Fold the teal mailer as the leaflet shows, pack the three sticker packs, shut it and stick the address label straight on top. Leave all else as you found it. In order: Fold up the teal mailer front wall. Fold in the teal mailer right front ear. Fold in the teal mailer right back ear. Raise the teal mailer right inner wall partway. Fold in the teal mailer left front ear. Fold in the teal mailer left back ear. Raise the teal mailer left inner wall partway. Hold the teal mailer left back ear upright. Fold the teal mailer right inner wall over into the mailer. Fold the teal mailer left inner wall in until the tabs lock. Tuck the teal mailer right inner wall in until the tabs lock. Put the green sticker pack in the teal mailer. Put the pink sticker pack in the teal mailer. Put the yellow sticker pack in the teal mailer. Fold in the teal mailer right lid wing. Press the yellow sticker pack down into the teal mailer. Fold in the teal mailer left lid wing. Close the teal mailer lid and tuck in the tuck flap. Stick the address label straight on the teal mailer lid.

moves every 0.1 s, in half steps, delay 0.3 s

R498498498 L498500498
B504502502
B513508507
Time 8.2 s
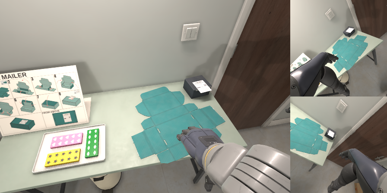C547 R614600312500600500493500600096t515488623i521606624m504606625r487607622l472604602e671593251 L529599286500600500507500400096t515512623i521394624m504394625r487393622l472396602e583588228

B524516514
B535523519
B543528523
B547531526
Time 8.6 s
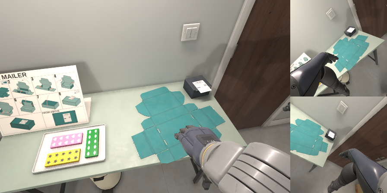C547 R611600315499600500492500600096t515488623i521606624m504606625r487607622l472604602e668593254 L527598288499600500508500400096t515512623i521394624m504394625r487393622l472396602e581588230

L498500501 B546531526
B542529524
B535524520
B526517515
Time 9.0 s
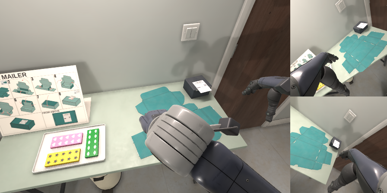C547 R585601336500600500484500599096t515488623i521606624m504606625r487607622l472604602e650593277 L503599303500600500516500401096t515512623i521394624m504394625r487393622l472396602e565588247

B515509509
hold
hold
hold
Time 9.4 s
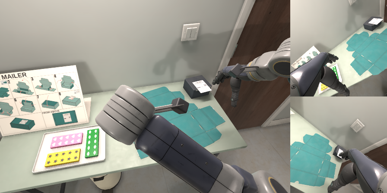C547 R566600349500600500479500598096t515488623i521606624m504606625r487607622l472604602e633593295 L486599311500600500521500402096t515512623i521394624m504394625r487393622l472396602e549588260

hold
hold
hold
hold
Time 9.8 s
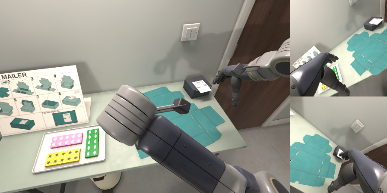C547 R567600348500600500479500598096t515488623i521606624m504606625r487607622l472604602e632593297 L487598310500600500521500402096t515512623i521394624m504394625r487393622l472396602e548588261

hold
hold
hold
R499502497 L499502497
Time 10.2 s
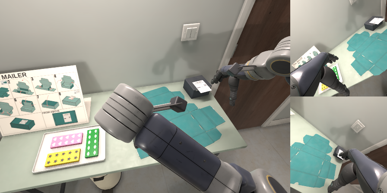C547 R566600349500600500479500598096t515488623i521606624m504606625r487607622l472604602e631593297 L486599312500600500521500402096t515512623i521394624m504394625r487393622l472396602e548588261

R498512499e499512502 L498514499e499512502
R498528499e499528502 L498528499e499528504
R499540497e500540500 L499542497e497542501
R499550497e499548496 L499550497e498548495
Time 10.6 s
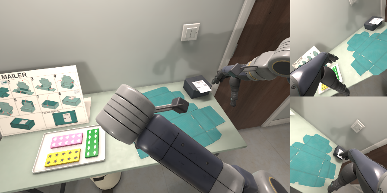C547 R566601349500600500479500598096t515488623i521606624m504606625r487607622l472604602e631593297 L487599311500600500521500402096t515512623i521394624m504394625r487393622l472396602e548588261

R499548497e499546496 L499548497e499546496
R499544497e499542497 L499544497e499542497
R499538497e500540500 L499540497e500540500
R499538497e499540502 L499538497e499540502
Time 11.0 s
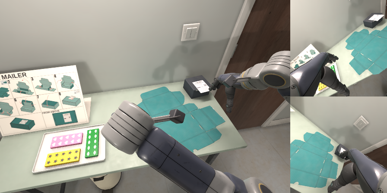C547 R566611349500600500479500598096t515488623i521606624m504606625r487607622l472604602e631601296 L487609312500600500521500402096t515512623i521394624m504394625r487393622l472396602e548597260

R499538497e499540502 L499538497e499540502
R499536497e499538502 L499538497e499538502
R499532497e501536504 L499534497e500534506
R499522496e499528510 L499522497e500528513
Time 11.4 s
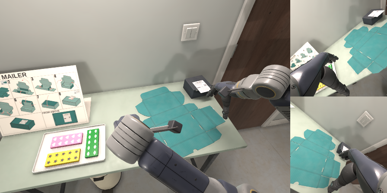C547 R566620349500600500479500598096t515488623i521606624m504606625r487607622l472604602e631611296 L487618312500600500521500402096t515512623i521394624m504394625r487393622l472396602e548606260

hold
R499498497
hold
hold
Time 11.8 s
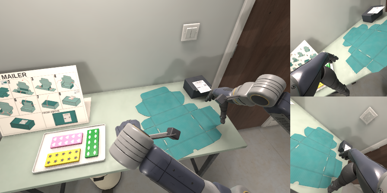C547 R566626349500600500479500598096t515488623i521606624m504606625r487607622l472604602e631618297 L487625312500600500521500402096t515512623i521394624m504394625r487393622l472396602e548614261

hold
hold
L497498501
L495492509504498501500e492504506
L493484521508498501500e484510509
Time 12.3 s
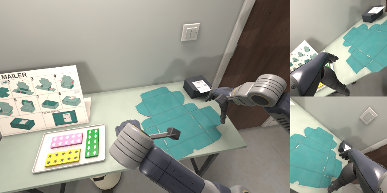C547 R566626349500600500479500598096t515488623i521606624m504606625r487607622l472604602e631619297 L486624311500600500521500402096t515512623i521394624m504394625r487393622l472396602e548614261

L491476531510498501500e476514515
L489472538512496502500e469516517
L488468547514494503500e464520519
L490464552514496503500e455524520
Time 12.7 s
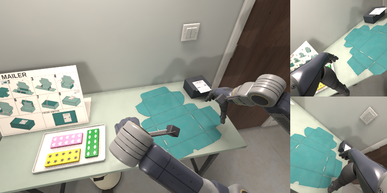C547 R566626349500600500479500598096t515488623i521606624m504606625r487607622l472604602e631619297 L486622314499600503522503403096t515512623i521394624m504394625r487393622l472396602e546615263

L493466555513496505500e449526518
L497470556511496504500e443528516
L500476553510498501500e438528514
L504486550508498501500e435528509
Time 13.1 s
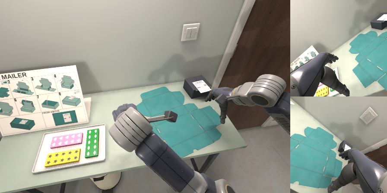C547 R566626349500600500479500598096t515488623i521606624m504606625r487607622l472604602e631619297 L484615325497599512525512404096t515512623i521394624m504394625r487393622l472396602e538619267

L509500548e433530504
L512516544500498500500e430530499
L514530539496498499500e432526493
L515546529492498497500e436524488
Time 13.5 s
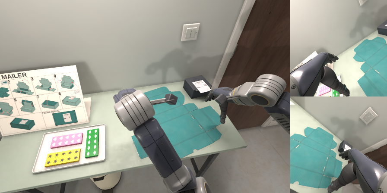C547 R566626349500600500479500598096t515488623i521606624m504606625r487607622l472604602e631618297 L484610338495598518527519406096t515512623i521394624m504394625r487393622l472396602e525624270

L516558521489496496500e440524485
L514568514486494493500e443520482
L511574506486494493500e448518479
L510578497486494493500e455516478
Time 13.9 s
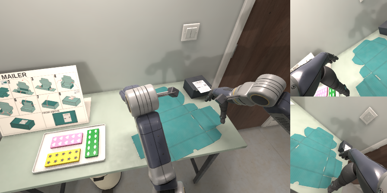C547 R566626349500600500479500598096t515488623i521606624m504606625r487607622l472604602e631619297 L487617347495599515529515405096t515512623i521394624m504394625r487393622l472396602e511630269

L510578491484492492500e461514478
L507572487483492494500e469510480
L503562484485492495500e474508482
L503552484489494494500e480506484
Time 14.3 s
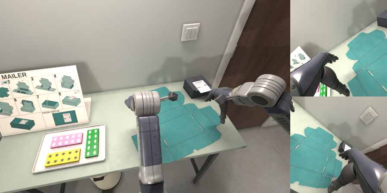C547 R566626349500600500479500598096t515488623i521606624m504606625r487607622l472604602e631619297 L490633348499600503533503406096t515512623i521394624m504394625r487393622l472396602e499635264

L503538486492496497500e485504488
L501526490494496498500e491502495
Le496500499
L501502498
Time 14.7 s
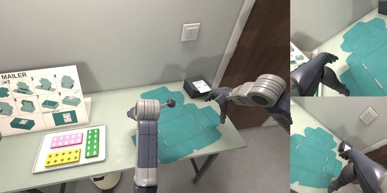C547 R566626349500600500479500598096t515488623i521606624m504606625r487607622l472604602e631619297 L491648345504600492539491408096t515512623i521394624m504394625r487393622l472396602e493637260

hold
hold
hold
hold
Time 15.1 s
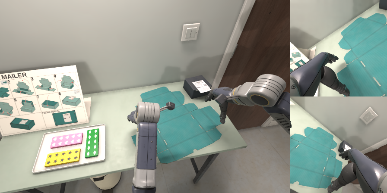C547 R566626349500600500479500598096t515488623i521606624m504606625r487607622l472604602e631619297 L492651344505599489540488409096t515512623i521394624m504394625r487393622l472396602e492637259

hold
L499496496
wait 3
R500498500
R498496506502498501500e493502502
R497494520504498499500e482508502
R496492535506496500500e471514503
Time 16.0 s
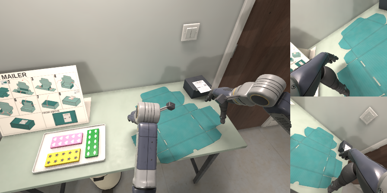C547 R566626349500600500479500598096t515488623i521606624m504606625r487607622l472604602e631619297 L492651344505599489540488409096t515512623i521394624m504394625r487393622l472396602e492637259

R499492546507494498500e461520501
R504498554508494496500e452524498
R509510558506494494500e445528493
R516524557503492491500e443528488
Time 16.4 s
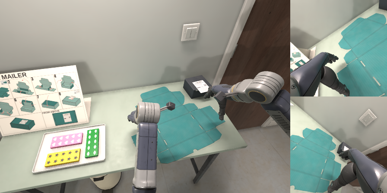C547 R566625354500600502477498597096t515488623i521606624m504606625r487607622l472604602e628620297 L492651344505599489540488409096t515512623i521394624m504394625r487393622l472396602e492637259

R523540550500492487500e442528484
R526556541496490486500e443528480
R528568529493490485500e449526478
R528572516491490484500e455522478
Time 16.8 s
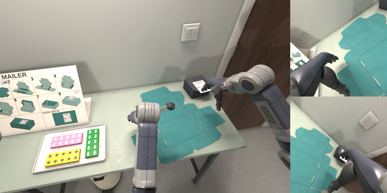C547 R568627367504600506472496596096t515488623i521606624m504606625r487607622l472604602e617626296 L492651344505599489540488409096t515512623i521394624m504394625r487393622l472396602e492637259

R523570506491490484500e463518478
R517560500492490487500e472512482
R512542496494492492500e481508487
R508522496498496495500e491504495
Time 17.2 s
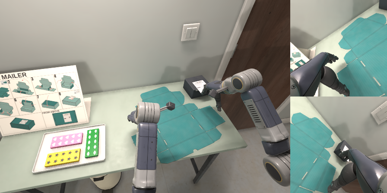C547 R574641374515599501464505593096t515488623i521606624m504606625r487607622l472604602e605631292 L492651344505599489540488409096t515512623i521394624m504394625r487393622l472396602e492637259

hold
hold
hold
hold
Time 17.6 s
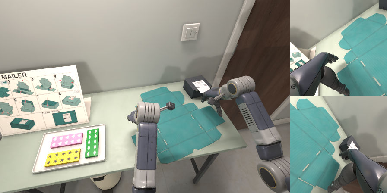C547 R578651374522597497460512591096t515488623i521606624m504606625r487607622l472604602e601634288 L492651344505599489540488409096t515512623i521394624m504394625r487393622l472396602e492637259

hold
R498496495
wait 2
R501498498
hold
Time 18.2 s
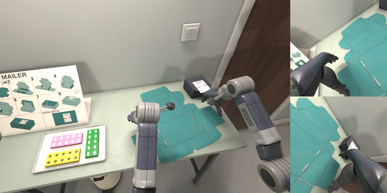C547 R578651374522597497460512591096t515488623i521606624m504606625r487607622l472604602e601634288 L492651344505599489540488409096t515512623i521394624m504394625r487393622l472396602e492637259

hold
Ri499500500m500490500r500497501
Ri497500500m500466493r500476499l501488505
Ri495500500m501446471r501442481l505457504
Ri495500500m502453457r502441455l507438480
Rm501475463r503465451l505452456
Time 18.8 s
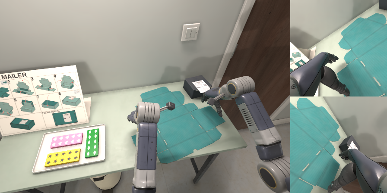C547 R577651374522597497460512591096t515488623i520606624m504599625r487604622l472604603e601634288 L492651344505599489540488409096t515512623i521394624m504394625r487393622l472396602e492637259

Rl502481460
Rm501498493l501499477
Rm501500495l501500495
Rm500500496r500501496l500501496
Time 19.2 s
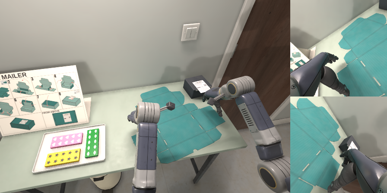C547 R577651374522597497460512591072t515488623i515605624m506544581r490540575l479538574e601634288 L492651344505599489540488409096t515512623i521394624m504394625r487393622l472396602e492637259

Rr500500498l500500498 Li499500500m500508500r500502501
Rr500500498 Li497500500m500530494r500525500l501510505
Rr500500498l500500499 Li495500500m501552474r501555484l504540505
Li495500500m502550454r502558458l507562483
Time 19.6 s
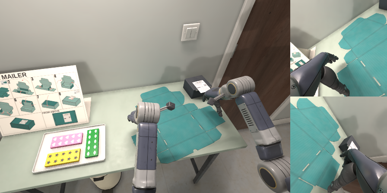C547 R577651374522597497460512591072t515488623i515605624m506544575r490540568l479539561e601634288 L492651344505599489540488409096t515512623i521394624m504394625r487393622l472396602e492637259

Rr500500499 Lm502528458r502536448l506550456
Lm501508477r501511464l503522457
Lm500501492r501501485l500501478
Lr501500495l500499494
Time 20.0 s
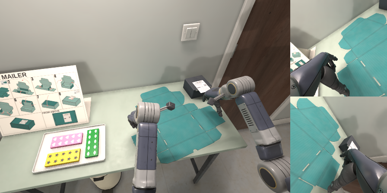C547 R577651374522597497460512591072t515488623i515605624m506543574r490540566l478539559e601634288 L492651344505599489540488409073t515512623i516395624m505453588r489456592l478452597e492637259

Ll501500498
R500500500t500505502i500489502 L499502497t500495502i500511502r500500499l500500497
R498510506t500512501i500483498 L498510499t500488501i500518498
R497518509t500511501i500485496 L499518502i500515496
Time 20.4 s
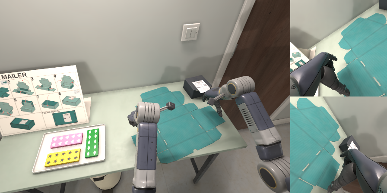C547 R577651374522597497460512591072t515488623i515605624m506543574r490540566l478539559e601634288 L492651344505599489540488409072t515512623i515395624m506456574r490460566l479461563e492637259

R496520511t500511499i500487487 L499522502t500489499i500512487
R497520514500500500500t500510494i501491487 L499522502t500490494i501508487
R497520514t500512486i500496492 L499520502t500488486i500504492
R495522513t501511487i500500499 L497520501500500500500t501489487i500500499
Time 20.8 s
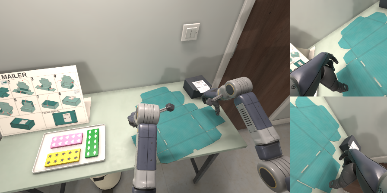C547 R577654375522597497460512591051t515499624i515587621m506543574r490540566l478539559e601633288 L491654344505599489540488409051t515501624i515413621m506456574r490460566l478461560e492638258

R495522513t500511499i501491497m500500498r500500499l501500499 L497522501t500489499i501509496m500500499r500500499l501499498
R497520514t499498501i500498496m501500500r500501500l501500500 L499522502t499502501i500502496m501500500r500500501l501500499
R497520514t500500496i500501500 L499520502t500500496i500499500r500500501
R497520514t500499492i500504499m500500501r500500501l500500501 L499520502t500501493i499496500m500500501
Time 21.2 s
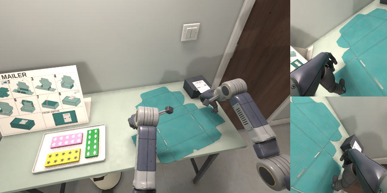C547 R576659379522597496460513591032t516515612i515580611m506543574r490540566l478539559e601633290 L491659345505599489540488409032t516486612i515420611m506456574r490460566l478461560e493638256

R498520512 L499520502i500499499
R497522509 L499524502t500500497
R497532503 L503532499t500500499
R496536494 L506534496
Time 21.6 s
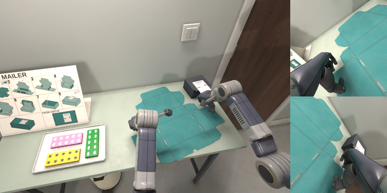C547 R576664382522597497460512591030t516516608i516578608m506543574r490540566l479539560e600632291 L491664346505599489540488409030t516484609i516422608m506456574r490460566l479461559e493639255

R495522485 L513522492
R495504479 L514504490
R493498472500504500500 L501498492500504500500
R492498469500508500500 L487498493500508500500
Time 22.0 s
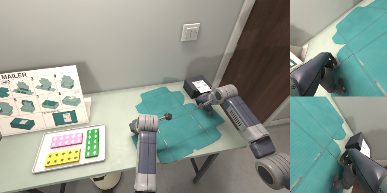C547 R575671383522597496460513591030t516516607i516578607m506543574r490540567l479539560e600632290 L492671346505599488540487409030t516484607i516422607m506456574r490460566l479461559e493640253

R492500469500510500500 L481500493500508500500
R492500468500510500500 L481500493500508500500
R492500468498508499500 L483498494500510500500
R492500468498508499500i499500501 L483498494500510500500
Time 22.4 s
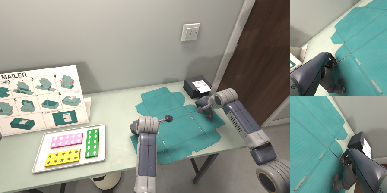C547 R573670377522597496463512592030t516516607i516579607m506543574r490540567l479539560e600635286 L491671345504599488537488408030t516484607i516422607m506456574r490460566l479461559e493640252

R490500469500508500500 L483498494500508500500
R490500467500508500500 L483498494500508500500
R490500467498510499500i500499500 L483498494500510500500
R492500468498510499500 L483500494501510498500
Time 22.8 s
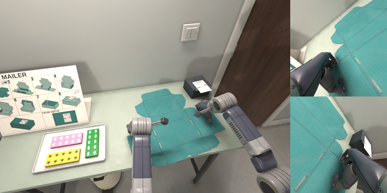C547 R571670371522597494470512595031t516516607i516579608m506543574r490540567l479539560e599637281 L487671344504599488530487405030t516484607i516422607m506456574r490460566l479461559e492641250

R490500467500508500500 L483500494500508500500
R491496471500508500500i500499500 L486494497500508500500
R496478488 L489478500
R501466503 L490466503
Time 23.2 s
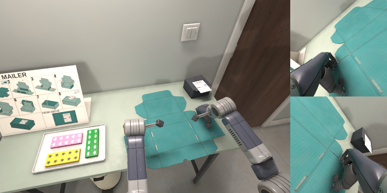C547 R569670364521597493477512596030t516516607i516579608m506543574r490540567l479539560e599639277 L484671343503599488523487404030t516484607i516422607m506456574r490460566l479461559e491641250

R504474506 L495474502
R504490501
hold
hold
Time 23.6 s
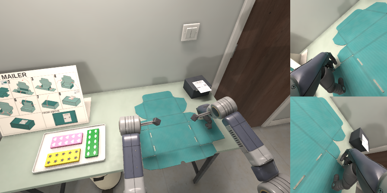C547 R568666362521597492479512597030t516516607i516578608m506543574r490540567l479539560e598640276 L481666343503599488521487403030t516484607i516422607m506456574r490460566l479461559e490640251

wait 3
R501500498
hold
R501500498
hold
Lt500501501i500499502
R486492486506500506500 L512494502502510501500t499506509i499491514
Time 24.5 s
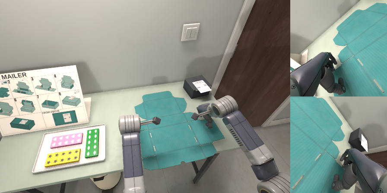C547 R569666362521597492479513597030t516516607i516578608m506543574r490540567l479539560e598639277 L481666343503599488521487403030t516484607i516422607m506456574r490460566l479461559e490640252

R462480463517500517500 L526486509504524499500t500512515i500487517
R446474449526498524500 L536478513507534498500t500513514i500490512
R443472444527498526500 L538476511507536498500t502509507i500494504
R449476435526500524500 L540478512507536498500t500504502
R456482421525500519500 L540480514507536498500t500502501
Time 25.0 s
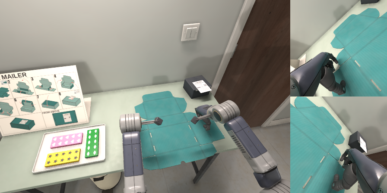C547 R563663358513599500479502598030t516516607i516578608m506543574r490540567l479539560e598641272 L485664345502599489509489401046t516494620i515409623m506456574r490460566l479461559e490640252

R467490408523500514500 L538480513506536500500
R478498399520500509500 L538482511506536500500t499501500
R486504395518500504500 L537484509507536498500
R488506396518500504500 L534488506505536498500
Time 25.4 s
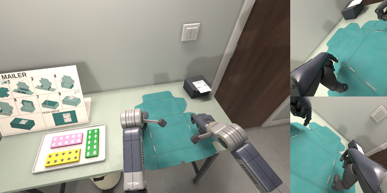C547 R552659343497598520479480596030t516516607i516578608m506543574r490540567l479539560e602645253 L493659348500600494481494402054t516500625i515406625m506456574r490460566l479461559e489638255

R485528416518500504500 L531494502503536499500
R481560445518500502500 L528500499503536499500
R483558469514500503500 L527504497503536499500
R492528487 L525506494503536499500
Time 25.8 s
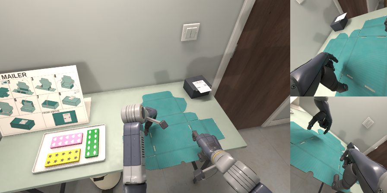C547 R548659322492594534481465592030t516516607i516578608m506543574r490540567l479539560e610641229 L501657351500600498455498411055t515501624i515406625m506456574r490460566l479461559e488637259

L527510490501536498500
L525510490500536500500
L524510487500536500500
L524512487500536500500
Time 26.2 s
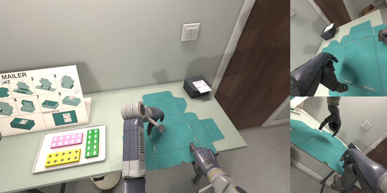C547 R545669316491591541481458589030t516516607i516578608m506543574r490540567l479539560e615637220 L507658350500600500432500427055t515501624i515406625m506456574r490460566l479461559e487635262

L524512487500536500500
L525510490501536498500
L524512487500536500500
L524512487500536500500
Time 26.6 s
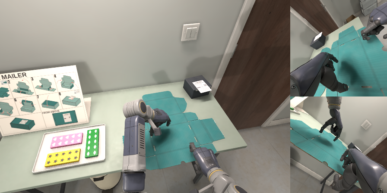C547 R545669316491591541481458589030t516516607i516578608m506543574r490540567l479539560e615637220 L511660348500600500416500445055t515501624i515406625m506456574r490460566l479461559e486633264

L518508491500526500500
L508502496500512500500
hold
hold
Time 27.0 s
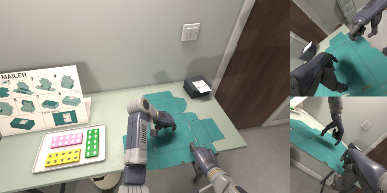C547 R545668316491591541481458589030t516516607i516578608m506543574r490540567l479539560e615637220 L517663346500600500404500473055t515501624i515406625m506456574r490460566l479461559e486631268

R498508499 L501510496
R497516503 L501522496
R496518505 L501526498
R498518506 L500524500
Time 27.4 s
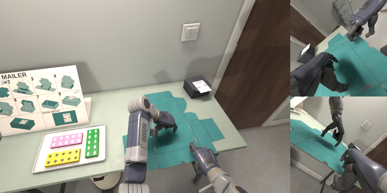C547 R545669316491591541481458589030t516516607i516578608m506543574r490540567l479539560e615637220 L518664345500600500403500476055t515501624i515406625m506456574r490460566l479461559e486630269

L499528497
R498504506 L499538497
R493498525 L499540497t499498500
R491492543
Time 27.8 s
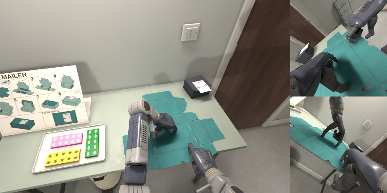C547 R544673317491591541481458589030t516516607i516578608m506543574r490540567l479539560e614638221 L518667345500600501403500476056t516502624i516406625m506456574r490460566l479461559e486631268

R494474536 L496540499t499497501
R497456520 Lt499496501i499498501
R495446520
R491446531
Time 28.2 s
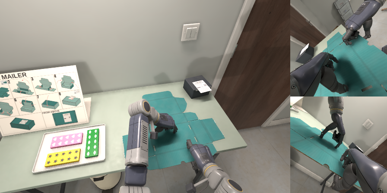C547 R543672321491591541481458589030t516516607i516578608m506543574r490540567l479539560e612640225 L518667345501600501403501476056t515503624i515407625m506456574r490460566l479461559e486631269

R490452541 Lt498496501i499497500
R491462550 Lt499492501i499502500m500500499r500500499
R492474559498500499500 Lt500484501i500512501m500500497r500500497l500499498
R494488564494500498500t500503498 Lt500472500i501523500l500500497
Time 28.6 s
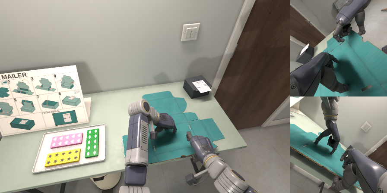C547 R542661327491591541481458589032t516514608i516578608m506543574r490540567l479539560e610642230 L518667345501600501403501476055t516502624i515407626m506456574r490460566l479461559e486631269

R499504563490500499500 Lt501464498i502532498m500500497r500500497
R505516563488500498500 Lt501466498i502531498m500500497r500500497l501500498
R509530558486500497500 Lt501471498i502526498m500500497r500500497l501499498
R510536550486500497500t498502499 Lt500486499i501512499m500500497r500500497l501499498
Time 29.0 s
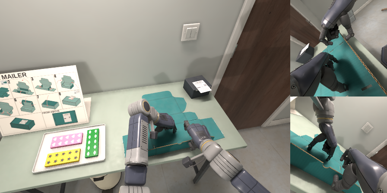C547 R541657337492592538480461590032t517514608i516578608m506543574r490540567l479539560e606644242 L518667346501600501403501475054t516501625i515407626m506456572r490460564l479461557e486631269

R506528532t498501499 Lt500496500i501503500m500500497r500500497l500500498
Lt500504501i501498501m500500497l500500498
Rt497500500 Lt500508501i502495501m500500497r500499497l500500498
R507514509t497499500 Lt500510500i501493500r499499498l500499499
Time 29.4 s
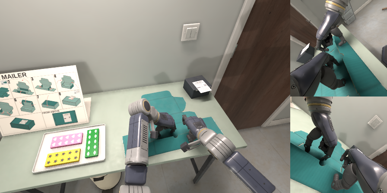C547 R542661347493595530480469593029t517517606i516578608m506543574r490540567l479539560e602645252 L518666346500600502403501475030t515484624i514421626m506456568r491460560l479460554e486630269

R525502490506496500500 Lt500512500i501491500r499498500
R541490468512488502500t497499500 Lt500513500i501490499m500500502l500499501
R539484456513478505500t499499500 Lt499514501i501489500m500500503r500499502l500500502
R528486457513472505500t500499500 Li501488500m500500504r500500503l500501503
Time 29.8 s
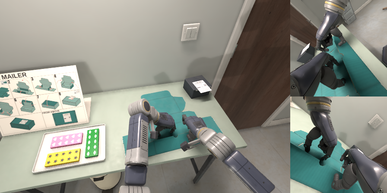C547 R543661346493595530479469593029t516517606i516578608m506543574r490540567l479539560e602645253 L518666346500600502403501475030t515484624i514420626m506456564r490459557l479460552e486630269

R521492465513468505500t500499500 Lt499514500i500488500m500500504r500501503
R519496471511466506500t500499500 Lr500501503l501501502
R521500476509466505500t501499500 Lm500500502l501500502
R524506481508466503500 Lt499514500m500500502r500500502
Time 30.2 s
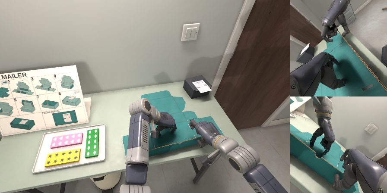C547 R550658337484591537465460585030t514516607i516578608m506543574r490540567l479539560e605643234 L518666346500600502403500475033t516485625i515418626m506456568r490459560l478460555e486630269

R524510487506466502500t501500500 Ll500500501
R524514493503464503500 Lr500500501
R523514495503464503500 Lm500500501r500500501l500500501
R520512497503466503500 Li501489499
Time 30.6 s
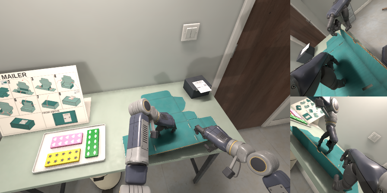C547 R555658332472588537447453570031t515515607i516578608m506543574r490540567l479539560e608640225 L518666346500600502403501475033t516485624i515417626m506456571r490459563l479460557e486630269

R513508500501478503500
hold
Li500498500
L491542490t500513500
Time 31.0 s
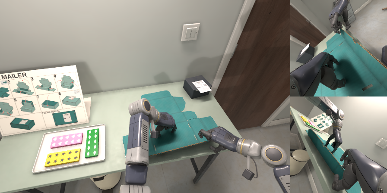C547 R560660330461587531432450554030t515515607i516578608m506543574r490540567l479539560e607641227 L519666346500600502403500475037t515486624i515411626m506456572r490459564l478460558e486630269

hold
hold
hold
R494502504
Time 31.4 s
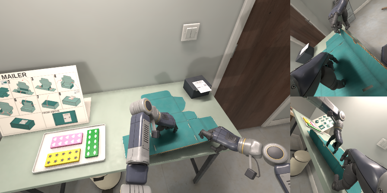C547 R560660330460587530432450553030t515515607i516578608m506543574r490540567l479539560e607642228 L519666346499600501403500475039t515487624i515409625m506456572r490459564l478460558e487630269

hold
R494502504
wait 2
R504500525500496500500
R509498546500490500500
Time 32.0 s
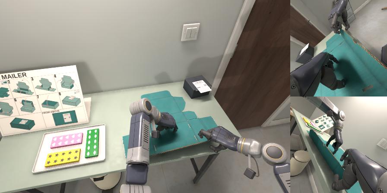C547 R560660330460587530432450553030t515515607i516578608m506543574r490540567l479539560e606642229 L519666346499600501403500475039t515487624i515409625m506456572r490459564l478460558e487630269

R501494551500480500500
R489490543500472500500
R479488535501468498500
R470490530500466500500
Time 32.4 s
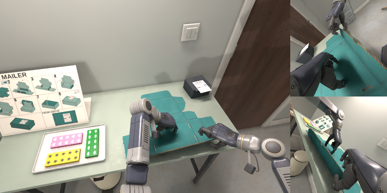C547 R560660334459586530431450552030t515515607i516578608m506543574r490540567l479539560e604643235 L519666346499600502403500475039t515487624i515409625m506456572r490459564l478460558e487630269

R465492522499466502500
R463492515501466504500
R462494506502468507500
R460496499502468511500
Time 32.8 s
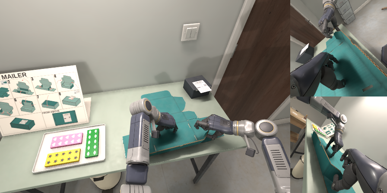C547 R557658342453586519420449533031t516515607i516578608m506543574r490540567l479539560e597644254 L519666346499600501403500475039t515487624i515409626m506456572r490459564l478460558e487630269

R461496490502468511500
R463498485500468511500t500501500
R466502477500468513500
R470504470498470512500
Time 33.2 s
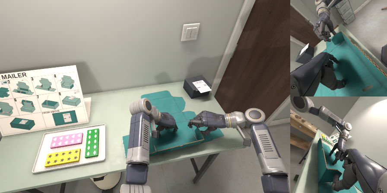C547 R549656343445583507418444511031t516515607i516578608m506543574r490540567l479539560e594642266 L519666346499600501403500475039t515487624i515409626m506456572r490459564l478460558e487630269

R475508462497478508500
R479508457499488504500
R487508470
R498502495
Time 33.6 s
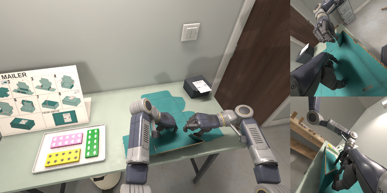C547 R542656337437578493423437492030t515516607i516578608m506543574r490540567l479539560e593641272 L519666346499600501403500475039t515487624i515409626m506456572r490459564l478460558e487630269

R513496530499500496500
R529494555501502490500
R547498553502510482500t501499500
R558502535502516477500
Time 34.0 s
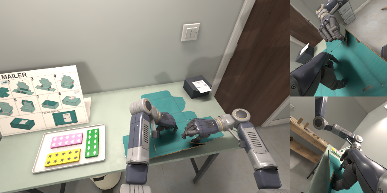C547 R540657331436576490425436488030t515516607i516578608m506543574r490540567l479539560e593642269 L519666346499600501403500475039t515487624i515409626m506456572r490459564l478460558e487630269

R538502518501512485500
hold
R497502501t499500500
hold
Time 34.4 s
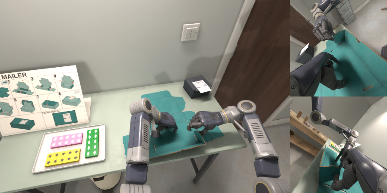C547 R548656340444582493418443491030t516516607i516578608m506543574r490540567l479539560e594639276 L519666346499600501403500476039t515487624i515409626m506456572r490459564l478460558e487630269

R498502506501502498500
R499504540501510490500
R502506579501520479500
R505508595499524474500
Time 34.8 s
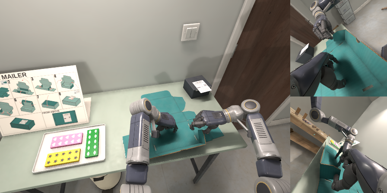C547 R552656342447585495416447494031t516515607i516578608m506543574r490540567l479539560e594639276 L519666346499600501403500475039t515487624i515409626m506456572r490459564l478460558e487630269

R505514595497524471500
R507522587498520470500
R510528580497518467500
R510532574495518466500
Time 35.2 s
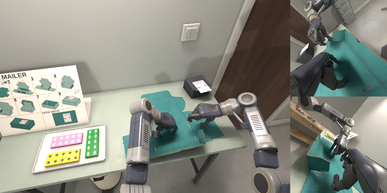C547 R553657353455589501411455502031t516515607i516578608m506543574r490540567l479539560e594636284 L519666346499600501403500475039t515487624i515409626m506456572r490459564l478460558e487630269

R510532569496518469500
R505520546499512478500
hold
R497502501501500498500
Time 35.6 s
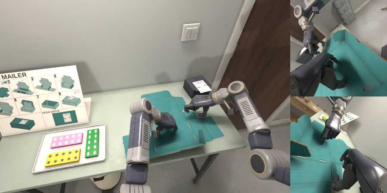C547 R556664373480598502404480519031t516515607i516578608m506543574r490540567l479539560e593628296 L519666346499600501403500476039t515487624i515409626m506456572r490459564l478460558e487630269

hold
hold
hold
hold
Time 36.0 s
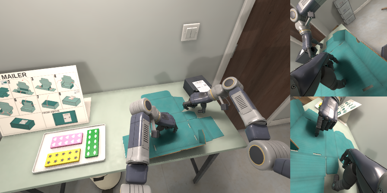C547 R558666379490599502403489524031t516515607i516578608m506543574r490540567l479539560e593624300 L519666346499600501403500476039t515487624i515409626m506456572r490459564l478460558e487630269

hold
R499500497
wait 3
R496510501
R496520501
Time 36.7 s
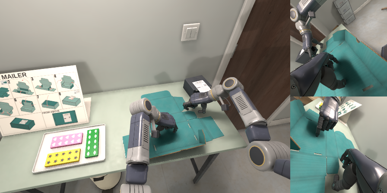C547 R558666378490599502403489524031t516515607i516578608m506543574r490540567l479539560e593625299 L519666346499600501403500476039t515487624i515409626m506456572r490459564l478460558e487630269

R496524501
R496520501
R492512499
R488506498
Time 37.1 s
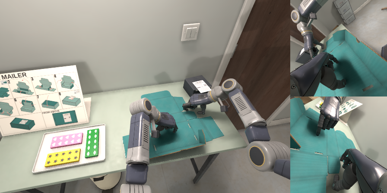C547 R558669378490599502403489524031t516515607i516578608m506543574r490540567l479539560e593625299 L519666346499600501403500476039t515487624i515409626m506456572r490459564l478460558e487630269

R484502498
R484500497
R488488498501500509500t501501500
R490476499503500516500
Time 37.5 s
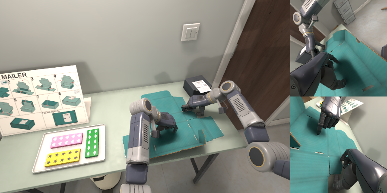C547 R556671378490599502403489524031t515515607i516578608m506543574r490540567l479539560e593625299 L519666346499600501403500476039t515487624i515409626m506456572r490459564l478460558e487630269

R490470499506500519500
R489470496505500521500t503503499
R485472495503500522500t503503498
R482472496503500520500t503504498
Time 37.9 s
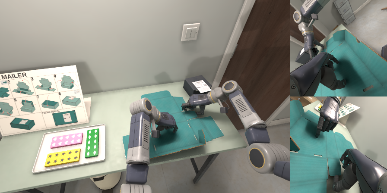C547 R556667378483598504404482523033t514513608i516578608m506543574r490540567l479539560e592626298 L519666346499600501403500476039t515487624i515410626m506456572r490459564l478460558e487630269

R479476495505500521500
R477478494505500523500
R475482493505500523500t502501499
R473484493505500523500
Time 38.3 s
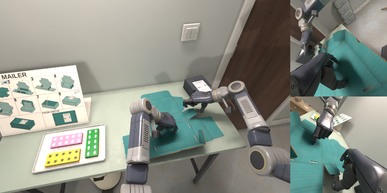C547 R554660378468594508408467523030t516516607i516578608m506543574r490540567l479539560e593627296 L519666346499600501403500476039t515487624i515410626m506456572r490459564l478460558e487630269

R473488493505500523500t501499500
R473490493505500523500
R477498494504500518500t500497501
R480506495502500511500
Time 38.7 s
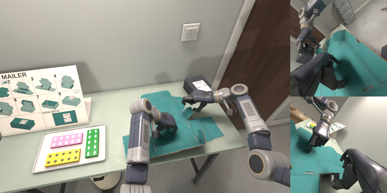C547 R549655376452587512415451521028t517518606i516578608m506543574r490540567l479539560e592629294 L519666346499600501403500475039t515487624i515409626m506456572r490459564l478460558e486630269

R485514495501500509500t500497501
R482520496t499495501
R470522502498500493500
R459512509496500482500
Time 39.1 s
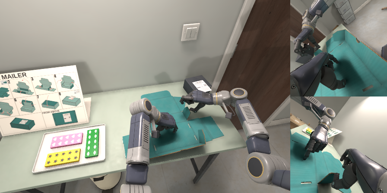C547 R545653375443581514422441519027t517519606i516578608m506543574r490540567l479539560e590631292 L519666346499600501403500475039t515487624i515409626m506456572r490459564l478460558e487630269

R452514504494500475500
R447518500494500475500
R448524497495500477500
R455532495495500477500t500501499
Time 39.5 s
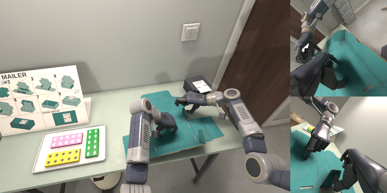C547 R539657375449585512417448520032t516514608i516578608m506543574r490540567l479539560e589630292 L519666346499600501403500475039t515487624i515409626m506456572r490459564l478460558e486630269

R464540494493500476500
R472542496495500477500
R484528498498500487500
R496506499t499500500
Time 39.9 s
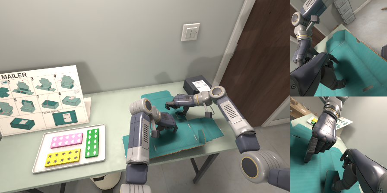C547 R530662374463593509410462522032t516514607i516578608m506543574r490540567l479539560e585628293 L519666346499600501403500475039t515487624i515409626m506456572r490459564l478460558e487630269

R512478502501502509500
R528452506503502520500
R540446506505500523500
R549454507506500519500
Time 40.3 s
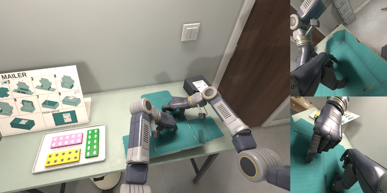C547 R528666373473596507407472522031t516515607i516578608m506543574r490540567l479539560e583627294 L519666346499600501403500475039t515487624i515409626m506456572r490459564l478460558e487630269

R559466506503500516500t501500500
R562478505502498511500
R539490503502498507500
hold
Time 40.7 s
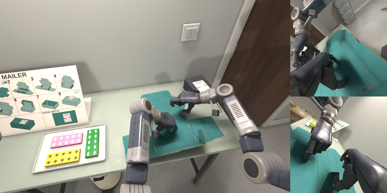C547 R537655375458590511412457522031t515515607i516578608m506543574r490540567l479539560e587629292 L519666346499600501403500475039t515487624i515409626m506456572r490459564l478460558e487630269

hold
hold
R535504485497502490500
R574510465495502483500
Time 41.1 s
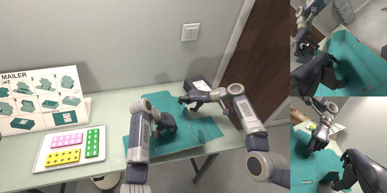C547 R544653375454588511414453521031t516515607i516578608m506543574r490540567l479539560e590630293 L519666346499600501403500475039t515487624i515409626m506456572r490459564l478460558e487630269

R589512457496502482500
R587514458494502481500
R582524459493502478500
R578536460492502474500
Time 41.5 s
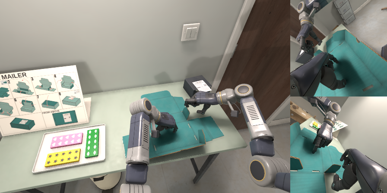C547 R555654370461592510411460522031t516515607i516578608m506543574r490540567l479539560e592632290 L519666346499600501403500476039t515487624i515409626m506456572r490459564l478460558e487630269

R572546464490502469500
R564550468490502469500
R538534482495500479500
R510512495
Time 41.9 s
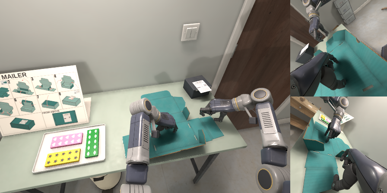C547 R574661361478597506406477526031t516515607i516578608m506543574r490540567l479539560e598636284 L519666346499600501403500475039t515487624i515409626m506456572r490459564l478460558e487630269

hold
hold
hold
hold
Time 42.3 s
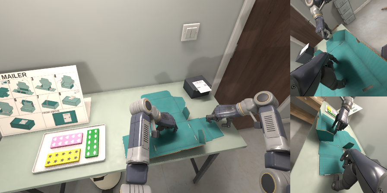C547 R582666357490599503404489527031t516515607i516578608m506543574r490540567l479539560e600638281 L519666346499600501403500475039t515487624i515409626m506456572r490459564l478460558e487630269

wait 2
R495510502
R495518502
R496522501
R496520501
R492514499
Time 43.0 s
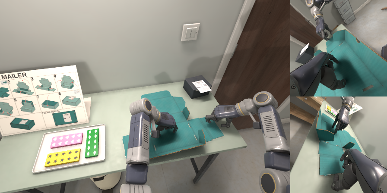C547 R582668357490599503404489527031t516515607i516578608m506543574r490540567l479539560e600638281 L519666346499600501403500475039t515487624i515409626m506456572r490459564l478460558e487630269

R485504499
R484502498
R484498498
R486488497502500507500
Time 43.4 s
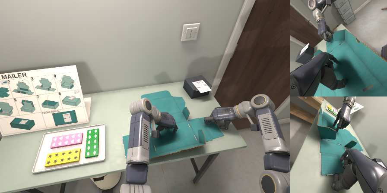C547 R581671357490599503404489527031t516515607i516578608m506543574r490540567l479539560e600638280 L519666346499600501403500476039t515487624i515409626m506456572r490459564l478460558e487630269

R488474498504500514500t501502499
R486466497503500516500t502503499
R482466496504500518500t502504498
R478468496504500518500
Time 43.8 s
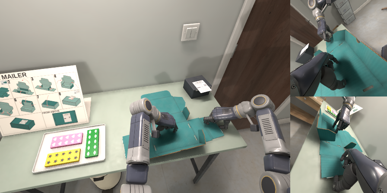C547 R580669357487599504405486527033t514513608i516578608m506543574r490540567l479539560e599638279 L519666346499600501403500476039t515488624i515410626m506456572r490459564l478460558e487630269

R476470496504500518500t503505498e489502496
R472474494504500518500
R468478493504498518500
R467482492504498518500t502503499
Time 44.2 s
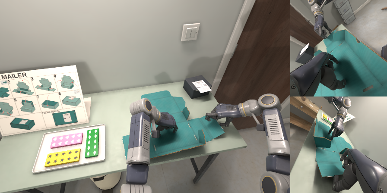C547 R578661356474596508407473526032t515514607i516578608m506543574r490540567l479539560e599639279 L519666346499600501403500475039t515488624i515410626m506456572r490459564l478460558e487630269

R468486493502500518500t502501499
R489486500501500509500
R513484507499500497500t501499500
R515488505t500498501
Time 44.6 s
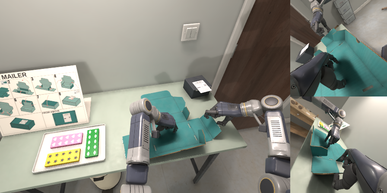C547 R572655355462592511411460524028t517518606i516578608m506543574r490540567l479539560e597639277 L519666346499600501403500475039t515487624i515410626m506456572r490459564l478460558e486630269

hold
Rt499498501
hold
R499504504499502497500t499499500
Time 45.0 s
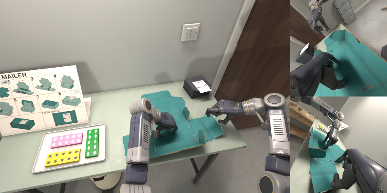C547 R574652355462592510412460525029t517517607i516578608m506543574r490540567l479539560e597639278 L519666346499600501403500475039t515487624i515409626m506456572r490459564l478460558e486630269

R513518507497502490500
R526532509496504482500
R530542511495504479500
R526546509494504481500
R514552507495502483500
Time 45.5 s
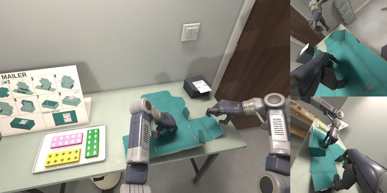C547 R576654356464593510411463526030t516516607i516578608m506543574r490540567l479539560e598638279 L519666346499600501403500475039t515487624i515409626m506456572r490459564l478460558e487630269

R501552503498500489500
R484534498
R468514493
R461500490
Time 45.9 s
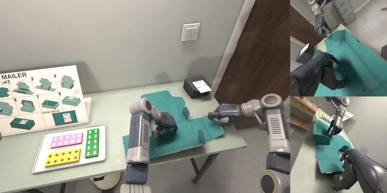C547 R582664357478597507407477529030t516516607i516578608m506543574r490540567l479539560e599638279 L519666346499600501403500475039t515487624i515409626m506456572r490459564l478460558e487630269

R460492492
R468476493501498503500
R475458493502496507500
R475452493501496509500
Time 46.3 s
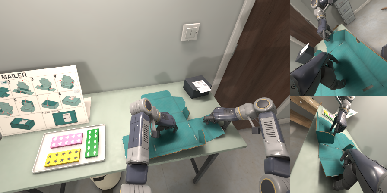C547 R578669356480598506407479529030t516516607i516578608m506543574r490540567l479539560e598639276 L519666346499600501403500475039t515487624i515409626m506456572r490459564l478460558e487630269

R472452494501494509500
R470456494501492509500
R467458491501490509500
R463458489501488509500
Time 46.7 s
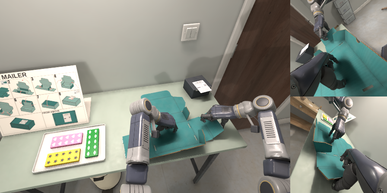C547 R571661354476597507407475527031t516515607i516578608m506543574r490540567l479539560e597640276 L519666346499600501403500475039t515487624i515409626m506456572r490459564l478460558e487630269

R463460489501486509500
R460466488501488509500
R455472488501490509500
R452476487501490509500
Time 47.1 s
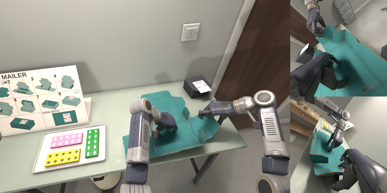C547 R565651352469595506407468520031t516515607i516578608m506543574r490540567l479539560e596639278 L519666346499600501403500475039t515487624i515409626m506456572r490459564l478460558e487630269

R452478487501488509500
R450484486501486509500
R452492487501486509500t501501500
R467500491
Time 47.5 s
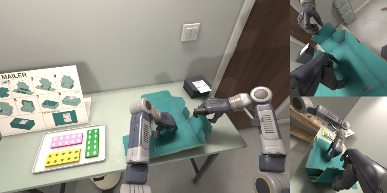C547 R555644349462592504408461511031t516515607i516578608m506543574r490540567l479539560e594638279 L519666346499600501403500475039t515487624i515409626m506456572r490459564l478460558e487630269

R490502499499496502500
R518496504498494499500
R537490509500492500500
R543486511501490498500t500499500
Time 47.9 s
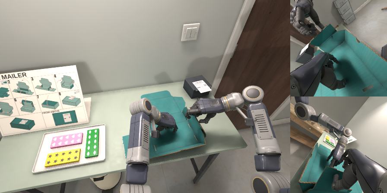C547 R546641346456590502410456503030t516516607i516578608m506543574r490540567l479539560e592638280 L519666346499600501403500475039t515487624i515409626m506456572r490459564l478460558e487630269

R539482510500488494500
R529470508500488487500
R520464505500488481500e515476541
R509476503e516484527
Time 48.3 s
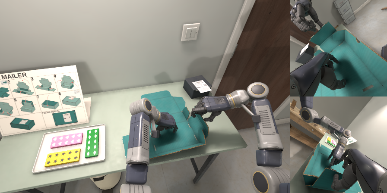C547 R553639347456590499410456497030t516516607i516578608m506543574r490540567l479539560e594636284 L519666346499600501403500475039t515487624i515409626m506456572r490459564l478460558e487630269

R503492503499498496500
R497500501
hold
hold
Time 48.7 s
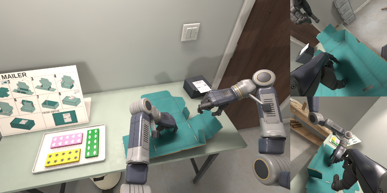C547 R559633348466594496407465490031t516515607i516578608m506543574r490540567l479539560e597631291 L519666346499600501403500475039t515487624i515409626m506456572r490459564l478460558e487630269

hold
Rt500500501i500501502m500500501
Rt501496508i500507510m499501512
Rt502487515i502517516m499509532
Rt498478514i506523513m499538546
Rt499479507i507517505m501559535
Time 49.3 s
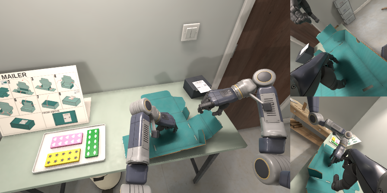C547 R559633348466594496407465490031t516515607i516578608m506543574r490540567l479539560e597631291 L519666346499600501403500475039t515487624i515409626m506456572r490459564l478460558e487630269

Ri504505501m501544516
Rt499494499i503502499m501527501
Rm501511499
Ri501503499m500506500
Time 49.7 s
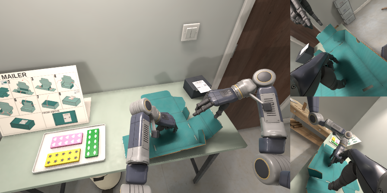C547 R559633348466594496407465490091t516491624i522604625m506590626r490540567l479539560e597631291 L519666346499600501403500475039t515487624i515409626m506456572r490459564l478460558e487630269

Rt500512501i500494500m500490500 L491522490i500497500m500500501r500500501
Rt500516501i500490500m500488500 L491482490t500514500i500496500l500501501
Rt500514501i500489500m500488500 L492438493499496497500t501506497i501507493m500500502r500500502
Rt500512500i500490500m500488500 L493404495504490495500t501492490i500512488
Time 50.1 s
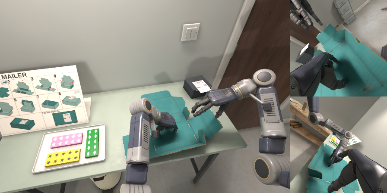C547 R559633348466594496407465490096t515488623i523603625m506606625r490540567l479539560e597631291 L519666346499600501403499475040t515487624i515409626m506456572r490459564l478460558e487630269

Rt500513500i500489500m500488500 L488412485505484491500t501486483i501512483
Rt500513500i500489500m500488500 L478442473507478487500t501481492i501511499m500500499r500500499
R483500494501498492500t500509500i500489500m500489500 L470470466510474484500t499501498i500500498m501500500r500501500
R450498493503492480500t500502500i500496500m500495500e499490515 L464484464511472481500t499501499i500501499m500501500
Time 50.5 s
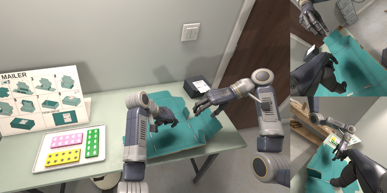C547 R558633349466594496407466490066t515508625i523588626m506588625r490540567l479539560e597632291 L517653345502600501404502470039t516491618i515418616m506456574r490459566l478461559e486630270

R424496488506490470500t500502500i500496500m500496500e490482522 L463490461511472481500t500491496i502511493m500500498r500500498l501499499
R416498485506490466500t500507499i500495499m500496499r500500499l500500499 L463490461510472482500t499502498i500499497m499500500r500499500l501500501
R421514485507490468500t500501500i500497500m500498500l500500499 L465490460512472483500t500499500i500501499l501500500
R434544487506492472500t501509498i500494499m500495499 L465492460512474483500t500506497i499493499m500500501r500500501l500500501
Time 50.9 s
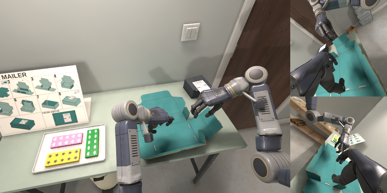C547 R552633348476597496404475486045t515517625i523577626m506576625r490540567l479539560e596631293 L510646339513599510413516453029t516484612i516423611m506457574r490460566l478461559e485636260

R457572491504494482500t500498500i500501500m500501500l500500501 L468494459510474482500
R480592495503496492500 L475496457510472482500
R497602497 L485504452512470485500i500499499
R503604497 L497516444513470488500
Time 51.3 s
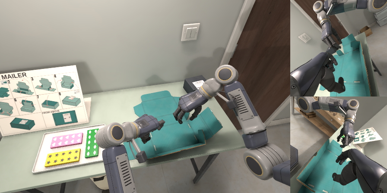C547 R537639345499600499402498479033t516524624i523571625m506572625r490540566l479539559e591627296 L503644331523595523428532438028t516483609i516424609m506457574r490460566l479461559e489642245

R503588497 L509532439512470491500
R503558499 L521550442509470493500
R503534499 L525568460506474494500
R503528499 L524584492503482497500
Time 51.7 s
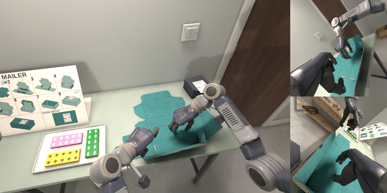C547 R536661345501600500403500478040t515520624i523574625m506574625r490540566l479539560e591632290 L500646320526589537448545428030t516485607i516422607m506457574r490460566l479461560e499645225

R501530498 L518578510
L509542512500498500500
R503530499
Rt500507500i500498500m500498500l500500499
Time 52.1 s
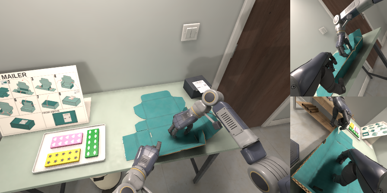C547 R536666345500600501402500478040t515519624i523574625m506574625r490540566l479539560e592633288 L504658314523587545462550422030t516485607i516422607m506457574r490460566l479461560e510640204

Rt500514498i499495500m500494499r500500497l501500497
Rt501519497i499492499m500492498
Rt501517497i499492499r500500497l501501497
Rt500509499i499495500m500499500r500500497l501500497 L500502506
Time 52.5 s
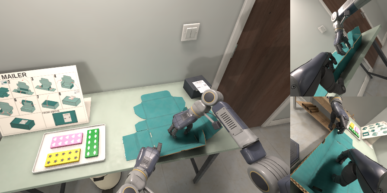C547 R535667345500600501403500478040t516519624i524573625m506573625r490540565l478539559e592633288 L506664315522587545462550422030t516485607i516422607m506457574r490460566l479461560e510640203

Rt500498501i499498501m500503501l500500498 L500502506
Rt499493502i499500501m500504502r500500497l500500498
Rt499492502i500501501m500504501l500501498
Rt499490502i500502501r499501499l500501499
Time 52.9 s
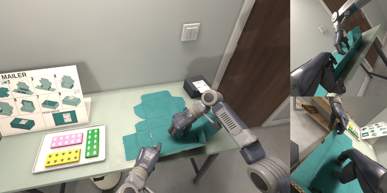C547 R535667345498600500403498478021t516533622i524571624m506567623r491540561l479539555e592633288 L505664316522587545462550422030t516485607i516422607m506457574r490460566l479461560e510640203

Rt499489502m500503501r499502501l500501500
Rm500503501r500501502l500500502 L492492512
Rt499489502i500503501r500500503l500499502 L477480528
Rl500499502 L475476542500508500500
Rr500500502l501499502 L486478546500522500500
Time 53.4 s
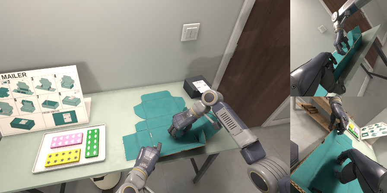C547 R535667345498600500403498478023t516533622i524571624m506570624r490540559l479540554e592633288 L505664316522587545462550422030t516485607i516422607m506457574r490460566l479461560e510640204

Rr500500502 L497482545500532500500
Rt499491502 L506488542500534500500
Rm500502501l500500501 L516490538501534498500
Rr500500501 L523492531503534497500t499499499
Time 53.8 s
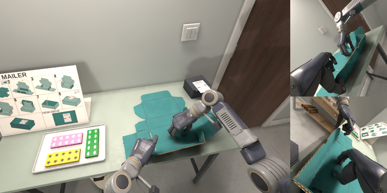C547 R535667345498600500403498478027t516530622i524572624m506571624r490541562l479539556e592633288 L501659323526586543456550425031t516485607i516422607m506457574r490460566l479461560e504643215

L529492525506532496500
L534494518506532494500t499499499
Rt500493502m500502501 L537496511507532492500
L538498505506532489500
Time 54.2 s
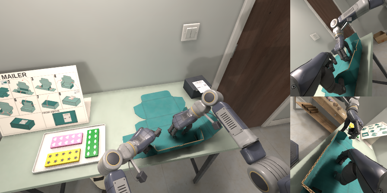C547 R535667345499600501403499478029t515528622i524572624m506572624r490541564l479539558e592633288 L505657331537586536439552440031t516485607i516422607m506457574r490460566l479461560e496644231

L539500497506532489500
L539502491506532489500
L538506482503524491500
L540508472500516494500
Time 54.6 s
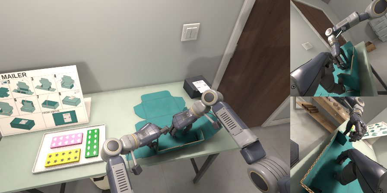C547 R535667345499600501403499478030t515527623i524572624m506572624r490541564l479539558e592633288 L513656333550581530430558459030t515484607i516422607m506457574r490460566l479461560e492643240

L532508475
L514504490500502500500
L486500510499494502500t501501500
L456494529498482506500
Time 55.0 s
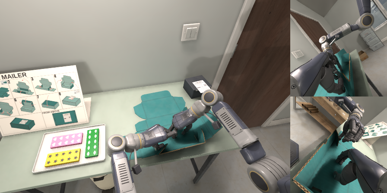C547 R535667345499600501403499478030t515527623i524572624m506572624r490541564l479539558e592633288 L520656329560577522428564473030t515484607i516422607m506457574r490460566l479461560e491643242

L441494528495472507500
L442496514495468507500
L450500497495466507500
L459500483498466506500
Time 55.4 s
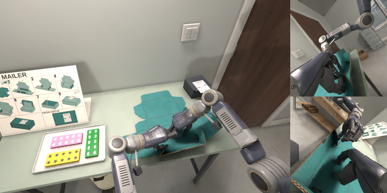C547 R535667345499600501403499478030t515527623i524572624m506572625r490541564l479539558e592633288 L519656330558578524428563470030t516484607i516422607m506457574r490460566l479461560e491643242

L475500468499466504500
L495500449499466502500
L510500442499466502500
L522500449499466502500
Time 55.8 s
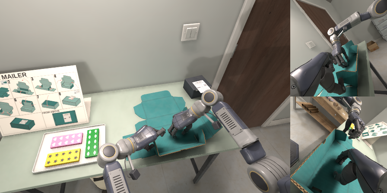C547 R535667345499600501403499478030t515527623i524572624m506572625r490541564l479539558e592633288 L507656330547581535435558451030t516484607i516422607m506457574r490460566l479461560e494644234

L538502469500466500500e549480409
L552506491500466500500e537476424
L543504517500474500500
L520500539500484500500
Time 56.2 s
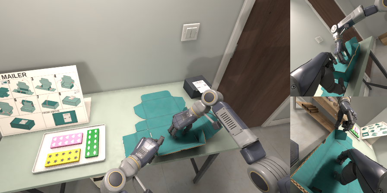C547 R535667345499600501403499478030t515527623i524572624m506572625r490541564l479539558e592633288 L508656319535582545450557435030t516484607i516422607m506457574r490460566l479461560e505643213

L502500549500488500500
L497500552500490500500
L497498539
L500500519500498500500t499500500
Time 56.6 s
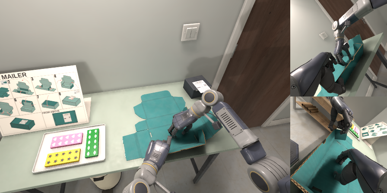C547 R535667345499600501403499478030t515528623i524572624m506572625r490541564l479539558e592633288 L515656321525582551463557427030t516484607i516422607m506457574r490460566l479461560e509641204

hold
Lt498499500
hold
Lt498498499
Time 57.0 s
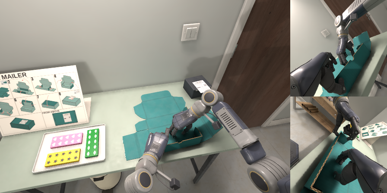C547 R535667345499600501403499478030t515527623i524572624m506572625r490541564l479539558e592633288 L514656328523582552467557425031t517486607i516422607m506457574r490460566l479461560e505642210

L501502504
L491488490495508502500
L473468467487522506500
L450466474481528510500t499499500
L428478506481530512500
L418492541481528512500t501501500
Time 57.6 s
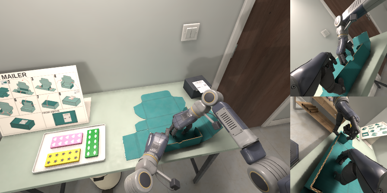C547 R535667345499600501403499478030t515527623i524572624m506572625r490541564l479539558e592633288 L514655328523582552467557425030t516485607i516422607m506457574r490460566l479461560e505642210

L418502564480526514500
L433510580479520516500
L454520594481516519500
L471526600481514519500
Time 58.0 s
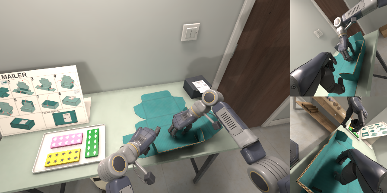C547 R535667345499600501403499478030t515527623i524572624m506572625r490541564l479539558e592633288 L500650327525591534446542428029t515483607i516422607m506457574r490460566l479461560e496645228

L475528601481510519500
L479544588486508516500
L486568565491506514500
L494562536495504509500
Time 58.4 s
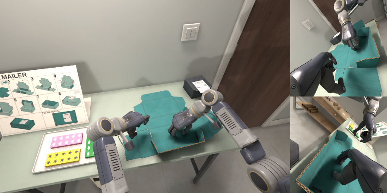C547 R535667345499600501403499478030t515527623i524572624m506572625r490541564l479539558e592633288 L488654346517597516432523431030t516484607i516422607m506457574r490460566l479461560e481637255

L499530515
hold
hold
hold
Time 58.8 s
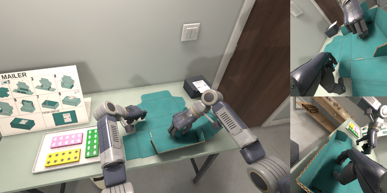C547 R535667345499600501403499478030t515527623i524572624m506572625r490541564l479539558e592633288 L484665360508599506426510433030t516484607i516422607m506457574r490460566l479461560e477628269

hold
hold
hold
L502502501
hold
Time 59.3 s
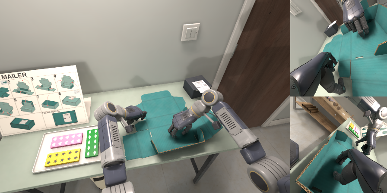C547 R535667345499600501403499478030t515527623i524572624m506572625r490541564l479539558e592633288 L484666360508599507426511433030t516484607i516422607m506457574r490460566l479461560e477628269

L502500501
hold
L502502501
L502510501
L502520501
L504522501
L504520501
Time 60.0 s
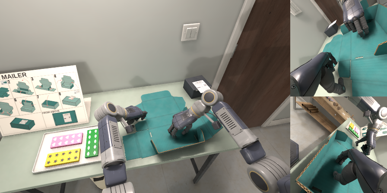C547 R535667345499600501403499478030t515527623i524572624m506572625r490541564l479539558e592633288 L484666360508599507426511433030t516484607i516422607m506457574r490460566l479461560e477628268

L508512503
L511504504
L513502505
L513498505501500498500
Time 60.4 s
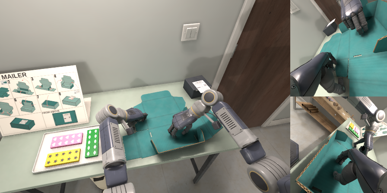C547 R535667345499600501403499478030t515527623i524572624m506572625r490541564l479539558e592633288 L485671360508599507426511433030t516484607i516422607m506457574r490460566l479461560e478629268

L512488502505500493500
L510476501511500487500
L510470501514500486500t502498499
L512468502514500484500
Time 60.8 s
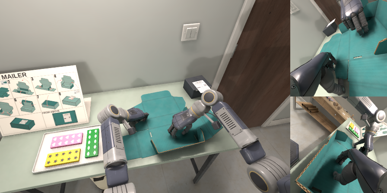C547 R535667345499600501403499478030t515527623i524571624m506571625r490541564l479539558e592633288 L486670361509599508427512433032t514486608i516422607m506457574r490460566l479461560e478629268

L515470501514500484500t503497499
L518474502514500484500
L520474503514500484500
L524478504514502484500t503498499
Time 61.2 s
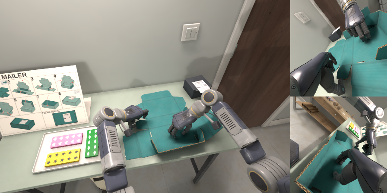C547 R535667345499600501403499478030t515527623i524571624m506571624r490541564l479539558e592633288 L487664361519596518429526435032t514486607i516422607m506457574r490460566l479461560e479631266

L526482505515500482500
L527484503515500482500
L528488504515500482500
L528490504514500484500t502501500
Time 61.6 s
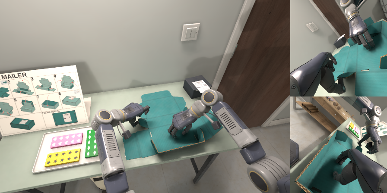C547 R535667345499600501403499478030t515527623i524571624m506571625r490541564l479539558e592633288 L491657362530591528432541439029t516483607i516422607m506457574r490460566l479461560e480632264

L522498504511500487500t502502501
L518506502508500490500t501503501
L516514502507500492500
L518520504t500505501
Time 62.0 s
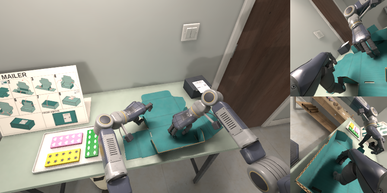C547 R535667345499600501403499478030t515527623i524572624m506572625r490541564l479539558e592633288 L496653363541583537438556444028t517482606i516422607m506457574r490460566l479461560e483634262

L524518515494500504500t500505501
L532512524486500516500t500502500
L541512527483500519500t499501500
L546518525483500519500
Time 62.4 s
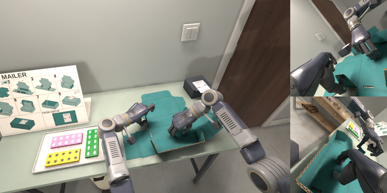C547 R535667345499600501403499478030t515527623i524572624m506572625r490541564l479539558e592633288 L499655363545580540441560447030t517485607i516422607m506457574r490460566l479461560e485635261

L546524520484500520500t499499499
L540532514485500518500
L533540509483500517500t499499499
L525542507486500516500
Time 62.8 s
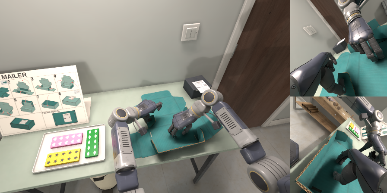C547 R535667345499600501403499478030t515527623i524572624m506572625r490541564l479539558e592633288 L508659368532590529433543440032t516487608i516422607m506457574r490460566l479461560e485632266

L513526505492498510500
L500502500499498502500
L487474495507500492500
L471450492514500484500t501500500
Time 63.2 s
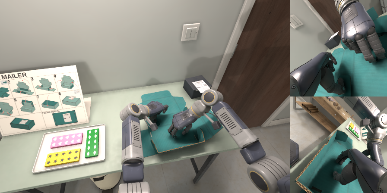C547 R535667345499600501403499478030t515527623i524572624m506572625r490541564l479539558e592633288 L514667370521596519428528436030t515485607i516422607m506457574r490460566l479461560e487630270

L459446483515500482500
L452454479514500486500
L445466476510500489500
L445478476508500490500
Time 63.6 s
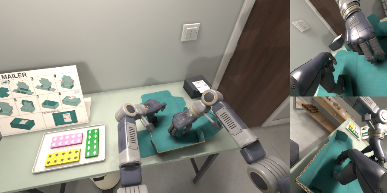C547 R535667345499600501403499478030t515527623i524572624m506572625r490541564l479539558e592633288 L510660369527593525431537438030t516485607i516422607m506457574r490460566l479461560e486631268

L465492485
Le488498498
hold
L502500501
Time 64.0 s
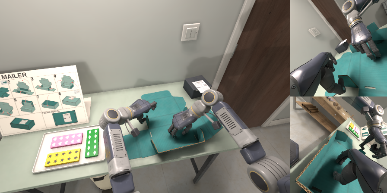C547 R535667345499600501403499478030t515527623i524572624m506572625r490541564l479539558e592633288 L498653364534588532435547440030t516485607i516422607m506457574r490460566l479461560e483633263

hold
hold
L475506468494500504500
L451510434490500511500
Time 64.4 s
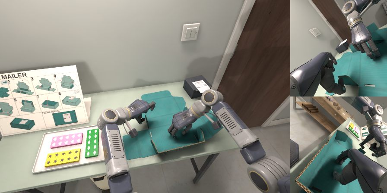C547 R535667345499600501403499478030t515527623i524572624m506572625r490541564l479539558e592633288 L498653364535588531435547441030t516485607i516422607m506457574r490460566l479461560e482633263

L441510420486498514500
L441512420486498514500
L444524423483498517500
L447536428480498521500
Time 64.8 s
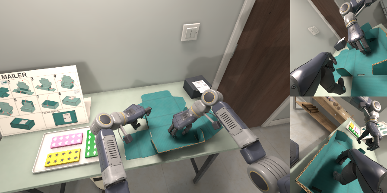C547 R535667345499600501403499478030t515527623i524572624m506572625r490541564l479539558e592633288 L493654356531591528433542439030t516485607i516422607m506457574r490460566l479461560e481635259

L452546432477498522500
L458550439477498522500
L475534464484500516500
hold
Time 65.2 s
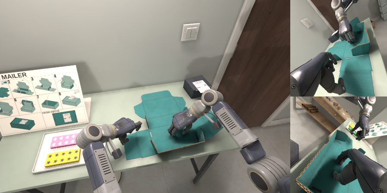C547 R535667345499600501403499478030t515527623i524572624m506572625r490541564l479539558e592633288 L478660337516597516430523433030t516485607i516422607m506457574r490460566l479461560e481639250

hold
L502500501
L502502501
L501510503
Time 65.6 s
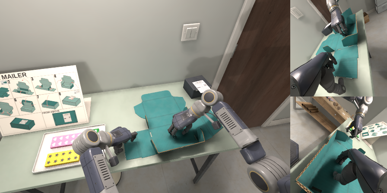C547 R535667345499600501403499478030t515527623i524572624m506572625r490541564l479539558e592633288 L473666330508599507428510431030t516485607i516422607m506457574r490460566l479461560e481640247

L503518503
L503522503
L504520501
L508512503
L513504505
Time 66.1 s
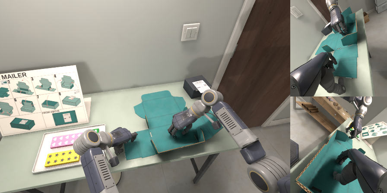C547 R535667345499600501403499478030t515527623i524572624m506572625r490541564l479539558e592633288 L473668330508599507428510431030t516485607i516422607m506457574r490460566l479461560e482640246

L515500505
L513498505
L512486502506500496500
L512474502510500489500t501498499
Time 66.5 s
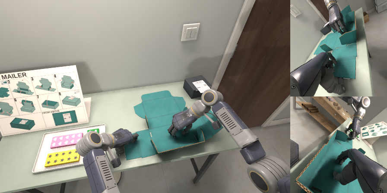C547 R535667345499600501403499478030t515527623i524572624m506572625r490541564l479539558e592633288 L475671331508599507428510431030t516485607i516422607m506457574r490460566l479461560e482640246

L512466502511500487500t502497499
L516466503513500488500
L520468505514500486500t503496498
L523470506512500485500
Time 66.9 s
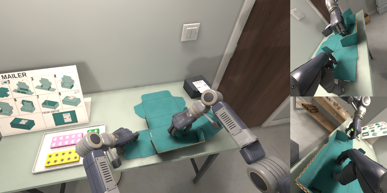C547 R535667345499600501403500478030t515526623i524571624m506571624r490541564l479539558e592633288 L476668331511599511429515431033t514487608i516422607m506457574r490460566l479461560e483641245

L527472507512500485500t503495498
L532476507514502486500t503496498
L533482508514500486500
L529484508511500487500
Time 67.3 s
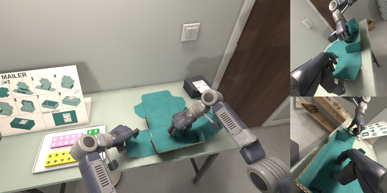C547 R535667345499600501403500478030t515526623i524571624m506571624r490541564l479539558e592633288 L478660331520596520431528433031t515486607i516422607m506457574r490460566l479461560e484641244

L508484503505500493500t501501500
L486484497497500501500t501502500
L484488497t500503500
L494496500t500503500
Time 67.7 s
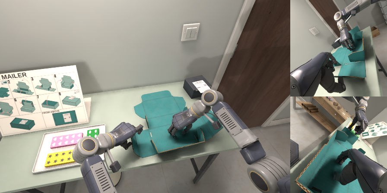C547 R535667345499600501402499478030t515527623i524572624m506572625r490541564l479539558e592633288 L484655333530591528434541437027t517481606i516422607m506457574r490460566l479461560e486642243

Lt499502501
hold
L502498505499502502500t499496499i500504500
L512492527495510509500t501488499i501512500
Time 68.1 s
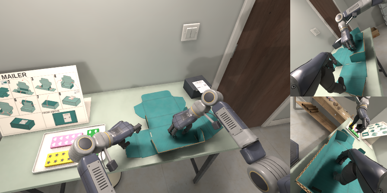C547 R535667345499600501403499478030t515527623i524572624m506572625r490541564l479539558e592633288 L481652332529592527434540437028t517483606i516422607m506457574r490460566l479461560e484641244

L521486554488520517500i501512500
L525484566485524518500t500495499i500504499m500500499r500500499l500500499
L528486565487526519500t499504500i500502500m500500501r499500500l501500500
L529492561489526519500t500500501i500502500m500500501r500500501
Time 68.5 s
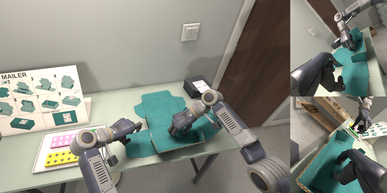C547 R535667345499600501403499478030t515527623i524572624m506572625r490541564l479539558e592633288 L483651336526594523429535439018t517477606i517430608m506457574r490460566l479461560e482640247

L529496561489526519500t501496499i502510497m500500499r500500499l500500499
L530502559491528518500t500499500i500501500m500499500r501500500l499500500
L531506557494528517500t500496499i500503500m500499500r500500499l500500499
L531508557494528517500t500499501i499496502m500500501r500500501l500500501
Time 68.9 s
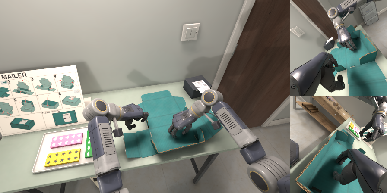C547 R535667345499600501403499478030t515527623i524572624m506572625r490541564l479539558e592633288 L488649349516598509414518452014t517475607i517434607m506457574r490460566l479461560e475630265

L528508554494526517500
L518504534496516511500
L507502511
hold
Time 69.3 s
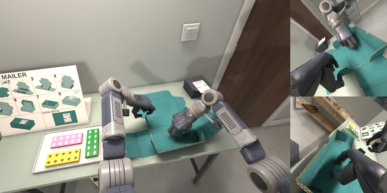C547 R535667345499600501403499478030t515527623i524572624m506572625r490541564l479539558e592633288 L494650362503600501404504472010t517471606i518436607m506456574r490460566l478461559e475615282

hold
hold
L500516500
L500530500
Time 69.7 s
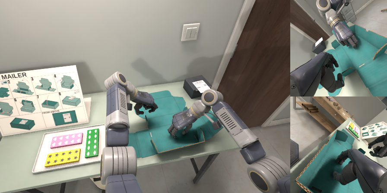C547 R535667345499600501403499478030t515527623i524572624m506572625r490541564l479539558e592633288 L495650364500600500403500476011t517471607i517434608m506456574r490460566l478461560e477608287

L502536501
L502534501
L500536500
L500532500
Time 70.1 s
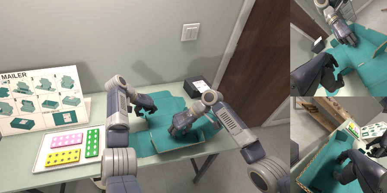C547 R535667345499600501403499478030t515527623i524572624m506572625r490541564l479539558e592633288 L495655364500600500403500476011t517471607i517434608m506456574r490460566l478461560e477609287

L500520500
hold
hold
Lt500496500i500504500
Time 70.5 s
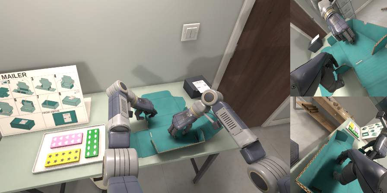C547 R535667345499600501403499478030t515527623i524572624m506572625r490541564l479539558e592633288 L495662364500600500403500476011t517471607i517434608m506456574r490460566l478461560e478610287

Lt500495500i500505500
Li501505500
Li501505500
Li500505500
Lt500499500i500505500
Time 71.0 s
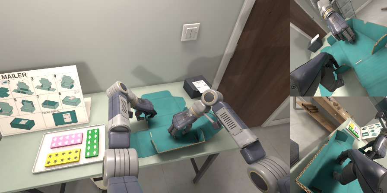C547 R535667345499600501403499478030t515527623i524572624m506572625r490541564l479539558e592633288 L495662364500600500403500476006t517468607i518437608m506456574r490460566l478461560e478610287

Lt500497500i500505500
Li501505500
Lt501497499i501505499
Lt500497499
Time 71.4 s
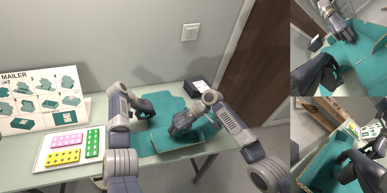C547 R535667345499600501403499478030t515527623i524572624m506572625r490541564l479539558e592633288 L495662364500600500403500476001t517466607i518443608m506457574r490460566l478461560e478610287

Lt500501499i500501499
Lt501497497i501505497m500500499r500500498l501500499
Lt501492495i501509494m500500497r500500497l501500497
Lt501489494i502511493r500500497
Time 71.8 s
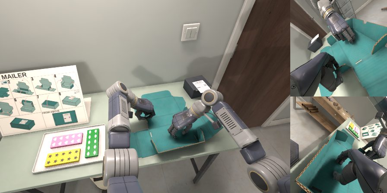C547 R535667345499600501403499478030t515527623i524572624m506572625r490541564l479539558e592633288 L495662364500600500403500476000t517463607i519447608m506457574r490460566l478461560e478610287

Li500510493m500500497r500500497l501500497
Lm500500497r500500497
Lt502490495m500500497r500500497l501500498
Lm500500497r500500497l500500498
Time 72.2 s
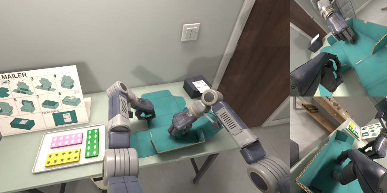C547 R535667345499600501403499478030t515527623i524572624m506572625r490541564l479539558e592633288 L495662364500600500403500476000t518464606i523448608m506456572r490460564l479461557e478610287

hold
Lm500500497r500499497l500500498
hold
L499498502m500500497l500499498
L500492494500502500500m500499498r499499499
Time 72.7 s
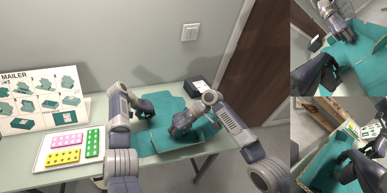C547 R535667345499600501403499478030t515527623i524572624m506572625r490541564l479539558e592633288 L495662364501600500403500476000t517463606i519448608m506456567r491460560l479461554e478610287

L503486484
L505486479499502502500
L506488477501504503500m500499499r500499499l500499499
L505490474509504503500
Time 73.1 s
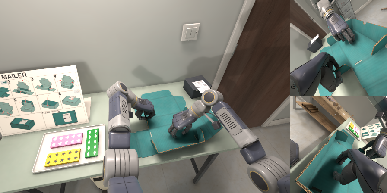C547 R535667345499600501403499478030t515527623i524572624m506572625r490541564l479539558e592633288 L495661363501600500403501477000t517463606i519448608m506456564r490459557l479460552e478610286

L506490472520502505500t502489494i503512492r500499499
R508530496499502497500 L508490471528502506500
L512494472532500507500
L516496474533494508500
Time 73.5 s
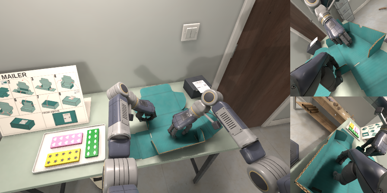C547 R535667345499600501403499477030t516527623i524572624m506572625r490541564l479539558e592633288 L496659359499600503402500479000t518462606i519448608m506455563r490458556l478459551e477617281

R507530498 L518500474532490507500
L518504474525486507500
L518510474519484507500
L519514475511484504500
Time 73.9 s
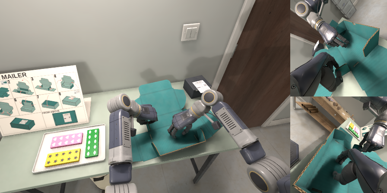C547 R535667345499600500402499478031t517527623i524572625m506573625r490541564l479539558e592633288 L497658354494596526403500477000t518463606i519449608m506455563r490458556l478459551e479630267

L519518475504482501500
L519522477497482501500
L518526479497482501500
L515530482498488499500
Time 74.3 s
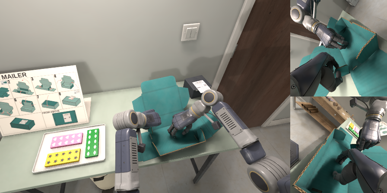C547 R535667345499600501402499478031t517527623i524572625m506573625r490541564l479539558e592633288 L500658350486590540406501466000t517462606i519449608m506455563r490458556l478459551e484638254

L512530483498494499500
L507524492
hold
hold
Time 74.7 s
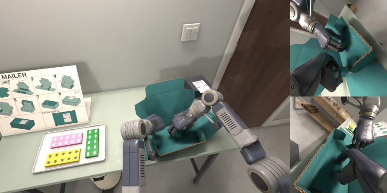C547 R535667345499600501402499478031t517527623i524573625m506573625r490541564l479539558e592633288 L503661346481590538411501454000t517463606i519449608m506455563r490458556l478459551e487641247

hold
L499510497497492501500
L498510493498486499500
L501512490498490499500
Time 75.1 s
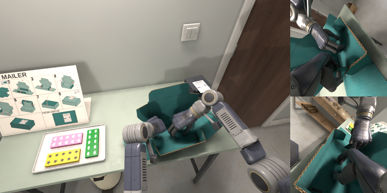C547 R535667345499600501402499478031t516527623i524573625m506573625r490541564l479539558e592633288 L503662344480590538412501453000t518463606i519449608m506455563r490458556l478459551e488642245

L503516491
L505514493
hold
hold
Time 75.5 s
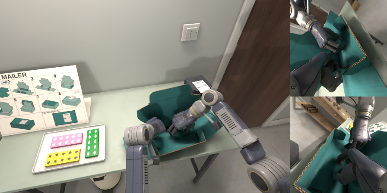C547 R535667345499600501402499478031t517527623i524573625m506573625r490541564l479539558e592633288 L503663343478590537415501447000t518463606i519449608m506455563r490458556l478459551e489642242

R507486498t498492502i499503501m500503501l500500501 L503512499t503482490i504516488
R507442498t498486502i499508501m500508501r500500501 L503516499t503478486i505520484
R501402498500498500500t499484500i500513500m500513500l500500501 L501518498i505520484r500499500
R503394492500496500500t500497500i500501500m500501500r500500501 L499522497
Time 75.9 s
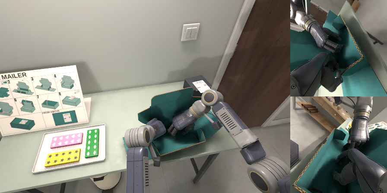C547 R535667345499600501402499478031t517527623i524573625m506573625r490541564l479539558e592633288 L503663342478590537415501447000t518463606i519449608m506455563r490458556l478459551e490643242

R510406489501502503500t500494500i500505500m500505500
R519424490502514507500t500493500i500506500m500506500 Lt503477485l500499500
R527452490501526509500 L499522497
R534476489502532511500
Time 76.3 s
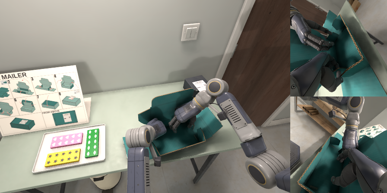C547 R536650344500600500403500477057t515512624i524583625m506583626r490541565l478539559e591630292 L504664343478590537415501447000t518463606i519449607m506455563r490457556l478459551e490643241

R534488487502534511500
R532492488502534511500
R531494490502534511500
R532494488502534511500
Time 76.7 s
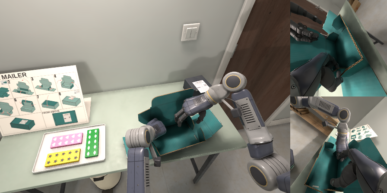C547 R541638342495600502401495490068t515505625i524588625m506588626r490541566l478539559e593633289 L503664343478590537415501447000t518463606i519449607m506455563r490457556l478458551e490643241

R532494488502534511500
R532494488502534511500
R532492488502534511500
R530492487502534511500
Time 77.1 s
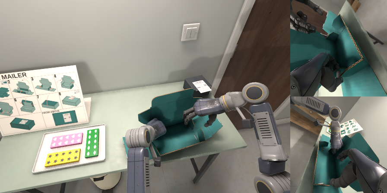C547 R549636339485599507403484519069t515505624i524589625m506589626r490541566l478539559e596639278 L503664343478590537415501447000t518463606i519449607m506455563r490457556l478458551e490643241

R532494488502534511500
R534496489503534510500
R537498492503534510500
R540502495503534510500
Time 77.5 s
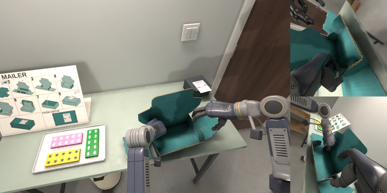C547 R555634337479597514413475543069t515505624i524589625m506589626r490541566l478539559e598643266 L503664343478590537415501447000t518463606i519449607m506455563r490457556l478458551e490643241

R548510502502536505500
R555518511501536503500
R560522515500536500500
R565526519500536500500
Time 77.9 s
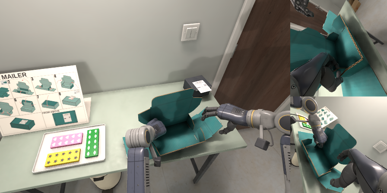C547 R564634335476595522430468563069t515505624i524589625m506589626r490541566l478539559e600644253 L503664343478590537415501447000t518463606i519449607m506455563r490457556l478458551e490643241

R565530519500536500500
R561540519500534500500
R540564514501524498500
R515580505501514498500
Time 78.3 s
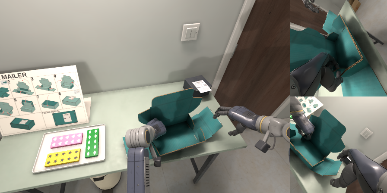C547 R577638339482594529450466580069t515505624i524589625m506589626r490541566l478539559e601644243 L503664343478590537415501447000t518463606i519449607m506455563r490457556l478458551e490643241

R485552495
R462512487500502500500
R452492485
R450490485
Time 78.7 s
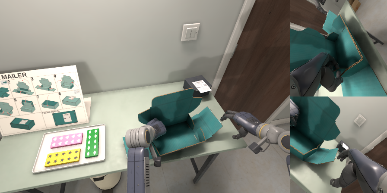C547 R587651342488594531466466588069t515505624i524589625m506589626r490541566l478539559e601643234 L503664343478590537415501447000t518463606i519449607m506455563r490457556l478458551e490643241

R450490485
R452490485
R452490487
R452490487
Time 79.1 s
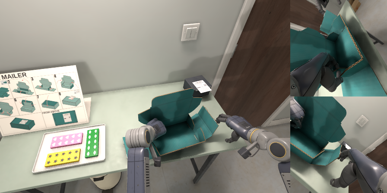C547 R578651339488594532467466588069t515505624i523589625m506589626r490541566l478539559e603642230 L503664343478590537415501447000t518463606i519449607m506455563r490457556l478458551e490643241

R452490485i501499500
R454494486
R471498492
hold
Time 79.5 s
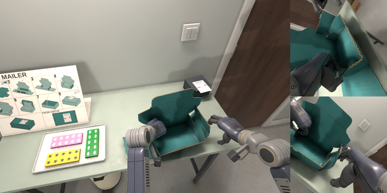C547 R568649335488594532467466588069t515505624i523589625m506589626r490541566l478539559e605642230 L503664343478590537415501447000t518463606i519449607m506455563r490457556l478458551e490643241

hold
hold
R479506495
R462512489t500501500
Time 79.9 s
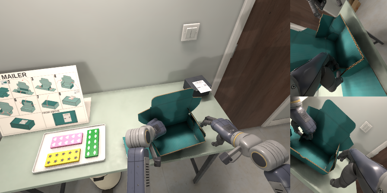C547 R562648334488594532467466588069t515505624i523589625m506589626r490541566l478539559e606642231 L503664343478590537415501447000t518463606i519449607m506455563r490457556l478458551e490643241

R465516490504498501500
R477518494509498503500i502499500
R485520495513500505500
R487520495511500504500t500503500i501496500m500497500
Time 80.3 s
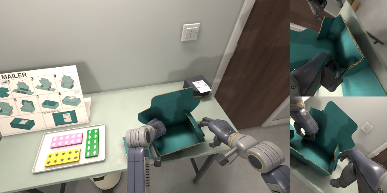C547 R558649333488594532468466588069t515505624i523588625m506589626r490541566l478539559e606642231 L503664343478590537415501447000t518463606i519449607m506455563r490457556l478458551e490643241

R490514499508498503500t501510500i500494500m500495499
R493508502506498502500t501522498i500488500m500490498r500500497l501500498
R496506505506498502500t502533494i500480499m499484497
R496506505506498502500t502530493i500478498m499484497r500500497l501501497
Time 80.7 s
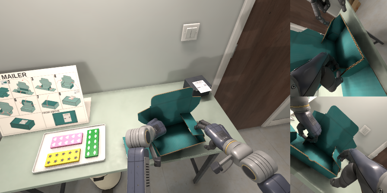C547 R555652332485590540469457585068t515506624i523589625m506588626r490541566l478539559e608640225 L503664343478590537415501447000t518463606i519449607m506455563r490457556l478458551e490643241

R499506504506500500500t499485501i501498500m500504501r500500502l500500502
R499506504508500501500t499474504i501503501m501508503r500500502l500500502
R500506506509500503500t499470504i501505501
R501504509509500503500t500495501i500499501m500499501r500500502l500500501
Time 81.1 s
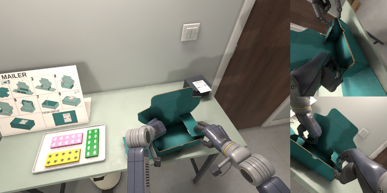C547 R553652333483588545469452582023t516536620i523576625m506571622r490541563l479539557e609640223 L503664343478590537415501447000t518463606i519449607m506455563r490457556l478458551e490643241

R500504506511502504500t500505500i500498500
R498504506511502504500t500508500i500499500m500496500
R498504506513500505500t500509499i499495499m500497499
R498502506511500504500i499495499r500500498l500500499
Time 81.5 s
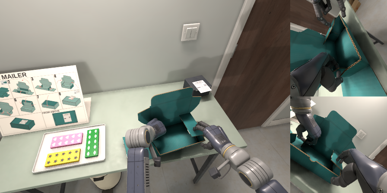C547 R553653334481584551470446579055t515509625i524578626m506579625r490540565l479539559e609639221 L503664343478590537415501447000t518463606i519449607m506455563r490457556l478458551e490643241

R496506505492500497500t501507499i500494499m500497499l500500498
R492508506475500491500i500495500r500500498
R490508505472500488500t501506499i500496500r500500498
R490510503472500490500
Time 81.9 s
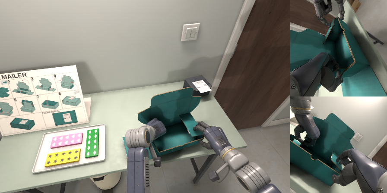C547 R553653335478578558473438573043t515517624i523575625m506575625r490540566l479539559e608637218 L503664343478590537415501447000t518463606i519449607m506455563r490457556l478458551e490643241

R490514503472498490500
R490516503472498490500t500505500i500498500m500497502
R492518504472500490500m500496501
R494516504472500490500t501504500i500498500
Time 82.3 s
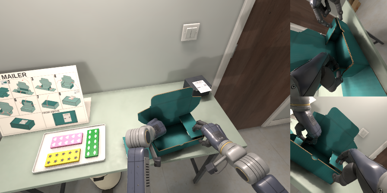C547 R552653335484588544470453583037t515521624i523571625m506573623r490540563l478539558e608641227 L503664343478590537415501447000t518463606i519449607m506455563r490457556l478458551e490643241

R496514505472500490500t501505499i500497499m500495500l500500499
R498512506472500490500t501506499i500496499m500495500
R500512506472500490500t501507499m500495500r500500499
R501512504472500490500t501508499i500497500m500495500l501501499
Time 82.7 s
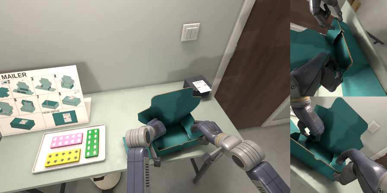C547 R551655335490596527467471590032t515524624i523569625m506572624r490540563l478539558e605644239 L503664343478590537415501447000t518463606i519449607m506455563r490457556l478458551e490643241

R503512499485500495500t502509499i500497500m499494500
R507512492498500499500t502510498i499496500
R508510488506502502500t502511497i499495499m499493499r499501499
R508510488508502503500t502511497i499495499m499491498l500500499
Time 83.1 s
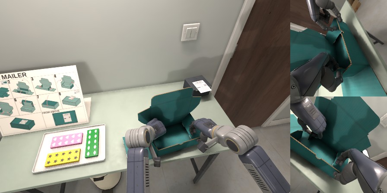C547 R550656335496599511465488593025t514527623i523565624m507569624r490540562l478539557e602644252 L503664343478590537415501447000t518463606i519449607m506455563r490457556l478458551e490643241

R508508488509502503500t502510497i500496499m499490497
R510506491511502504500t502509497i500496499m499491497r500500499
R508506494t501508497i500496499m499491497
Rt501507498i500496499m499492498l500500499
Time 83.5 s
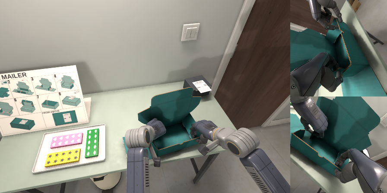C547 R550657333495599512464487593012t515536622i522559624m507566624r490541562l479540556e603645247 L503664343478590537415501447000t518463606i519449607m506455563r490457556l478458551e490643241

Rt501507498i499495499m499492498r500501499
R506504500t501509497i499494498m499491498
Rt501511496i499493498m499491497
Rt502512495i499491497m499491497r500500499
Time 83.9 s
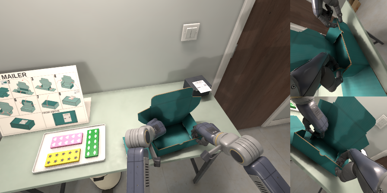C547 R551657332493598517465481592003t516541620i523557623m506562623r490541561l479540555e604644241 L503664343478590537415501447000t518463606i519449607m506455563r490457556l478458551e490643241

Rt502514495i499490497
Rt502515494i498489496m500492498l501501499
Rt502516493i498488495m500491497
Rt502518492i498486495m499490497r500501499
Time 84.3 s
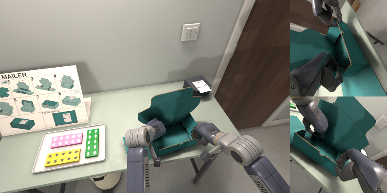C547 R551657332493598517465481592000t516543621i523556624m506557623r490542560l478540554e604644241 L503664343478590537415501447000t518463606i519449607m506455563r490457556l478458551e490643241

Rt502519491i498485494m499490496l500500499 L502500501500500500500
Rt503521490i497484493r500500499
Rt503523489i496484493m499489495
hold
Rt503525487i495483492r500500499
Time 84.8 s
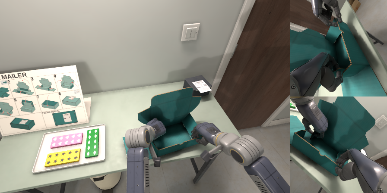C547 R551657332493598517465481592000t516543621i524555624m506555624r490542559l479541553e604644241 L503663342478590537415501447000t518463606i519449608m506455563r490457556l478458551e490643241

L501498498
Rt503526486i497481492m499488494l500500499
Rt505527485i500481491m500487493r500501499
hold
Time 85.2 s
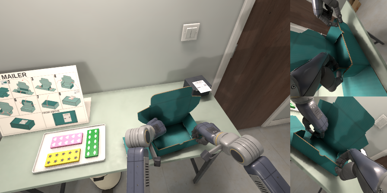C547 R551657332493598517465481592000t516543621i522555625m506555624r490542558l478541553e604644241 L503663343478590538415501447000t518462606i519449608m506455563r490457556l478458551e490643241

Rt505529484i497480490m499486493l500501499 Lt502483489i504517488
Rt505530483i499480490 Lt500494497i501506497
Lt500501500i500499500
Rt505531482r499500499 Lt500502500i500498500
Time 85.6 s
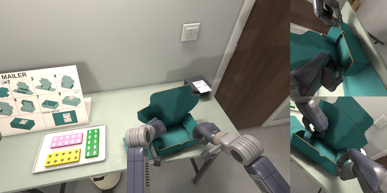C547 R551657332493598517465481592000t515543621i520555625m508555624r490543557l478541552e604644241 L503663343478590537415501447000t518462607i519449608m506455563r490457556l478458551e490643241

Lt501504500i500497500
Ri497480490m504486492 L502502501t500505500i499496500
Lt499511500i498486500m500501505r500502503l501502502
Lt498516500i497480499m500502507r500501503l500501503
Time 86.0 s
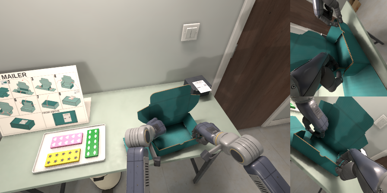C547 R551657332493598517465481592000t514543622i522554624m501554624r490543556l478542551e604644241 L503663343478590537415501447000t517464606i519448608m506455563r490457556l478458551e490643241

Rm499487493 Lt498515503i498480499m500502507r500502507l501502505
Lt499509500m500500506r500500504l500501503
Lt500504500m500500504r500500504l501502503
Rm496488494 Lm500500503r500500502l501501503
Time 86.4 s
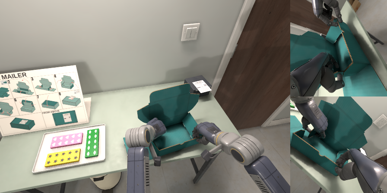C547 R552657332493598517465481592000t516543622i523554625m507554624r489543556l478542551e604644241 L504663343478590537415501447015t517475607i517434608m506456567r490458558l478459553e490643241

L501500498r500500502
L499510497498500499500
L498516495496500501500r500501501l500500501
Rm501487493
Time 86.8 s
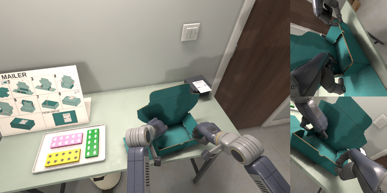C547 R552657332494598517466481592000t516543622i524554625m508554624r489543556l478542551e604644241 L504663343478590537415501447030t516484607i516422607m506457573r490459564l479461557e490643241

L501494498r500501501
L501476498
Ri495479489m496488494 L501460498
L500454500
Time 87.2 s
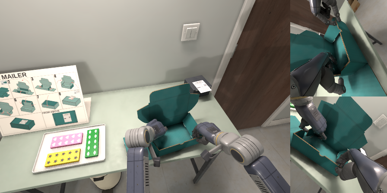C547 R552657332494598517466481592000t516543622i523555625m506554624r489543556l478542551e604644241 L503665342478591535415500447030t516485607i516421607m506457574r490459565l479461559e490643241

L499456497499500497500
L489466488497498484500
L476478479493496472500
L471484473491494465500
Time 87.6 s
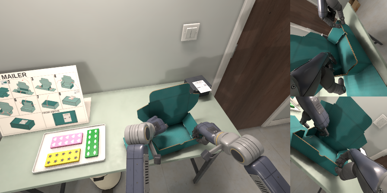C547 R552657332493598517466481592000t516543622i524554625m506554624r489543556l478542551e604644241 L503658342478591536415500447030t516485607i516421607m506457574r490460566l479461559e489642244

L472486471490494463500
L470488470489494464500
L464490470489492466500
L450496468488488468500
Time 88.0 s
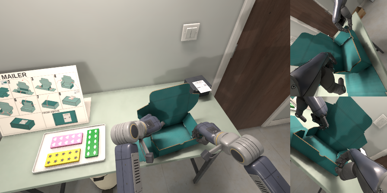C547 R551657332493598517466481592000t516543622i524554625m505554624r489543556l478542551e604644241 L499652338494595531418513444030t516485607i516421607m506457574r490460566l479461559e488642244

L435506467487484476500
L421520470486480491500
L418530475488480504500
L448522486494486506500
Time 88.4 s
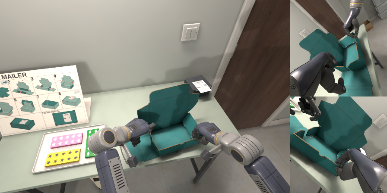C547 R551657332493598517466481592000t516543622i524554625m505554624r489543556l478542551e604644241 L493650332515596525426527439030t516485607i516421607m506457574r490460566l479461559e487642242

L483506494
Ri495478488m500487493 L501500498
L503498499499500502500
hold
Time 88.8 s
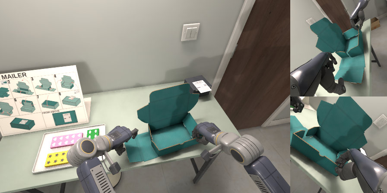C547 R551657332494598517466481592000t516543622i524554625m505554624r489543556l478542551e604644241 L476655326517597519437525426030t516485607i516421607m506457574r490460566l479461559e486642241

L503502499
L500522494
L498544489497498501500
L495554490497496503500
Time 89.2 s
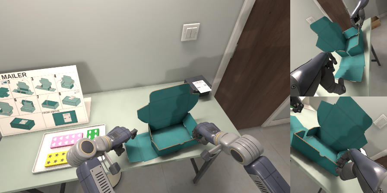C547 R551657332493598517465481592000t515543622i522555624m504554624r489543556l478542551e604644241 L476655326516597519437524426030t516485607i516421607m506457574r490460566l479461559e486642241

L499554496496498505500
L516534503497500503500
L531512509
L537498511
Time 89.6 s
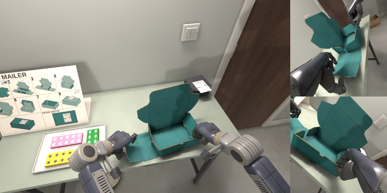C547 R551657332493598517465481592000t515543622i522555624m504554624r489543556l478542551e604644241 L475664324515597517438523425030t516485607i516421607m506457574r490460566l479461559e488643238

L537490511
L533472508503502497500
L528452506508504494500
L528446506508506494500
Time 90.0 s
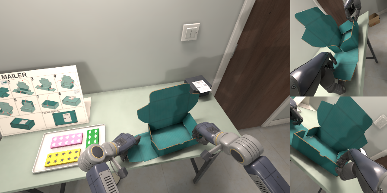C547 R551657332493598517465481592000t515543622i522555624m504554624r489543556l478542551e604644241 L480668326513598516438521424030t516485607i516421607m506457574r490460566l479461559e490643236

L528448506506508494500
L532450507507510492500t500499499
L536452506507512492500
L539456510506514494500
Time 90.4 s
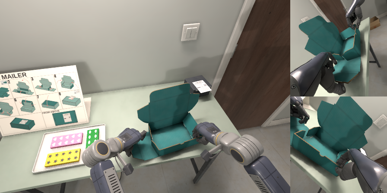C547 R551657332493598517465481592000t514543622i522554624m504554624r489543556l478542551e604644241 L487660328517597519436525427031t516485607i516421607m506457574r490460566l479461559e490643237

L541460510506514494500
L545464510507512492500
L549468511508512490500t501500500
L553476512507512492500
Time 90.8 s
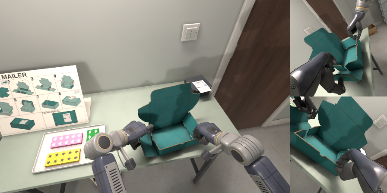C547 R552656332494598517465481592000t515543622i521554624m504554624r489543556l478542551e604644241 L494649330524595522432533435030t515484607i516421607m506457574r490460566l479461559e488643241

L555484513506514494500
L555496513503516497500
L555506513500516500500
L553520512497516503500
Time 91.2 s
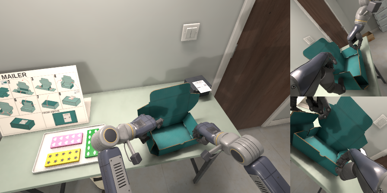C547 R551657332494598517465481592000t515543622i521554624m504554624r489543556l478542551e604644241 L505643333532592525428540443030t516484607i516421607m506457574r490460566l479461559e488642244

L547532510495514507500
L535542508495508509500
L525546507497504509500t500501500
L514532503498502506500
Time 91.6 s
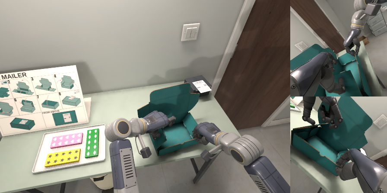C547 R551657332494598517465481592000t515543622i521554624m504554624r489543556l478542551e604644241 L517644335535591520422540453030t516484607i516421607m506457574r490460566l479461559e487641248

L503508499
L484478492503500492500
L464452487507500486500
L449444482510500484500
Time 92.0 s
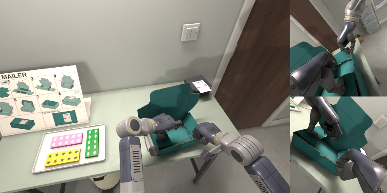C547 R551657332494598517465481592000t515543622i521554624m504554624r489543556l478542551e604644241 L522652337530594516417534455031t516485607i516421607m506457574r490460566l479461559e488640249

L440448479507498487500
L436454477506500489500
Rt504531481 L434460477505500491500
L432466476503500492500
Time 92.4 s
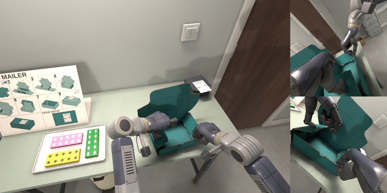C547 R551657332494598517465481592000t515543622i521554624m504554624r489543556l478542551e604644241 L516644335537591520420542457031t516485607i516421607m506457574r490460566l479461559e487640249

L436472477502500494500
L460484486
hold
L501500498
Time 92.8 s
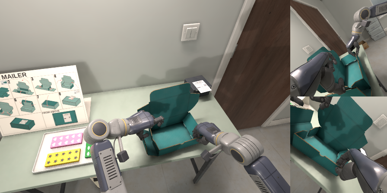C547 R551657332494598517465481592000t514543622i521554624m504554624r489543556l478542551e604644241 L501635330543587523423549458031t516485607i516421607m506457574r490460566l479461559e483640249

hold
hold
hold
L503498499
hold
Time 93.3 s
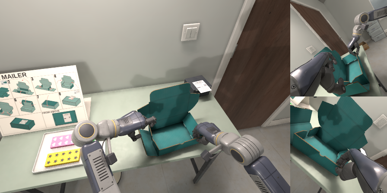C547 R551657332494598517465481592000t514543621i521554624m504554624r489543556l478542551e604644241 L496633328544587524424550458031t516485607i516421607m506457574r490460566l479461559e482639250

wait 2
L501498498t500500501i500499502m500500501
Lt501504508i500493510m499499512
Lt502513514i502483516m498485535
Rt503531482i497477488 Lt498521514i505480513m499463546
Lt499521508i507484506m501443535
Lm502454515
Ri496476487 Lt500506500i503497500m501473502
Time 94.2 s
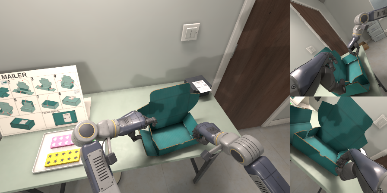C547 R551657332494598517465481592000t514543621i521554624m504554624r489543556l478542551e604644241 L496632328544587524424550458042t517490616i516412619m505455591r490460566l479461559e482639250

Lt499503499
hold
L497502497t499490501i500506501m500505499
L483512494504502499500t500483502i500512501m500512500
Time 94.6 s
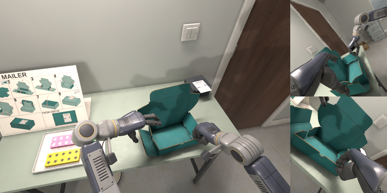C547 R551657332494598517466481592000t514543622i523554624m504554624r489543556l478542551e604644241 L496632328544587524424550458096t516511623i523395625m506397626r490460566l479461559e482639250

L468520489509502499500t500484501i500511500m500511500
L462522489509502499500t500488500i500507499m500512500
L462524489508504501500t500496500i500508499m500512500
L462524489508504501500t500496500i500501500m500501500
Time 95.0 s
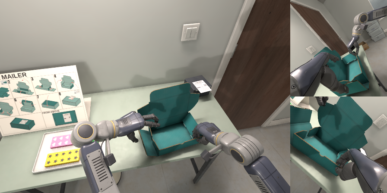C547 R551657332494598517466481592000t514543622i522554624m504554624r489543556l478542551e604644241 L494634327544586524424550460086t515502624i523402627m506400625r490460566l479461559e481639249

L462522487508502501500t501483499i500506500m500504499r500500499l500499499
L462522487510502501500t500498500m500503500r499500500l500500501
L467524491508502501500t500493500i500506500m500508500r500500499l500499500
L485530495505502498500t499505500m500503500r500500501
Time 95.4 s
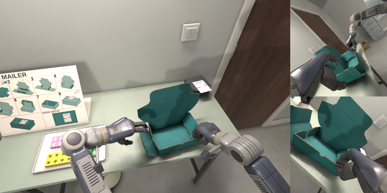C547 R551657332494598517466481592000t514543622i522554624m504554624r489543556l478542551e604644241 L486639325545584529423553465064t515492625i523412625m506413626r490460566l479461559e480639248

L499534497505500493500l500500501
L504536499503500491500
L502530501503500492500t500502500
L502516501
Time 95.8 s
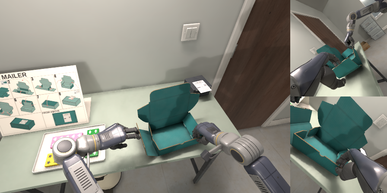C547 R551657332494598517466481592000t514543622i522554624m504554624r489543556l478542551e604644241 L479644324546582534423556469051t515484625i523418626m506418625r490460565l479460559e479639247

L503504499
hold
hold
L523498506501500496500t500498500m500501500l501500499
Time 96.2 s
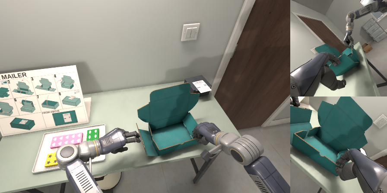C547 R551657332494598517466481592000t514543622i522554624m504554624r489543556l478542551e604644241 L479651324550579535426561470055t515488624i523418626m506418625r490460566l478461560e481640245

L546498514503500491500t501492500i500503500m500504500r500500499
L553498517504500489500t500496500i500502500m500502500
L553498517506500489500t500502500r500499500
L553500517506500489500i500499500m500499500r500500501
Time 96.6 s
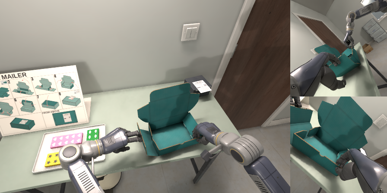C547 R551657332494598517466481592000t514543622i522554624m504554624r489543556l478542551e604644241 L483650325552578536427562471053t515487624i523418626m506418625r490460566l479461560e481640245

L553500517504500489500t500499500i500503500m500504500
L548502515503500492500t501488498i500505499m500505499r500500499
L541506510501500496500t502473494i499513498m500512497r500500497l500500498
L537506509t504461486i499520495m500518494l500500497
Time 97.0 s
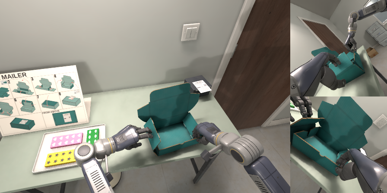C547 R551657332494598517466481592000t514543622i522554624m504554624r489543556l478542551e604644241 L494650329558571538433569473051t515486625i523420626m506420625r490460566l479461559e486642243

L535508510t499507502i501500501m500499502r500500501l500500501
L527506507498498512500t498522505i501492502l500500502
L522508504494498528500t498531508i501487503
L520514503492496535500t499527505i501492501
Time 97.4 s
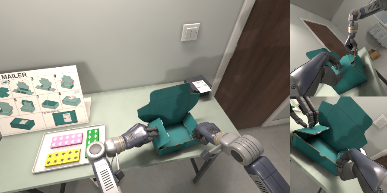C547 R552657332494598518466481592000t514543622i522554624m504554624r489543556l478542551e604644241 L503651332560569539435571474004t517456617i523436623m506436621r490460564l479461557e488642242

L520520503490496535500t500529505
L520524505491498533500t500531504
L520530505490498535500i500502500m500502499
L515536505490496535500t502531503i500504500
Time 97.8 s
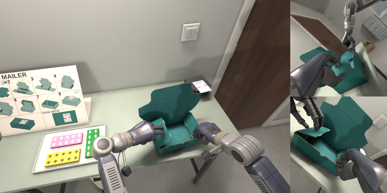C547 R552657332494598518466481592000t514543622i522554625m504554624r489543556l478542551e604644241 L506650332545581538424557470027t515467621i524423626m506426626r490460566l479461559e489642241

L511542504490496535500t502520504i500501500
L509546503492498535500t502504502i499504499m500503499r500500499l500500499
L507550505492498533500t503502502r500500498l500500498
L504550506494498530500t503502502r500500497
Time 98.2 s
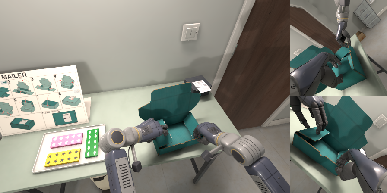C547 R552657332494598518466481592000t514543622i522554625m504554624r489543556l478542551e604644241 L508650333522591535413534465029t513470622i524424626m506427625r490460566l479461559e489642242

L504552506493500525500
L504554508494500523500
L502556507494502523500
L495562507494502523500
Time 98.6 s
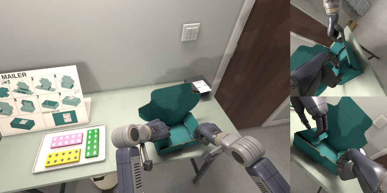C547 R552657332494598518466481592000t514543622i522554625m504554624r489543556l478542551e604644241 L508652332498594534408511462022t511464620i523425625m506430624r490460564l479461557e490642243

L490568505492500523500
L484572503489498524500
R495504507498500499500 L495504507498500499500
hold
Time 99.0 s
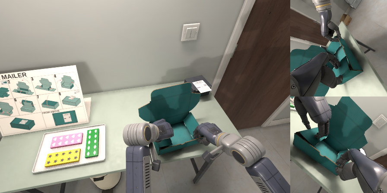C547 R552657332493598518466481592000t514543622i522555625m504554624r489543556l478542551e604644241 L510652332485592536407499464028t510473623i522430622m506430624r490460563l479461557e490642244

Lt504495499i502499501m500501500
Li501501500m500502500
Li500502500
hold
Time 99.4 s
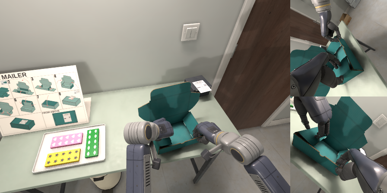C547 R552657333494598518466481592000t514542622i522554624m504553624r489543556l478542551e604644242 L509652334485592536407499464029t512473624i523428625m506430624r490460563l479461557e490642244

hold
hold
hold
hold
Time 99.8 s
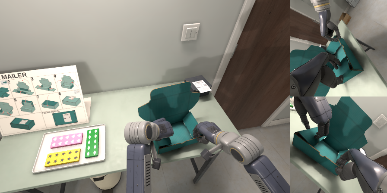C547 R552657333494598518466481592000t514542622i522554624m504554624r489543556l478542551e604644242 L509652334484592536407498463028t512473623i523428625m506432624r490460563l479461557e490642244

L500506500494498506500t503496500
Rt504532481 L499504502486494514500t503500501i500500501m500498501r500500501l500500501
L499502504485492518500t503505501i500499500m500495501r500500502l500500502
L496500505486494516500t503508501i500497500m500494501
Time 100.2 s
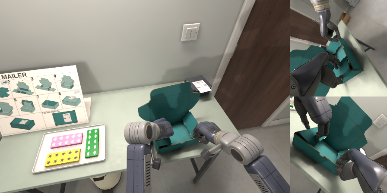C547 R552657333494598518466481592000t514542622i522554624m504554624r489543556l478542551e604644242 L509652334483592535407497463028t512473623i523428625m506432624r490460563l479461557e490642244

L492502504490500505500t502511500i501494500m500493500r500500502
L487504502495504490500t501506500i501496500m500497500
L486508497501504479500t500506500i501492500m500495500
L489512496506502472500i500493500
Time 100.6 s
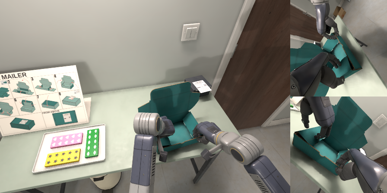C547 R552657333494598518466481592000t514542622i522554624m504554624r489543556l478542551e604644241 L509652334472593525409483461037t515479624i523427625m506427625r490460565l478461559e489640251

L491514497507500468500i500494500
L491512497506500470500t500499500i500498500
L492512497509500475500t500499500i500500501
L496510499509500480500i500502501m500501500
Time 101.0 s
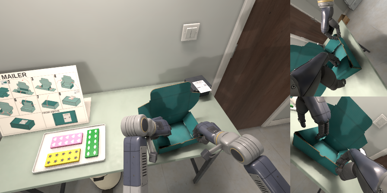C547 R552657333494598518466481592000t514542622i522554624m504554624r489543556l478542551e604644241 L507654334489596527407499463051t515486624i524418625m506421625r490460566l478461559e488640249

L498510499506502483500i500503500
L498510499505502485500t500496500i500499500m501499500
L500508500t500495500
L504506499499500502500m500499500
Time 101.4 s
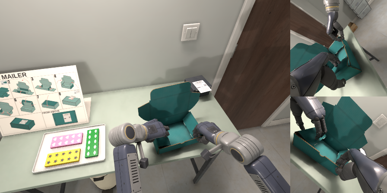C547 R552657333494598518466481592000t514542622i522554624m504554624r489543556l478542551e604644241 L507656334506594532408518464051t515485624i524418626m506421625r490460566l478461559e489642244

L506504500497500508500i500502500m500502500
L506502500497500508500t500495499i500505500m500504500r500500499l501500499
L504502499497500508500t500495499m500504500r500500498
L504504499498500506500t500495499i500504499m500504499l500500498
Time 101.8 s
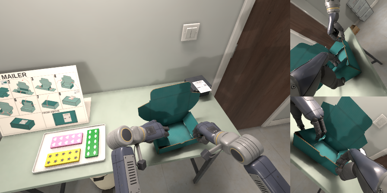C547 R552657333494598518466481592000t514542622i522554624m504554624r489543556l478542551e604644241 L507657335510594533409522465048t515481624i524416626m506420625r490460566l478461559e490642242

L503502499499500504500t500495499i500504499m500504499
Lm500503500r500499499
hold
Lt501494499m500503500
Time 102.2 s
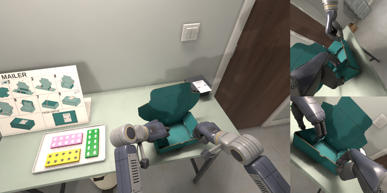C547 R552657333494598518466481592000t514542622i522554624m504554624r489543556l478542551e604644241 L508658335506595532408518464041t515478624i524421625m506423625r490460564l479461558e490642243

Lt501492499i500502500
L503504499501500509500t501491499i499503500m500504499r500500499
L503508499499500521500t501490498i499504500m500505499l501499499
L505512498499500527500t501489498i500504500m500505499
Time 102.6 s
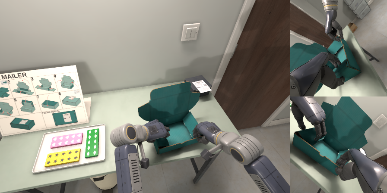C547 R552657333494598518466481592000t514542622i522554624m504553624r489543556l478542551e604644241 L508658335505595532408517464039t515478624i524422625m506424625r490459563l478461557e490642243

L506514500499500527500t502488498i500504500m500505499
L504514499500500525500t502488498i500504500m500505499r499500499l500500499
L505514498501502522500t502487497i500504499m500504499
L505516498500502519500t502485497i500504500m500504500
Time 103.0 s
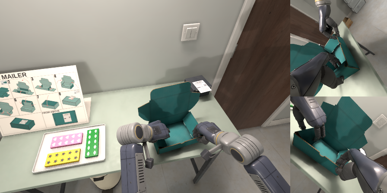C547 R552657333494598518466481592000t514542622i522554624m504554624r489543556l478542551e604644241 L507659335491595531407503464032t514474623i523426625m506428624r490459563l479460556e490642244

L505518498500500519500t503485496i500504499m500504499r500500499
L501514498502504507500t503484496i500504500m500504500
L497508497505510493500t504482495i500504499m500505499l500500499
Rt505533480i496477487 L495504496505510485500t504482495i500504500r500499499
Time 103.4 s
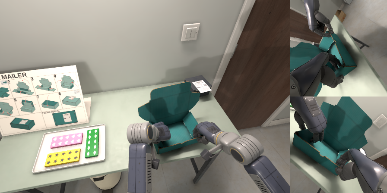C547 R552657333494598518466481592000t514542622i522554624m504553624r489543556l478542551e604644241 L507661334476592531407488465024t514471623i523431624m506433624r490459562l479460556e490642244

L497504497505506480500t504482495i499505499m499506499
L497504497505502479500t503483494i499506499m499506498
L499504496506500477500t504482494i499507499m500507498r500500499
L499502497508500477500t504482494i499507499m500509497
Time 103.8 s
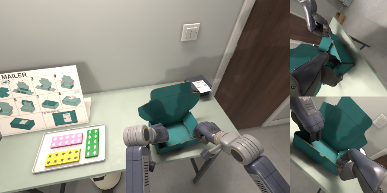C547 R552657333494598518466481592000t514542622i522554624m504553624r489543556l478542551e604644241 L505662334482592536405493469015t515465622i523434624m506436623r490459561l478460555e490643242

L497502497507500479500t505481493i499507498m500510496l501499499
L499502497505500485500t505480492i499509497m499512495
Lt505480492i499510497m499513495
Lt506480492m499514494r500499499
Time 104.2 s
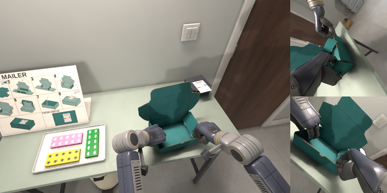C547 R552657333494598518466481592000t514542622i523554624m504553624r489543556l478542551e604644241 L505662334497591540405510469009t514461622i523437625m506437624r490459560l478460554e491643239

Lt506479491
Lt506478490i499510496m499514493l500500499
Lt506477489m499515492r500500499
hold
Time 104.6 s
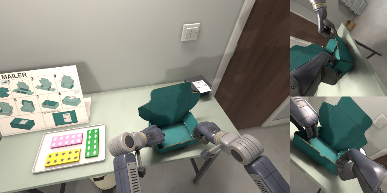C547 R552657333494598518466481592000t514542622i523554624m504553624r489543556l478542551e604644241 L504662334501591542406515469007t514460622i523438624m506438625r490458559l479459554e492644237

Lt507475489i499511496m500516492
hold
L504500499501502496500t507474487i499512495m500517491r500500499
L503500497501502490500
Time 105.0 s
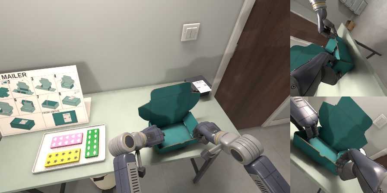C547 R552657333494598518466481592000t514542622i523554624m504553624r489543556l478542551e604644241 L504662334501591542406515469006t513460621i523439624m505438625r490458558l478459553e492643237

L503500497503500484500t507473486i498513495m499518490l500499499
L504500495507500481500t508472486m498519490r500499499
L504500495506502483500t508472485i498514495m498519489
Lt508471484i498514494m499520488
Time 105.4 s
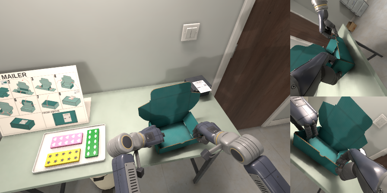C547 R552657333494598518466481592000t514542622i523554624m504553624r489543556l478542551e604644241 L504662334504591542406518470005t514459621i524439624m507438625r490458558l478459553e492644237

L504498499501500496500t510470484m501521488
hold
Lt510470483i497515494m500522487r499500499l500500499
hold
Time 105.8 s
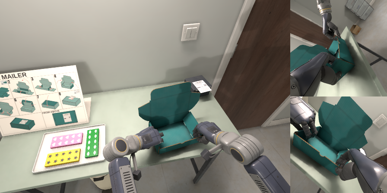C547 R552657333494598518466481592000t514542622i523554624m504553624r489543556l478542551e604644241 L504663333513589545408528471004t513458621i523440624m504438625r490457557l478458552e492644236

hold
L508506501496500511500t510472485i499514494m500521488
L510516501493500525500t510475487i499512495m501519489
L513526500490500528500t509478489i499511495
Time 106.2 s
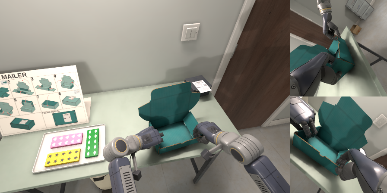C547 R552657333494598518466481592000t514542622i523554624m504553624r489543556l478542551e604644241 L504663333513589545409528471003t513458621i522440624m504438625r490457556l478458551e492644236

L513536498487500530500t505477489i498510496m498513494
L510546501487500531500t506477489i499509497m503512495
L509552503486500529500t507478489i499508497m503511495
L508552501487500519500t507478490
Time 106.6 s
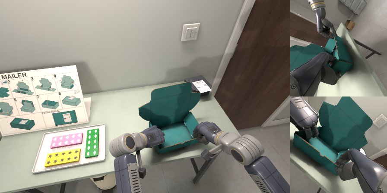C547 R552657333494598518466481592000t514542622i523554624m504553624r489543556l478542551e604644241 L505663333497591542405511469003t512458621i522441623m501440623r490457556l478458551e492643237

Li500507497m501509496
Li500506498
hold
Lt505482493i499504499m499506498r500500501
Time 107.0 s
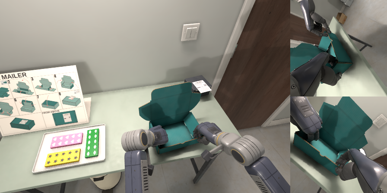C547 R552657332494598518466481592000t514542622i523554624m504553624r489543556l478542551e604644241 L505664334481590538405494468003t512461622i522443622m505442622r489457554l478458551e491643239

L503534499t501494498i500501500m500502500
L503524499491502501500t500501500i500499500m500499500r500500501
L503514499t500501500i500498500m500497500r500500501
L501504498494502500500t501501499i500496500m500496500
L500492500496502499500t501501499i500495500m500495500
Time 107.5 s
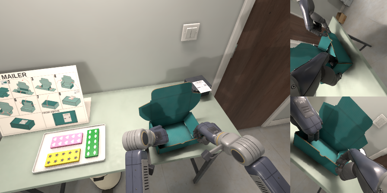C547 R552657332494598518466481592000t514542622i523554624m504553624r489543556l478542551e604644241 L505665334481591537405493468005t511463622i522443623m506443622r489457553l478458550e491643240

L500480500497502497500t502506500i501494501m500495501r500501502l501501502
L499458502488500492500t503512501i501491502m500492502r500502506l500501503
L497440503477498486500t504512502i501493502m500493502r501503506l501502506
L496434505471498481500t502507502i500495502m500494502r500501506l501501504
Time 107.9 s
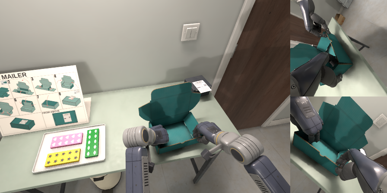C547 R552657333494598518466481592000t514542622i523554624m504553624r489543556l478542551e604644242 L506664334482592535405492470015t512468622i522438622m506438622r490457555l478458551e491643241

L504440506471500481500t501501501l500500503
L537464511473498486500r500500502l500500502
L569492516475496491500t500499500i500499500r500500502
L573522515481498493500r500500502l501500501
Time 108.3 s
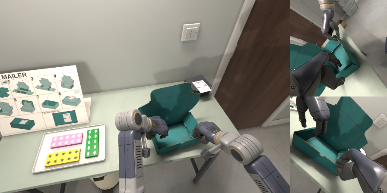C547 R552657333494598518466481592000t514542622i523554624m504553624r489543556l478542551e604644242 L506652334492598518405498470035t515479624i523429625m506429625r490460562l478460556e487639253

L559548512487498495500r500500502l501500501
L532572505r500500502
R501502496t504526486i497482491m501490495 L511580500
R501490496t501510497i499494498m501497499 L501562498l500501501
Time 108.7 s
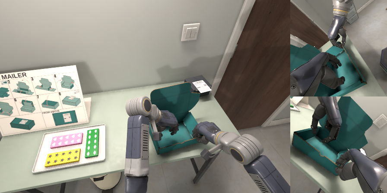C547 R552657333494598518466481592000t514542622i523554624m504553624r489543556l478542551e604644241 L517651337498600503405499469035t515478624i523428625m506429625r490460564l478460558e487634263

R502474494t500499500i501501500m500501500 L499538497
R502464494t500498500i502502500m499502500 L499524497
R503462497502498501500t500501499i500499499m499499499 L497530497
R520472505505486504500t500499500i500501500m500501500 L497532497
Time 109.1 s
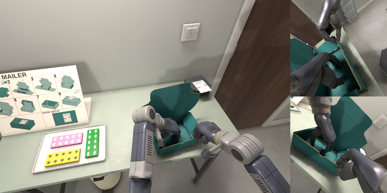C547 R552655332494598517466482592000t514541623i522555625m504554625r489543556l478542551e604644242 L522666338500600500405500469035t515478624i523429625m506429625r490460566l479461559e489636260

R538480518510476508500t500494500i500506500m500506500r500500501l500500501
R547480523514472509500t500483502i501516501m501518501r500500503l501498504 Lt500497500i500501500m500501500
R547480523514470509500t501475502i501523501m500532502r500499504l500499503 Lt500491499i500504500m500504499r500500498l501499498
R544480524514470509500t501477502i500520501m502534503r500498506l501498505 Lt501485497i499507499m500507498r500500497
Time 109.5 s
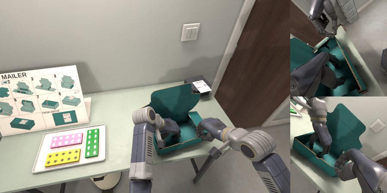C547 R555648332490598520460478589000t514540622i523556624m504554623r489543556l478542551e604644243 L522666338500600501405500468035t515478624i524429625m506429625r490460566l478461560e489636260

R541482523514470507500t500498501i500499500m502504501l500500503 Lt501484497r500500497l501499497
R536484525514468507500t500498500i500501500m502498500r500501503l500500503 Lt500486497m500502499r500500497
R529488525510468508500t500494499i500505499m501500500r500500502l501500502 Lt500497500i500504500m500498501r500500497l500500498
R522490527509468505500t500492500i500509500r500500502 Lt499505501i500501501m500497501r500500497l500500498
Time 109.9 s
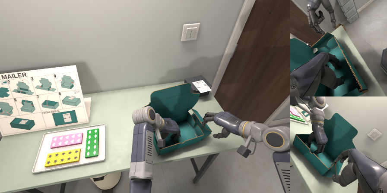C547 R565644337479594526443466575053t515515625i523580626m505585625r490541562l478540556e602644241 L522667338500600501405500468028t516475623i523429625m506434623r490460564l479460558e489636260

R516492527509468505500i500505500r500499502 Lt499507502i500499501m500497501r500500497l500500498
R514492526509468505500t500498500l500500501 Lt499508502m500497501r500499498l500499498
R513494528509468505500 Lt499509502i500498501m500497501
R515494529509468505500l500499501 Lt499510502m500496501r500499501l500500501
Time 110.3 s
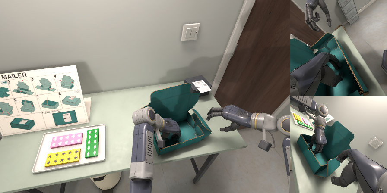C547 R571641343468591527429458556057t515511624i524583625m506583625r490541565l479540558e601645250 L523667338502600501405502468017t516465621i523432624m506433624r490460560l479460555e490636260

R515494529509468505500 Lt499510503i500498502r500500502l501501502
R513494528509466505500 Lr500500503l501501503
R513494528509468503500 Lr500500503
R513494528509468503500 Lt499509502l500500502
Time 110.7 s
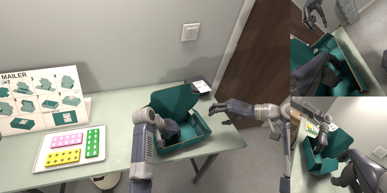C547 R574639349457587524420451534059t515510624i524584626m506584625r490540566l478539559e602643264 L523667338502600501405502468020t516467622i523431624m506432624r490459560l478460554e490636260

R514494526507470505500
R507496517503482503500 Li500498501r500501501
R500498506
Lr500500501
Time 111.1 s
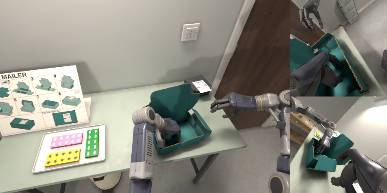C547 R577638355449584519416446510059t515510624i524584626m506584625r490540566l478539560e606639278 L522667338501600501405502468024t515469623i523431625m506429625r490459563l479460557e489636260

Ll500500501
hold
Li500498501
R500500500
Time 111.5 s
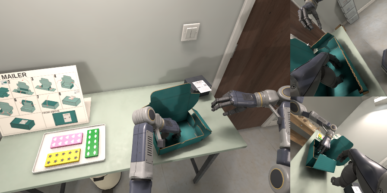C547 R578637356447583517416446505059t515510624i524584626m506584625r490540566l478539560e608636283 L522667338501600501405501469026t515471623i524431625m506429625r490460564l479460558e489636260

R501500498
hold
hold
hold
R492506499500490500500t500498500i500502500m500502500
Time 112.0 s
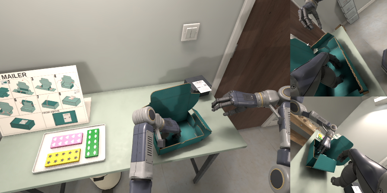C547 R578637356447583517416446506059t515510624i524584626m506584625r490540566l478539560e608636283 L522667338501600501405501469026t515471623i524431625m506429625r490459564l478460558e489636260

R485512501500482500500
R482512502502478501500t500499500i500501500m500501500
R483514500500478500500
R483514500500480500500
R481514500500480500500
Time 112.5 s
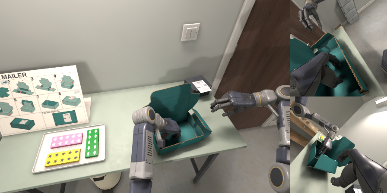C547 R577639356446583513416445500061t515509624i524585626m507585625r490540566l478539560e608635285 L522667338501600501405501468026t515471623i524431625m506429625r490459564l478460558e489636260

R481512500501480498500
R483514500502480501500t500499500i500501500m500501500
R487526500500488506500
R492536499496496511500
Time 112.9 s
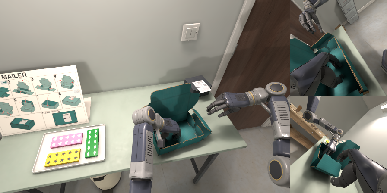C547 R573642355444583504418445486062t515509624i524585626m507585625r490540566l478539560e608632290 L522667338501600501405501469026t515471623i524431625m506429625r490459564l478460558e489636260

R494540498495500513500
R496536499497500514500
R496524499
hold
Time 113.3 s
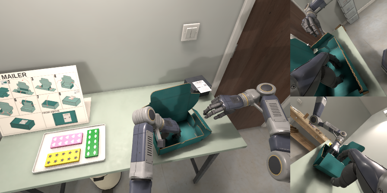C547 R571646355441581499421443479063t515508624i524586626m507586625r490540566l478539560e608630292 L522667338501600501405501469026t515471623i524431625m506429625r490459564l478460558e489636260

hold
hold
R489510496499500504500t500504500i500499500m500499500
R475520493497500508500t501513500i500495500m500494500r500500498l501501498
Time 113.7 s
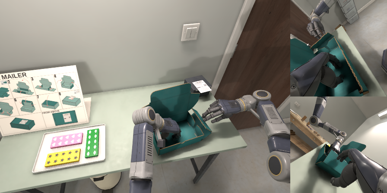C547 R570652355435576497426436479063t515508624i524586626m507586625r490540566l478539560e608631292 L522667338501600501405501468026t515471623i524431625m506429625r490459564l478460558e489636260

R467520491497500508500t500504500i500498500m500498500r501500500l501500500
R465512490498500506500t501515498i499491499m500492499r500500498l500500499
R464502487t502527493i499484498m499485497r500500497l500500498
R464494487t503532491i499481497m499482496l501500497
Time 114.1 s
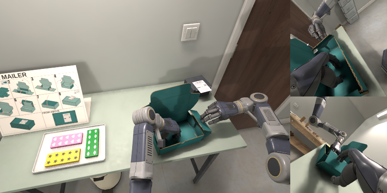C547 R566654354433574496428433480053t515515624i524583626m507583625r490540565l479539559e607631291 L522667338501600501405501468026t515471623i524431625m506429625r490459564l478460558e489636260

R464492487499500502500t502523492i499485497m500486496r500500497l501501497
R463490489500500500500t498479505i501506502m501506503r500500502l500500502
R467492491504502489500t497469507i502511503m501511505r500500504
R472496490506502477500t498467506i501510502m500509504l500500503
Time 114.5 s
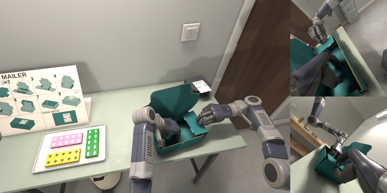C547 R559654351431572496429432481011t517541619i523567623m506566622r490540562l479539556e604634288 L522667338501600501405501468026t515471623i524431625m506429625r490459564l478460558e489636260

R479498493510502472500t499481501i500502500l500500502
R485500495514504473500t500499500i500499500
R489502496516504474500t501509499m500499499
R491504497516504474500t501508499m500497499
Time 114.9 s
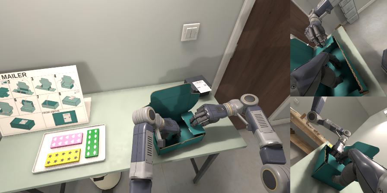C547 R553653349440580499422441479049t514511625i524576626m506575626r490540565l479539559e602636285 L522667338501600501405501468026t515471623i524431625m506429625r490459564l478460558e489636260

R491506497514504471500t501507499i499494499m500495499r500500499l501500499
R492510497517504470500t500504499l501500498
R493512495517502470500t500505500i499492499m500495500r500500498
R493512495517502470500t500506499m500496499
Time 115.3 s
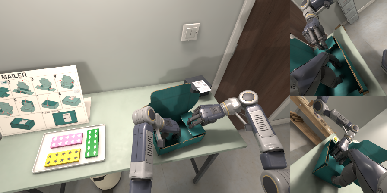C547 R552654349457590511411461476046t515514624i524575626m506573625r490540566l478539560e601637281 L522667338501600501405501468026t515471623i524431625m506429625r490459564l478460558e489636260

R494512498516502474500t500506500
R496512499514500477500t501508499i500495499m500497499r500500499l500501499
R496514499516500480500t501508500i500495499m500497500
R498514499516500480500t501508499i500493499m500496500r500501499l500500499
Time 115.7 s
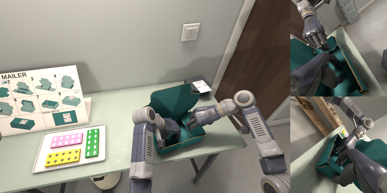C547 R552657348479595524404485475035t514518624i523568625m506567624r490540564l479539558e601639278 L522667338501600501405501468026t515471623i524431625m506429625r490459564l478460558e489636260

R499514497513500481500t500508499i500493499m500496500r500501499l500500499
R500514500512500483500t500509499i499492499m500495499
R500512500512500485500t501509499i499492499m500495499r500500499
R500512500509500486500t501511498i499492498m500494498l500500499
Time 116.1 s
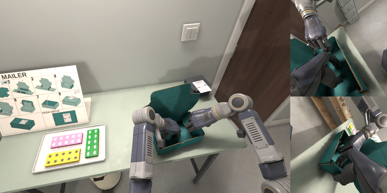C547 R552659348494594534404503474026t515524624i523565625m506563624r490541563l479540557e600640276 L522667338501600501405501468026t515471623i524431625m506429625r490459564l478460558e489636260

R504512501504498495500t502512497i499491497m500493498r500500499
R508510503499496502500t502514497i499491498m499493498
R509508503496496505500t502515496m499492497
R509508505495496507500t502515496i499490497r500500499
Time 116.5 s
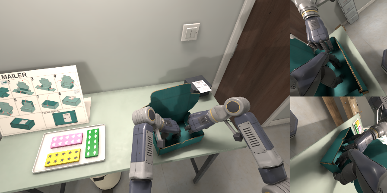C547 R552661348503591542404515474019t514526624i523561625m506560624r490541562l478540556e600640274 L522667338501600501405501468026t515471623i523431625m506429625r490459564l478460558e489636260

R509508505497496508500t503515496i499489496m500491496l501500499
R509508505498496506500
R509512505497498503500t503515496i498487495m500489495
R509516503
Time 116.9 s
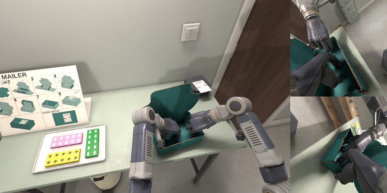C547 R553661349497591541405510471016t514530623i523561625m506559624r490541561l478540555e601640274 L522667338501600501405501468026t515471623i523431625m506429625r490459564l478460558e489636260

R508516503t502516496i498486495m499488495r499501499l500501499
R508518503498500499500t503516495m499489494
R508520503
R508520503t504517494i498488495m499489495r500500499
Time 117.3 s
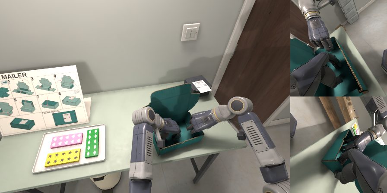C547 R553662349494591540405507469012t514532622i523559625m507558624r490541560l479540555e601640274 L522667338501600501405502468026t515471623i523430625m506429625r490459564l478460558e489636260

hold
Rt504518493i498489495
Rt505519493i498488495m500489495l500500499
hold
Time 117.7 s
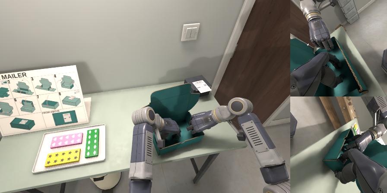C547 R554663349494591540405507469008t513534622i523556624m506556622r490542559l479541554e601640273 L522667338501600501405502468026t515471623i523430625m506429625r490459564l478460558e489636260

Rt505520493m500488494r500501499
R506514502497500501500t505521492i497487494m499488493
R508510503495500509500
R510508501491500518500t505523491i498486494m498486493r500500499
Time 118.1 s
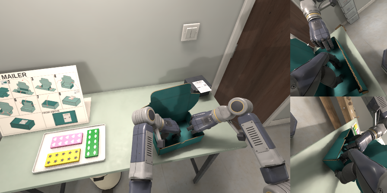C547 R554663349494591540405507469007t513534622i523556624m506555623r490541559l478541553e601640273 L522667338501600501405502468026t515471623i523430625m506429625r490459564l478460558e489636260

R509504503489500524500
R510502501489500526500t506523490i498485493m497485491l500501499
R510500501489502526500t505524490i496485493m495484490r500501499
R508496501491502525500t506524490m496482489
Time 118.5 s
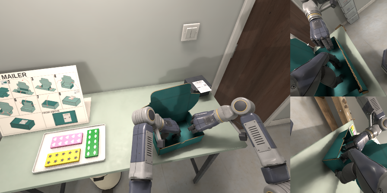C547 R554662349485591538405497469006t514535622i524556624m509556623r490542558l478541553e602641273 L522667338501600501405502468026t515471623i523430625m506429625r490459564l478460558e489636260

R506496500495500515500t506524489i495484492m497481488
Rt507525488i496483491m497480487
hold
Rt509526488i498481491m499479486r500500499l501500499
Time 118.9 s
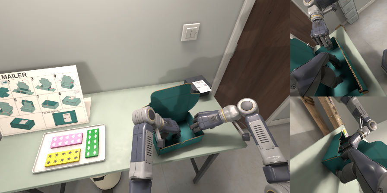C547 R555662349470590532407479470005t513537621i524556624m507557624r490543557l478542552e602641273 L522667338501600501405501469026t515471623i524431625m506429625r490459564l478460558e489636260

hold
hold
R502504501503500492500t508522490i497484492m499480487
R500514500507500481500t508519492i497485493m500481488
R498522499507502475500t508517493i497486493m499482488
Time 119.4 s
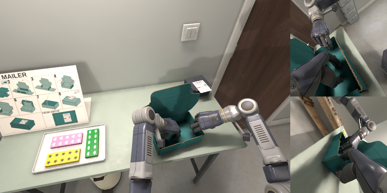C547 R555662349469590531407479470005t513537621i523556624m505557624r490543556l478542551e602641273 L522667338501600501405501469026t515471623i524431625m506429625r490459564l478460558e489636260

R498530499505502474500t507516494i497487494m499483489
R500538500505500474500t505520491i497490495m500490495
R500542500504500476500t505520492i497492497m499492497
R503540499502502484500i498493497 L496530494
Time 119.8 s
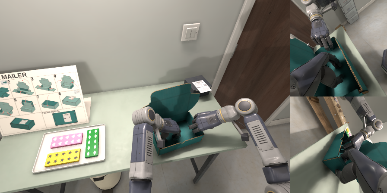C547 R554663349479591536405491469004t513536621i524555624m505556623r490543556l479542551e602641272 L522667338501600501405501468026t514471623i523430625m506429625r490459564l478460558e489636260

R504538501m500493498
Rt505519493
hold
R504538501
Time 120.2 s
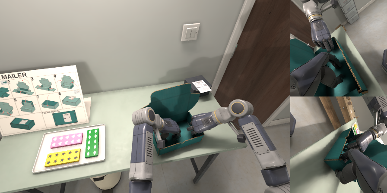C547 R554664349493591542405507470004t512535621i522554623m505554621r490543555l479542551e601641272 L522667338501600502405502468026t514470623i523430625m506429625r490459564l478460558e490636260

R504544501
R504548501
R506548502
R506548502
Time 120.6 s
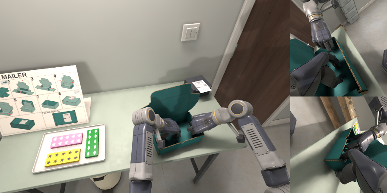C547 R554664349494590542405507470004t512535621i522554622m506553621r490543555l478542551e601641272 L522667338501600502405502468026t514470623i523430625m506429625r490459564l478460558e489636260

hold
hold
R506534500t504515495i499495499m500496499r500500501
R506522500t501505499i500498500m500498500
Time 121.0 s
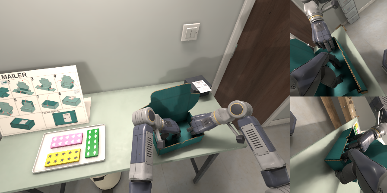C547 R554665349494590543405508470004t512534621i522553622m506553621r490543554l478542550e601641272 L522667338501600502405502468025t514470622i523430625m506429625r490459564l478460558e489636260

R506510502t500499500i500501500m500501500
R506498502494500500500t500498500i500502500m500502500
R504488501t500497500i500503500m500503500
R504474501496500501500t501500500i500499499m500499499r500500499 L494524494
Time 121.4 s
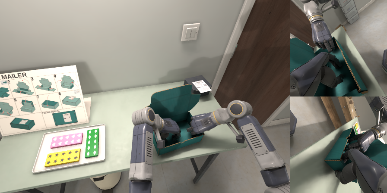C547 R554665349494591542405508470005t512534622i522554623m506553621r490544555l478542551e601641272 L522667338501600502405502468025t514470622i523430625m506429625r490459564l478460558e489636260

R501454504485500501500t500496500i500503499m500504499r500499500 L494492494t500508502i500497501m500498501r500500501
R500440506473502499500t502492501i501511501m500513501r500498504l501498503 L494452492t500509502i500495501m500497501l500501501
R498434506465502498500t502492502i501514502m500515503l501498505 L496412494501494503500t500515500i500488500m500488500r500500502
R501436503465502498500t502497502i501507502m500507503r500499507l500499504 L493402489500486500500t500514500i500487500m500487500
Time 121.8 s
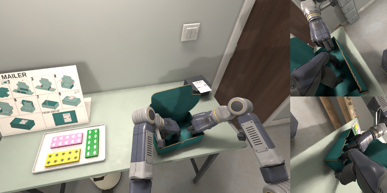C547 R555662349495592539405508469011t512531622i523558623m506557622r490543555l478542551e601640274 L522667338501600501405501468026t515471623i523431625m506429625r490459564l478460558e489636260

R511452500470514500500i500502501r500499504l500499502 L486426485500476500500
R519472500477526500500t501501501l500500502 L479454486500468500500
R525482502479530499500r500500502 L477476488500464500500
R524482504479530499500r500500502l500500502 L474486489500464500500
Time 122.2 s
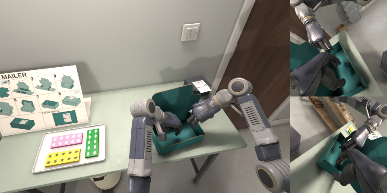C547 R554651350496598519405502470031t514524623i523569624m506570624r490541559l479540554e600633289 L521654337499600500406499465048t515485624i523421626m506421625r490459566l478461559e489635263

R524482504478530501500r500500502 L474494489500464500500
R524482504478530501500r500500502l500500502 L476496489500462500500
R521486505478530503500 L476498489500462500500
R521488507479530505500t500504500i500497500m500497500 L476498489499464502500
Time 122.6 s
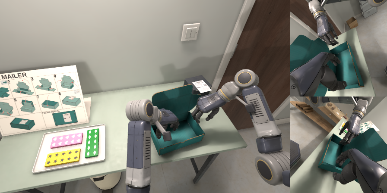C547 R559644350498600499400498490030t515525624i523569625m506569625r490541564l478540557e600631292 L516644335500600500419500441062t515492624i524415626m506415625r490459566l478461559e489637259

R520488509480530508500t500505500i500496500m500496500l501500501 L476500489499464502500
R519490511480530508500t500505500m500496500 L476500489500462500500
R518492510480530510500t500504500i500496500m500496500 L476500489500462500500
R516492510481530510500i500496500 L476500489502464501500
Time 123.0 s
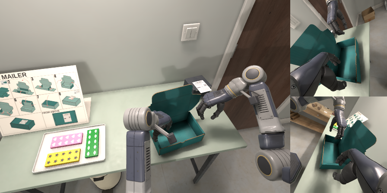C547 R564640351493598483401496514028t515526624i523568625m506568625r490541566l478539559e600629294 L510644333500600500439499421062t515492624i524415626m506415625r490459566l478461559e490639253

R515494512483530511500t501507498m500497499l500500499 L476500489502464501500
R515496512483530513500t500501500m500499500l500499500 L477500488500464500500
R515496512482530515500t501507498i500497499m500497499r500500499l500500499 L476500489499464502500
R512496513482530515500t499497501i500500501m500500501r500500501l500500501 L476500489499464502500
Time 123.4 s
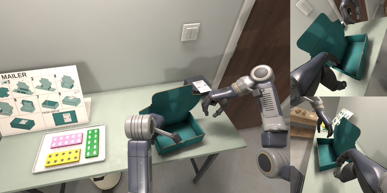C547 R568638354481594471408493537017t515531624i523563625m506563625r490541566l479539560e601629295 L505644331500600500464500407062t515492624i524415626m506415625r490459566l478461559e492641248

R512496513482528515500i500501501r500500501 L476500489500462500500
R513496511482528515500 L474500489500462500500
R513498511485530514500 L474500489500464500500
R513498511485530514500 L476498489500464500500
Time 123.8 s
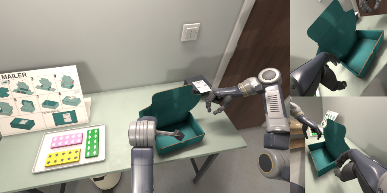C547 R570637357464586465420490559010t516536623i523561625m506561624r490540565l479539559e601630294 L500644329499600500492500400062t515492624i524415626m506415625r490459566l478461559e493642245

R513496511484530516500 L476500489500462500500
R513496511482528515500 L476500489499462502500
R511498510482528515500 L474500489499464502500
R511498510484530516500 L474500491500464500500
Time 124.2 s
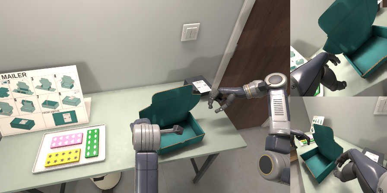C547 R572636360447577465436491576015t515532624i523562626m506562625r490540566l479539560e601631291 L494644327500600500520500402062t515492624i524415626m506415625r490459566l478461559e494643243

R511498510484530516500 L472500490500464500500
R509498510485528514500 L471500492500464500500
R507498505490516509500 L468502493500462500500
L466502494500462500500
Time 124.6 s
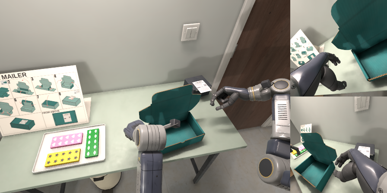C547 R575635363431565469455495589015t515532624i523562626m506562625r490540566l479539560e601633289 L489644325500600500547500412062t515492624i524415626m506415625r490459566l478461559e495643243

L463502497499464502500
L458502500499464502500
L452504504502462501500
L445506506502462501500
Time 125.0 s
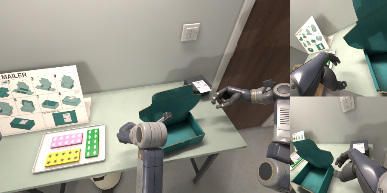C547 R576635364422557473468500595015t515532624i523562626m506562625r490540566l479539560e600635286 L482644324500600500570500429062t515492624i524415626m506415625r490459566l478461559e495642245

L435508511500464500500
L428508517500464500500
L426508518500464500500
L424508518500462500500
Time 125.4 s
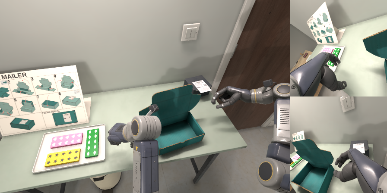C547 R576635364423557473467500595015t515532624i523562626m506562625r490540566l479539560e600635287 L471645325500600500587500451062t515492624i524415626m506415625r490459566l478461559e494641249

L426510518502462501500
L426510518501464503500
L426510516499464502500
L426512516500464500500
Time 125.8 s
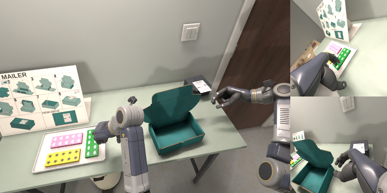C547 R576635364423557473467500594015t515532624i523562626m506562625r490540566l479539560e600635286 L455647329500600499597500478062t515492624i524415626m506415625r490459566l478461559e491638258

L437532516502468501500
L449546512502474501500
L473534505501486503500
L492510499
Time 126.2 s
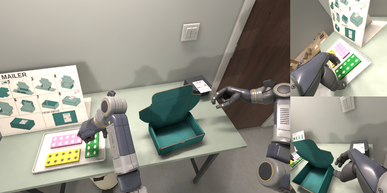C547 R576635364423557473467500594015t515532624i523562626m506562625r490540566l479539560e600635286 L439650334500600499600500506062t515492624i524415626m506415625r490459566l478461559e487632267

hold
L501498496500500500500
hold
hold
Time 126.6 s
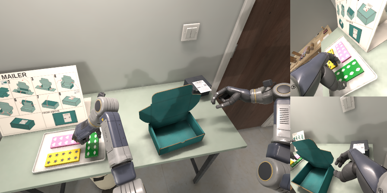C547 R576635364423558473467500594015t515532624i523562626m506562625r490540566l479539560e600635286 L432657336499600500598501518062t515492624i524415626m506415625r490459566l478461559e485630270

hold
L501498498
R501498496
hold
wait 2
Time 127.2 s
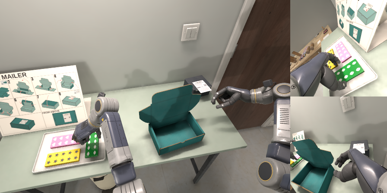C547 R576635364423557473467500594015t515532624i523562626m506562625r490540566l479539560e600635286 L432657335499600500598501518062t515492624i524415626m506415625r490459566l478461559e485630270

L498522499
L496546499
L496548499
L499536497
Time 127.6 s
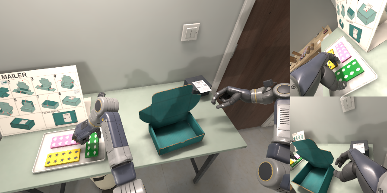C547 R576635364423557473467500594015t515532624i523562626m506562625r490540566l479539560e600635286 L432657336499600500598501518062t515492624i524415626m506415625r490459566l478461559e485630270

L501518498
hold
Lt501491500i500508500m500509500
Lt501497500i500501500m500501500
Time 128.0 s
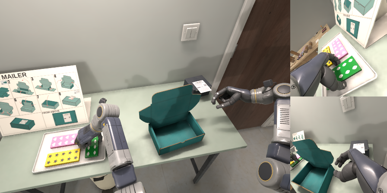C547 R576635364423557473467500594015t515532624i523562626m506562625r490540566l479539560e600635286 L431666336499600500598501518062t514492624i524415626m506415625r490459566l478461559e486631268

Lt501492500i500502500m500503500r500500498l501499499
Lt501489499i500503499m500503499r500500497l501499497
hold
Li500504500m500504500r500500497l501500498
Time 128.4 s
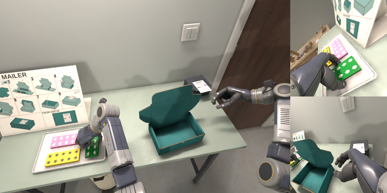C547 R576635364423557473467500594015t515532624i523562626m506562625r490540566l479539560e600635286 L431666336499600500598501518056t514489624i524418626m506418625r490459566l478461559e486631268

Lt501490499i500504500r500500497l500500498
Lm500504500l500500498
Lr499500497l500500498
Ll500499498
Lr500499497l500499498
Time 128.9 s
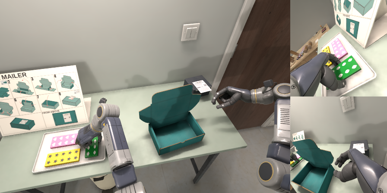C547 R576635364423557473467500594015t515532624i523562626m506562625r490540566l479539560e600635286 L431666336500600500598500518052t515487624i524419625m506420625r491459562l479460556e486631268

L501482496
L504440495500502500500r500499498l500499498
L519416494500510500500
L547428487500522500500
L567454479500532500500m500505499r500499499
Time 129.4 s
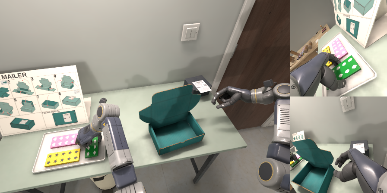C547 R576635364423557473467500594015t515532624i523562626m506562625r490540566l479539560e600635286 L431665336500600499598500518052t515486624i524419625m506419625r490459558l479459553e486631268

L573472479500536500500
L573482479500536500500e512522460
L572486481498534499500
L571488480498534499500
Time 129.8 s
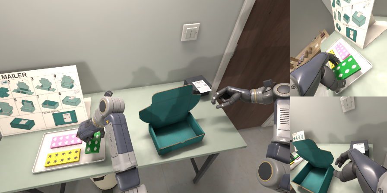C547 R576635364423557473467500594015t515532624i523562626m506562625r490540566l479539560e600635286 L440651333499600500600501503052t515486624i524419625m506419625r490458557l478458551e488633265

L573488479500536500500
L573488479501536498500
L571486480501534498500
L572486483500534500500
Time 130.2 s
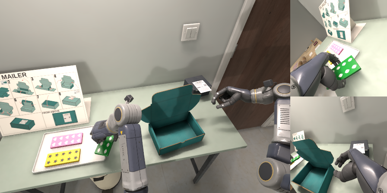C547 R576635364423557473467500594015t515532624i523562626m506562625r490540566l479539560e600634286 L456647329499600500597501476052t515486624i524419625m506419625r490458556l478458551e491638257

L575488486498536499500
L580492494498536499500
L587494505500534500500
L590496517501534498500
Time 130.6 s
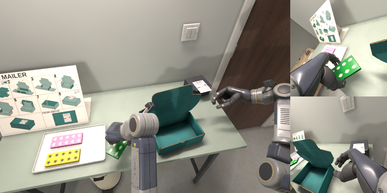C547 R576635364423557473467500594015t515532624i523562626m506562625r490540566l479539560e600634286 L472645326499600500587501451052t515486624i524419625m506419625r490458556l478458551e494641249

L593498526499532497500
L593500531500532500500
L592500533500532500500
L594500535501532498500
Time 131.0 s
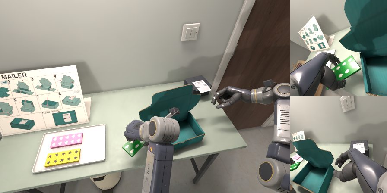C547 R576635364423557473467500594015t515532624i523562626m506562625r490540566l479539560e600634286 L491643327499600500571501430052t515486624i524419625m506419625r490458556l478458551e496641248

L592500534501530498500
L589510531501530498500
L585526530501528498500
L563550525500522500500
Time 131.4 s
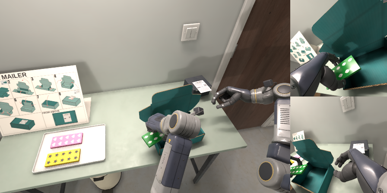C547 R576635364423557473467500594015t515532624i523562626m506562625r490540566l479539560e600634286 L512644334499600499552500415052t515486624i524419625m506419625r490458556l478458551e499639255

L529576514
L505582504503502499500
L496568499
L495546496
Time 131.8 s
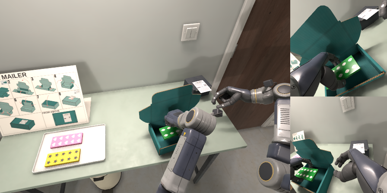C547 R576635364423557473467500594015t515532624i523562626m506562625r490540566l479539560e600634286 L530650342499600499533499406052t515486624i524419625m506419625r490458556l478458551e502637259

L497528497
L499516497500500500500
hold
hold
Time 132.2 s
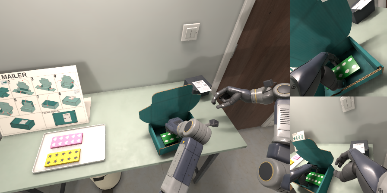C547 R576635364423557473467500594015t515532624i523562626m506562625r490540566l479539560e600634286 L531665342499600500532500405052t515486624i524419625m506419625r490458556l478458551e501639253

Lt500493500i499503500m500503499
Lt500498500i500501500m500501500
Lt500501500i500499500m500499500
Lt500502500i500498500m500498500
Lt500503500i500496500m500496500
Lt500504500i500496500m500496500
hold
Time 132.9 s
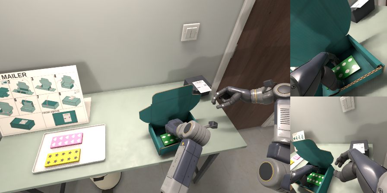C547 R576635364423557473467500594015t515532624i523562626m506562625r490540566l479539560e600634286 L531666342499600500532500405054t515488624i524419625m506419625r490458556l478458551e501640253

Lt500504500i500497500m500498500
hold
Lt500503500
Lm500499501
L497500497
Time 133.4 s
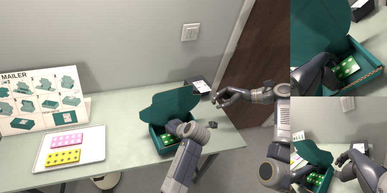C547 R576635364423557473467500594015t515532624i523562626m506562625r490540566l479539560e600634286 L531666342499600500532500405061t515491624i524414625m506415625r490458556l478458551e501640253

L497498497
L499494497t500499500i500501500m500499500
L499484497m500499500
L499446496m500500499r500501502l500501502
L494410492i500501500m500501500r500503503l501503503
L468410482500502500500r500501506l501502505
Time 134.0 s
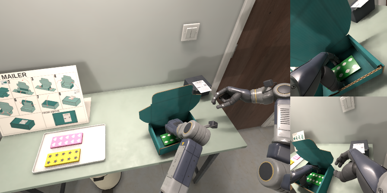C547 R576635364423557473467500594015t515532624i523562626m506562625r490540566l479539560e600634286 L531666342499600500532500405064t515493624i524414625m506414625r490458556l478458551e501640253

R499498497 L438430472r500501504
L415458464498504499500l500500502
L403480462r500500502l500500502
L399492460500504500500r500500502
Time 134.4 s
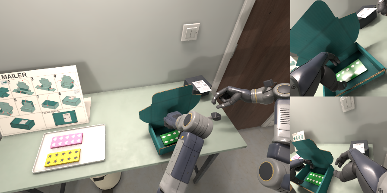C547 R576635364423557473467500594015t515532624i523562626m506562625r490540566l479539560e600634286 L526649340499600500532500405062t515492624i524415625m506415625r490460561l479461555e501638256

L399492460r500500502l500500502
L399492460500504500500r500500502l500500502
L399494462
L396496470500504500500
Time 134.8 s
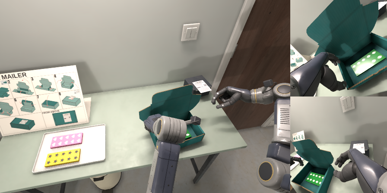C547 R576635364423557473467500594015t515532624i523562626m506562625r490540566l479539560e600634286 L505645332500600500529500404062t515492624i524415625m506415625r490460564l479461558e496641249

L395498480r500500501
L393502496499504502500
L393504509
L395506516500502500500
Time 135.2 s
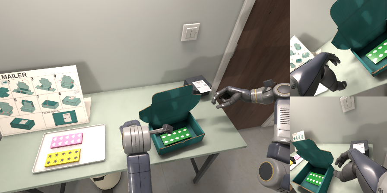C547 R576635364423557473467500594015t515532624i523562626m506562625r490540566l479539560e600634286 L483644325500600500526500404062t515492624i524415625m506415625r490460565l478461559e494643241

L396508518500504500500
L396508518
L394508518502502501500
L394506518502504501500e450478533
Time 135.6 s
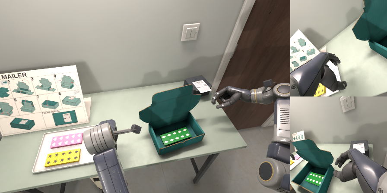C547 R576635364423557473467500594015t515532624i523562626m506562625r490540566l479539560e600634286 L459645327500600499524499403062t515492624i524415625m506415625r490460566l478461559e490641246

L396506518e446472534
L396506518499502502500
L398508519501504503500
L396508518502504501500
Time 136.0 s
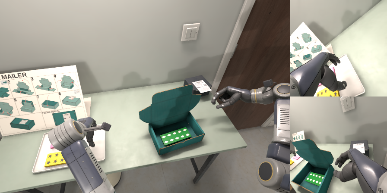C547 R576635364423557473467500595015t515532624i523562626m506562625r490540566l479539560e600634286 L436647332500600500521500402062t515492624i524415625m506415625r490460566l478461559e480637254

L398510517
L414528516501502503500
L434546513501502503500
L464534504
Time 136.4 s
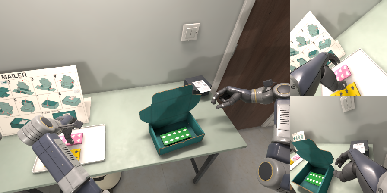C547 R576635364423557473467500594015t515532624i523562626m506562625r490540566l479539560e600634286 L413649336500600499518499402062t515492624i524415625m506415625r490460566l478461559e468629261

hold
hold
L504498499
hold
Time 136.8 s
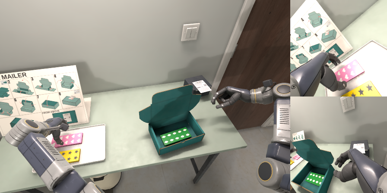C547 R576635364423558473467500594015t515532624i523562626m506562625r490540566l479539560e600634286 L400656339500600500517500402062t515492624i524415625m506415625r490460566l478461559e459621264

L503504499
L503526499
L504548499500502500500
L503548499
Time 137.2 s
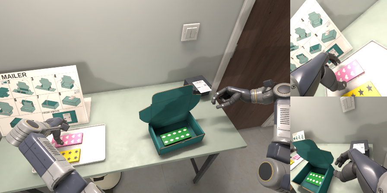C547 R576635364423558473467500594015t515532624i523562626m506562625r490540566l479539560e600634286 L400656339499600500518500402062t515492624i524415625m506415625r490460566l478461559e460622264

L503536499
L501518498
hold
hold
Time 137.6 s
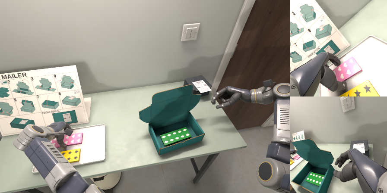C547 R576635364423558473467500594015t515532624i523562626m506562625r490540566l479539560e600634286 L401665339499600500517500401062t515492624i524415625m506415625r490460566l478461559e461623263

Lt500495500i500505500m500504500
Lt500494500i500511500m500510500
Li500505500
Lt500495500i500505500m500505500
Li500501500m500499500r500500499
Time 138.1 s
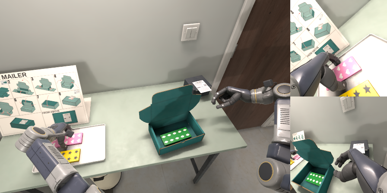C547 R576635364423557473467500594015t515532624i523562626m506562625r490540566l479539560e600634286 L401666339499600500517501401060t515491624i524416625m506416625r490460566l478461559e461623263

Lt501490500i500503500m500502500r500500497l501500498
hold
Lt501490499i499505499m500504499r500500497l501499497
L503504497t500490499m500505499r500500497
Ll500500498
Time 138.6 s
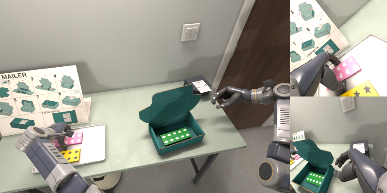C547 R576635364423557473467500594015t515532624i523562626m506562625r490540566l479539560e600634286 L401666339499600500517501401053t515489624i524421625m506421625r490460565l479461559e461623263

Li500505500r500500497l500500498
hold
Lr500500497l500499498
L503496497
L508458496r499499498l500499498
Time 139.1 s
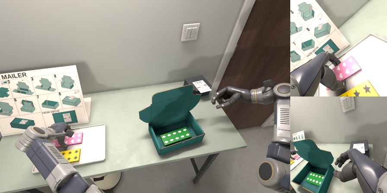C547 R576635364423557473467500594015t515532624i523562626m506562625r490540566l479539560e600634286 L401666339499600500517500401052t515488624i524421625m506421625r491460560l479460555e461623263

L517418495
L548416489500498500500
L583442482500496500500r500499499l500499499
L603468479
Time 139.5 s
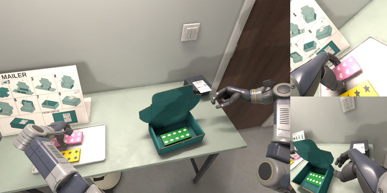C547 R576635364423558473467500594015t515532624i523562626m506562625r490540566l479539560e600634286 L401661339499600500517500401052t515488624i524421625m507421625r490459558l478459552e461623263

L608482477499496497500
L608488477499496497500t501490499r500498499
L608488477
L608490477500496500500
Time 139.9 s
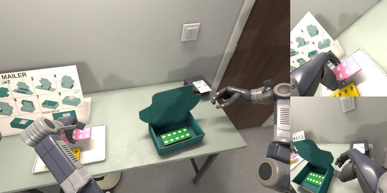C547 R576635364423557473467500594015t515532624i523562626m506562625r490540566l479539560e600634286 L419649335499600500519500402052t515488624i524421625m507421625r490458556l478458551e469630260

L610490477
L610488477498498499500
L607488478498496499500
L605488478
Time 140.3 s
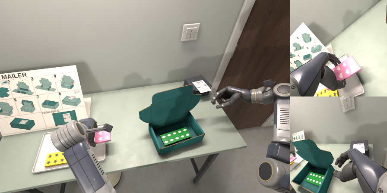C547 R576635364423558473467500594015t515532624i523562626m506562625r490540566l479539560e600634286 L440647331499600500522501402052t515488624i524421625m507421625r490457556l478458551e481638253

L605488478501496498500
L607490485
L608492496498498499500
L605494509498496499500
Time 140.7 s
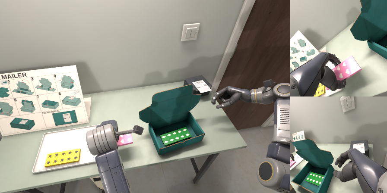C547 R576635364423557473467500594015t515532624i523562626m506562625r490540566l479539560e600634286 L466645326499600500524500403052t515488624i524421625m507421625r490457556l478458551e490642245

L605498522
L604500530500496500500
L602500536
L599500537501496498500
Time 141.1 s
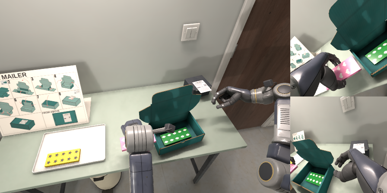C547 R576635364423557473467500594015t515532624i523562626m506562625r490540566l479539560e600634286 L490643326499600500527500404052t515488624i524421625m507421625r490457556l478458551e494643242

L600502535501496498500
L600508535
L594518535500498500500
L565548527
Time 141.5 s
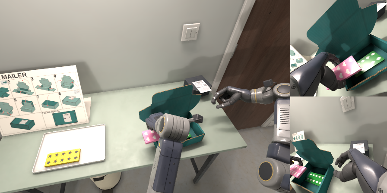C547 R576635364423557473467500594015t515532624i523562626m506562625r490540566l479539560e600634286 L512644335499600499530500405052t515488624i524421625m507421625r490457556l478458551e497640251

L535576516501498498500
L511576504
L499558497
L495538496
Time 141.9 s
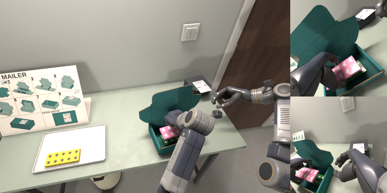C547 R576635364423557473467500594015t515532624i523562626m506562625r490540566l479539560e600634286 L530652342499600499531499405052t515488624i524421625m507421625r490457556l478458551e502637259

L496522499
hold
L499502497
hold
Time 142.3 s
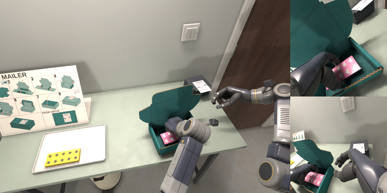C547 R576635364423557473467500594015t515532624i523562626m506562625r490540566l479539560e600634286 L530663342500600499532499405052t515488624i524421625m507421625r490457556l478458551e501639254

hold
L499498497
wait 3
L499500497t501494500i500503500m500503500
Lt500499500i500501500m500501500
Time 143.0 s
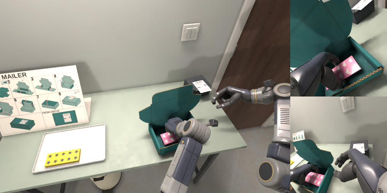C547 R576635364423557473467500594015t515532624i523562626m506562625r490540566l479539560e600634286 L530663342500600500532500405052t515488624i524421625m507421625r490457556l478458551e501639253

Lt500501500i500499500m500499500
Lt500502500i500497500m500497500
Lt500503500i500496500m500496500
Lt500504500i500496500m500496500
Lt500502500i500497500m500497500r500502502l500501502
Lr500501504l500501503
Lt500499500r500503504l501502505
Lr500501505l500501503
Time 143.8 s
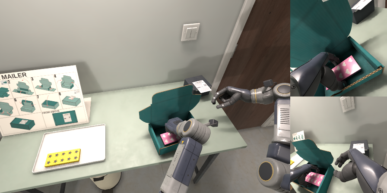C547 R576635364423557473467500594015t515532624i523562626m506562625r490540566l479539560e600634286 L530664342500600499532499405060t515492624i524417626m507417625r490457556l478458551e501639253

L501494498r500500504l500500503
L501490498r500500504l500500502
L499474497r500500502
L496438494r500500502l501500501
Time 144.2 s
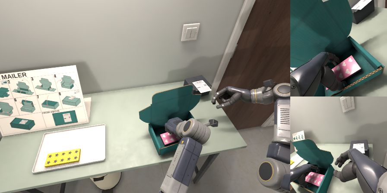C547 R576635364423557473467500594015t515532624i523562626m506562625r490540566l479539560e600634286 L530664342500600499532499405062t515492624i524415626m507415625r490460561l478460556e501639253

L481418487r500500502
L453428477500502500500l500500501
L425454467l500501501
L410476462500504500500
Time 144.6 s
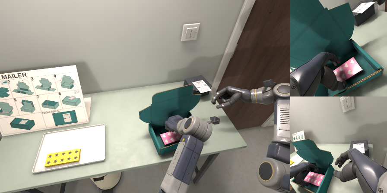C547 R576635364423557473467500594015t515532624i523562626m506562625r490540566l479539560e600634286 L530657342500600500532500405061t515492624i524415626m507415625r490459565l478460558e501639256

L403488462
L403492462499504502500
L403492462
L405492462500502500500
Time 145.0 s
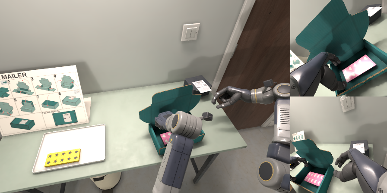C547 R576635364423557473467500594015t515532624i523562626m506562625r490540566l479539560e600634286 L516646336500600500530500405061t515492624i524415626m507415625r490460566l478461559e498640252

L404494464500504500500
L401496469
L399500475500502500500
L400502482500504500500
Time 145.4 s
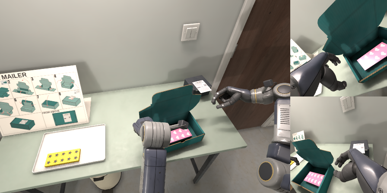C547 R576635364423557473467500594015t515532624i523562626m506562625r490540566l479539560e600634286 L495644328500600500528500404061t515492624i524415626m507415625r490460566l478461559e495642243

L399506486
L398506489500502500500
L399508492500504500500
L399508492
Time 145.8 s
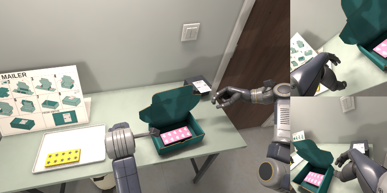C547 R576635364423557473467500594015t515532624i523562626m506562625r490540566l479539560e600634286 L473644323500600500525500403061t515492624i524415626m507415625r490460566l478461559e493643241

L397508491499502502500
L397508491501504503500
L399508492502504501500
L399506492500502500500
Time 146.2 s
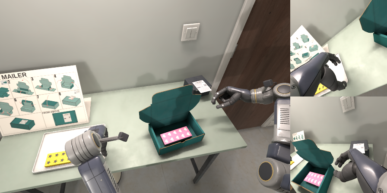C547 R576635364423557473467500594015t515532624i523562626m506562625r490540566l479539560e600634286 L450646321500600500523500403061t515492624i524415626m507415625r490460566l478461559e488641245

L399506492500502500500
L401508493501504503500
L406516490
L422536492500502500500
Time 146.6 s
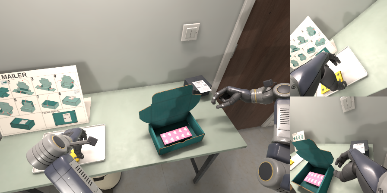C547 R576635364423557473467500594015t515532624i523562626m506562625r490540566l479539560e600634286 L428648320500600500521500402061t515492624i524415626m507415625r490460566l478461559e478637251

L445544493
L473526497
L496504499501500503500
hold
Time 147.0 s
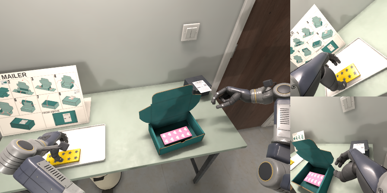C547 R576635364423558473467500594015t515532624i523562626m506562625r490540566l479539560e600634286 L407653318500600500518500402061t515492624i524415626m507415625r490460566l478461559e468632255

hold
hold
L501528503
L501554504
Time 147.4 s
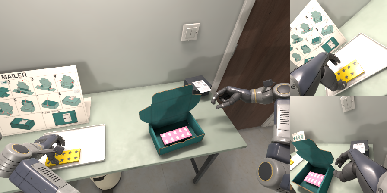C547 R576635364423558473467500594015t515532624i523562626m506562625r490540566l479539560e600634286 L404656318500600500518500402061t515492624i524415626m507415625r490460566l478461559e467631255

L501554503
L502536501
L503518499
hold
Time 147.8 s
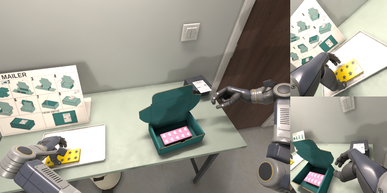C547 R576635364423558473467500594015t515532624i523562626m506562625r490540566l479539560e600634286 L404660318500600500518500402061t515492624i524415626m507415625r490460566l478461559e468632254

Lm500499500
Lt500495500i500504500m500504500
Lt500494500i500507500m500507500
Li499502500m500502500r500500499
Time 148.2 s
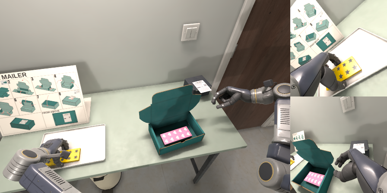C547 R576635364423557473467500594015t515532624i523562626m506562625r490540566l479539560e600634286 L404666319499600500518501402061t515491624i524415625m507415625r490460566l478461559e469633254

L501506496t501489500i499504500m500503500r500500497l501500497
Li499504500
Lm500504499r500500497
Lt501491499i500505499m500505499r500500497l501500498
hold
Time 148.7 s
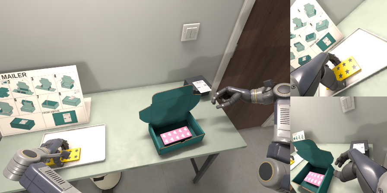C547 R576635364423557473467500594015t515532624i523562626m506562625r490540566l479539560e600634286 L404666319499600500518500402055t514488624i524418625m507419625r490460565l479461558e469633254

Lt500491499i500504500r500500497l500500498
hold
Lr500500497l500500498
L503498497
L505462498
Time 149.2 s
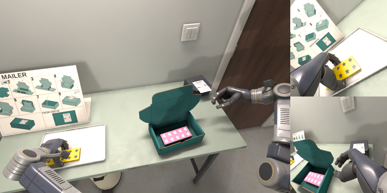C547 R576635364423557473467500594015t515532624i523562626m506562625r490540566l479539560e600634286 L404666319499600500518500402052t515487624i524420625m507420625r491460560l479461554e469633254

L515422499r499499498l500499499
L544418501
L578442502500498500500
L597466502r500498499l500499499
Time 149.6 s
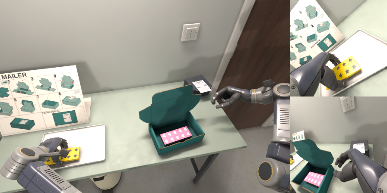C547 R576635364423558473467500594015t515532624i523562626m506562625r490540566l479539560e600634286 L404661319499600500518500402052t515487624i524420626m507420625r491460558l479461553e469633254

L603480502500496500500
L605488503
L604488505499498497500
L604488505499496497500
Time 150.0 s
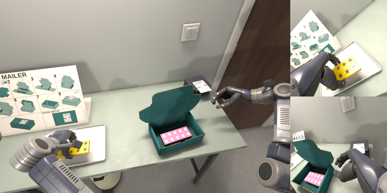C547 R576635364423557473467500594015t515532624i523562626m506562625r490540566l479539560e600634286 L421650320499600500519500402052t514487624i524420626m507420625r490458556l478459551e474636253

L603488502500496500500
L603488502500498500500
L602486504500498500500
L602488504500496500500
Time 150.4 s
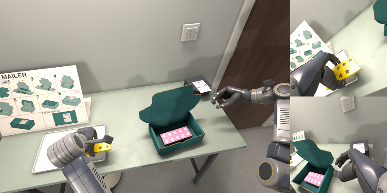C547 R576635364423558473467500594015t515532624i523562626m506562625r490540566l479539560e600634286 L444648321499600500522500403052t514487624i524420626m507420625r490458556l478459551e485640247

L604488505
L603490509501498498500
L602492513501496498500
L601496521
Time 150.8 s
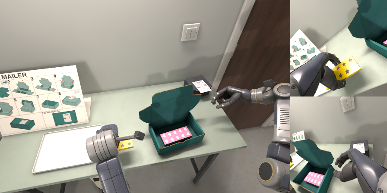C547 R576635364423557473467500594015t515532624i523562626m506562625r490540566l479539560e600634286 L467645322499600500525500403052t514487624i524420626m507420625r490458556l478459551e492643241

L601496527498496499500
L597498532
L596500534501498498500
L596502536501496498500
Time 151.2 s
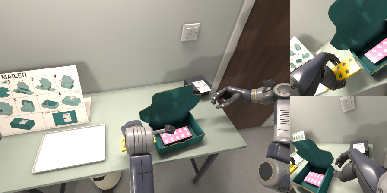C547 R576635364423557473467500594015t515532624i523562626m506562625r490540566l479539560e600634286 L490644326499600500527500404052t514487624i524420626m507420625r490458556l478459551e495643241

L596502534
L596502534502498501500
L592508533502496501500
L570536529
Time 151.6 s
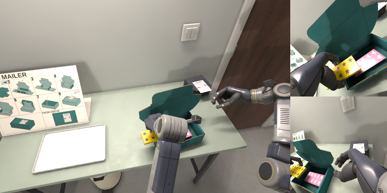C547 R576635364423557473467500594015t515532624i523562626m506562625r490540566l479539560e600634286 L511644334500600499530499405052t514487624i524420626m507420625r490458556l478459551e497641250

L546562520
L520566509501500498500
L503554499
L497536497
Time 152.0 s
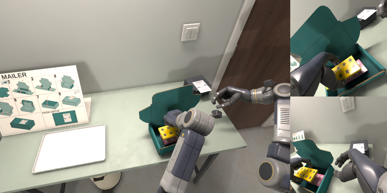C547 R576635364423557473467500594015t515532624i523562626m506562625r490540566l479539560e600634286 L529650341499600500532500405052t514487624i524420626m507420625r490458556l478459551e502637258

L499520497
L499508497
L499504497
hold
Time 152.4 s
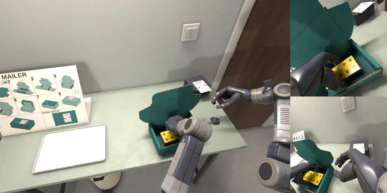C547 R576635364423557473467500594015t515532624i523562626m506562625r490540566l479539560e600634286 L531660342500600500532500405052t514487624i524420626m507420625r490458556l478459551e502639254

hold
R479504531497502508500 L499512497t500488499i500505500m499505500
R459508562495502515500 L499518497t501481498i500508499m499509499
R449512571494500517500 L497516497t502477496i499510498m500510498
R446512568494500517500 Lt502477496i499511499m500511498
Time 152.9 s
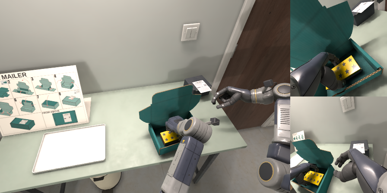C547 R576635364423557473467500594015t515532624i523562626m506562625r490540566l479539560e600634286 L531661342500600500532500405052t514487624i524420626m507420625r490458556l478459551e502639254

R436508543495500513500
R429504515497500508500t500496500i500503500m500504500 Ll500499500
R453504494499502504500t500492500i500507500m500508500
R486502485t500497500i500503500m500503500
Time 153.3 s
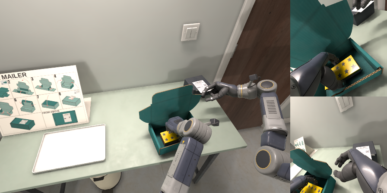C547 R566637378416546471467500595015t515532624i523562626m506562625r490540566l479539560e598628296 L531662342500600501532501405050t514486624i524421625m506421625r490458556l478459551e502639254

R502498484t500490500i500509500m500508500
R502498484t501487500i500510500m500509500
R500500477t501486500
R499498468t501489499m500504500
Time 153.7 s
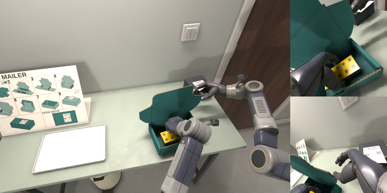C547 R557637379414542471468500595025t514527624i523567626m506567625r490540566l479539560e595629295 L531662342500600501532501405050t514486624i524421625m506421625r490457556l478458551e502639254

R492498461t501492500
R484498461t502493500
R477500462
R470500466t502501501i500495500m500496500
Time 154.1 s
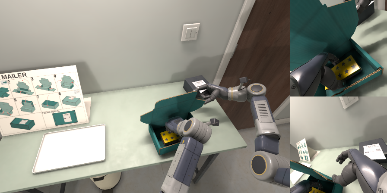C547 R557637375414542471468500595045t514517624i523577626m506576625r490540566l479539560e594632291 L531662342500600501532501405050t514486624i524421625m506421625r490457556l478458551e502639254

R464498468t501504501m500495500
R463500472t501508501i500492500m500492500
R463500472t501511500i500487499m500488500
R466500475t501511500i500493500m500489500
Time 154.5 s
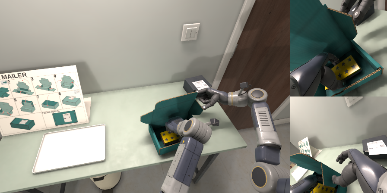C547 R554637368414543471468500595047t514515624i523577626m506576625r490540566l479539560e593636283 L531662342500600501532501405050t514486624i524421625m506421625r490457556l478458551e502639254

R469500485t501502500i500499500m500499500
R468500495t502506498i499497498m500497497r500500498l500500498
R471500503t503512496i499493497m500493496r500500497
R476500507t503516495i499491497m499490496l501500497
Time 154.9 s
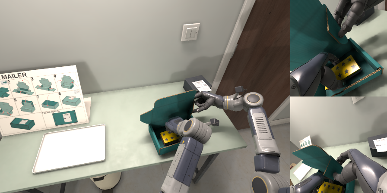C547 R547637362414543471468500595025t513526625i524565626m506566626r490540566l479539560e592638278 L531662342500600501532501405050t514486624i524421625m506421625r490457556l478458551e502639254

R478500507r500500497
R482498509t501511497i499493499m500493498r500500497l501501497 Lt503477496
R486498510t500507498i500494499m500494499r500500497
R488500509t500505499i500496499m500496499l500500499
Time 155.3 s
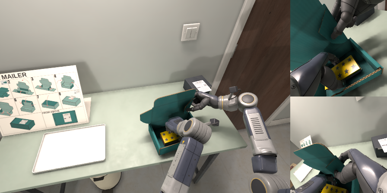C547 R541637362414542471468500595012t515535622i523560623m506562623r490540564l479539558e590638278 L531662342500600501532501405050t514486624i524421625m506421625r490457556l478458551e502639254

R497500509t500502499i500499499m500500499r500500501l500499501
R506500513t500500499i500502500m500502500
R518500510t500499500i500503500m500504500
R526500505t500498500i500504500m500505500l500500501
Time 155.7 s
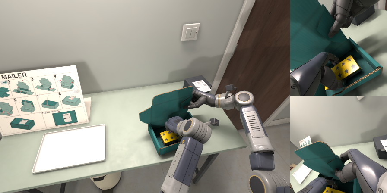C547 R539637365414542471468500595004t515538621i523557623m506557622r490540561l479540555e590637280 L530662343500600501532501405050t514486624i524420626m506421625r490457556l478458551e502639254

R528498499
R530498500t500500499
R542500502
R554500504t500494503i500505502m500501503r500500504l500500503
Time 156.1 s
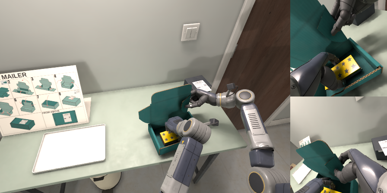C547 R542637366414542471468500595012t515535622i523561624m506561622r491540562l479539556e590636282 L530662342500600501532501405050t515486624i524420626m506421625r490457556l478458551e502639254

R556498497t500498502i500503501m500503502
R548498489t501507499i500498500m500499500r499500500l500501500
R527498490t502519494i499490497m500493497r500500497l501500497
Rt500499501i500501501m500501501r500500501l500500501
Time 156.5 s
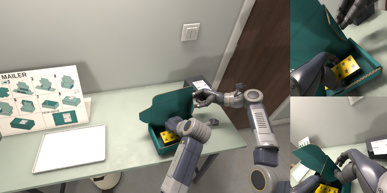C547 R551638367414542471468500595016t515533622i523564624m506564623r491540563l479539558e593636283 L530662342500600501532501405050t515486624i524420626m506421625r490457556l478458551e502639254

R499500497t500500501i500500501m500499500r500500501l501500500
Rt499487504i501504502m500503503r500500502l500500502
Rm500501501r500500501
hold
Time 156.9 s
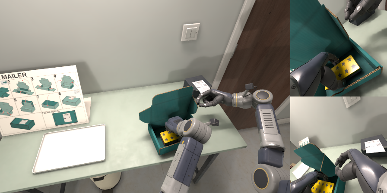C547 R558637366414542471468500595003t516543620i523560623m506561623r490540563l479539557e594636283 L530662342500600501532501405050t515486624i524420626m506420625r490457556l478458551e502639254

L500500500500500500500
hold
L499500497
hold
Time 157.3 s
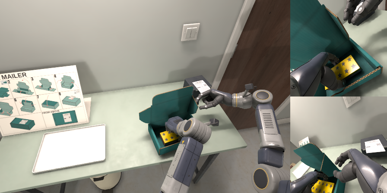C547 R558637366414542471468500595019t515530624i524564626m506564625r490540566l479539559e594636283 L530662342500600501532501405050t515486624i524420626m506421625r490457556l478458551e502639254

hold
hold
L499498497
hold
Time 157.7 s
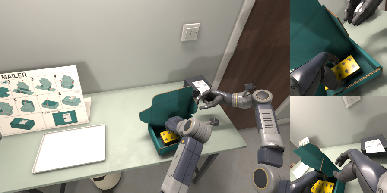C547 R558637366414542471468500595020t515530624i524564626m506564625r490540566l479539560e594636283 L530661343500600501532501405050t515486624i524420626m506420625r490457556l478458551e502639254

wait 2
Lt501479497i499510499m500510498
Lt500491499i500505499m500505499
Lt500501500i500499500m500499500
Lt500502500i500498500m500498500
Lt500502500i500497500m500497500
Lt500503500i500496500m500496500
Lt500503500
Lr500502503l500500502
Rt500499500i500501500m500501501 Lr500502506l501502505
R503494503510500491500t500490500i500509500m500510501 Lr500502506l501504504
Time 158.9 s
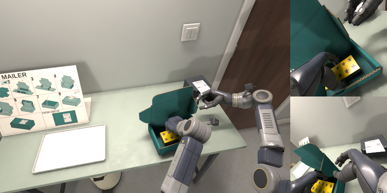C547 R558637366414542471468500595020t515530624i524564626m506564625r490540566l479539560e594636283 L530661343500600501532501405057t514489624i524417626m506417625r490457556l478458551e502639254

R509488510520502479500t500485500i500515500m500515500 L499498496498500499500r500500502l501502504
R511486512526504475500 L500470494r500500502l500500503
R511486512526506473500 L498434493t501498500i500501500m500502500r500500504l500500504
R511486512526506473500 L478422484503500492500t501490500i500510500m500510500
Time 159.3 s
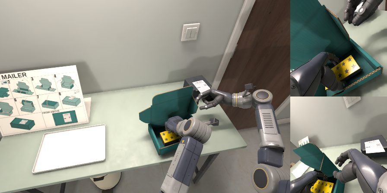C547 R558637366415545472468498595025t515527625i524567626m506567626r490540566l479539560e595636283 L530661343500600501532501405061t514491624i524415626m506415625r490460561l479460555e502639254

R509486512528504474500 L454434475507500481500t500488500i500511500m500512500
R509486512528504474500 L432450470509500475500t500489500i500512500m500512500
R509486512526504473500 L423460466510500472500t500490500i500513500m500512500
R506490508517502481500 L419468465509500469500t500491500i500512500m500511500
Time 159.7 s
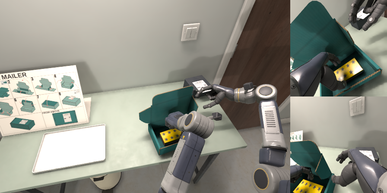C547 R561635370426565486470486594050t515515624i524579626m506579625r490540566l479539560e595636283 L529650341502600501532500405055t515488624i524418626m506418625r490460565l478461560e502638256

R501496503507502492500 L420470468509500469500t500491500i500507500m500505500
L447478477507500479500t500499499i499503499
L479490488t500493498i499505498m500505498r500500499l501500498
Lt500497500i500501500m500502500r500500501l501500500
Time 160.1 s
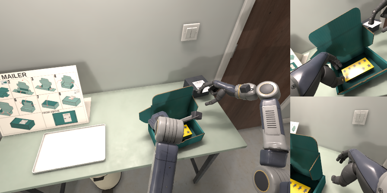C547 R564633373438578500469475592050t515514624i524579626m506579625r490540566l479539560e595636282 L516642335520598507532500405028t515476624i524433626m506433626r490460566l478461560e497642247

Lt500494499i500503500m500503499r500500499l500500499
R501500496t500499500i500501500m500501500 L500500500500500500500t501488497i499506499m500505498r500500497l500500498
R501498466509500499500t500490500i500509500m500510500 L482500504504500489500t500501501i500498501m500499501r500500501l500500501
R503496427523502495500t500482500i500518500m500518500 L454500509509500474500i500496501r500500502l500500501
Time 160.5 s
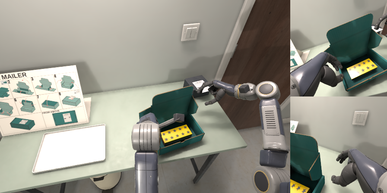C547 R564633374439579502469474592050t515514624i524579626m506579625r490540566l479539560e595636282 L507638332532594511532500405013t515468623i523440625m506439625r490460566l479461559e496643243

R503496401529504495500t500484500 L439500510512500466500r500500502
R501496394529506495500 L435500511513498464500m500499500
R488500400529506495500 L436500513513498464500
R471506409530506494500m500501500 L438502514513500464500
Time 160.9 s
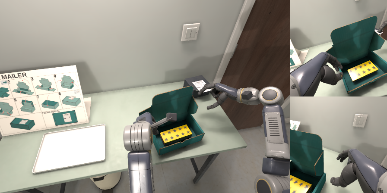C547 R564633367440580508469468590070t515505625i524589626m506589626r490540566l479539560e596640273 L503638333541590513532500405011t515466624i523440626m506439625r490460566l479461559e496643242

R448512426527506495500 L439502517513500464500
R428518447523508495500 L442500520513498464500
R415522470523510495500 L452502540512498466500
R410524490527510497500 L467504563512500466500
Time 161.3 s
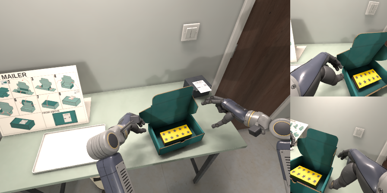C547 R562633346445578530472449581087t515496625i524597626m506597625r490540566l479539560e601644243 L490638337563574521532500405014t515468625i523438626m506438625r490460566l479461559e494643242

R420522504524508498500 L494504564509500474500
R437516512520506498500 L520502552506498483500
R449512514518506498500 L536500542504498489500
R457516513513506498500 L534498531503500492500
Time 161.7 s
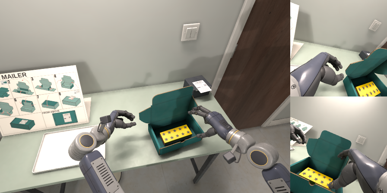C547 R544638339450573547475436573087t515496625i524597626m506598625r490540566l479539560e608642230 L480637346581553527532500405014t515468625i523438626m506438625r490460566l479461559e490640250

R473520516 L518500515
R487526519502500501500
R493528519
R495528515
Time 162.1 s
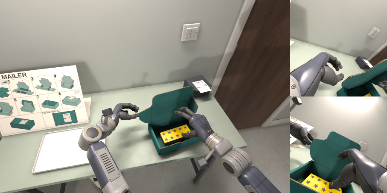C547 R532642343454567558477428565087t515496625i524597626m506598625r490540566l479539560e605643233 L485637356586543529532500405014t515468625i523438626m506438625r490460566l479461559e490639254

R499524508 L503498497
R501520503
R500522500
R499526502t499496499
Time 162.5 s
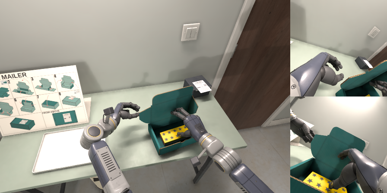C547 R529648347454566559477427564087t515496625i524597626m506598625r490540566l479539560e604643237 L486638357586543529532500405014t515468625i523438626m506438625r490460566l479461559e490639254

Rt499492499
Rt499488498
Rt499484497
Rt498481497
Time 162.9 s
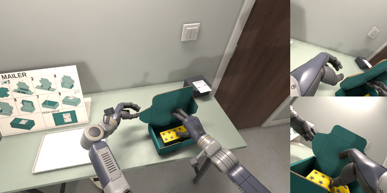C547 R529650347453566559477426564078t516505626i524597626m506598625r490540566l479539560e603643238 L486637356585543529532500405014t515468625i523438626m506438625r490460566l479461559e490639254

Rt498479496
Rt498477495
Rt498476494
Rt498474494 L500498500
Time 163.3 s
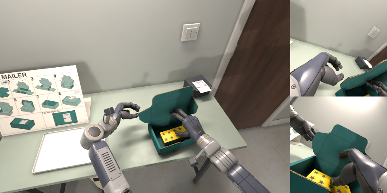C547 R529650348453566559477427564076t516507626i524597626m506598625r490540566l479539560e603644238 L486638357585543529532500405014t515468625i523438626m506438625r490460566l479461559e490639254

Rt497473493
Rt497472492 L501498498
Rt497471491
Rt497470491 Lt500502500i500498500m500498500
L503498492t500508500i500492500m500492500
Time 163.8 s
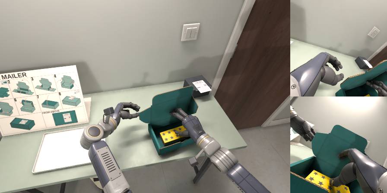C547 R529650348453565559478426564079t516504626i524597626m506598625r490540566l479539560e603644238 L486637357586543529532500405014t515468625i523438626m506438625r490460566l479461559e490639254

Rt497473492 L505498487500498500500t500502500i500498500m500498500
Rt497475492 L507500486t500508500i500492500m500492500
Rt497476492 L508500488t500512500i500490500m500490500
Rt497477493 L512498483t500514500
Rt498478494 L521498476t500512500
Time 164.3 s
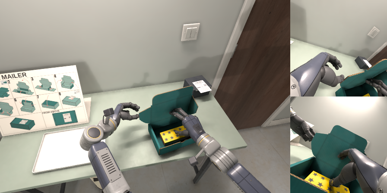C547 R528649348453565560478426563081t516502626i524597626m506598625r490540566l479539560e603644238 L486637355585543530533500406024t515472625i523433626m506433625r490460566l479461559e491639253

Rt498480495 L528498474
Rt498481495 L536498477t501508500
L540500482t501508500
Rm500501500 L544500490t502502500i500503500m500503500
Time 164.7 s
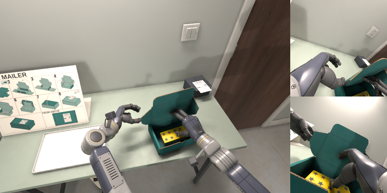C547 R529650348453565560478426563079t516503625i524597626m506597625r490540566l479539560e603644238 L488637352585543530533500406042t514481624i523424626m507424625r490460566l479461559e492641249

L546500495t502498500i500502499m500501499
Rm500502500 L547500500t502490499i500504499m500504499r500500498l500500499
L544500501t502485498i500506499m500506498r500500497l501500497
L542500500t502481496i499510499m499509498r500500497
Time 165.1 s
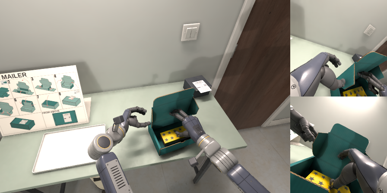C547 R529650348453565559478426564079t516503624i524597626m506597625r490540566l479539560e603643238 L496637348585543530533500406045t514484624i523424626m506424625r490460566l479461559e495642243

Rm500499500 L534500506t502484496i499509498m499509498r500500497l501499497
L527500514t502488497i499509498m500509498r500500497
L523500519i500509498m500509498r500500497l500500498
L517500519t501493499i500508499m500508499r500500497l500500498
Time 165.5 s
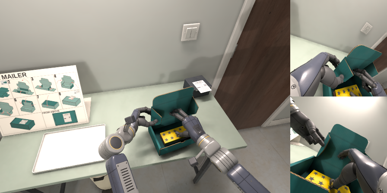C547 R529650348453565559478426564080t516503624i524597626m506598625r490540566l479539560e603644238 L504637348585543530533500406025t515470622i523430625m506429624r490460563l479461557e497643240

Rt499481496m500501500 L512500519t501494499i500506499m500506499l500500498
L510500519t501494499i500505499m500505499r500499497l500499498
L507500515t501493498i500505499m500505499l500499498
L508500513t501494499m500504500
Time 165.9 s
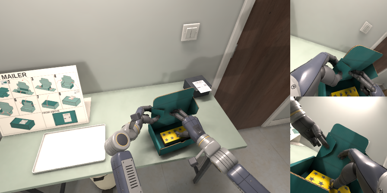C547 R529650348453565559478426564080t516503624i524597626m506597625r490540566l479539560e603644238 L508637351585543530533500406007t516460620i523439623m506438622r490460560l479461554e497643242

L499500510t500497499i500501500m500501500r500500501l500500501
L489500507t500500499i500499500m500499500r500501501
Rt501481496 L481500500t500502500i500498500m500497500
L476500489t499503500i500497500m500496500l500501500
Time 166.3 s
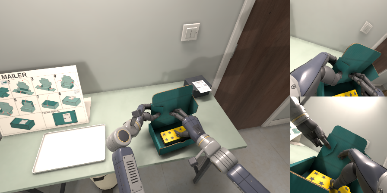C547 R529650348453566559477426564080t515503624i524597626m506598625r490540566l479539560e603644238 L509637354585543530533500406003t515460621i523441623m506441622r491459557l479459552e496642244

L476500483
L477498481
L467498478t500498499i499500499
R505516498 L454498473t500506502i500495501m500498502r500500507l501500506
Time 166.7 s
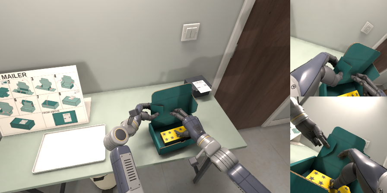C547 R529650348453566559478426564080t516503624i524597626m506598625r490540566l479539560e603644238 L506637354585543530533500406010t515464621i523438624m506438623r491460558l478460553e496642245

L455500465t501502502i500498501
L467500461t501494500i500503501m500502500r499499503l500500503
Rt500481496 L483500471t502483495i499509498m500507497r499499498l500500498
L496498488t499505502i501501501m500501501r500500502l500500502
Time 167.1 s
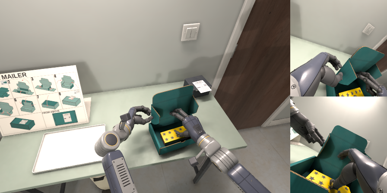C547 R529650348453566559477426564080t516503624i524597626m506598625r490540566l479539560e603644238 L498637350585543530533500406014t515465621i523435624m506436623r491461560l478461554e495642243

Lm500498502r500500502l500500502
Lr500500502
Lt500505501i500499500r500500501
hold
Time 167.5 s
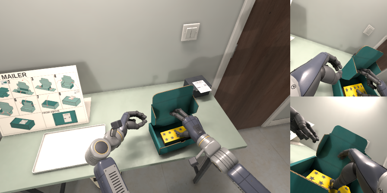C547 R529650348453566559477426564080t516503623i524597626m506598625r490540566l479539560e603644238 L493637344585543530533500406004t516458621i523439624m506439623r490460563l479461557e495643241

L492486504499500504500
L473454516494500517500
L467426529490500528500
L480414539489500532500
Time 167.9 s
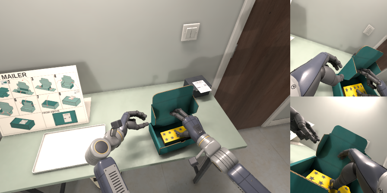C547 R529650348453566559477426564080t516503623i524597626m506598625r490540566l479539560e603644238 L494637344585543530533500406019t515470625i524436625m506436625r490460566l478461559e495643241

Rt500481496 L501414545489500530500
L519416549492500529500
Rt501481496 L537426551493500525500
L558446546493500519500
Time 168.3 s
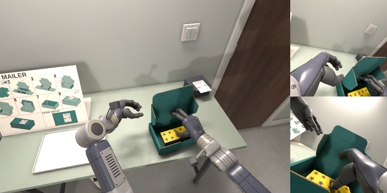C547 R529650348453566559477426564080t516503623i524597626m506598625r490540566l479539560e603644238 L488624350576559527533500406019t515470625i524436625m506436625r490460566l478461559e489638255

L576468537495500513500
L589490529497500508500
L595506525499500504500
L596510523501500503500
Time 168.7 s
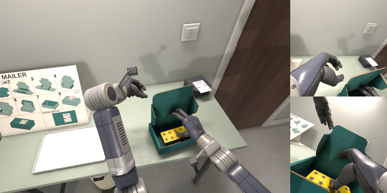C547 R529650348453566559477426564080t516503623i524597626m506598625r490540566l479539560e603644238 L495609360564573522533500406019t515470625i524436625m506436625r490460566l478461559e487628272

L579506517501500503500
L542504506
hold
L499500497
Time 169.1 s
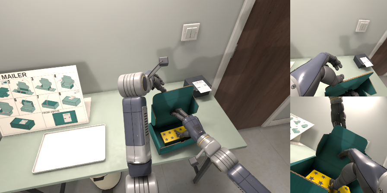C547 R529650348453566559477426564080t517503623i524597626m506598625r490540566l479539560e603644238 L515609366561576521533500406019t515470625i524436625m506436625r490460566l478461559e493626275

hold
hold
hold
L498500499
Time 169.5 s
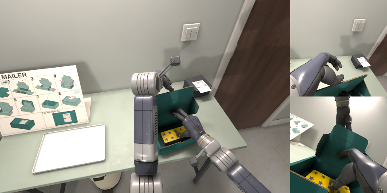C547 R529650348453566559477426564080t517503623i524597626m506598625r490540566l479539560e603644238 L520610367560577521533500406019t515470625i524436625m506436625r490460566l478461559e495626276

hold
L498500499
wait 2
L511500481t500505500i500495500m500495500
L520498462500502500500t500504500i500496500m500496500
L518500460t500511500i500491500m500491500
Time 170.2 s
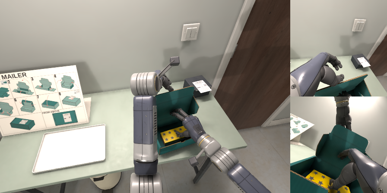C547 R529650348453566559477426564080t517503623i524597626m506598625r490540566l479539560e603644238 L520610368560577521533500406019t515470625i524436625m506436625r490460566l478461559e495626276

L515504465t500507500i500497500m500497500
L513510469497502503500t500514499i500493500m500493500
L512512472495502509500t500513499m500495500
Rm500505500 L510516478495500513500t499513500
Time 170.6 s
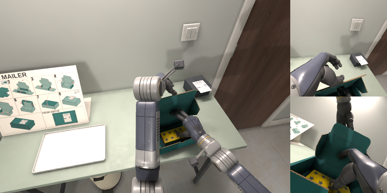C547 R529650348453565560478426563080t517502623i524597626m507596625r490540566l479539560e603643237 L523610362561577521532500405028t515474624i524430625m506431625r490460566l478461559e496629273

Ri500502499m499506500 L509518480495500515500t499512500
Ri500503499m499507500 L510522482494502517500t499513501
Rm499508500 L508524488493502519500t498513501
Rm499508500 L507524492493500519500t497512501
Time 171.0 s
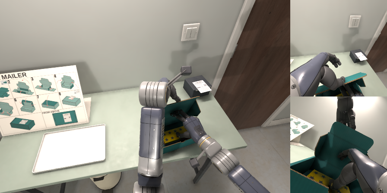C547 R529650347453565560478425563078t517502623i524596626m507594625r490540566l479539560e603643237 L525612356556580519532500405041t516480623i524424625m506424625r490460566l478461559e497630270

Rm498509500 L508524494493500519500t496512501
Ri500503499 L508524494493500519500t495511501
Rm498510499 L506524494493500519500
Rm498510499 L503524497494500517500t495508500
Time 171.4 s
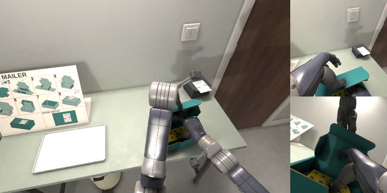C547 R530650347453564560478425563079t518502623i524597625m507594626r490540566l479539560e603643237 L526616353545588516532500405044t518483624i524423625m506423625r490460566l478461559e497630271

Ri500502500m498510499 L502522501494500517500t496504500
Ri500500501m499510499 L501514503496500511500t497501500
Ri500498501m500507499 Lt498498500
Rm500507499 Lt498497500
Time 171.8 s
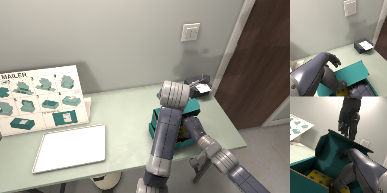C547 R529650347453565560478426563081t517502623i524599625m506596626r490540566l479539560e603643237 L527620352533594511532500405052t515491625i524423625m506423625r490460566l478461559e498630271

Lt499497500
Lt499496500
Lt500499500i500501500m500501500
Rm501505500 Lt502491499i499505500m500505499r500499499l501500499
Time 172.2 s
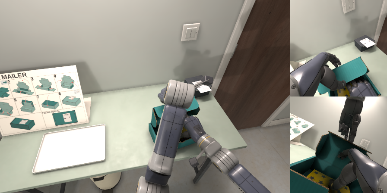C547 R529650348453566559477427564082t517502623i524598626m505599625r490540566l479539560e603643238 L527622352529595510532500405051t513489625i524423625m506423625r490460566l478461559e498629272

Rt500486498m501504500 Lt502482498i499509499m500509498r500500497l501500497
R504514501t499504501i500491500m501492500 Lt502479496i499510498m500511497
R504508499501502498500t498509501i500489500m500489500 Lt502484498i499508499m500508498r500500497l501500497
R507502498t498510501i500490500m500488500 Lt501487498i500507499r500500497
R508490496502502501500t498508500i500489500m500488500 Lt501490499i500504500m500505500r500500497l500500498
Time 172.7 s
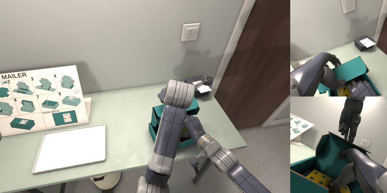C547 R529650348453566559477427564082t517502623i524598626m506600625r490540566l479539560e603643238 L527622352529595510532500405045t514485624i523425626m506424625r490460565l479461558e498629272

R507484487t499507500i500489500m500488500 Lt501492499i500503500m499503500r500500497l500500498
R509484480t500509500i500489500m500488500 Lt501494499i499502500m499502500r500499498l500499498
R509486474t500509500i500488500m500488500 Lt500495500l500499499
R509488474t500509500i500494500m500488500 Lt500496500i500501500m500502500r499499501l500499501
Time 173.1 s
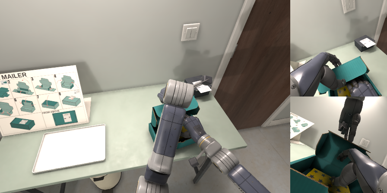C547 R530650348455566559477427564058t515513624i524584626m506586625r490540566l479539560e603643236 L527622353529595509532500405045t515486625i524426625m507426625r490460561l479461555e498629272

R518478466498500499500t500502500i500493500m500495500 L498508499493500502500t501489499i500504499m500504499l500500502
R534464453496500499500t500502500m500496500 L501518498483500505500t501481497i499507499m500508498l500500501
R557464459491502497500t500499500i500498500m500499500 L502524501479502505500t501475495i499510498m500510497r500499498l500500499
R579472486485502495500t501506499i500497499m500496499r500500499l500500499e539490484 L502528501480502508500l500499498
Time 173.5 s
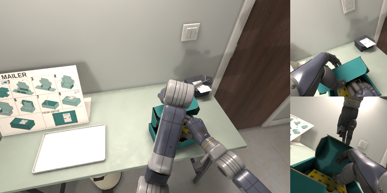C547 R532647343455566560478427564032t515523624i524570626m506570625r490540566l479539560e604642231 L527622352529595510532500405046t515487625i524426626m506425625r490459559l479460553e498629272

R589480512481500493500t500501500i500499500m500499500r499500500l501500500e530498506 L502530501487500508500t501476495r500499497
R589486529483500494500t501508499i499496499m500496499r500500499l500500499 L501532498495500507500i499507499m499507499l500499498
R580490545489502494500t500500501i500501500m500501500r500500501l500500501 L502532488506500506500r500499498
R562498564498506493500 L505530474517500506500
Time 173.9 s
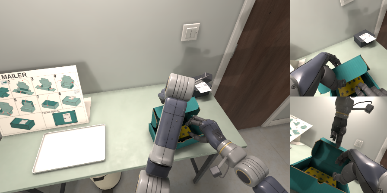C547 R544640335457571555477432569026t515525624i524566626m506566625r490540566l479539559e612639225 L527624352525597498531490405044t515487625i524428625m507427624r490458559l478459553e499626276

R549504579505508493500 L509528463523500508500
R540508586509510493500 L509526463528500510500t500486497i499510498m500509499
R536510589511510493500 L508528465532500511500i499510498m500510499
R536510589513510494500 L508530467532500511500
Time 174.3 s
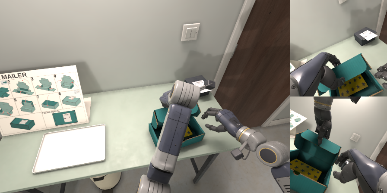C547 R561639345461577550475439575023t515528625i523565625m506566625r490540566l478539560e611641231 L528629350520598504532497405030t515476623i523431624m506430623r490458556l478458551e499630271

R536510589513510494500 L507532468532500511500t500487497i499507499
R536510589511510493500 L506532470532500511500t500486497
R535510589511508493500 L504528476526500509500i500505499
R535512589511508493500 Lt500490497i500504499m500504500
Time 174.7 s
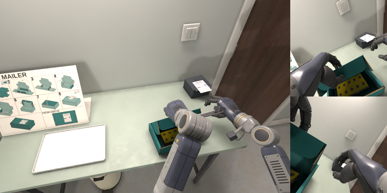C547 R570641365468575558477435572024t515527625i524566625m506566625r490540566l478539560e601644245 L530633344512595527531523407022t515473623i523436624m506435623r490457556l478458551e498639254

R528518578514508496500 Lt500496499i500501500m500502501
R516530557519506500500 L498506499t499499500i500499500m500500501
R509540539520504503500e492494523 Lt499502500i500498500m500498501
R507530522516504502500e488496517 Lt499503500r500500501
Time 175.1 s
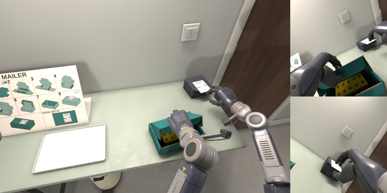C547 R578643386475571565478430568024t515527625i524566625m506566625r490540566l478539560e593643261 L531637340507589545528541413020t515471623i524436624m507435624r490457556l478458551e497643239

R502512507 L497506501500500500500i500499500r500500502l501501502
Lt499498500m500502500r500501503
Lt499496499i500501500l501501502
Lt499495499i500503500m500503499r500501502l501501502
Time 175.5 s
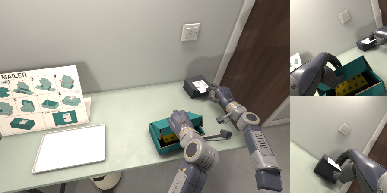C547 R581650396476562575481422559024t515527625i524566625m506566625r490540566l478539560e591642267 L531637340507589544528541413026t515475623i524434624m507433625r490457556l478458551e497643238

Lr500500502
L498506499504500501500
L498516495515500505500r500500501l500500501
L500526489526498509500
L501532485532498511500
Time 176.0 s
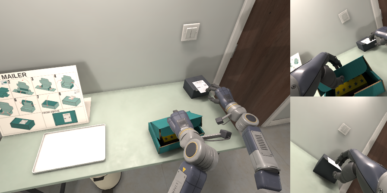C547 R581650396477561575481421558024t515527625i524566625m506566625r490540566l478539560e591642267 L531637340507589544528541413027t514475623i524434625m507433625r490459560l479460555e497644238

L503534484532500511500t500496500
L503536484532502511500r500500499
L505532487526502509500t500497500i500501500m500502500
L503520491507500505500t500499500m500501500r499500500
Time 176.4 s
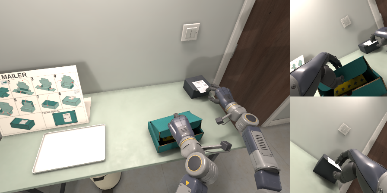C547 R581650396477561575481421558024t515527625i524566625m506566625r490540566l478539560e591642267 L531640339502583556527554420026t514475623i524435625m507433625r490459561l479460555e496644227

L502508494488498498500t500501500i500499500m500499500r500500501
L503502497482498498500
L503502497480496497500t500499499i500501499m500501499
L503500497476496496500t500499499i500500499m500501499
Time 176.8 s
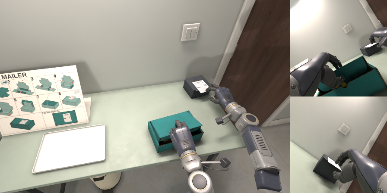C547 R581650396477561575481421558024t515527625i524566625m506566625r490540566l478539560e591642267 L532646336497571571522569431027t514476624i524434625m507432626r490459561l479460555e495644218

L504500495472498496500t500505500i500491500m500493499r500500501l500500501
L505498493470498496500t501506500i499489500m499492499r500500502l500500502
L506498494470498496500i499491500m499493499l500501502
L506498494470498496500t501501500i500497500m499497500r500500502l501501502
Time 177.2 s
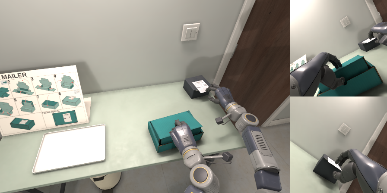C547 R581650396477561575481421558024t515527625i524566625m506566625r490540566l478539560e591642267 L532647335497581558526557422034t514480624i524432625m507429626r490459561l479460556e495644224

L505498493469498498500i500501501r500500502l500500502
L504502495471498498500m500503501l500500502
L501506498471498498500i500501500r500501501
L501508498470498500500m500505500r500501501
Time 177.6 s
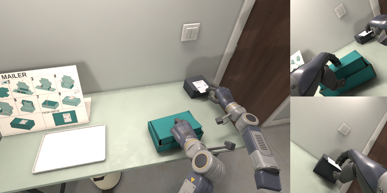C547 R581650396477561575481421558024t515527625i524566625m506566625r490540566l478539560e591642267 L533647334499592539529537412050t515485624i523421625m506419625r490459564l479461558e496644235

L501508496472498501500m500506500
L501512496481498500500m500506500
L501516498487498500500
L501518498489498500500m500504499
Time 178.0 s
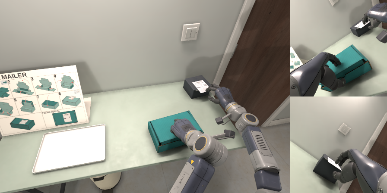C547 R581650396477562575481421559024t515527625i524566625m506566625r490540566l478539560e591642267 L534648333499599517530517406048t515484624i524423625m506419626r490460566l478461560e498642246

L499516497491500501500
hold
hold
L499506497m500499500
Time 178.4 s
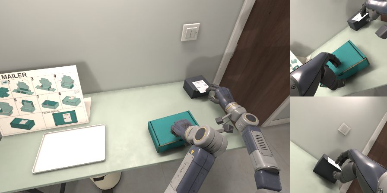C547 R581650396477561575481421558024t515527625i524566625m506566625r490540566l478539560e591642267 L534651332499600505531505405046t515484624i524423625m506423625r490460566l478461560e500640251

Lm500497501
R499498502 L499500497t500502501i500499501m500495501
R497498509 L498486499i500498501m500495501
R494498517 L495468502m500495500
R491500518 L495456502500502500500m500499500
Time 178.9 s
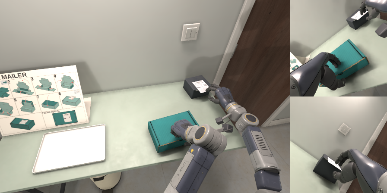C547 R581650396477561575481421558024t515527625i524566625m506566625r490540566l478539560e591642267 L534652332499600504531504405045t515484624i524422625m506425625r490460566l478461560e500640251

R492500516 L491460501500508500500t500494500i500507500m500507500
R494498517 L479476505500520500500t500498500i500502500m500503500
R495498515t500507499i500495500m500496500 L466490507500530500500t500491499i500505499m500504499r500500499l501500499
L459496507497536501500t500495500i500507500m500505500r499500500l501500500
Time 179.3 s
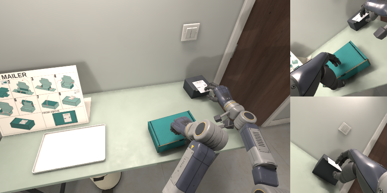C547 R580650400476561575481421558024t515527625i524566625m506566625r490540566l478539560e590641270 L534646332499600503531503405051t515486625i524420626m506420625r490460566l478461560e500639255

R498498499t500506500i500495500m500496500 L459496507497538501500t500496500i500506500
Rt500504500i500495500m500495500 L461496508500536500500t500496500i500505500m500505500r500500501
Rt500503500i500495500 L461496508500536500500t500495499i500504499m500502499
Rt500504500i500495500m500495500 L461496508500536500500t500499500i500501500m500501500e475496504
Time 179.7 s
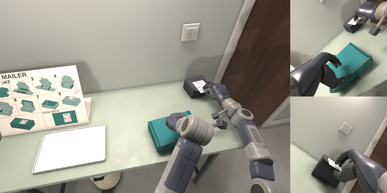C547 R579651403476562575481421559016t515532624i524562625m506564625r490540566l478539560e589639273 L528643334499600502510502401036t515478624i524427626m506426625r490460565l479461559e497639254

Rt500504500i500495500m500495500 L461496508498536499500t500496499i500502499m500502499l500500499
Rt499504500i500494500m500495500 L461496509498536499500t500501500i500499500m500501500l500500499
Rt499505500i500499500m500495500 L463494510500538500500l500501500
Rt500503499i499497499m500499500 L461496508500536500500l500500501
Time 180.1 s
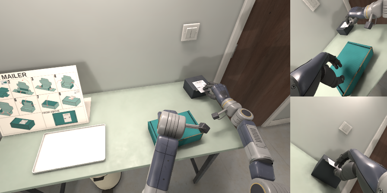C547 R579651403477561575481421558006t516536624i524557626m506558625r490540566l478539560e589639273 L519643336499600502483502402028t515474624i524433625m506430625r490460566l479461560e492640253

Rt501511496i498494498m500496498r500500498l500500498 L461496508500536500500
Rt502518492i498490496m499492495r500500497l501500497 L461496508497536501500
Rt502522491i497488495m499490494r500500497 L463496508497536501500
Rt502519492m499489494r500500497l501501497 L463496508500536500500
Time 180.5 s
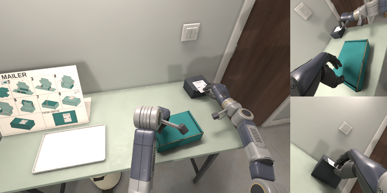C547 R579650403477561575481421558003t515537625i524555626m506555626r490540566l478539560e589639273 L511642338500600501456501410028t515475624i524432625m506431625r490460566l479461560e488638256

Ri497488495r500500497 L461496508500536500500
Rr500500497l500500498 L461496509500538500500
Rr500500497l500500498 L468496508500532500500
Rl500500498 L482496502500518500500
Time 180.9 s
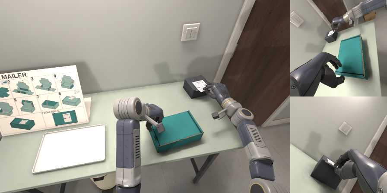C547 R579650403476561576481421558000t515541623i523554626m506554625r490540563l479540557e589639274 L502641340500600500433500426028t515475624i524432625m506431625r490460566l479461560e482634261

Rr500501497l500501498
hold
hold
Rt502517493r500501499l500501498
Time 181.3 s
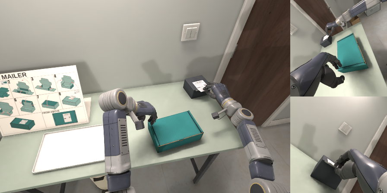C547 R579650403476561576481421558000t515542623i523554626m506554625r490540559l479540554e589639273 L496640342500600500418500442028t515475624i524432625m506431625r490460566l479461560e478630266

hold
hold
Rr499501499 L503500499
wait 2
R499488502
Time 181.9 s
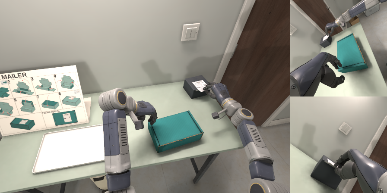C547 R579650403476561576481421558000t515542623i523554626m506554625r490542557l478542551e589639274 L496640342500600500418500442028t515475624i524432625m506431625r490460566l479461560e478630266

R498470506
R497458508
R497454508
R497454508
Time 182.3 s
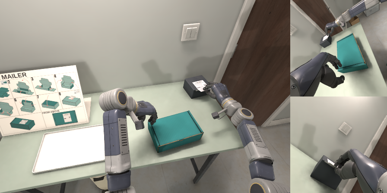C547 R579649403476561576481421558000t515542623i523553626m506553625r490542556l478542551e589639274 L496641342500600500418500442028t515475624i524432625m506431625r490460566l479461560e478630266

R497454509t502515494i498488495r500501500
R497456509
R494456504
R485452478
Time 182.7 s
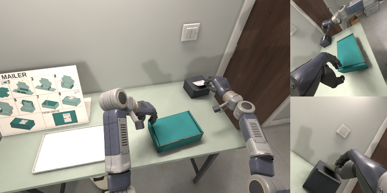C547 R578640405477562575481421559000t515543623i523553625m506553625r490542556l478542551e589638276 L496641342500600500418500442028t515475624i524432625m506431625r490460566l479461560e478630266

R474452448
R465472420
R460492403
R457502398
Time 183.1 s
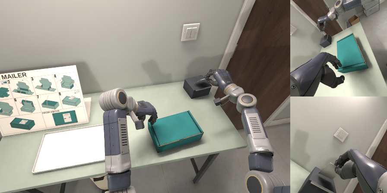C547 R576630405477562575481421559000t515542623i525552625m506553625r490543556l478542551e587638278 L496641342500600500418500442028t515475624i524432625m506431625r490460566l479461560e478630266

R461502399
R463502406
R467504414
R466504422 L501498498
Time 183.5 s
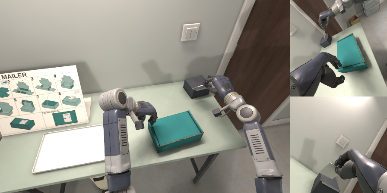C547 R568627386477561575481421558000t515542623i525551625m506553625r490543556l478542551e590643260 L496641342500600500418500442028t515475624i524432625m506431625r490460566l479461560e478630266

R464504432
R461504437
R452510438
R436516441
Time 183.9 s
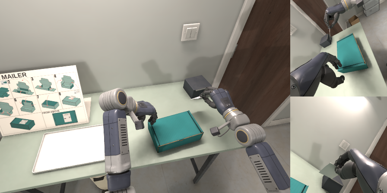C547 R560628367477561576481421558000t515542623i525551625m506553625r490543556l478542551e601644245 L496641342500600500418500442028t515475624i524432625m506431625r490460566l479461560e478630266

R422518445
R412520448
R422518458
R457508476
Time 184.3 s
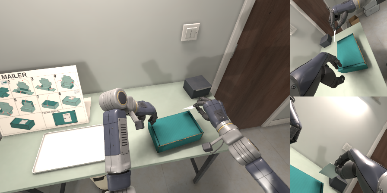C547 R549630354477562575481421558000t515542623i525551625m506553625r490543556l478542551e611643240 L496640342500600500418500442028t515475624i524432625m506431625r490460566l479461560e478630266

Rt503515494i496489495m500490494
hold
hold
hold
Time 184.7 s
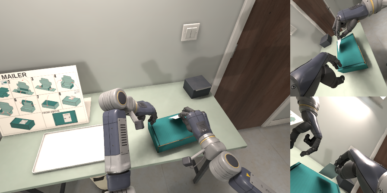C547 R534633346477561576481421558000t515542623i525551625m506553625r490543556l478542551e609644243 L496641342500600500418500442028t515475624i524432625m506431625r490460566l479461560e478630266

R500508500499506504500
R498514499497510508500
R499516496498508506500
R503516492 L506500500
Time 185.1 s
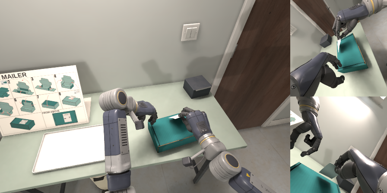C547 R534633346477561575481421558000t516542623i524552625m507553624r490543556l478542551e609644243 L496640342500600500418500442028t515475624i524432625m506431625r490460566l479461560e478630266

R505518487 L535504515
R506516483 L565510527
R506518483 L579512534
R505520485 L580512537
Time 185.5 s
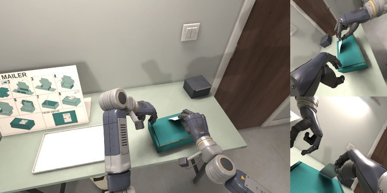C547 R534637345479562576487421560000t516542623i524552625m507553624r490543556l478542551e609644243 L496641342500600500418500442028t515475624i524432625m506431625r490460566l479461560e478630266

R505522487 L578514536
R504522489 L578516532500500500500
R504522489 L578520525
R503520491 L574524520
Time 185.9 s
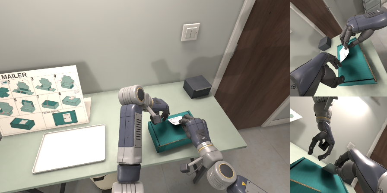C547 R535641342478562576487421560000t516542623i524552625m507553624r490543556l478542551e613643242 L512643350500600500418500442028t515475624i524432625m506431625r490460566l479461560e483628271

R502514494 L545522510
L515520501
L501518498
L499516497
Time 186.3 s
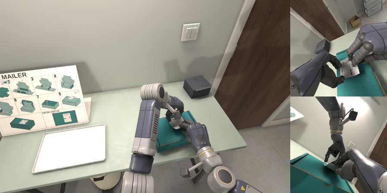C547 R536646340478562576487421560000t516542623i524552625m507553624r490543556l478542551e615643241 L529648356499600499418499442028t515475624i524432625m506431625r490460566l479461560e489626275

Lt500499500
Lt500493499i500503500m500503500r500500498l500500498
L497514497t501487497i499506499m500505498r500500497l501500497
R499498497 Lt501482496i499508498m500507498r500500497
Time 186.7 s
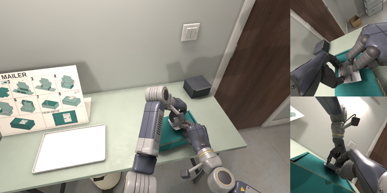C547 R536647340479562576487421560000t516542623i524552625m507553624r490543556l478542551e615643241 L531651357500600500418500442029t515476624i524432625m506431625r490460566l479461560e490626275

Rt502511496i497492496m498492495 Lt499505501i500497501m500497501r500500502l500500501
Rt501504499i499497499m499497499 Li500495501r500500502l500500502
Rt500499500i500501500m500501500 Li500494502
Rt500498500i501502500m501502500 Lt500507501i501494501
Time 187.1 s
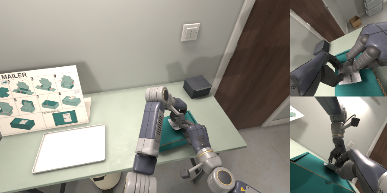C547 R536647340478562576487421560000t516542623i524552625m507553624r490543556l478542551e615643241 L531651357500600500418501442013t516464622i523436624m506436623r490460564l479461558e490627275

Rt500497500i500503500m501503500 Lt500506501i501494501m500497501
R500500500t500496500i500504500m501504500 L500500500500500500500t500506501
Rt500491500i500508500m500507500r500498503l500498504 Lt500506502i501494502m501497502
Rt500490500i500507500r500497504l500499503
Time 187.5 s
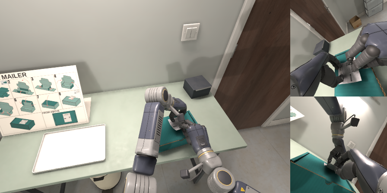C547 R536646340479562576487421560000t515540624i524553625m507554625r490543556l478542551e615643241 L531651357500600501418501442023t515472623i523434625m506433624r490460566l479461559e490627275

Rt500491500m499504500r500498506l501498506 Lt499502501
Rt500494501m499501501l501499504 Lt499501500
Rt500496501l500500503 Lt499500500i500499500m500499500
Rr500500502l500500502 Lt499499500i499500500
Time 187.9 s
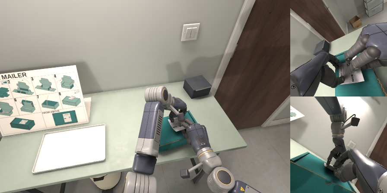C547 R535647340478562576487421560014t515532624i524561625m507561625r490541559l478540553e615643241 L531651357501600501418501442031t516477625i524430626m507431626r490460566l479461559e490627275

R501498496t501500500r500500502 Lm499499500
R501496492t501502500r500500502 Lt499498499i500501499
R503496486r500500502l501500501 Li500502499m499500500
R505496480499500502500t500502500
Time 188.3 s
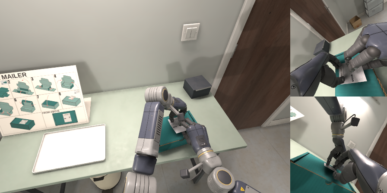C547 R535647340478562576487421560022t515526625i524562625m507562626r490540563l478539558e615643241 L531651357501600501418501442032t515477625i524429626m507431626r490460566l479461559e490627275

R505496480t500495500i499506500m500507500 Lt500499500i500501500
R505496479t499493500i499507500 Lt500499500i500501500
R506496477 Lm501500500
R508496477t500499500i500502500 Lt499499500
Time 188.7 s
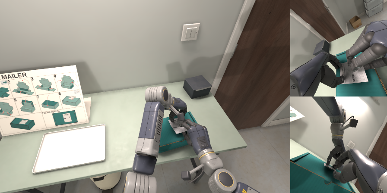C547 R536646338478562576488421561020t516528625i524562625m506562626r490540566l479539559e617642240 L531651357501600501418501442029t515475624i524431625m506431625r490460566l479461559e490627275

R515492482498500499500t500498500i500505500m500505500
R543478498487500493500t500492500i500510500m500510500
R572464513476498489500
R579458517474496491500t500495500
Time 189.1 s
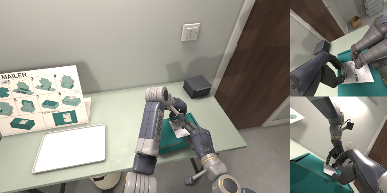C547 R537645334478562576488421561033t515522625i523569625m507569626r490540566l479539559e620641239 L531651357500600501418501442028t515475624i524431625m506431625r490460566l479461559e490627275

R576460518474496491500
R574460518474496491500e499502508
R574460518474496491500e483510519
R574460518472494488500e444520527
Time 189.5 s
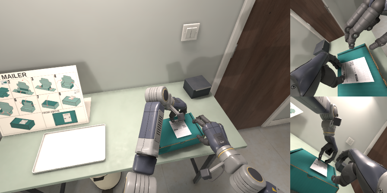C547 R551639335481573566483432571049t515515625i523579625m507579626r490540566l479539559e624639234 L531651357500600501418501442028t515475624i524431625m507431625r490460566l479461559e490627275

R576458518472494488500
R554470510479496493500
R523488502
hold
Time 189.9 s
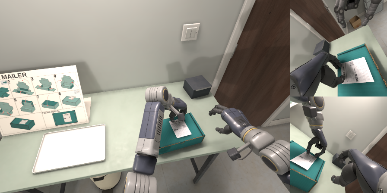C547 R568631339485586549476449583050t515514625i523579625m507579626r490540566l479539559e619641237 L531651357500600501418501442028t515475624i524432625m507431625r490460566l479461559e490627275

Lm499500500
hold
R498500499500498500500 L501498485500502500500
L506490466500504500500t499500500
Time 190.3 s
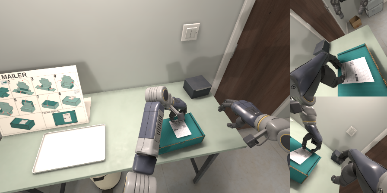C547 R575627340487591540473458587050t515514625i523579625m507579626r490540566l479539559e606644242 L531651357500600500418501442028t515474624i524432625m507431625r490460566l479461559e490626275

L510488453500504500500
L512492447t500501500m501500500
L512498447
L514500450t501500500
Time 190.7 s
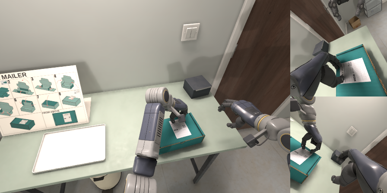C547 R575628341487591540473458586050t515514625i523579625m507579626r490540566l479539559e605644242 L532650354500600500418500443027t514474624i524432625m506431625r490460566l479461559e490628273

L511506463
L504514482
L500518494
L501518498
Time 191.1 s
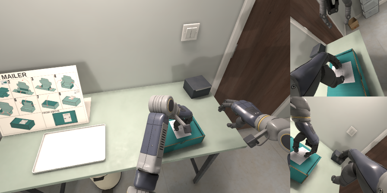C547 R575627340487591540473458586050t515514625i523579625m507579626r490540566l479539559e605644242 L535649343500600501417501444028t514475624i524432625m507431625r490460566l479461559e491633266

L499518497
Lm499500501
R500500500 Lm499500501
hold
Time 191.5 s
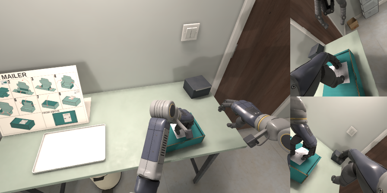C547 R575627340487591540473458586050t515514625i523579625m507579626r490540566l479539559e605644242 L535651341500600501417501444028t515475624i524432625m507432625r490460566l479461559e491634263

Lm500499501
hold
Lt500501500i500498500m500497501
L491494495t500510500i500488500m500487501
L479458493498496499500t500513500i500485500m500484501
L459438485501490498500t500510500i500490500m500487500
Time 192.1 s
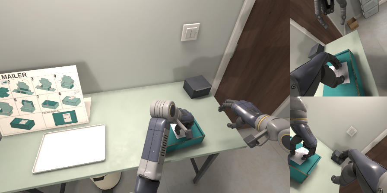C547 R575627340487591540473458586050t515514625i523579625m507579626r490540566l479539559e605644242 L535651341500600501417501444028t515475624i524432625m506432625r490460566l479461559e491634263

L432446472503486497500t500503500i500498500m500498499
L415462466503482497500i500502500m500503499
L410468466503480497500t500499500
L409472468503482497500m500502500
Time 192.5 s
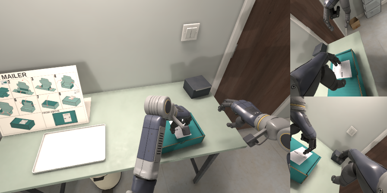C547 R575628341487591540473458586050t515514625i523579625m507579626r490540566l479539559e605644242 L529643339501600501420501440054t515487624i524418625m506417626r490460566l479461559e489634264

L409472468501482498500
L412470467501482498500
L412470467503482497500
L412472467503482497500
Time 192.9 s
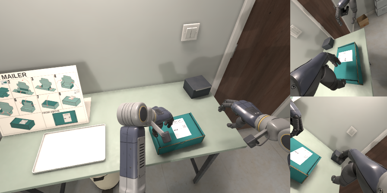C547 R575627340487591540473458586050t515514625i523579625m507579626r490540566l479539559e605644242 L509636332503600504429505429050t515486624i524420625m506421625r490460566l479461559e486637257

L412472467501480498500
L435478475501486498500
L472490488500494500500
hold
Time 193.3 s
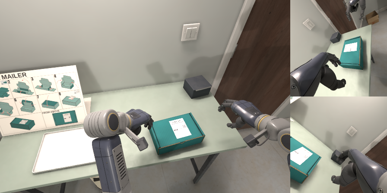C547 R575627340487591540473458586050t515514625i523579625m507579626r490540566l479539559e605644242 L489630325505600507440509420050t515486624i524420625m506421625r490460566l479461559e482637254

hold
hold
hold
hold
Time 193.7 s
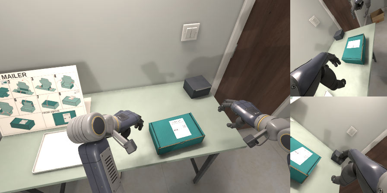C547 R575627340487591540473458586050t515514625i523579625m507579626r490540566l479539559e605644242 L483628323505600507444509417050t515486624i524420625m506421625r490460566l479461559e480637253

hold
hold
hold
hold
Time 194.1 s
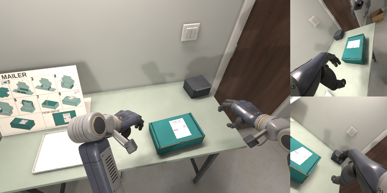C547 R575627340487591540473458586050t515514625i523579625m507579626r490540566l479539559e605644242 L483628323505600507444509417050t515486624i524420625m506421625r490460566l479461559e480637253

hold
hold
hold
hold
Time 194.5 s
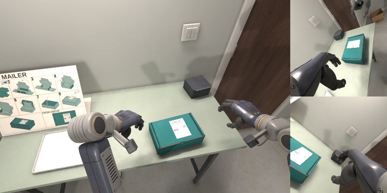C547 R575627340487591540473458586050t515514625i523579625m507579626r490540566l479539559e605644242 L483628323505600507444509417050t515486624i524420625m506421625r490460566l479461559e480637253

done
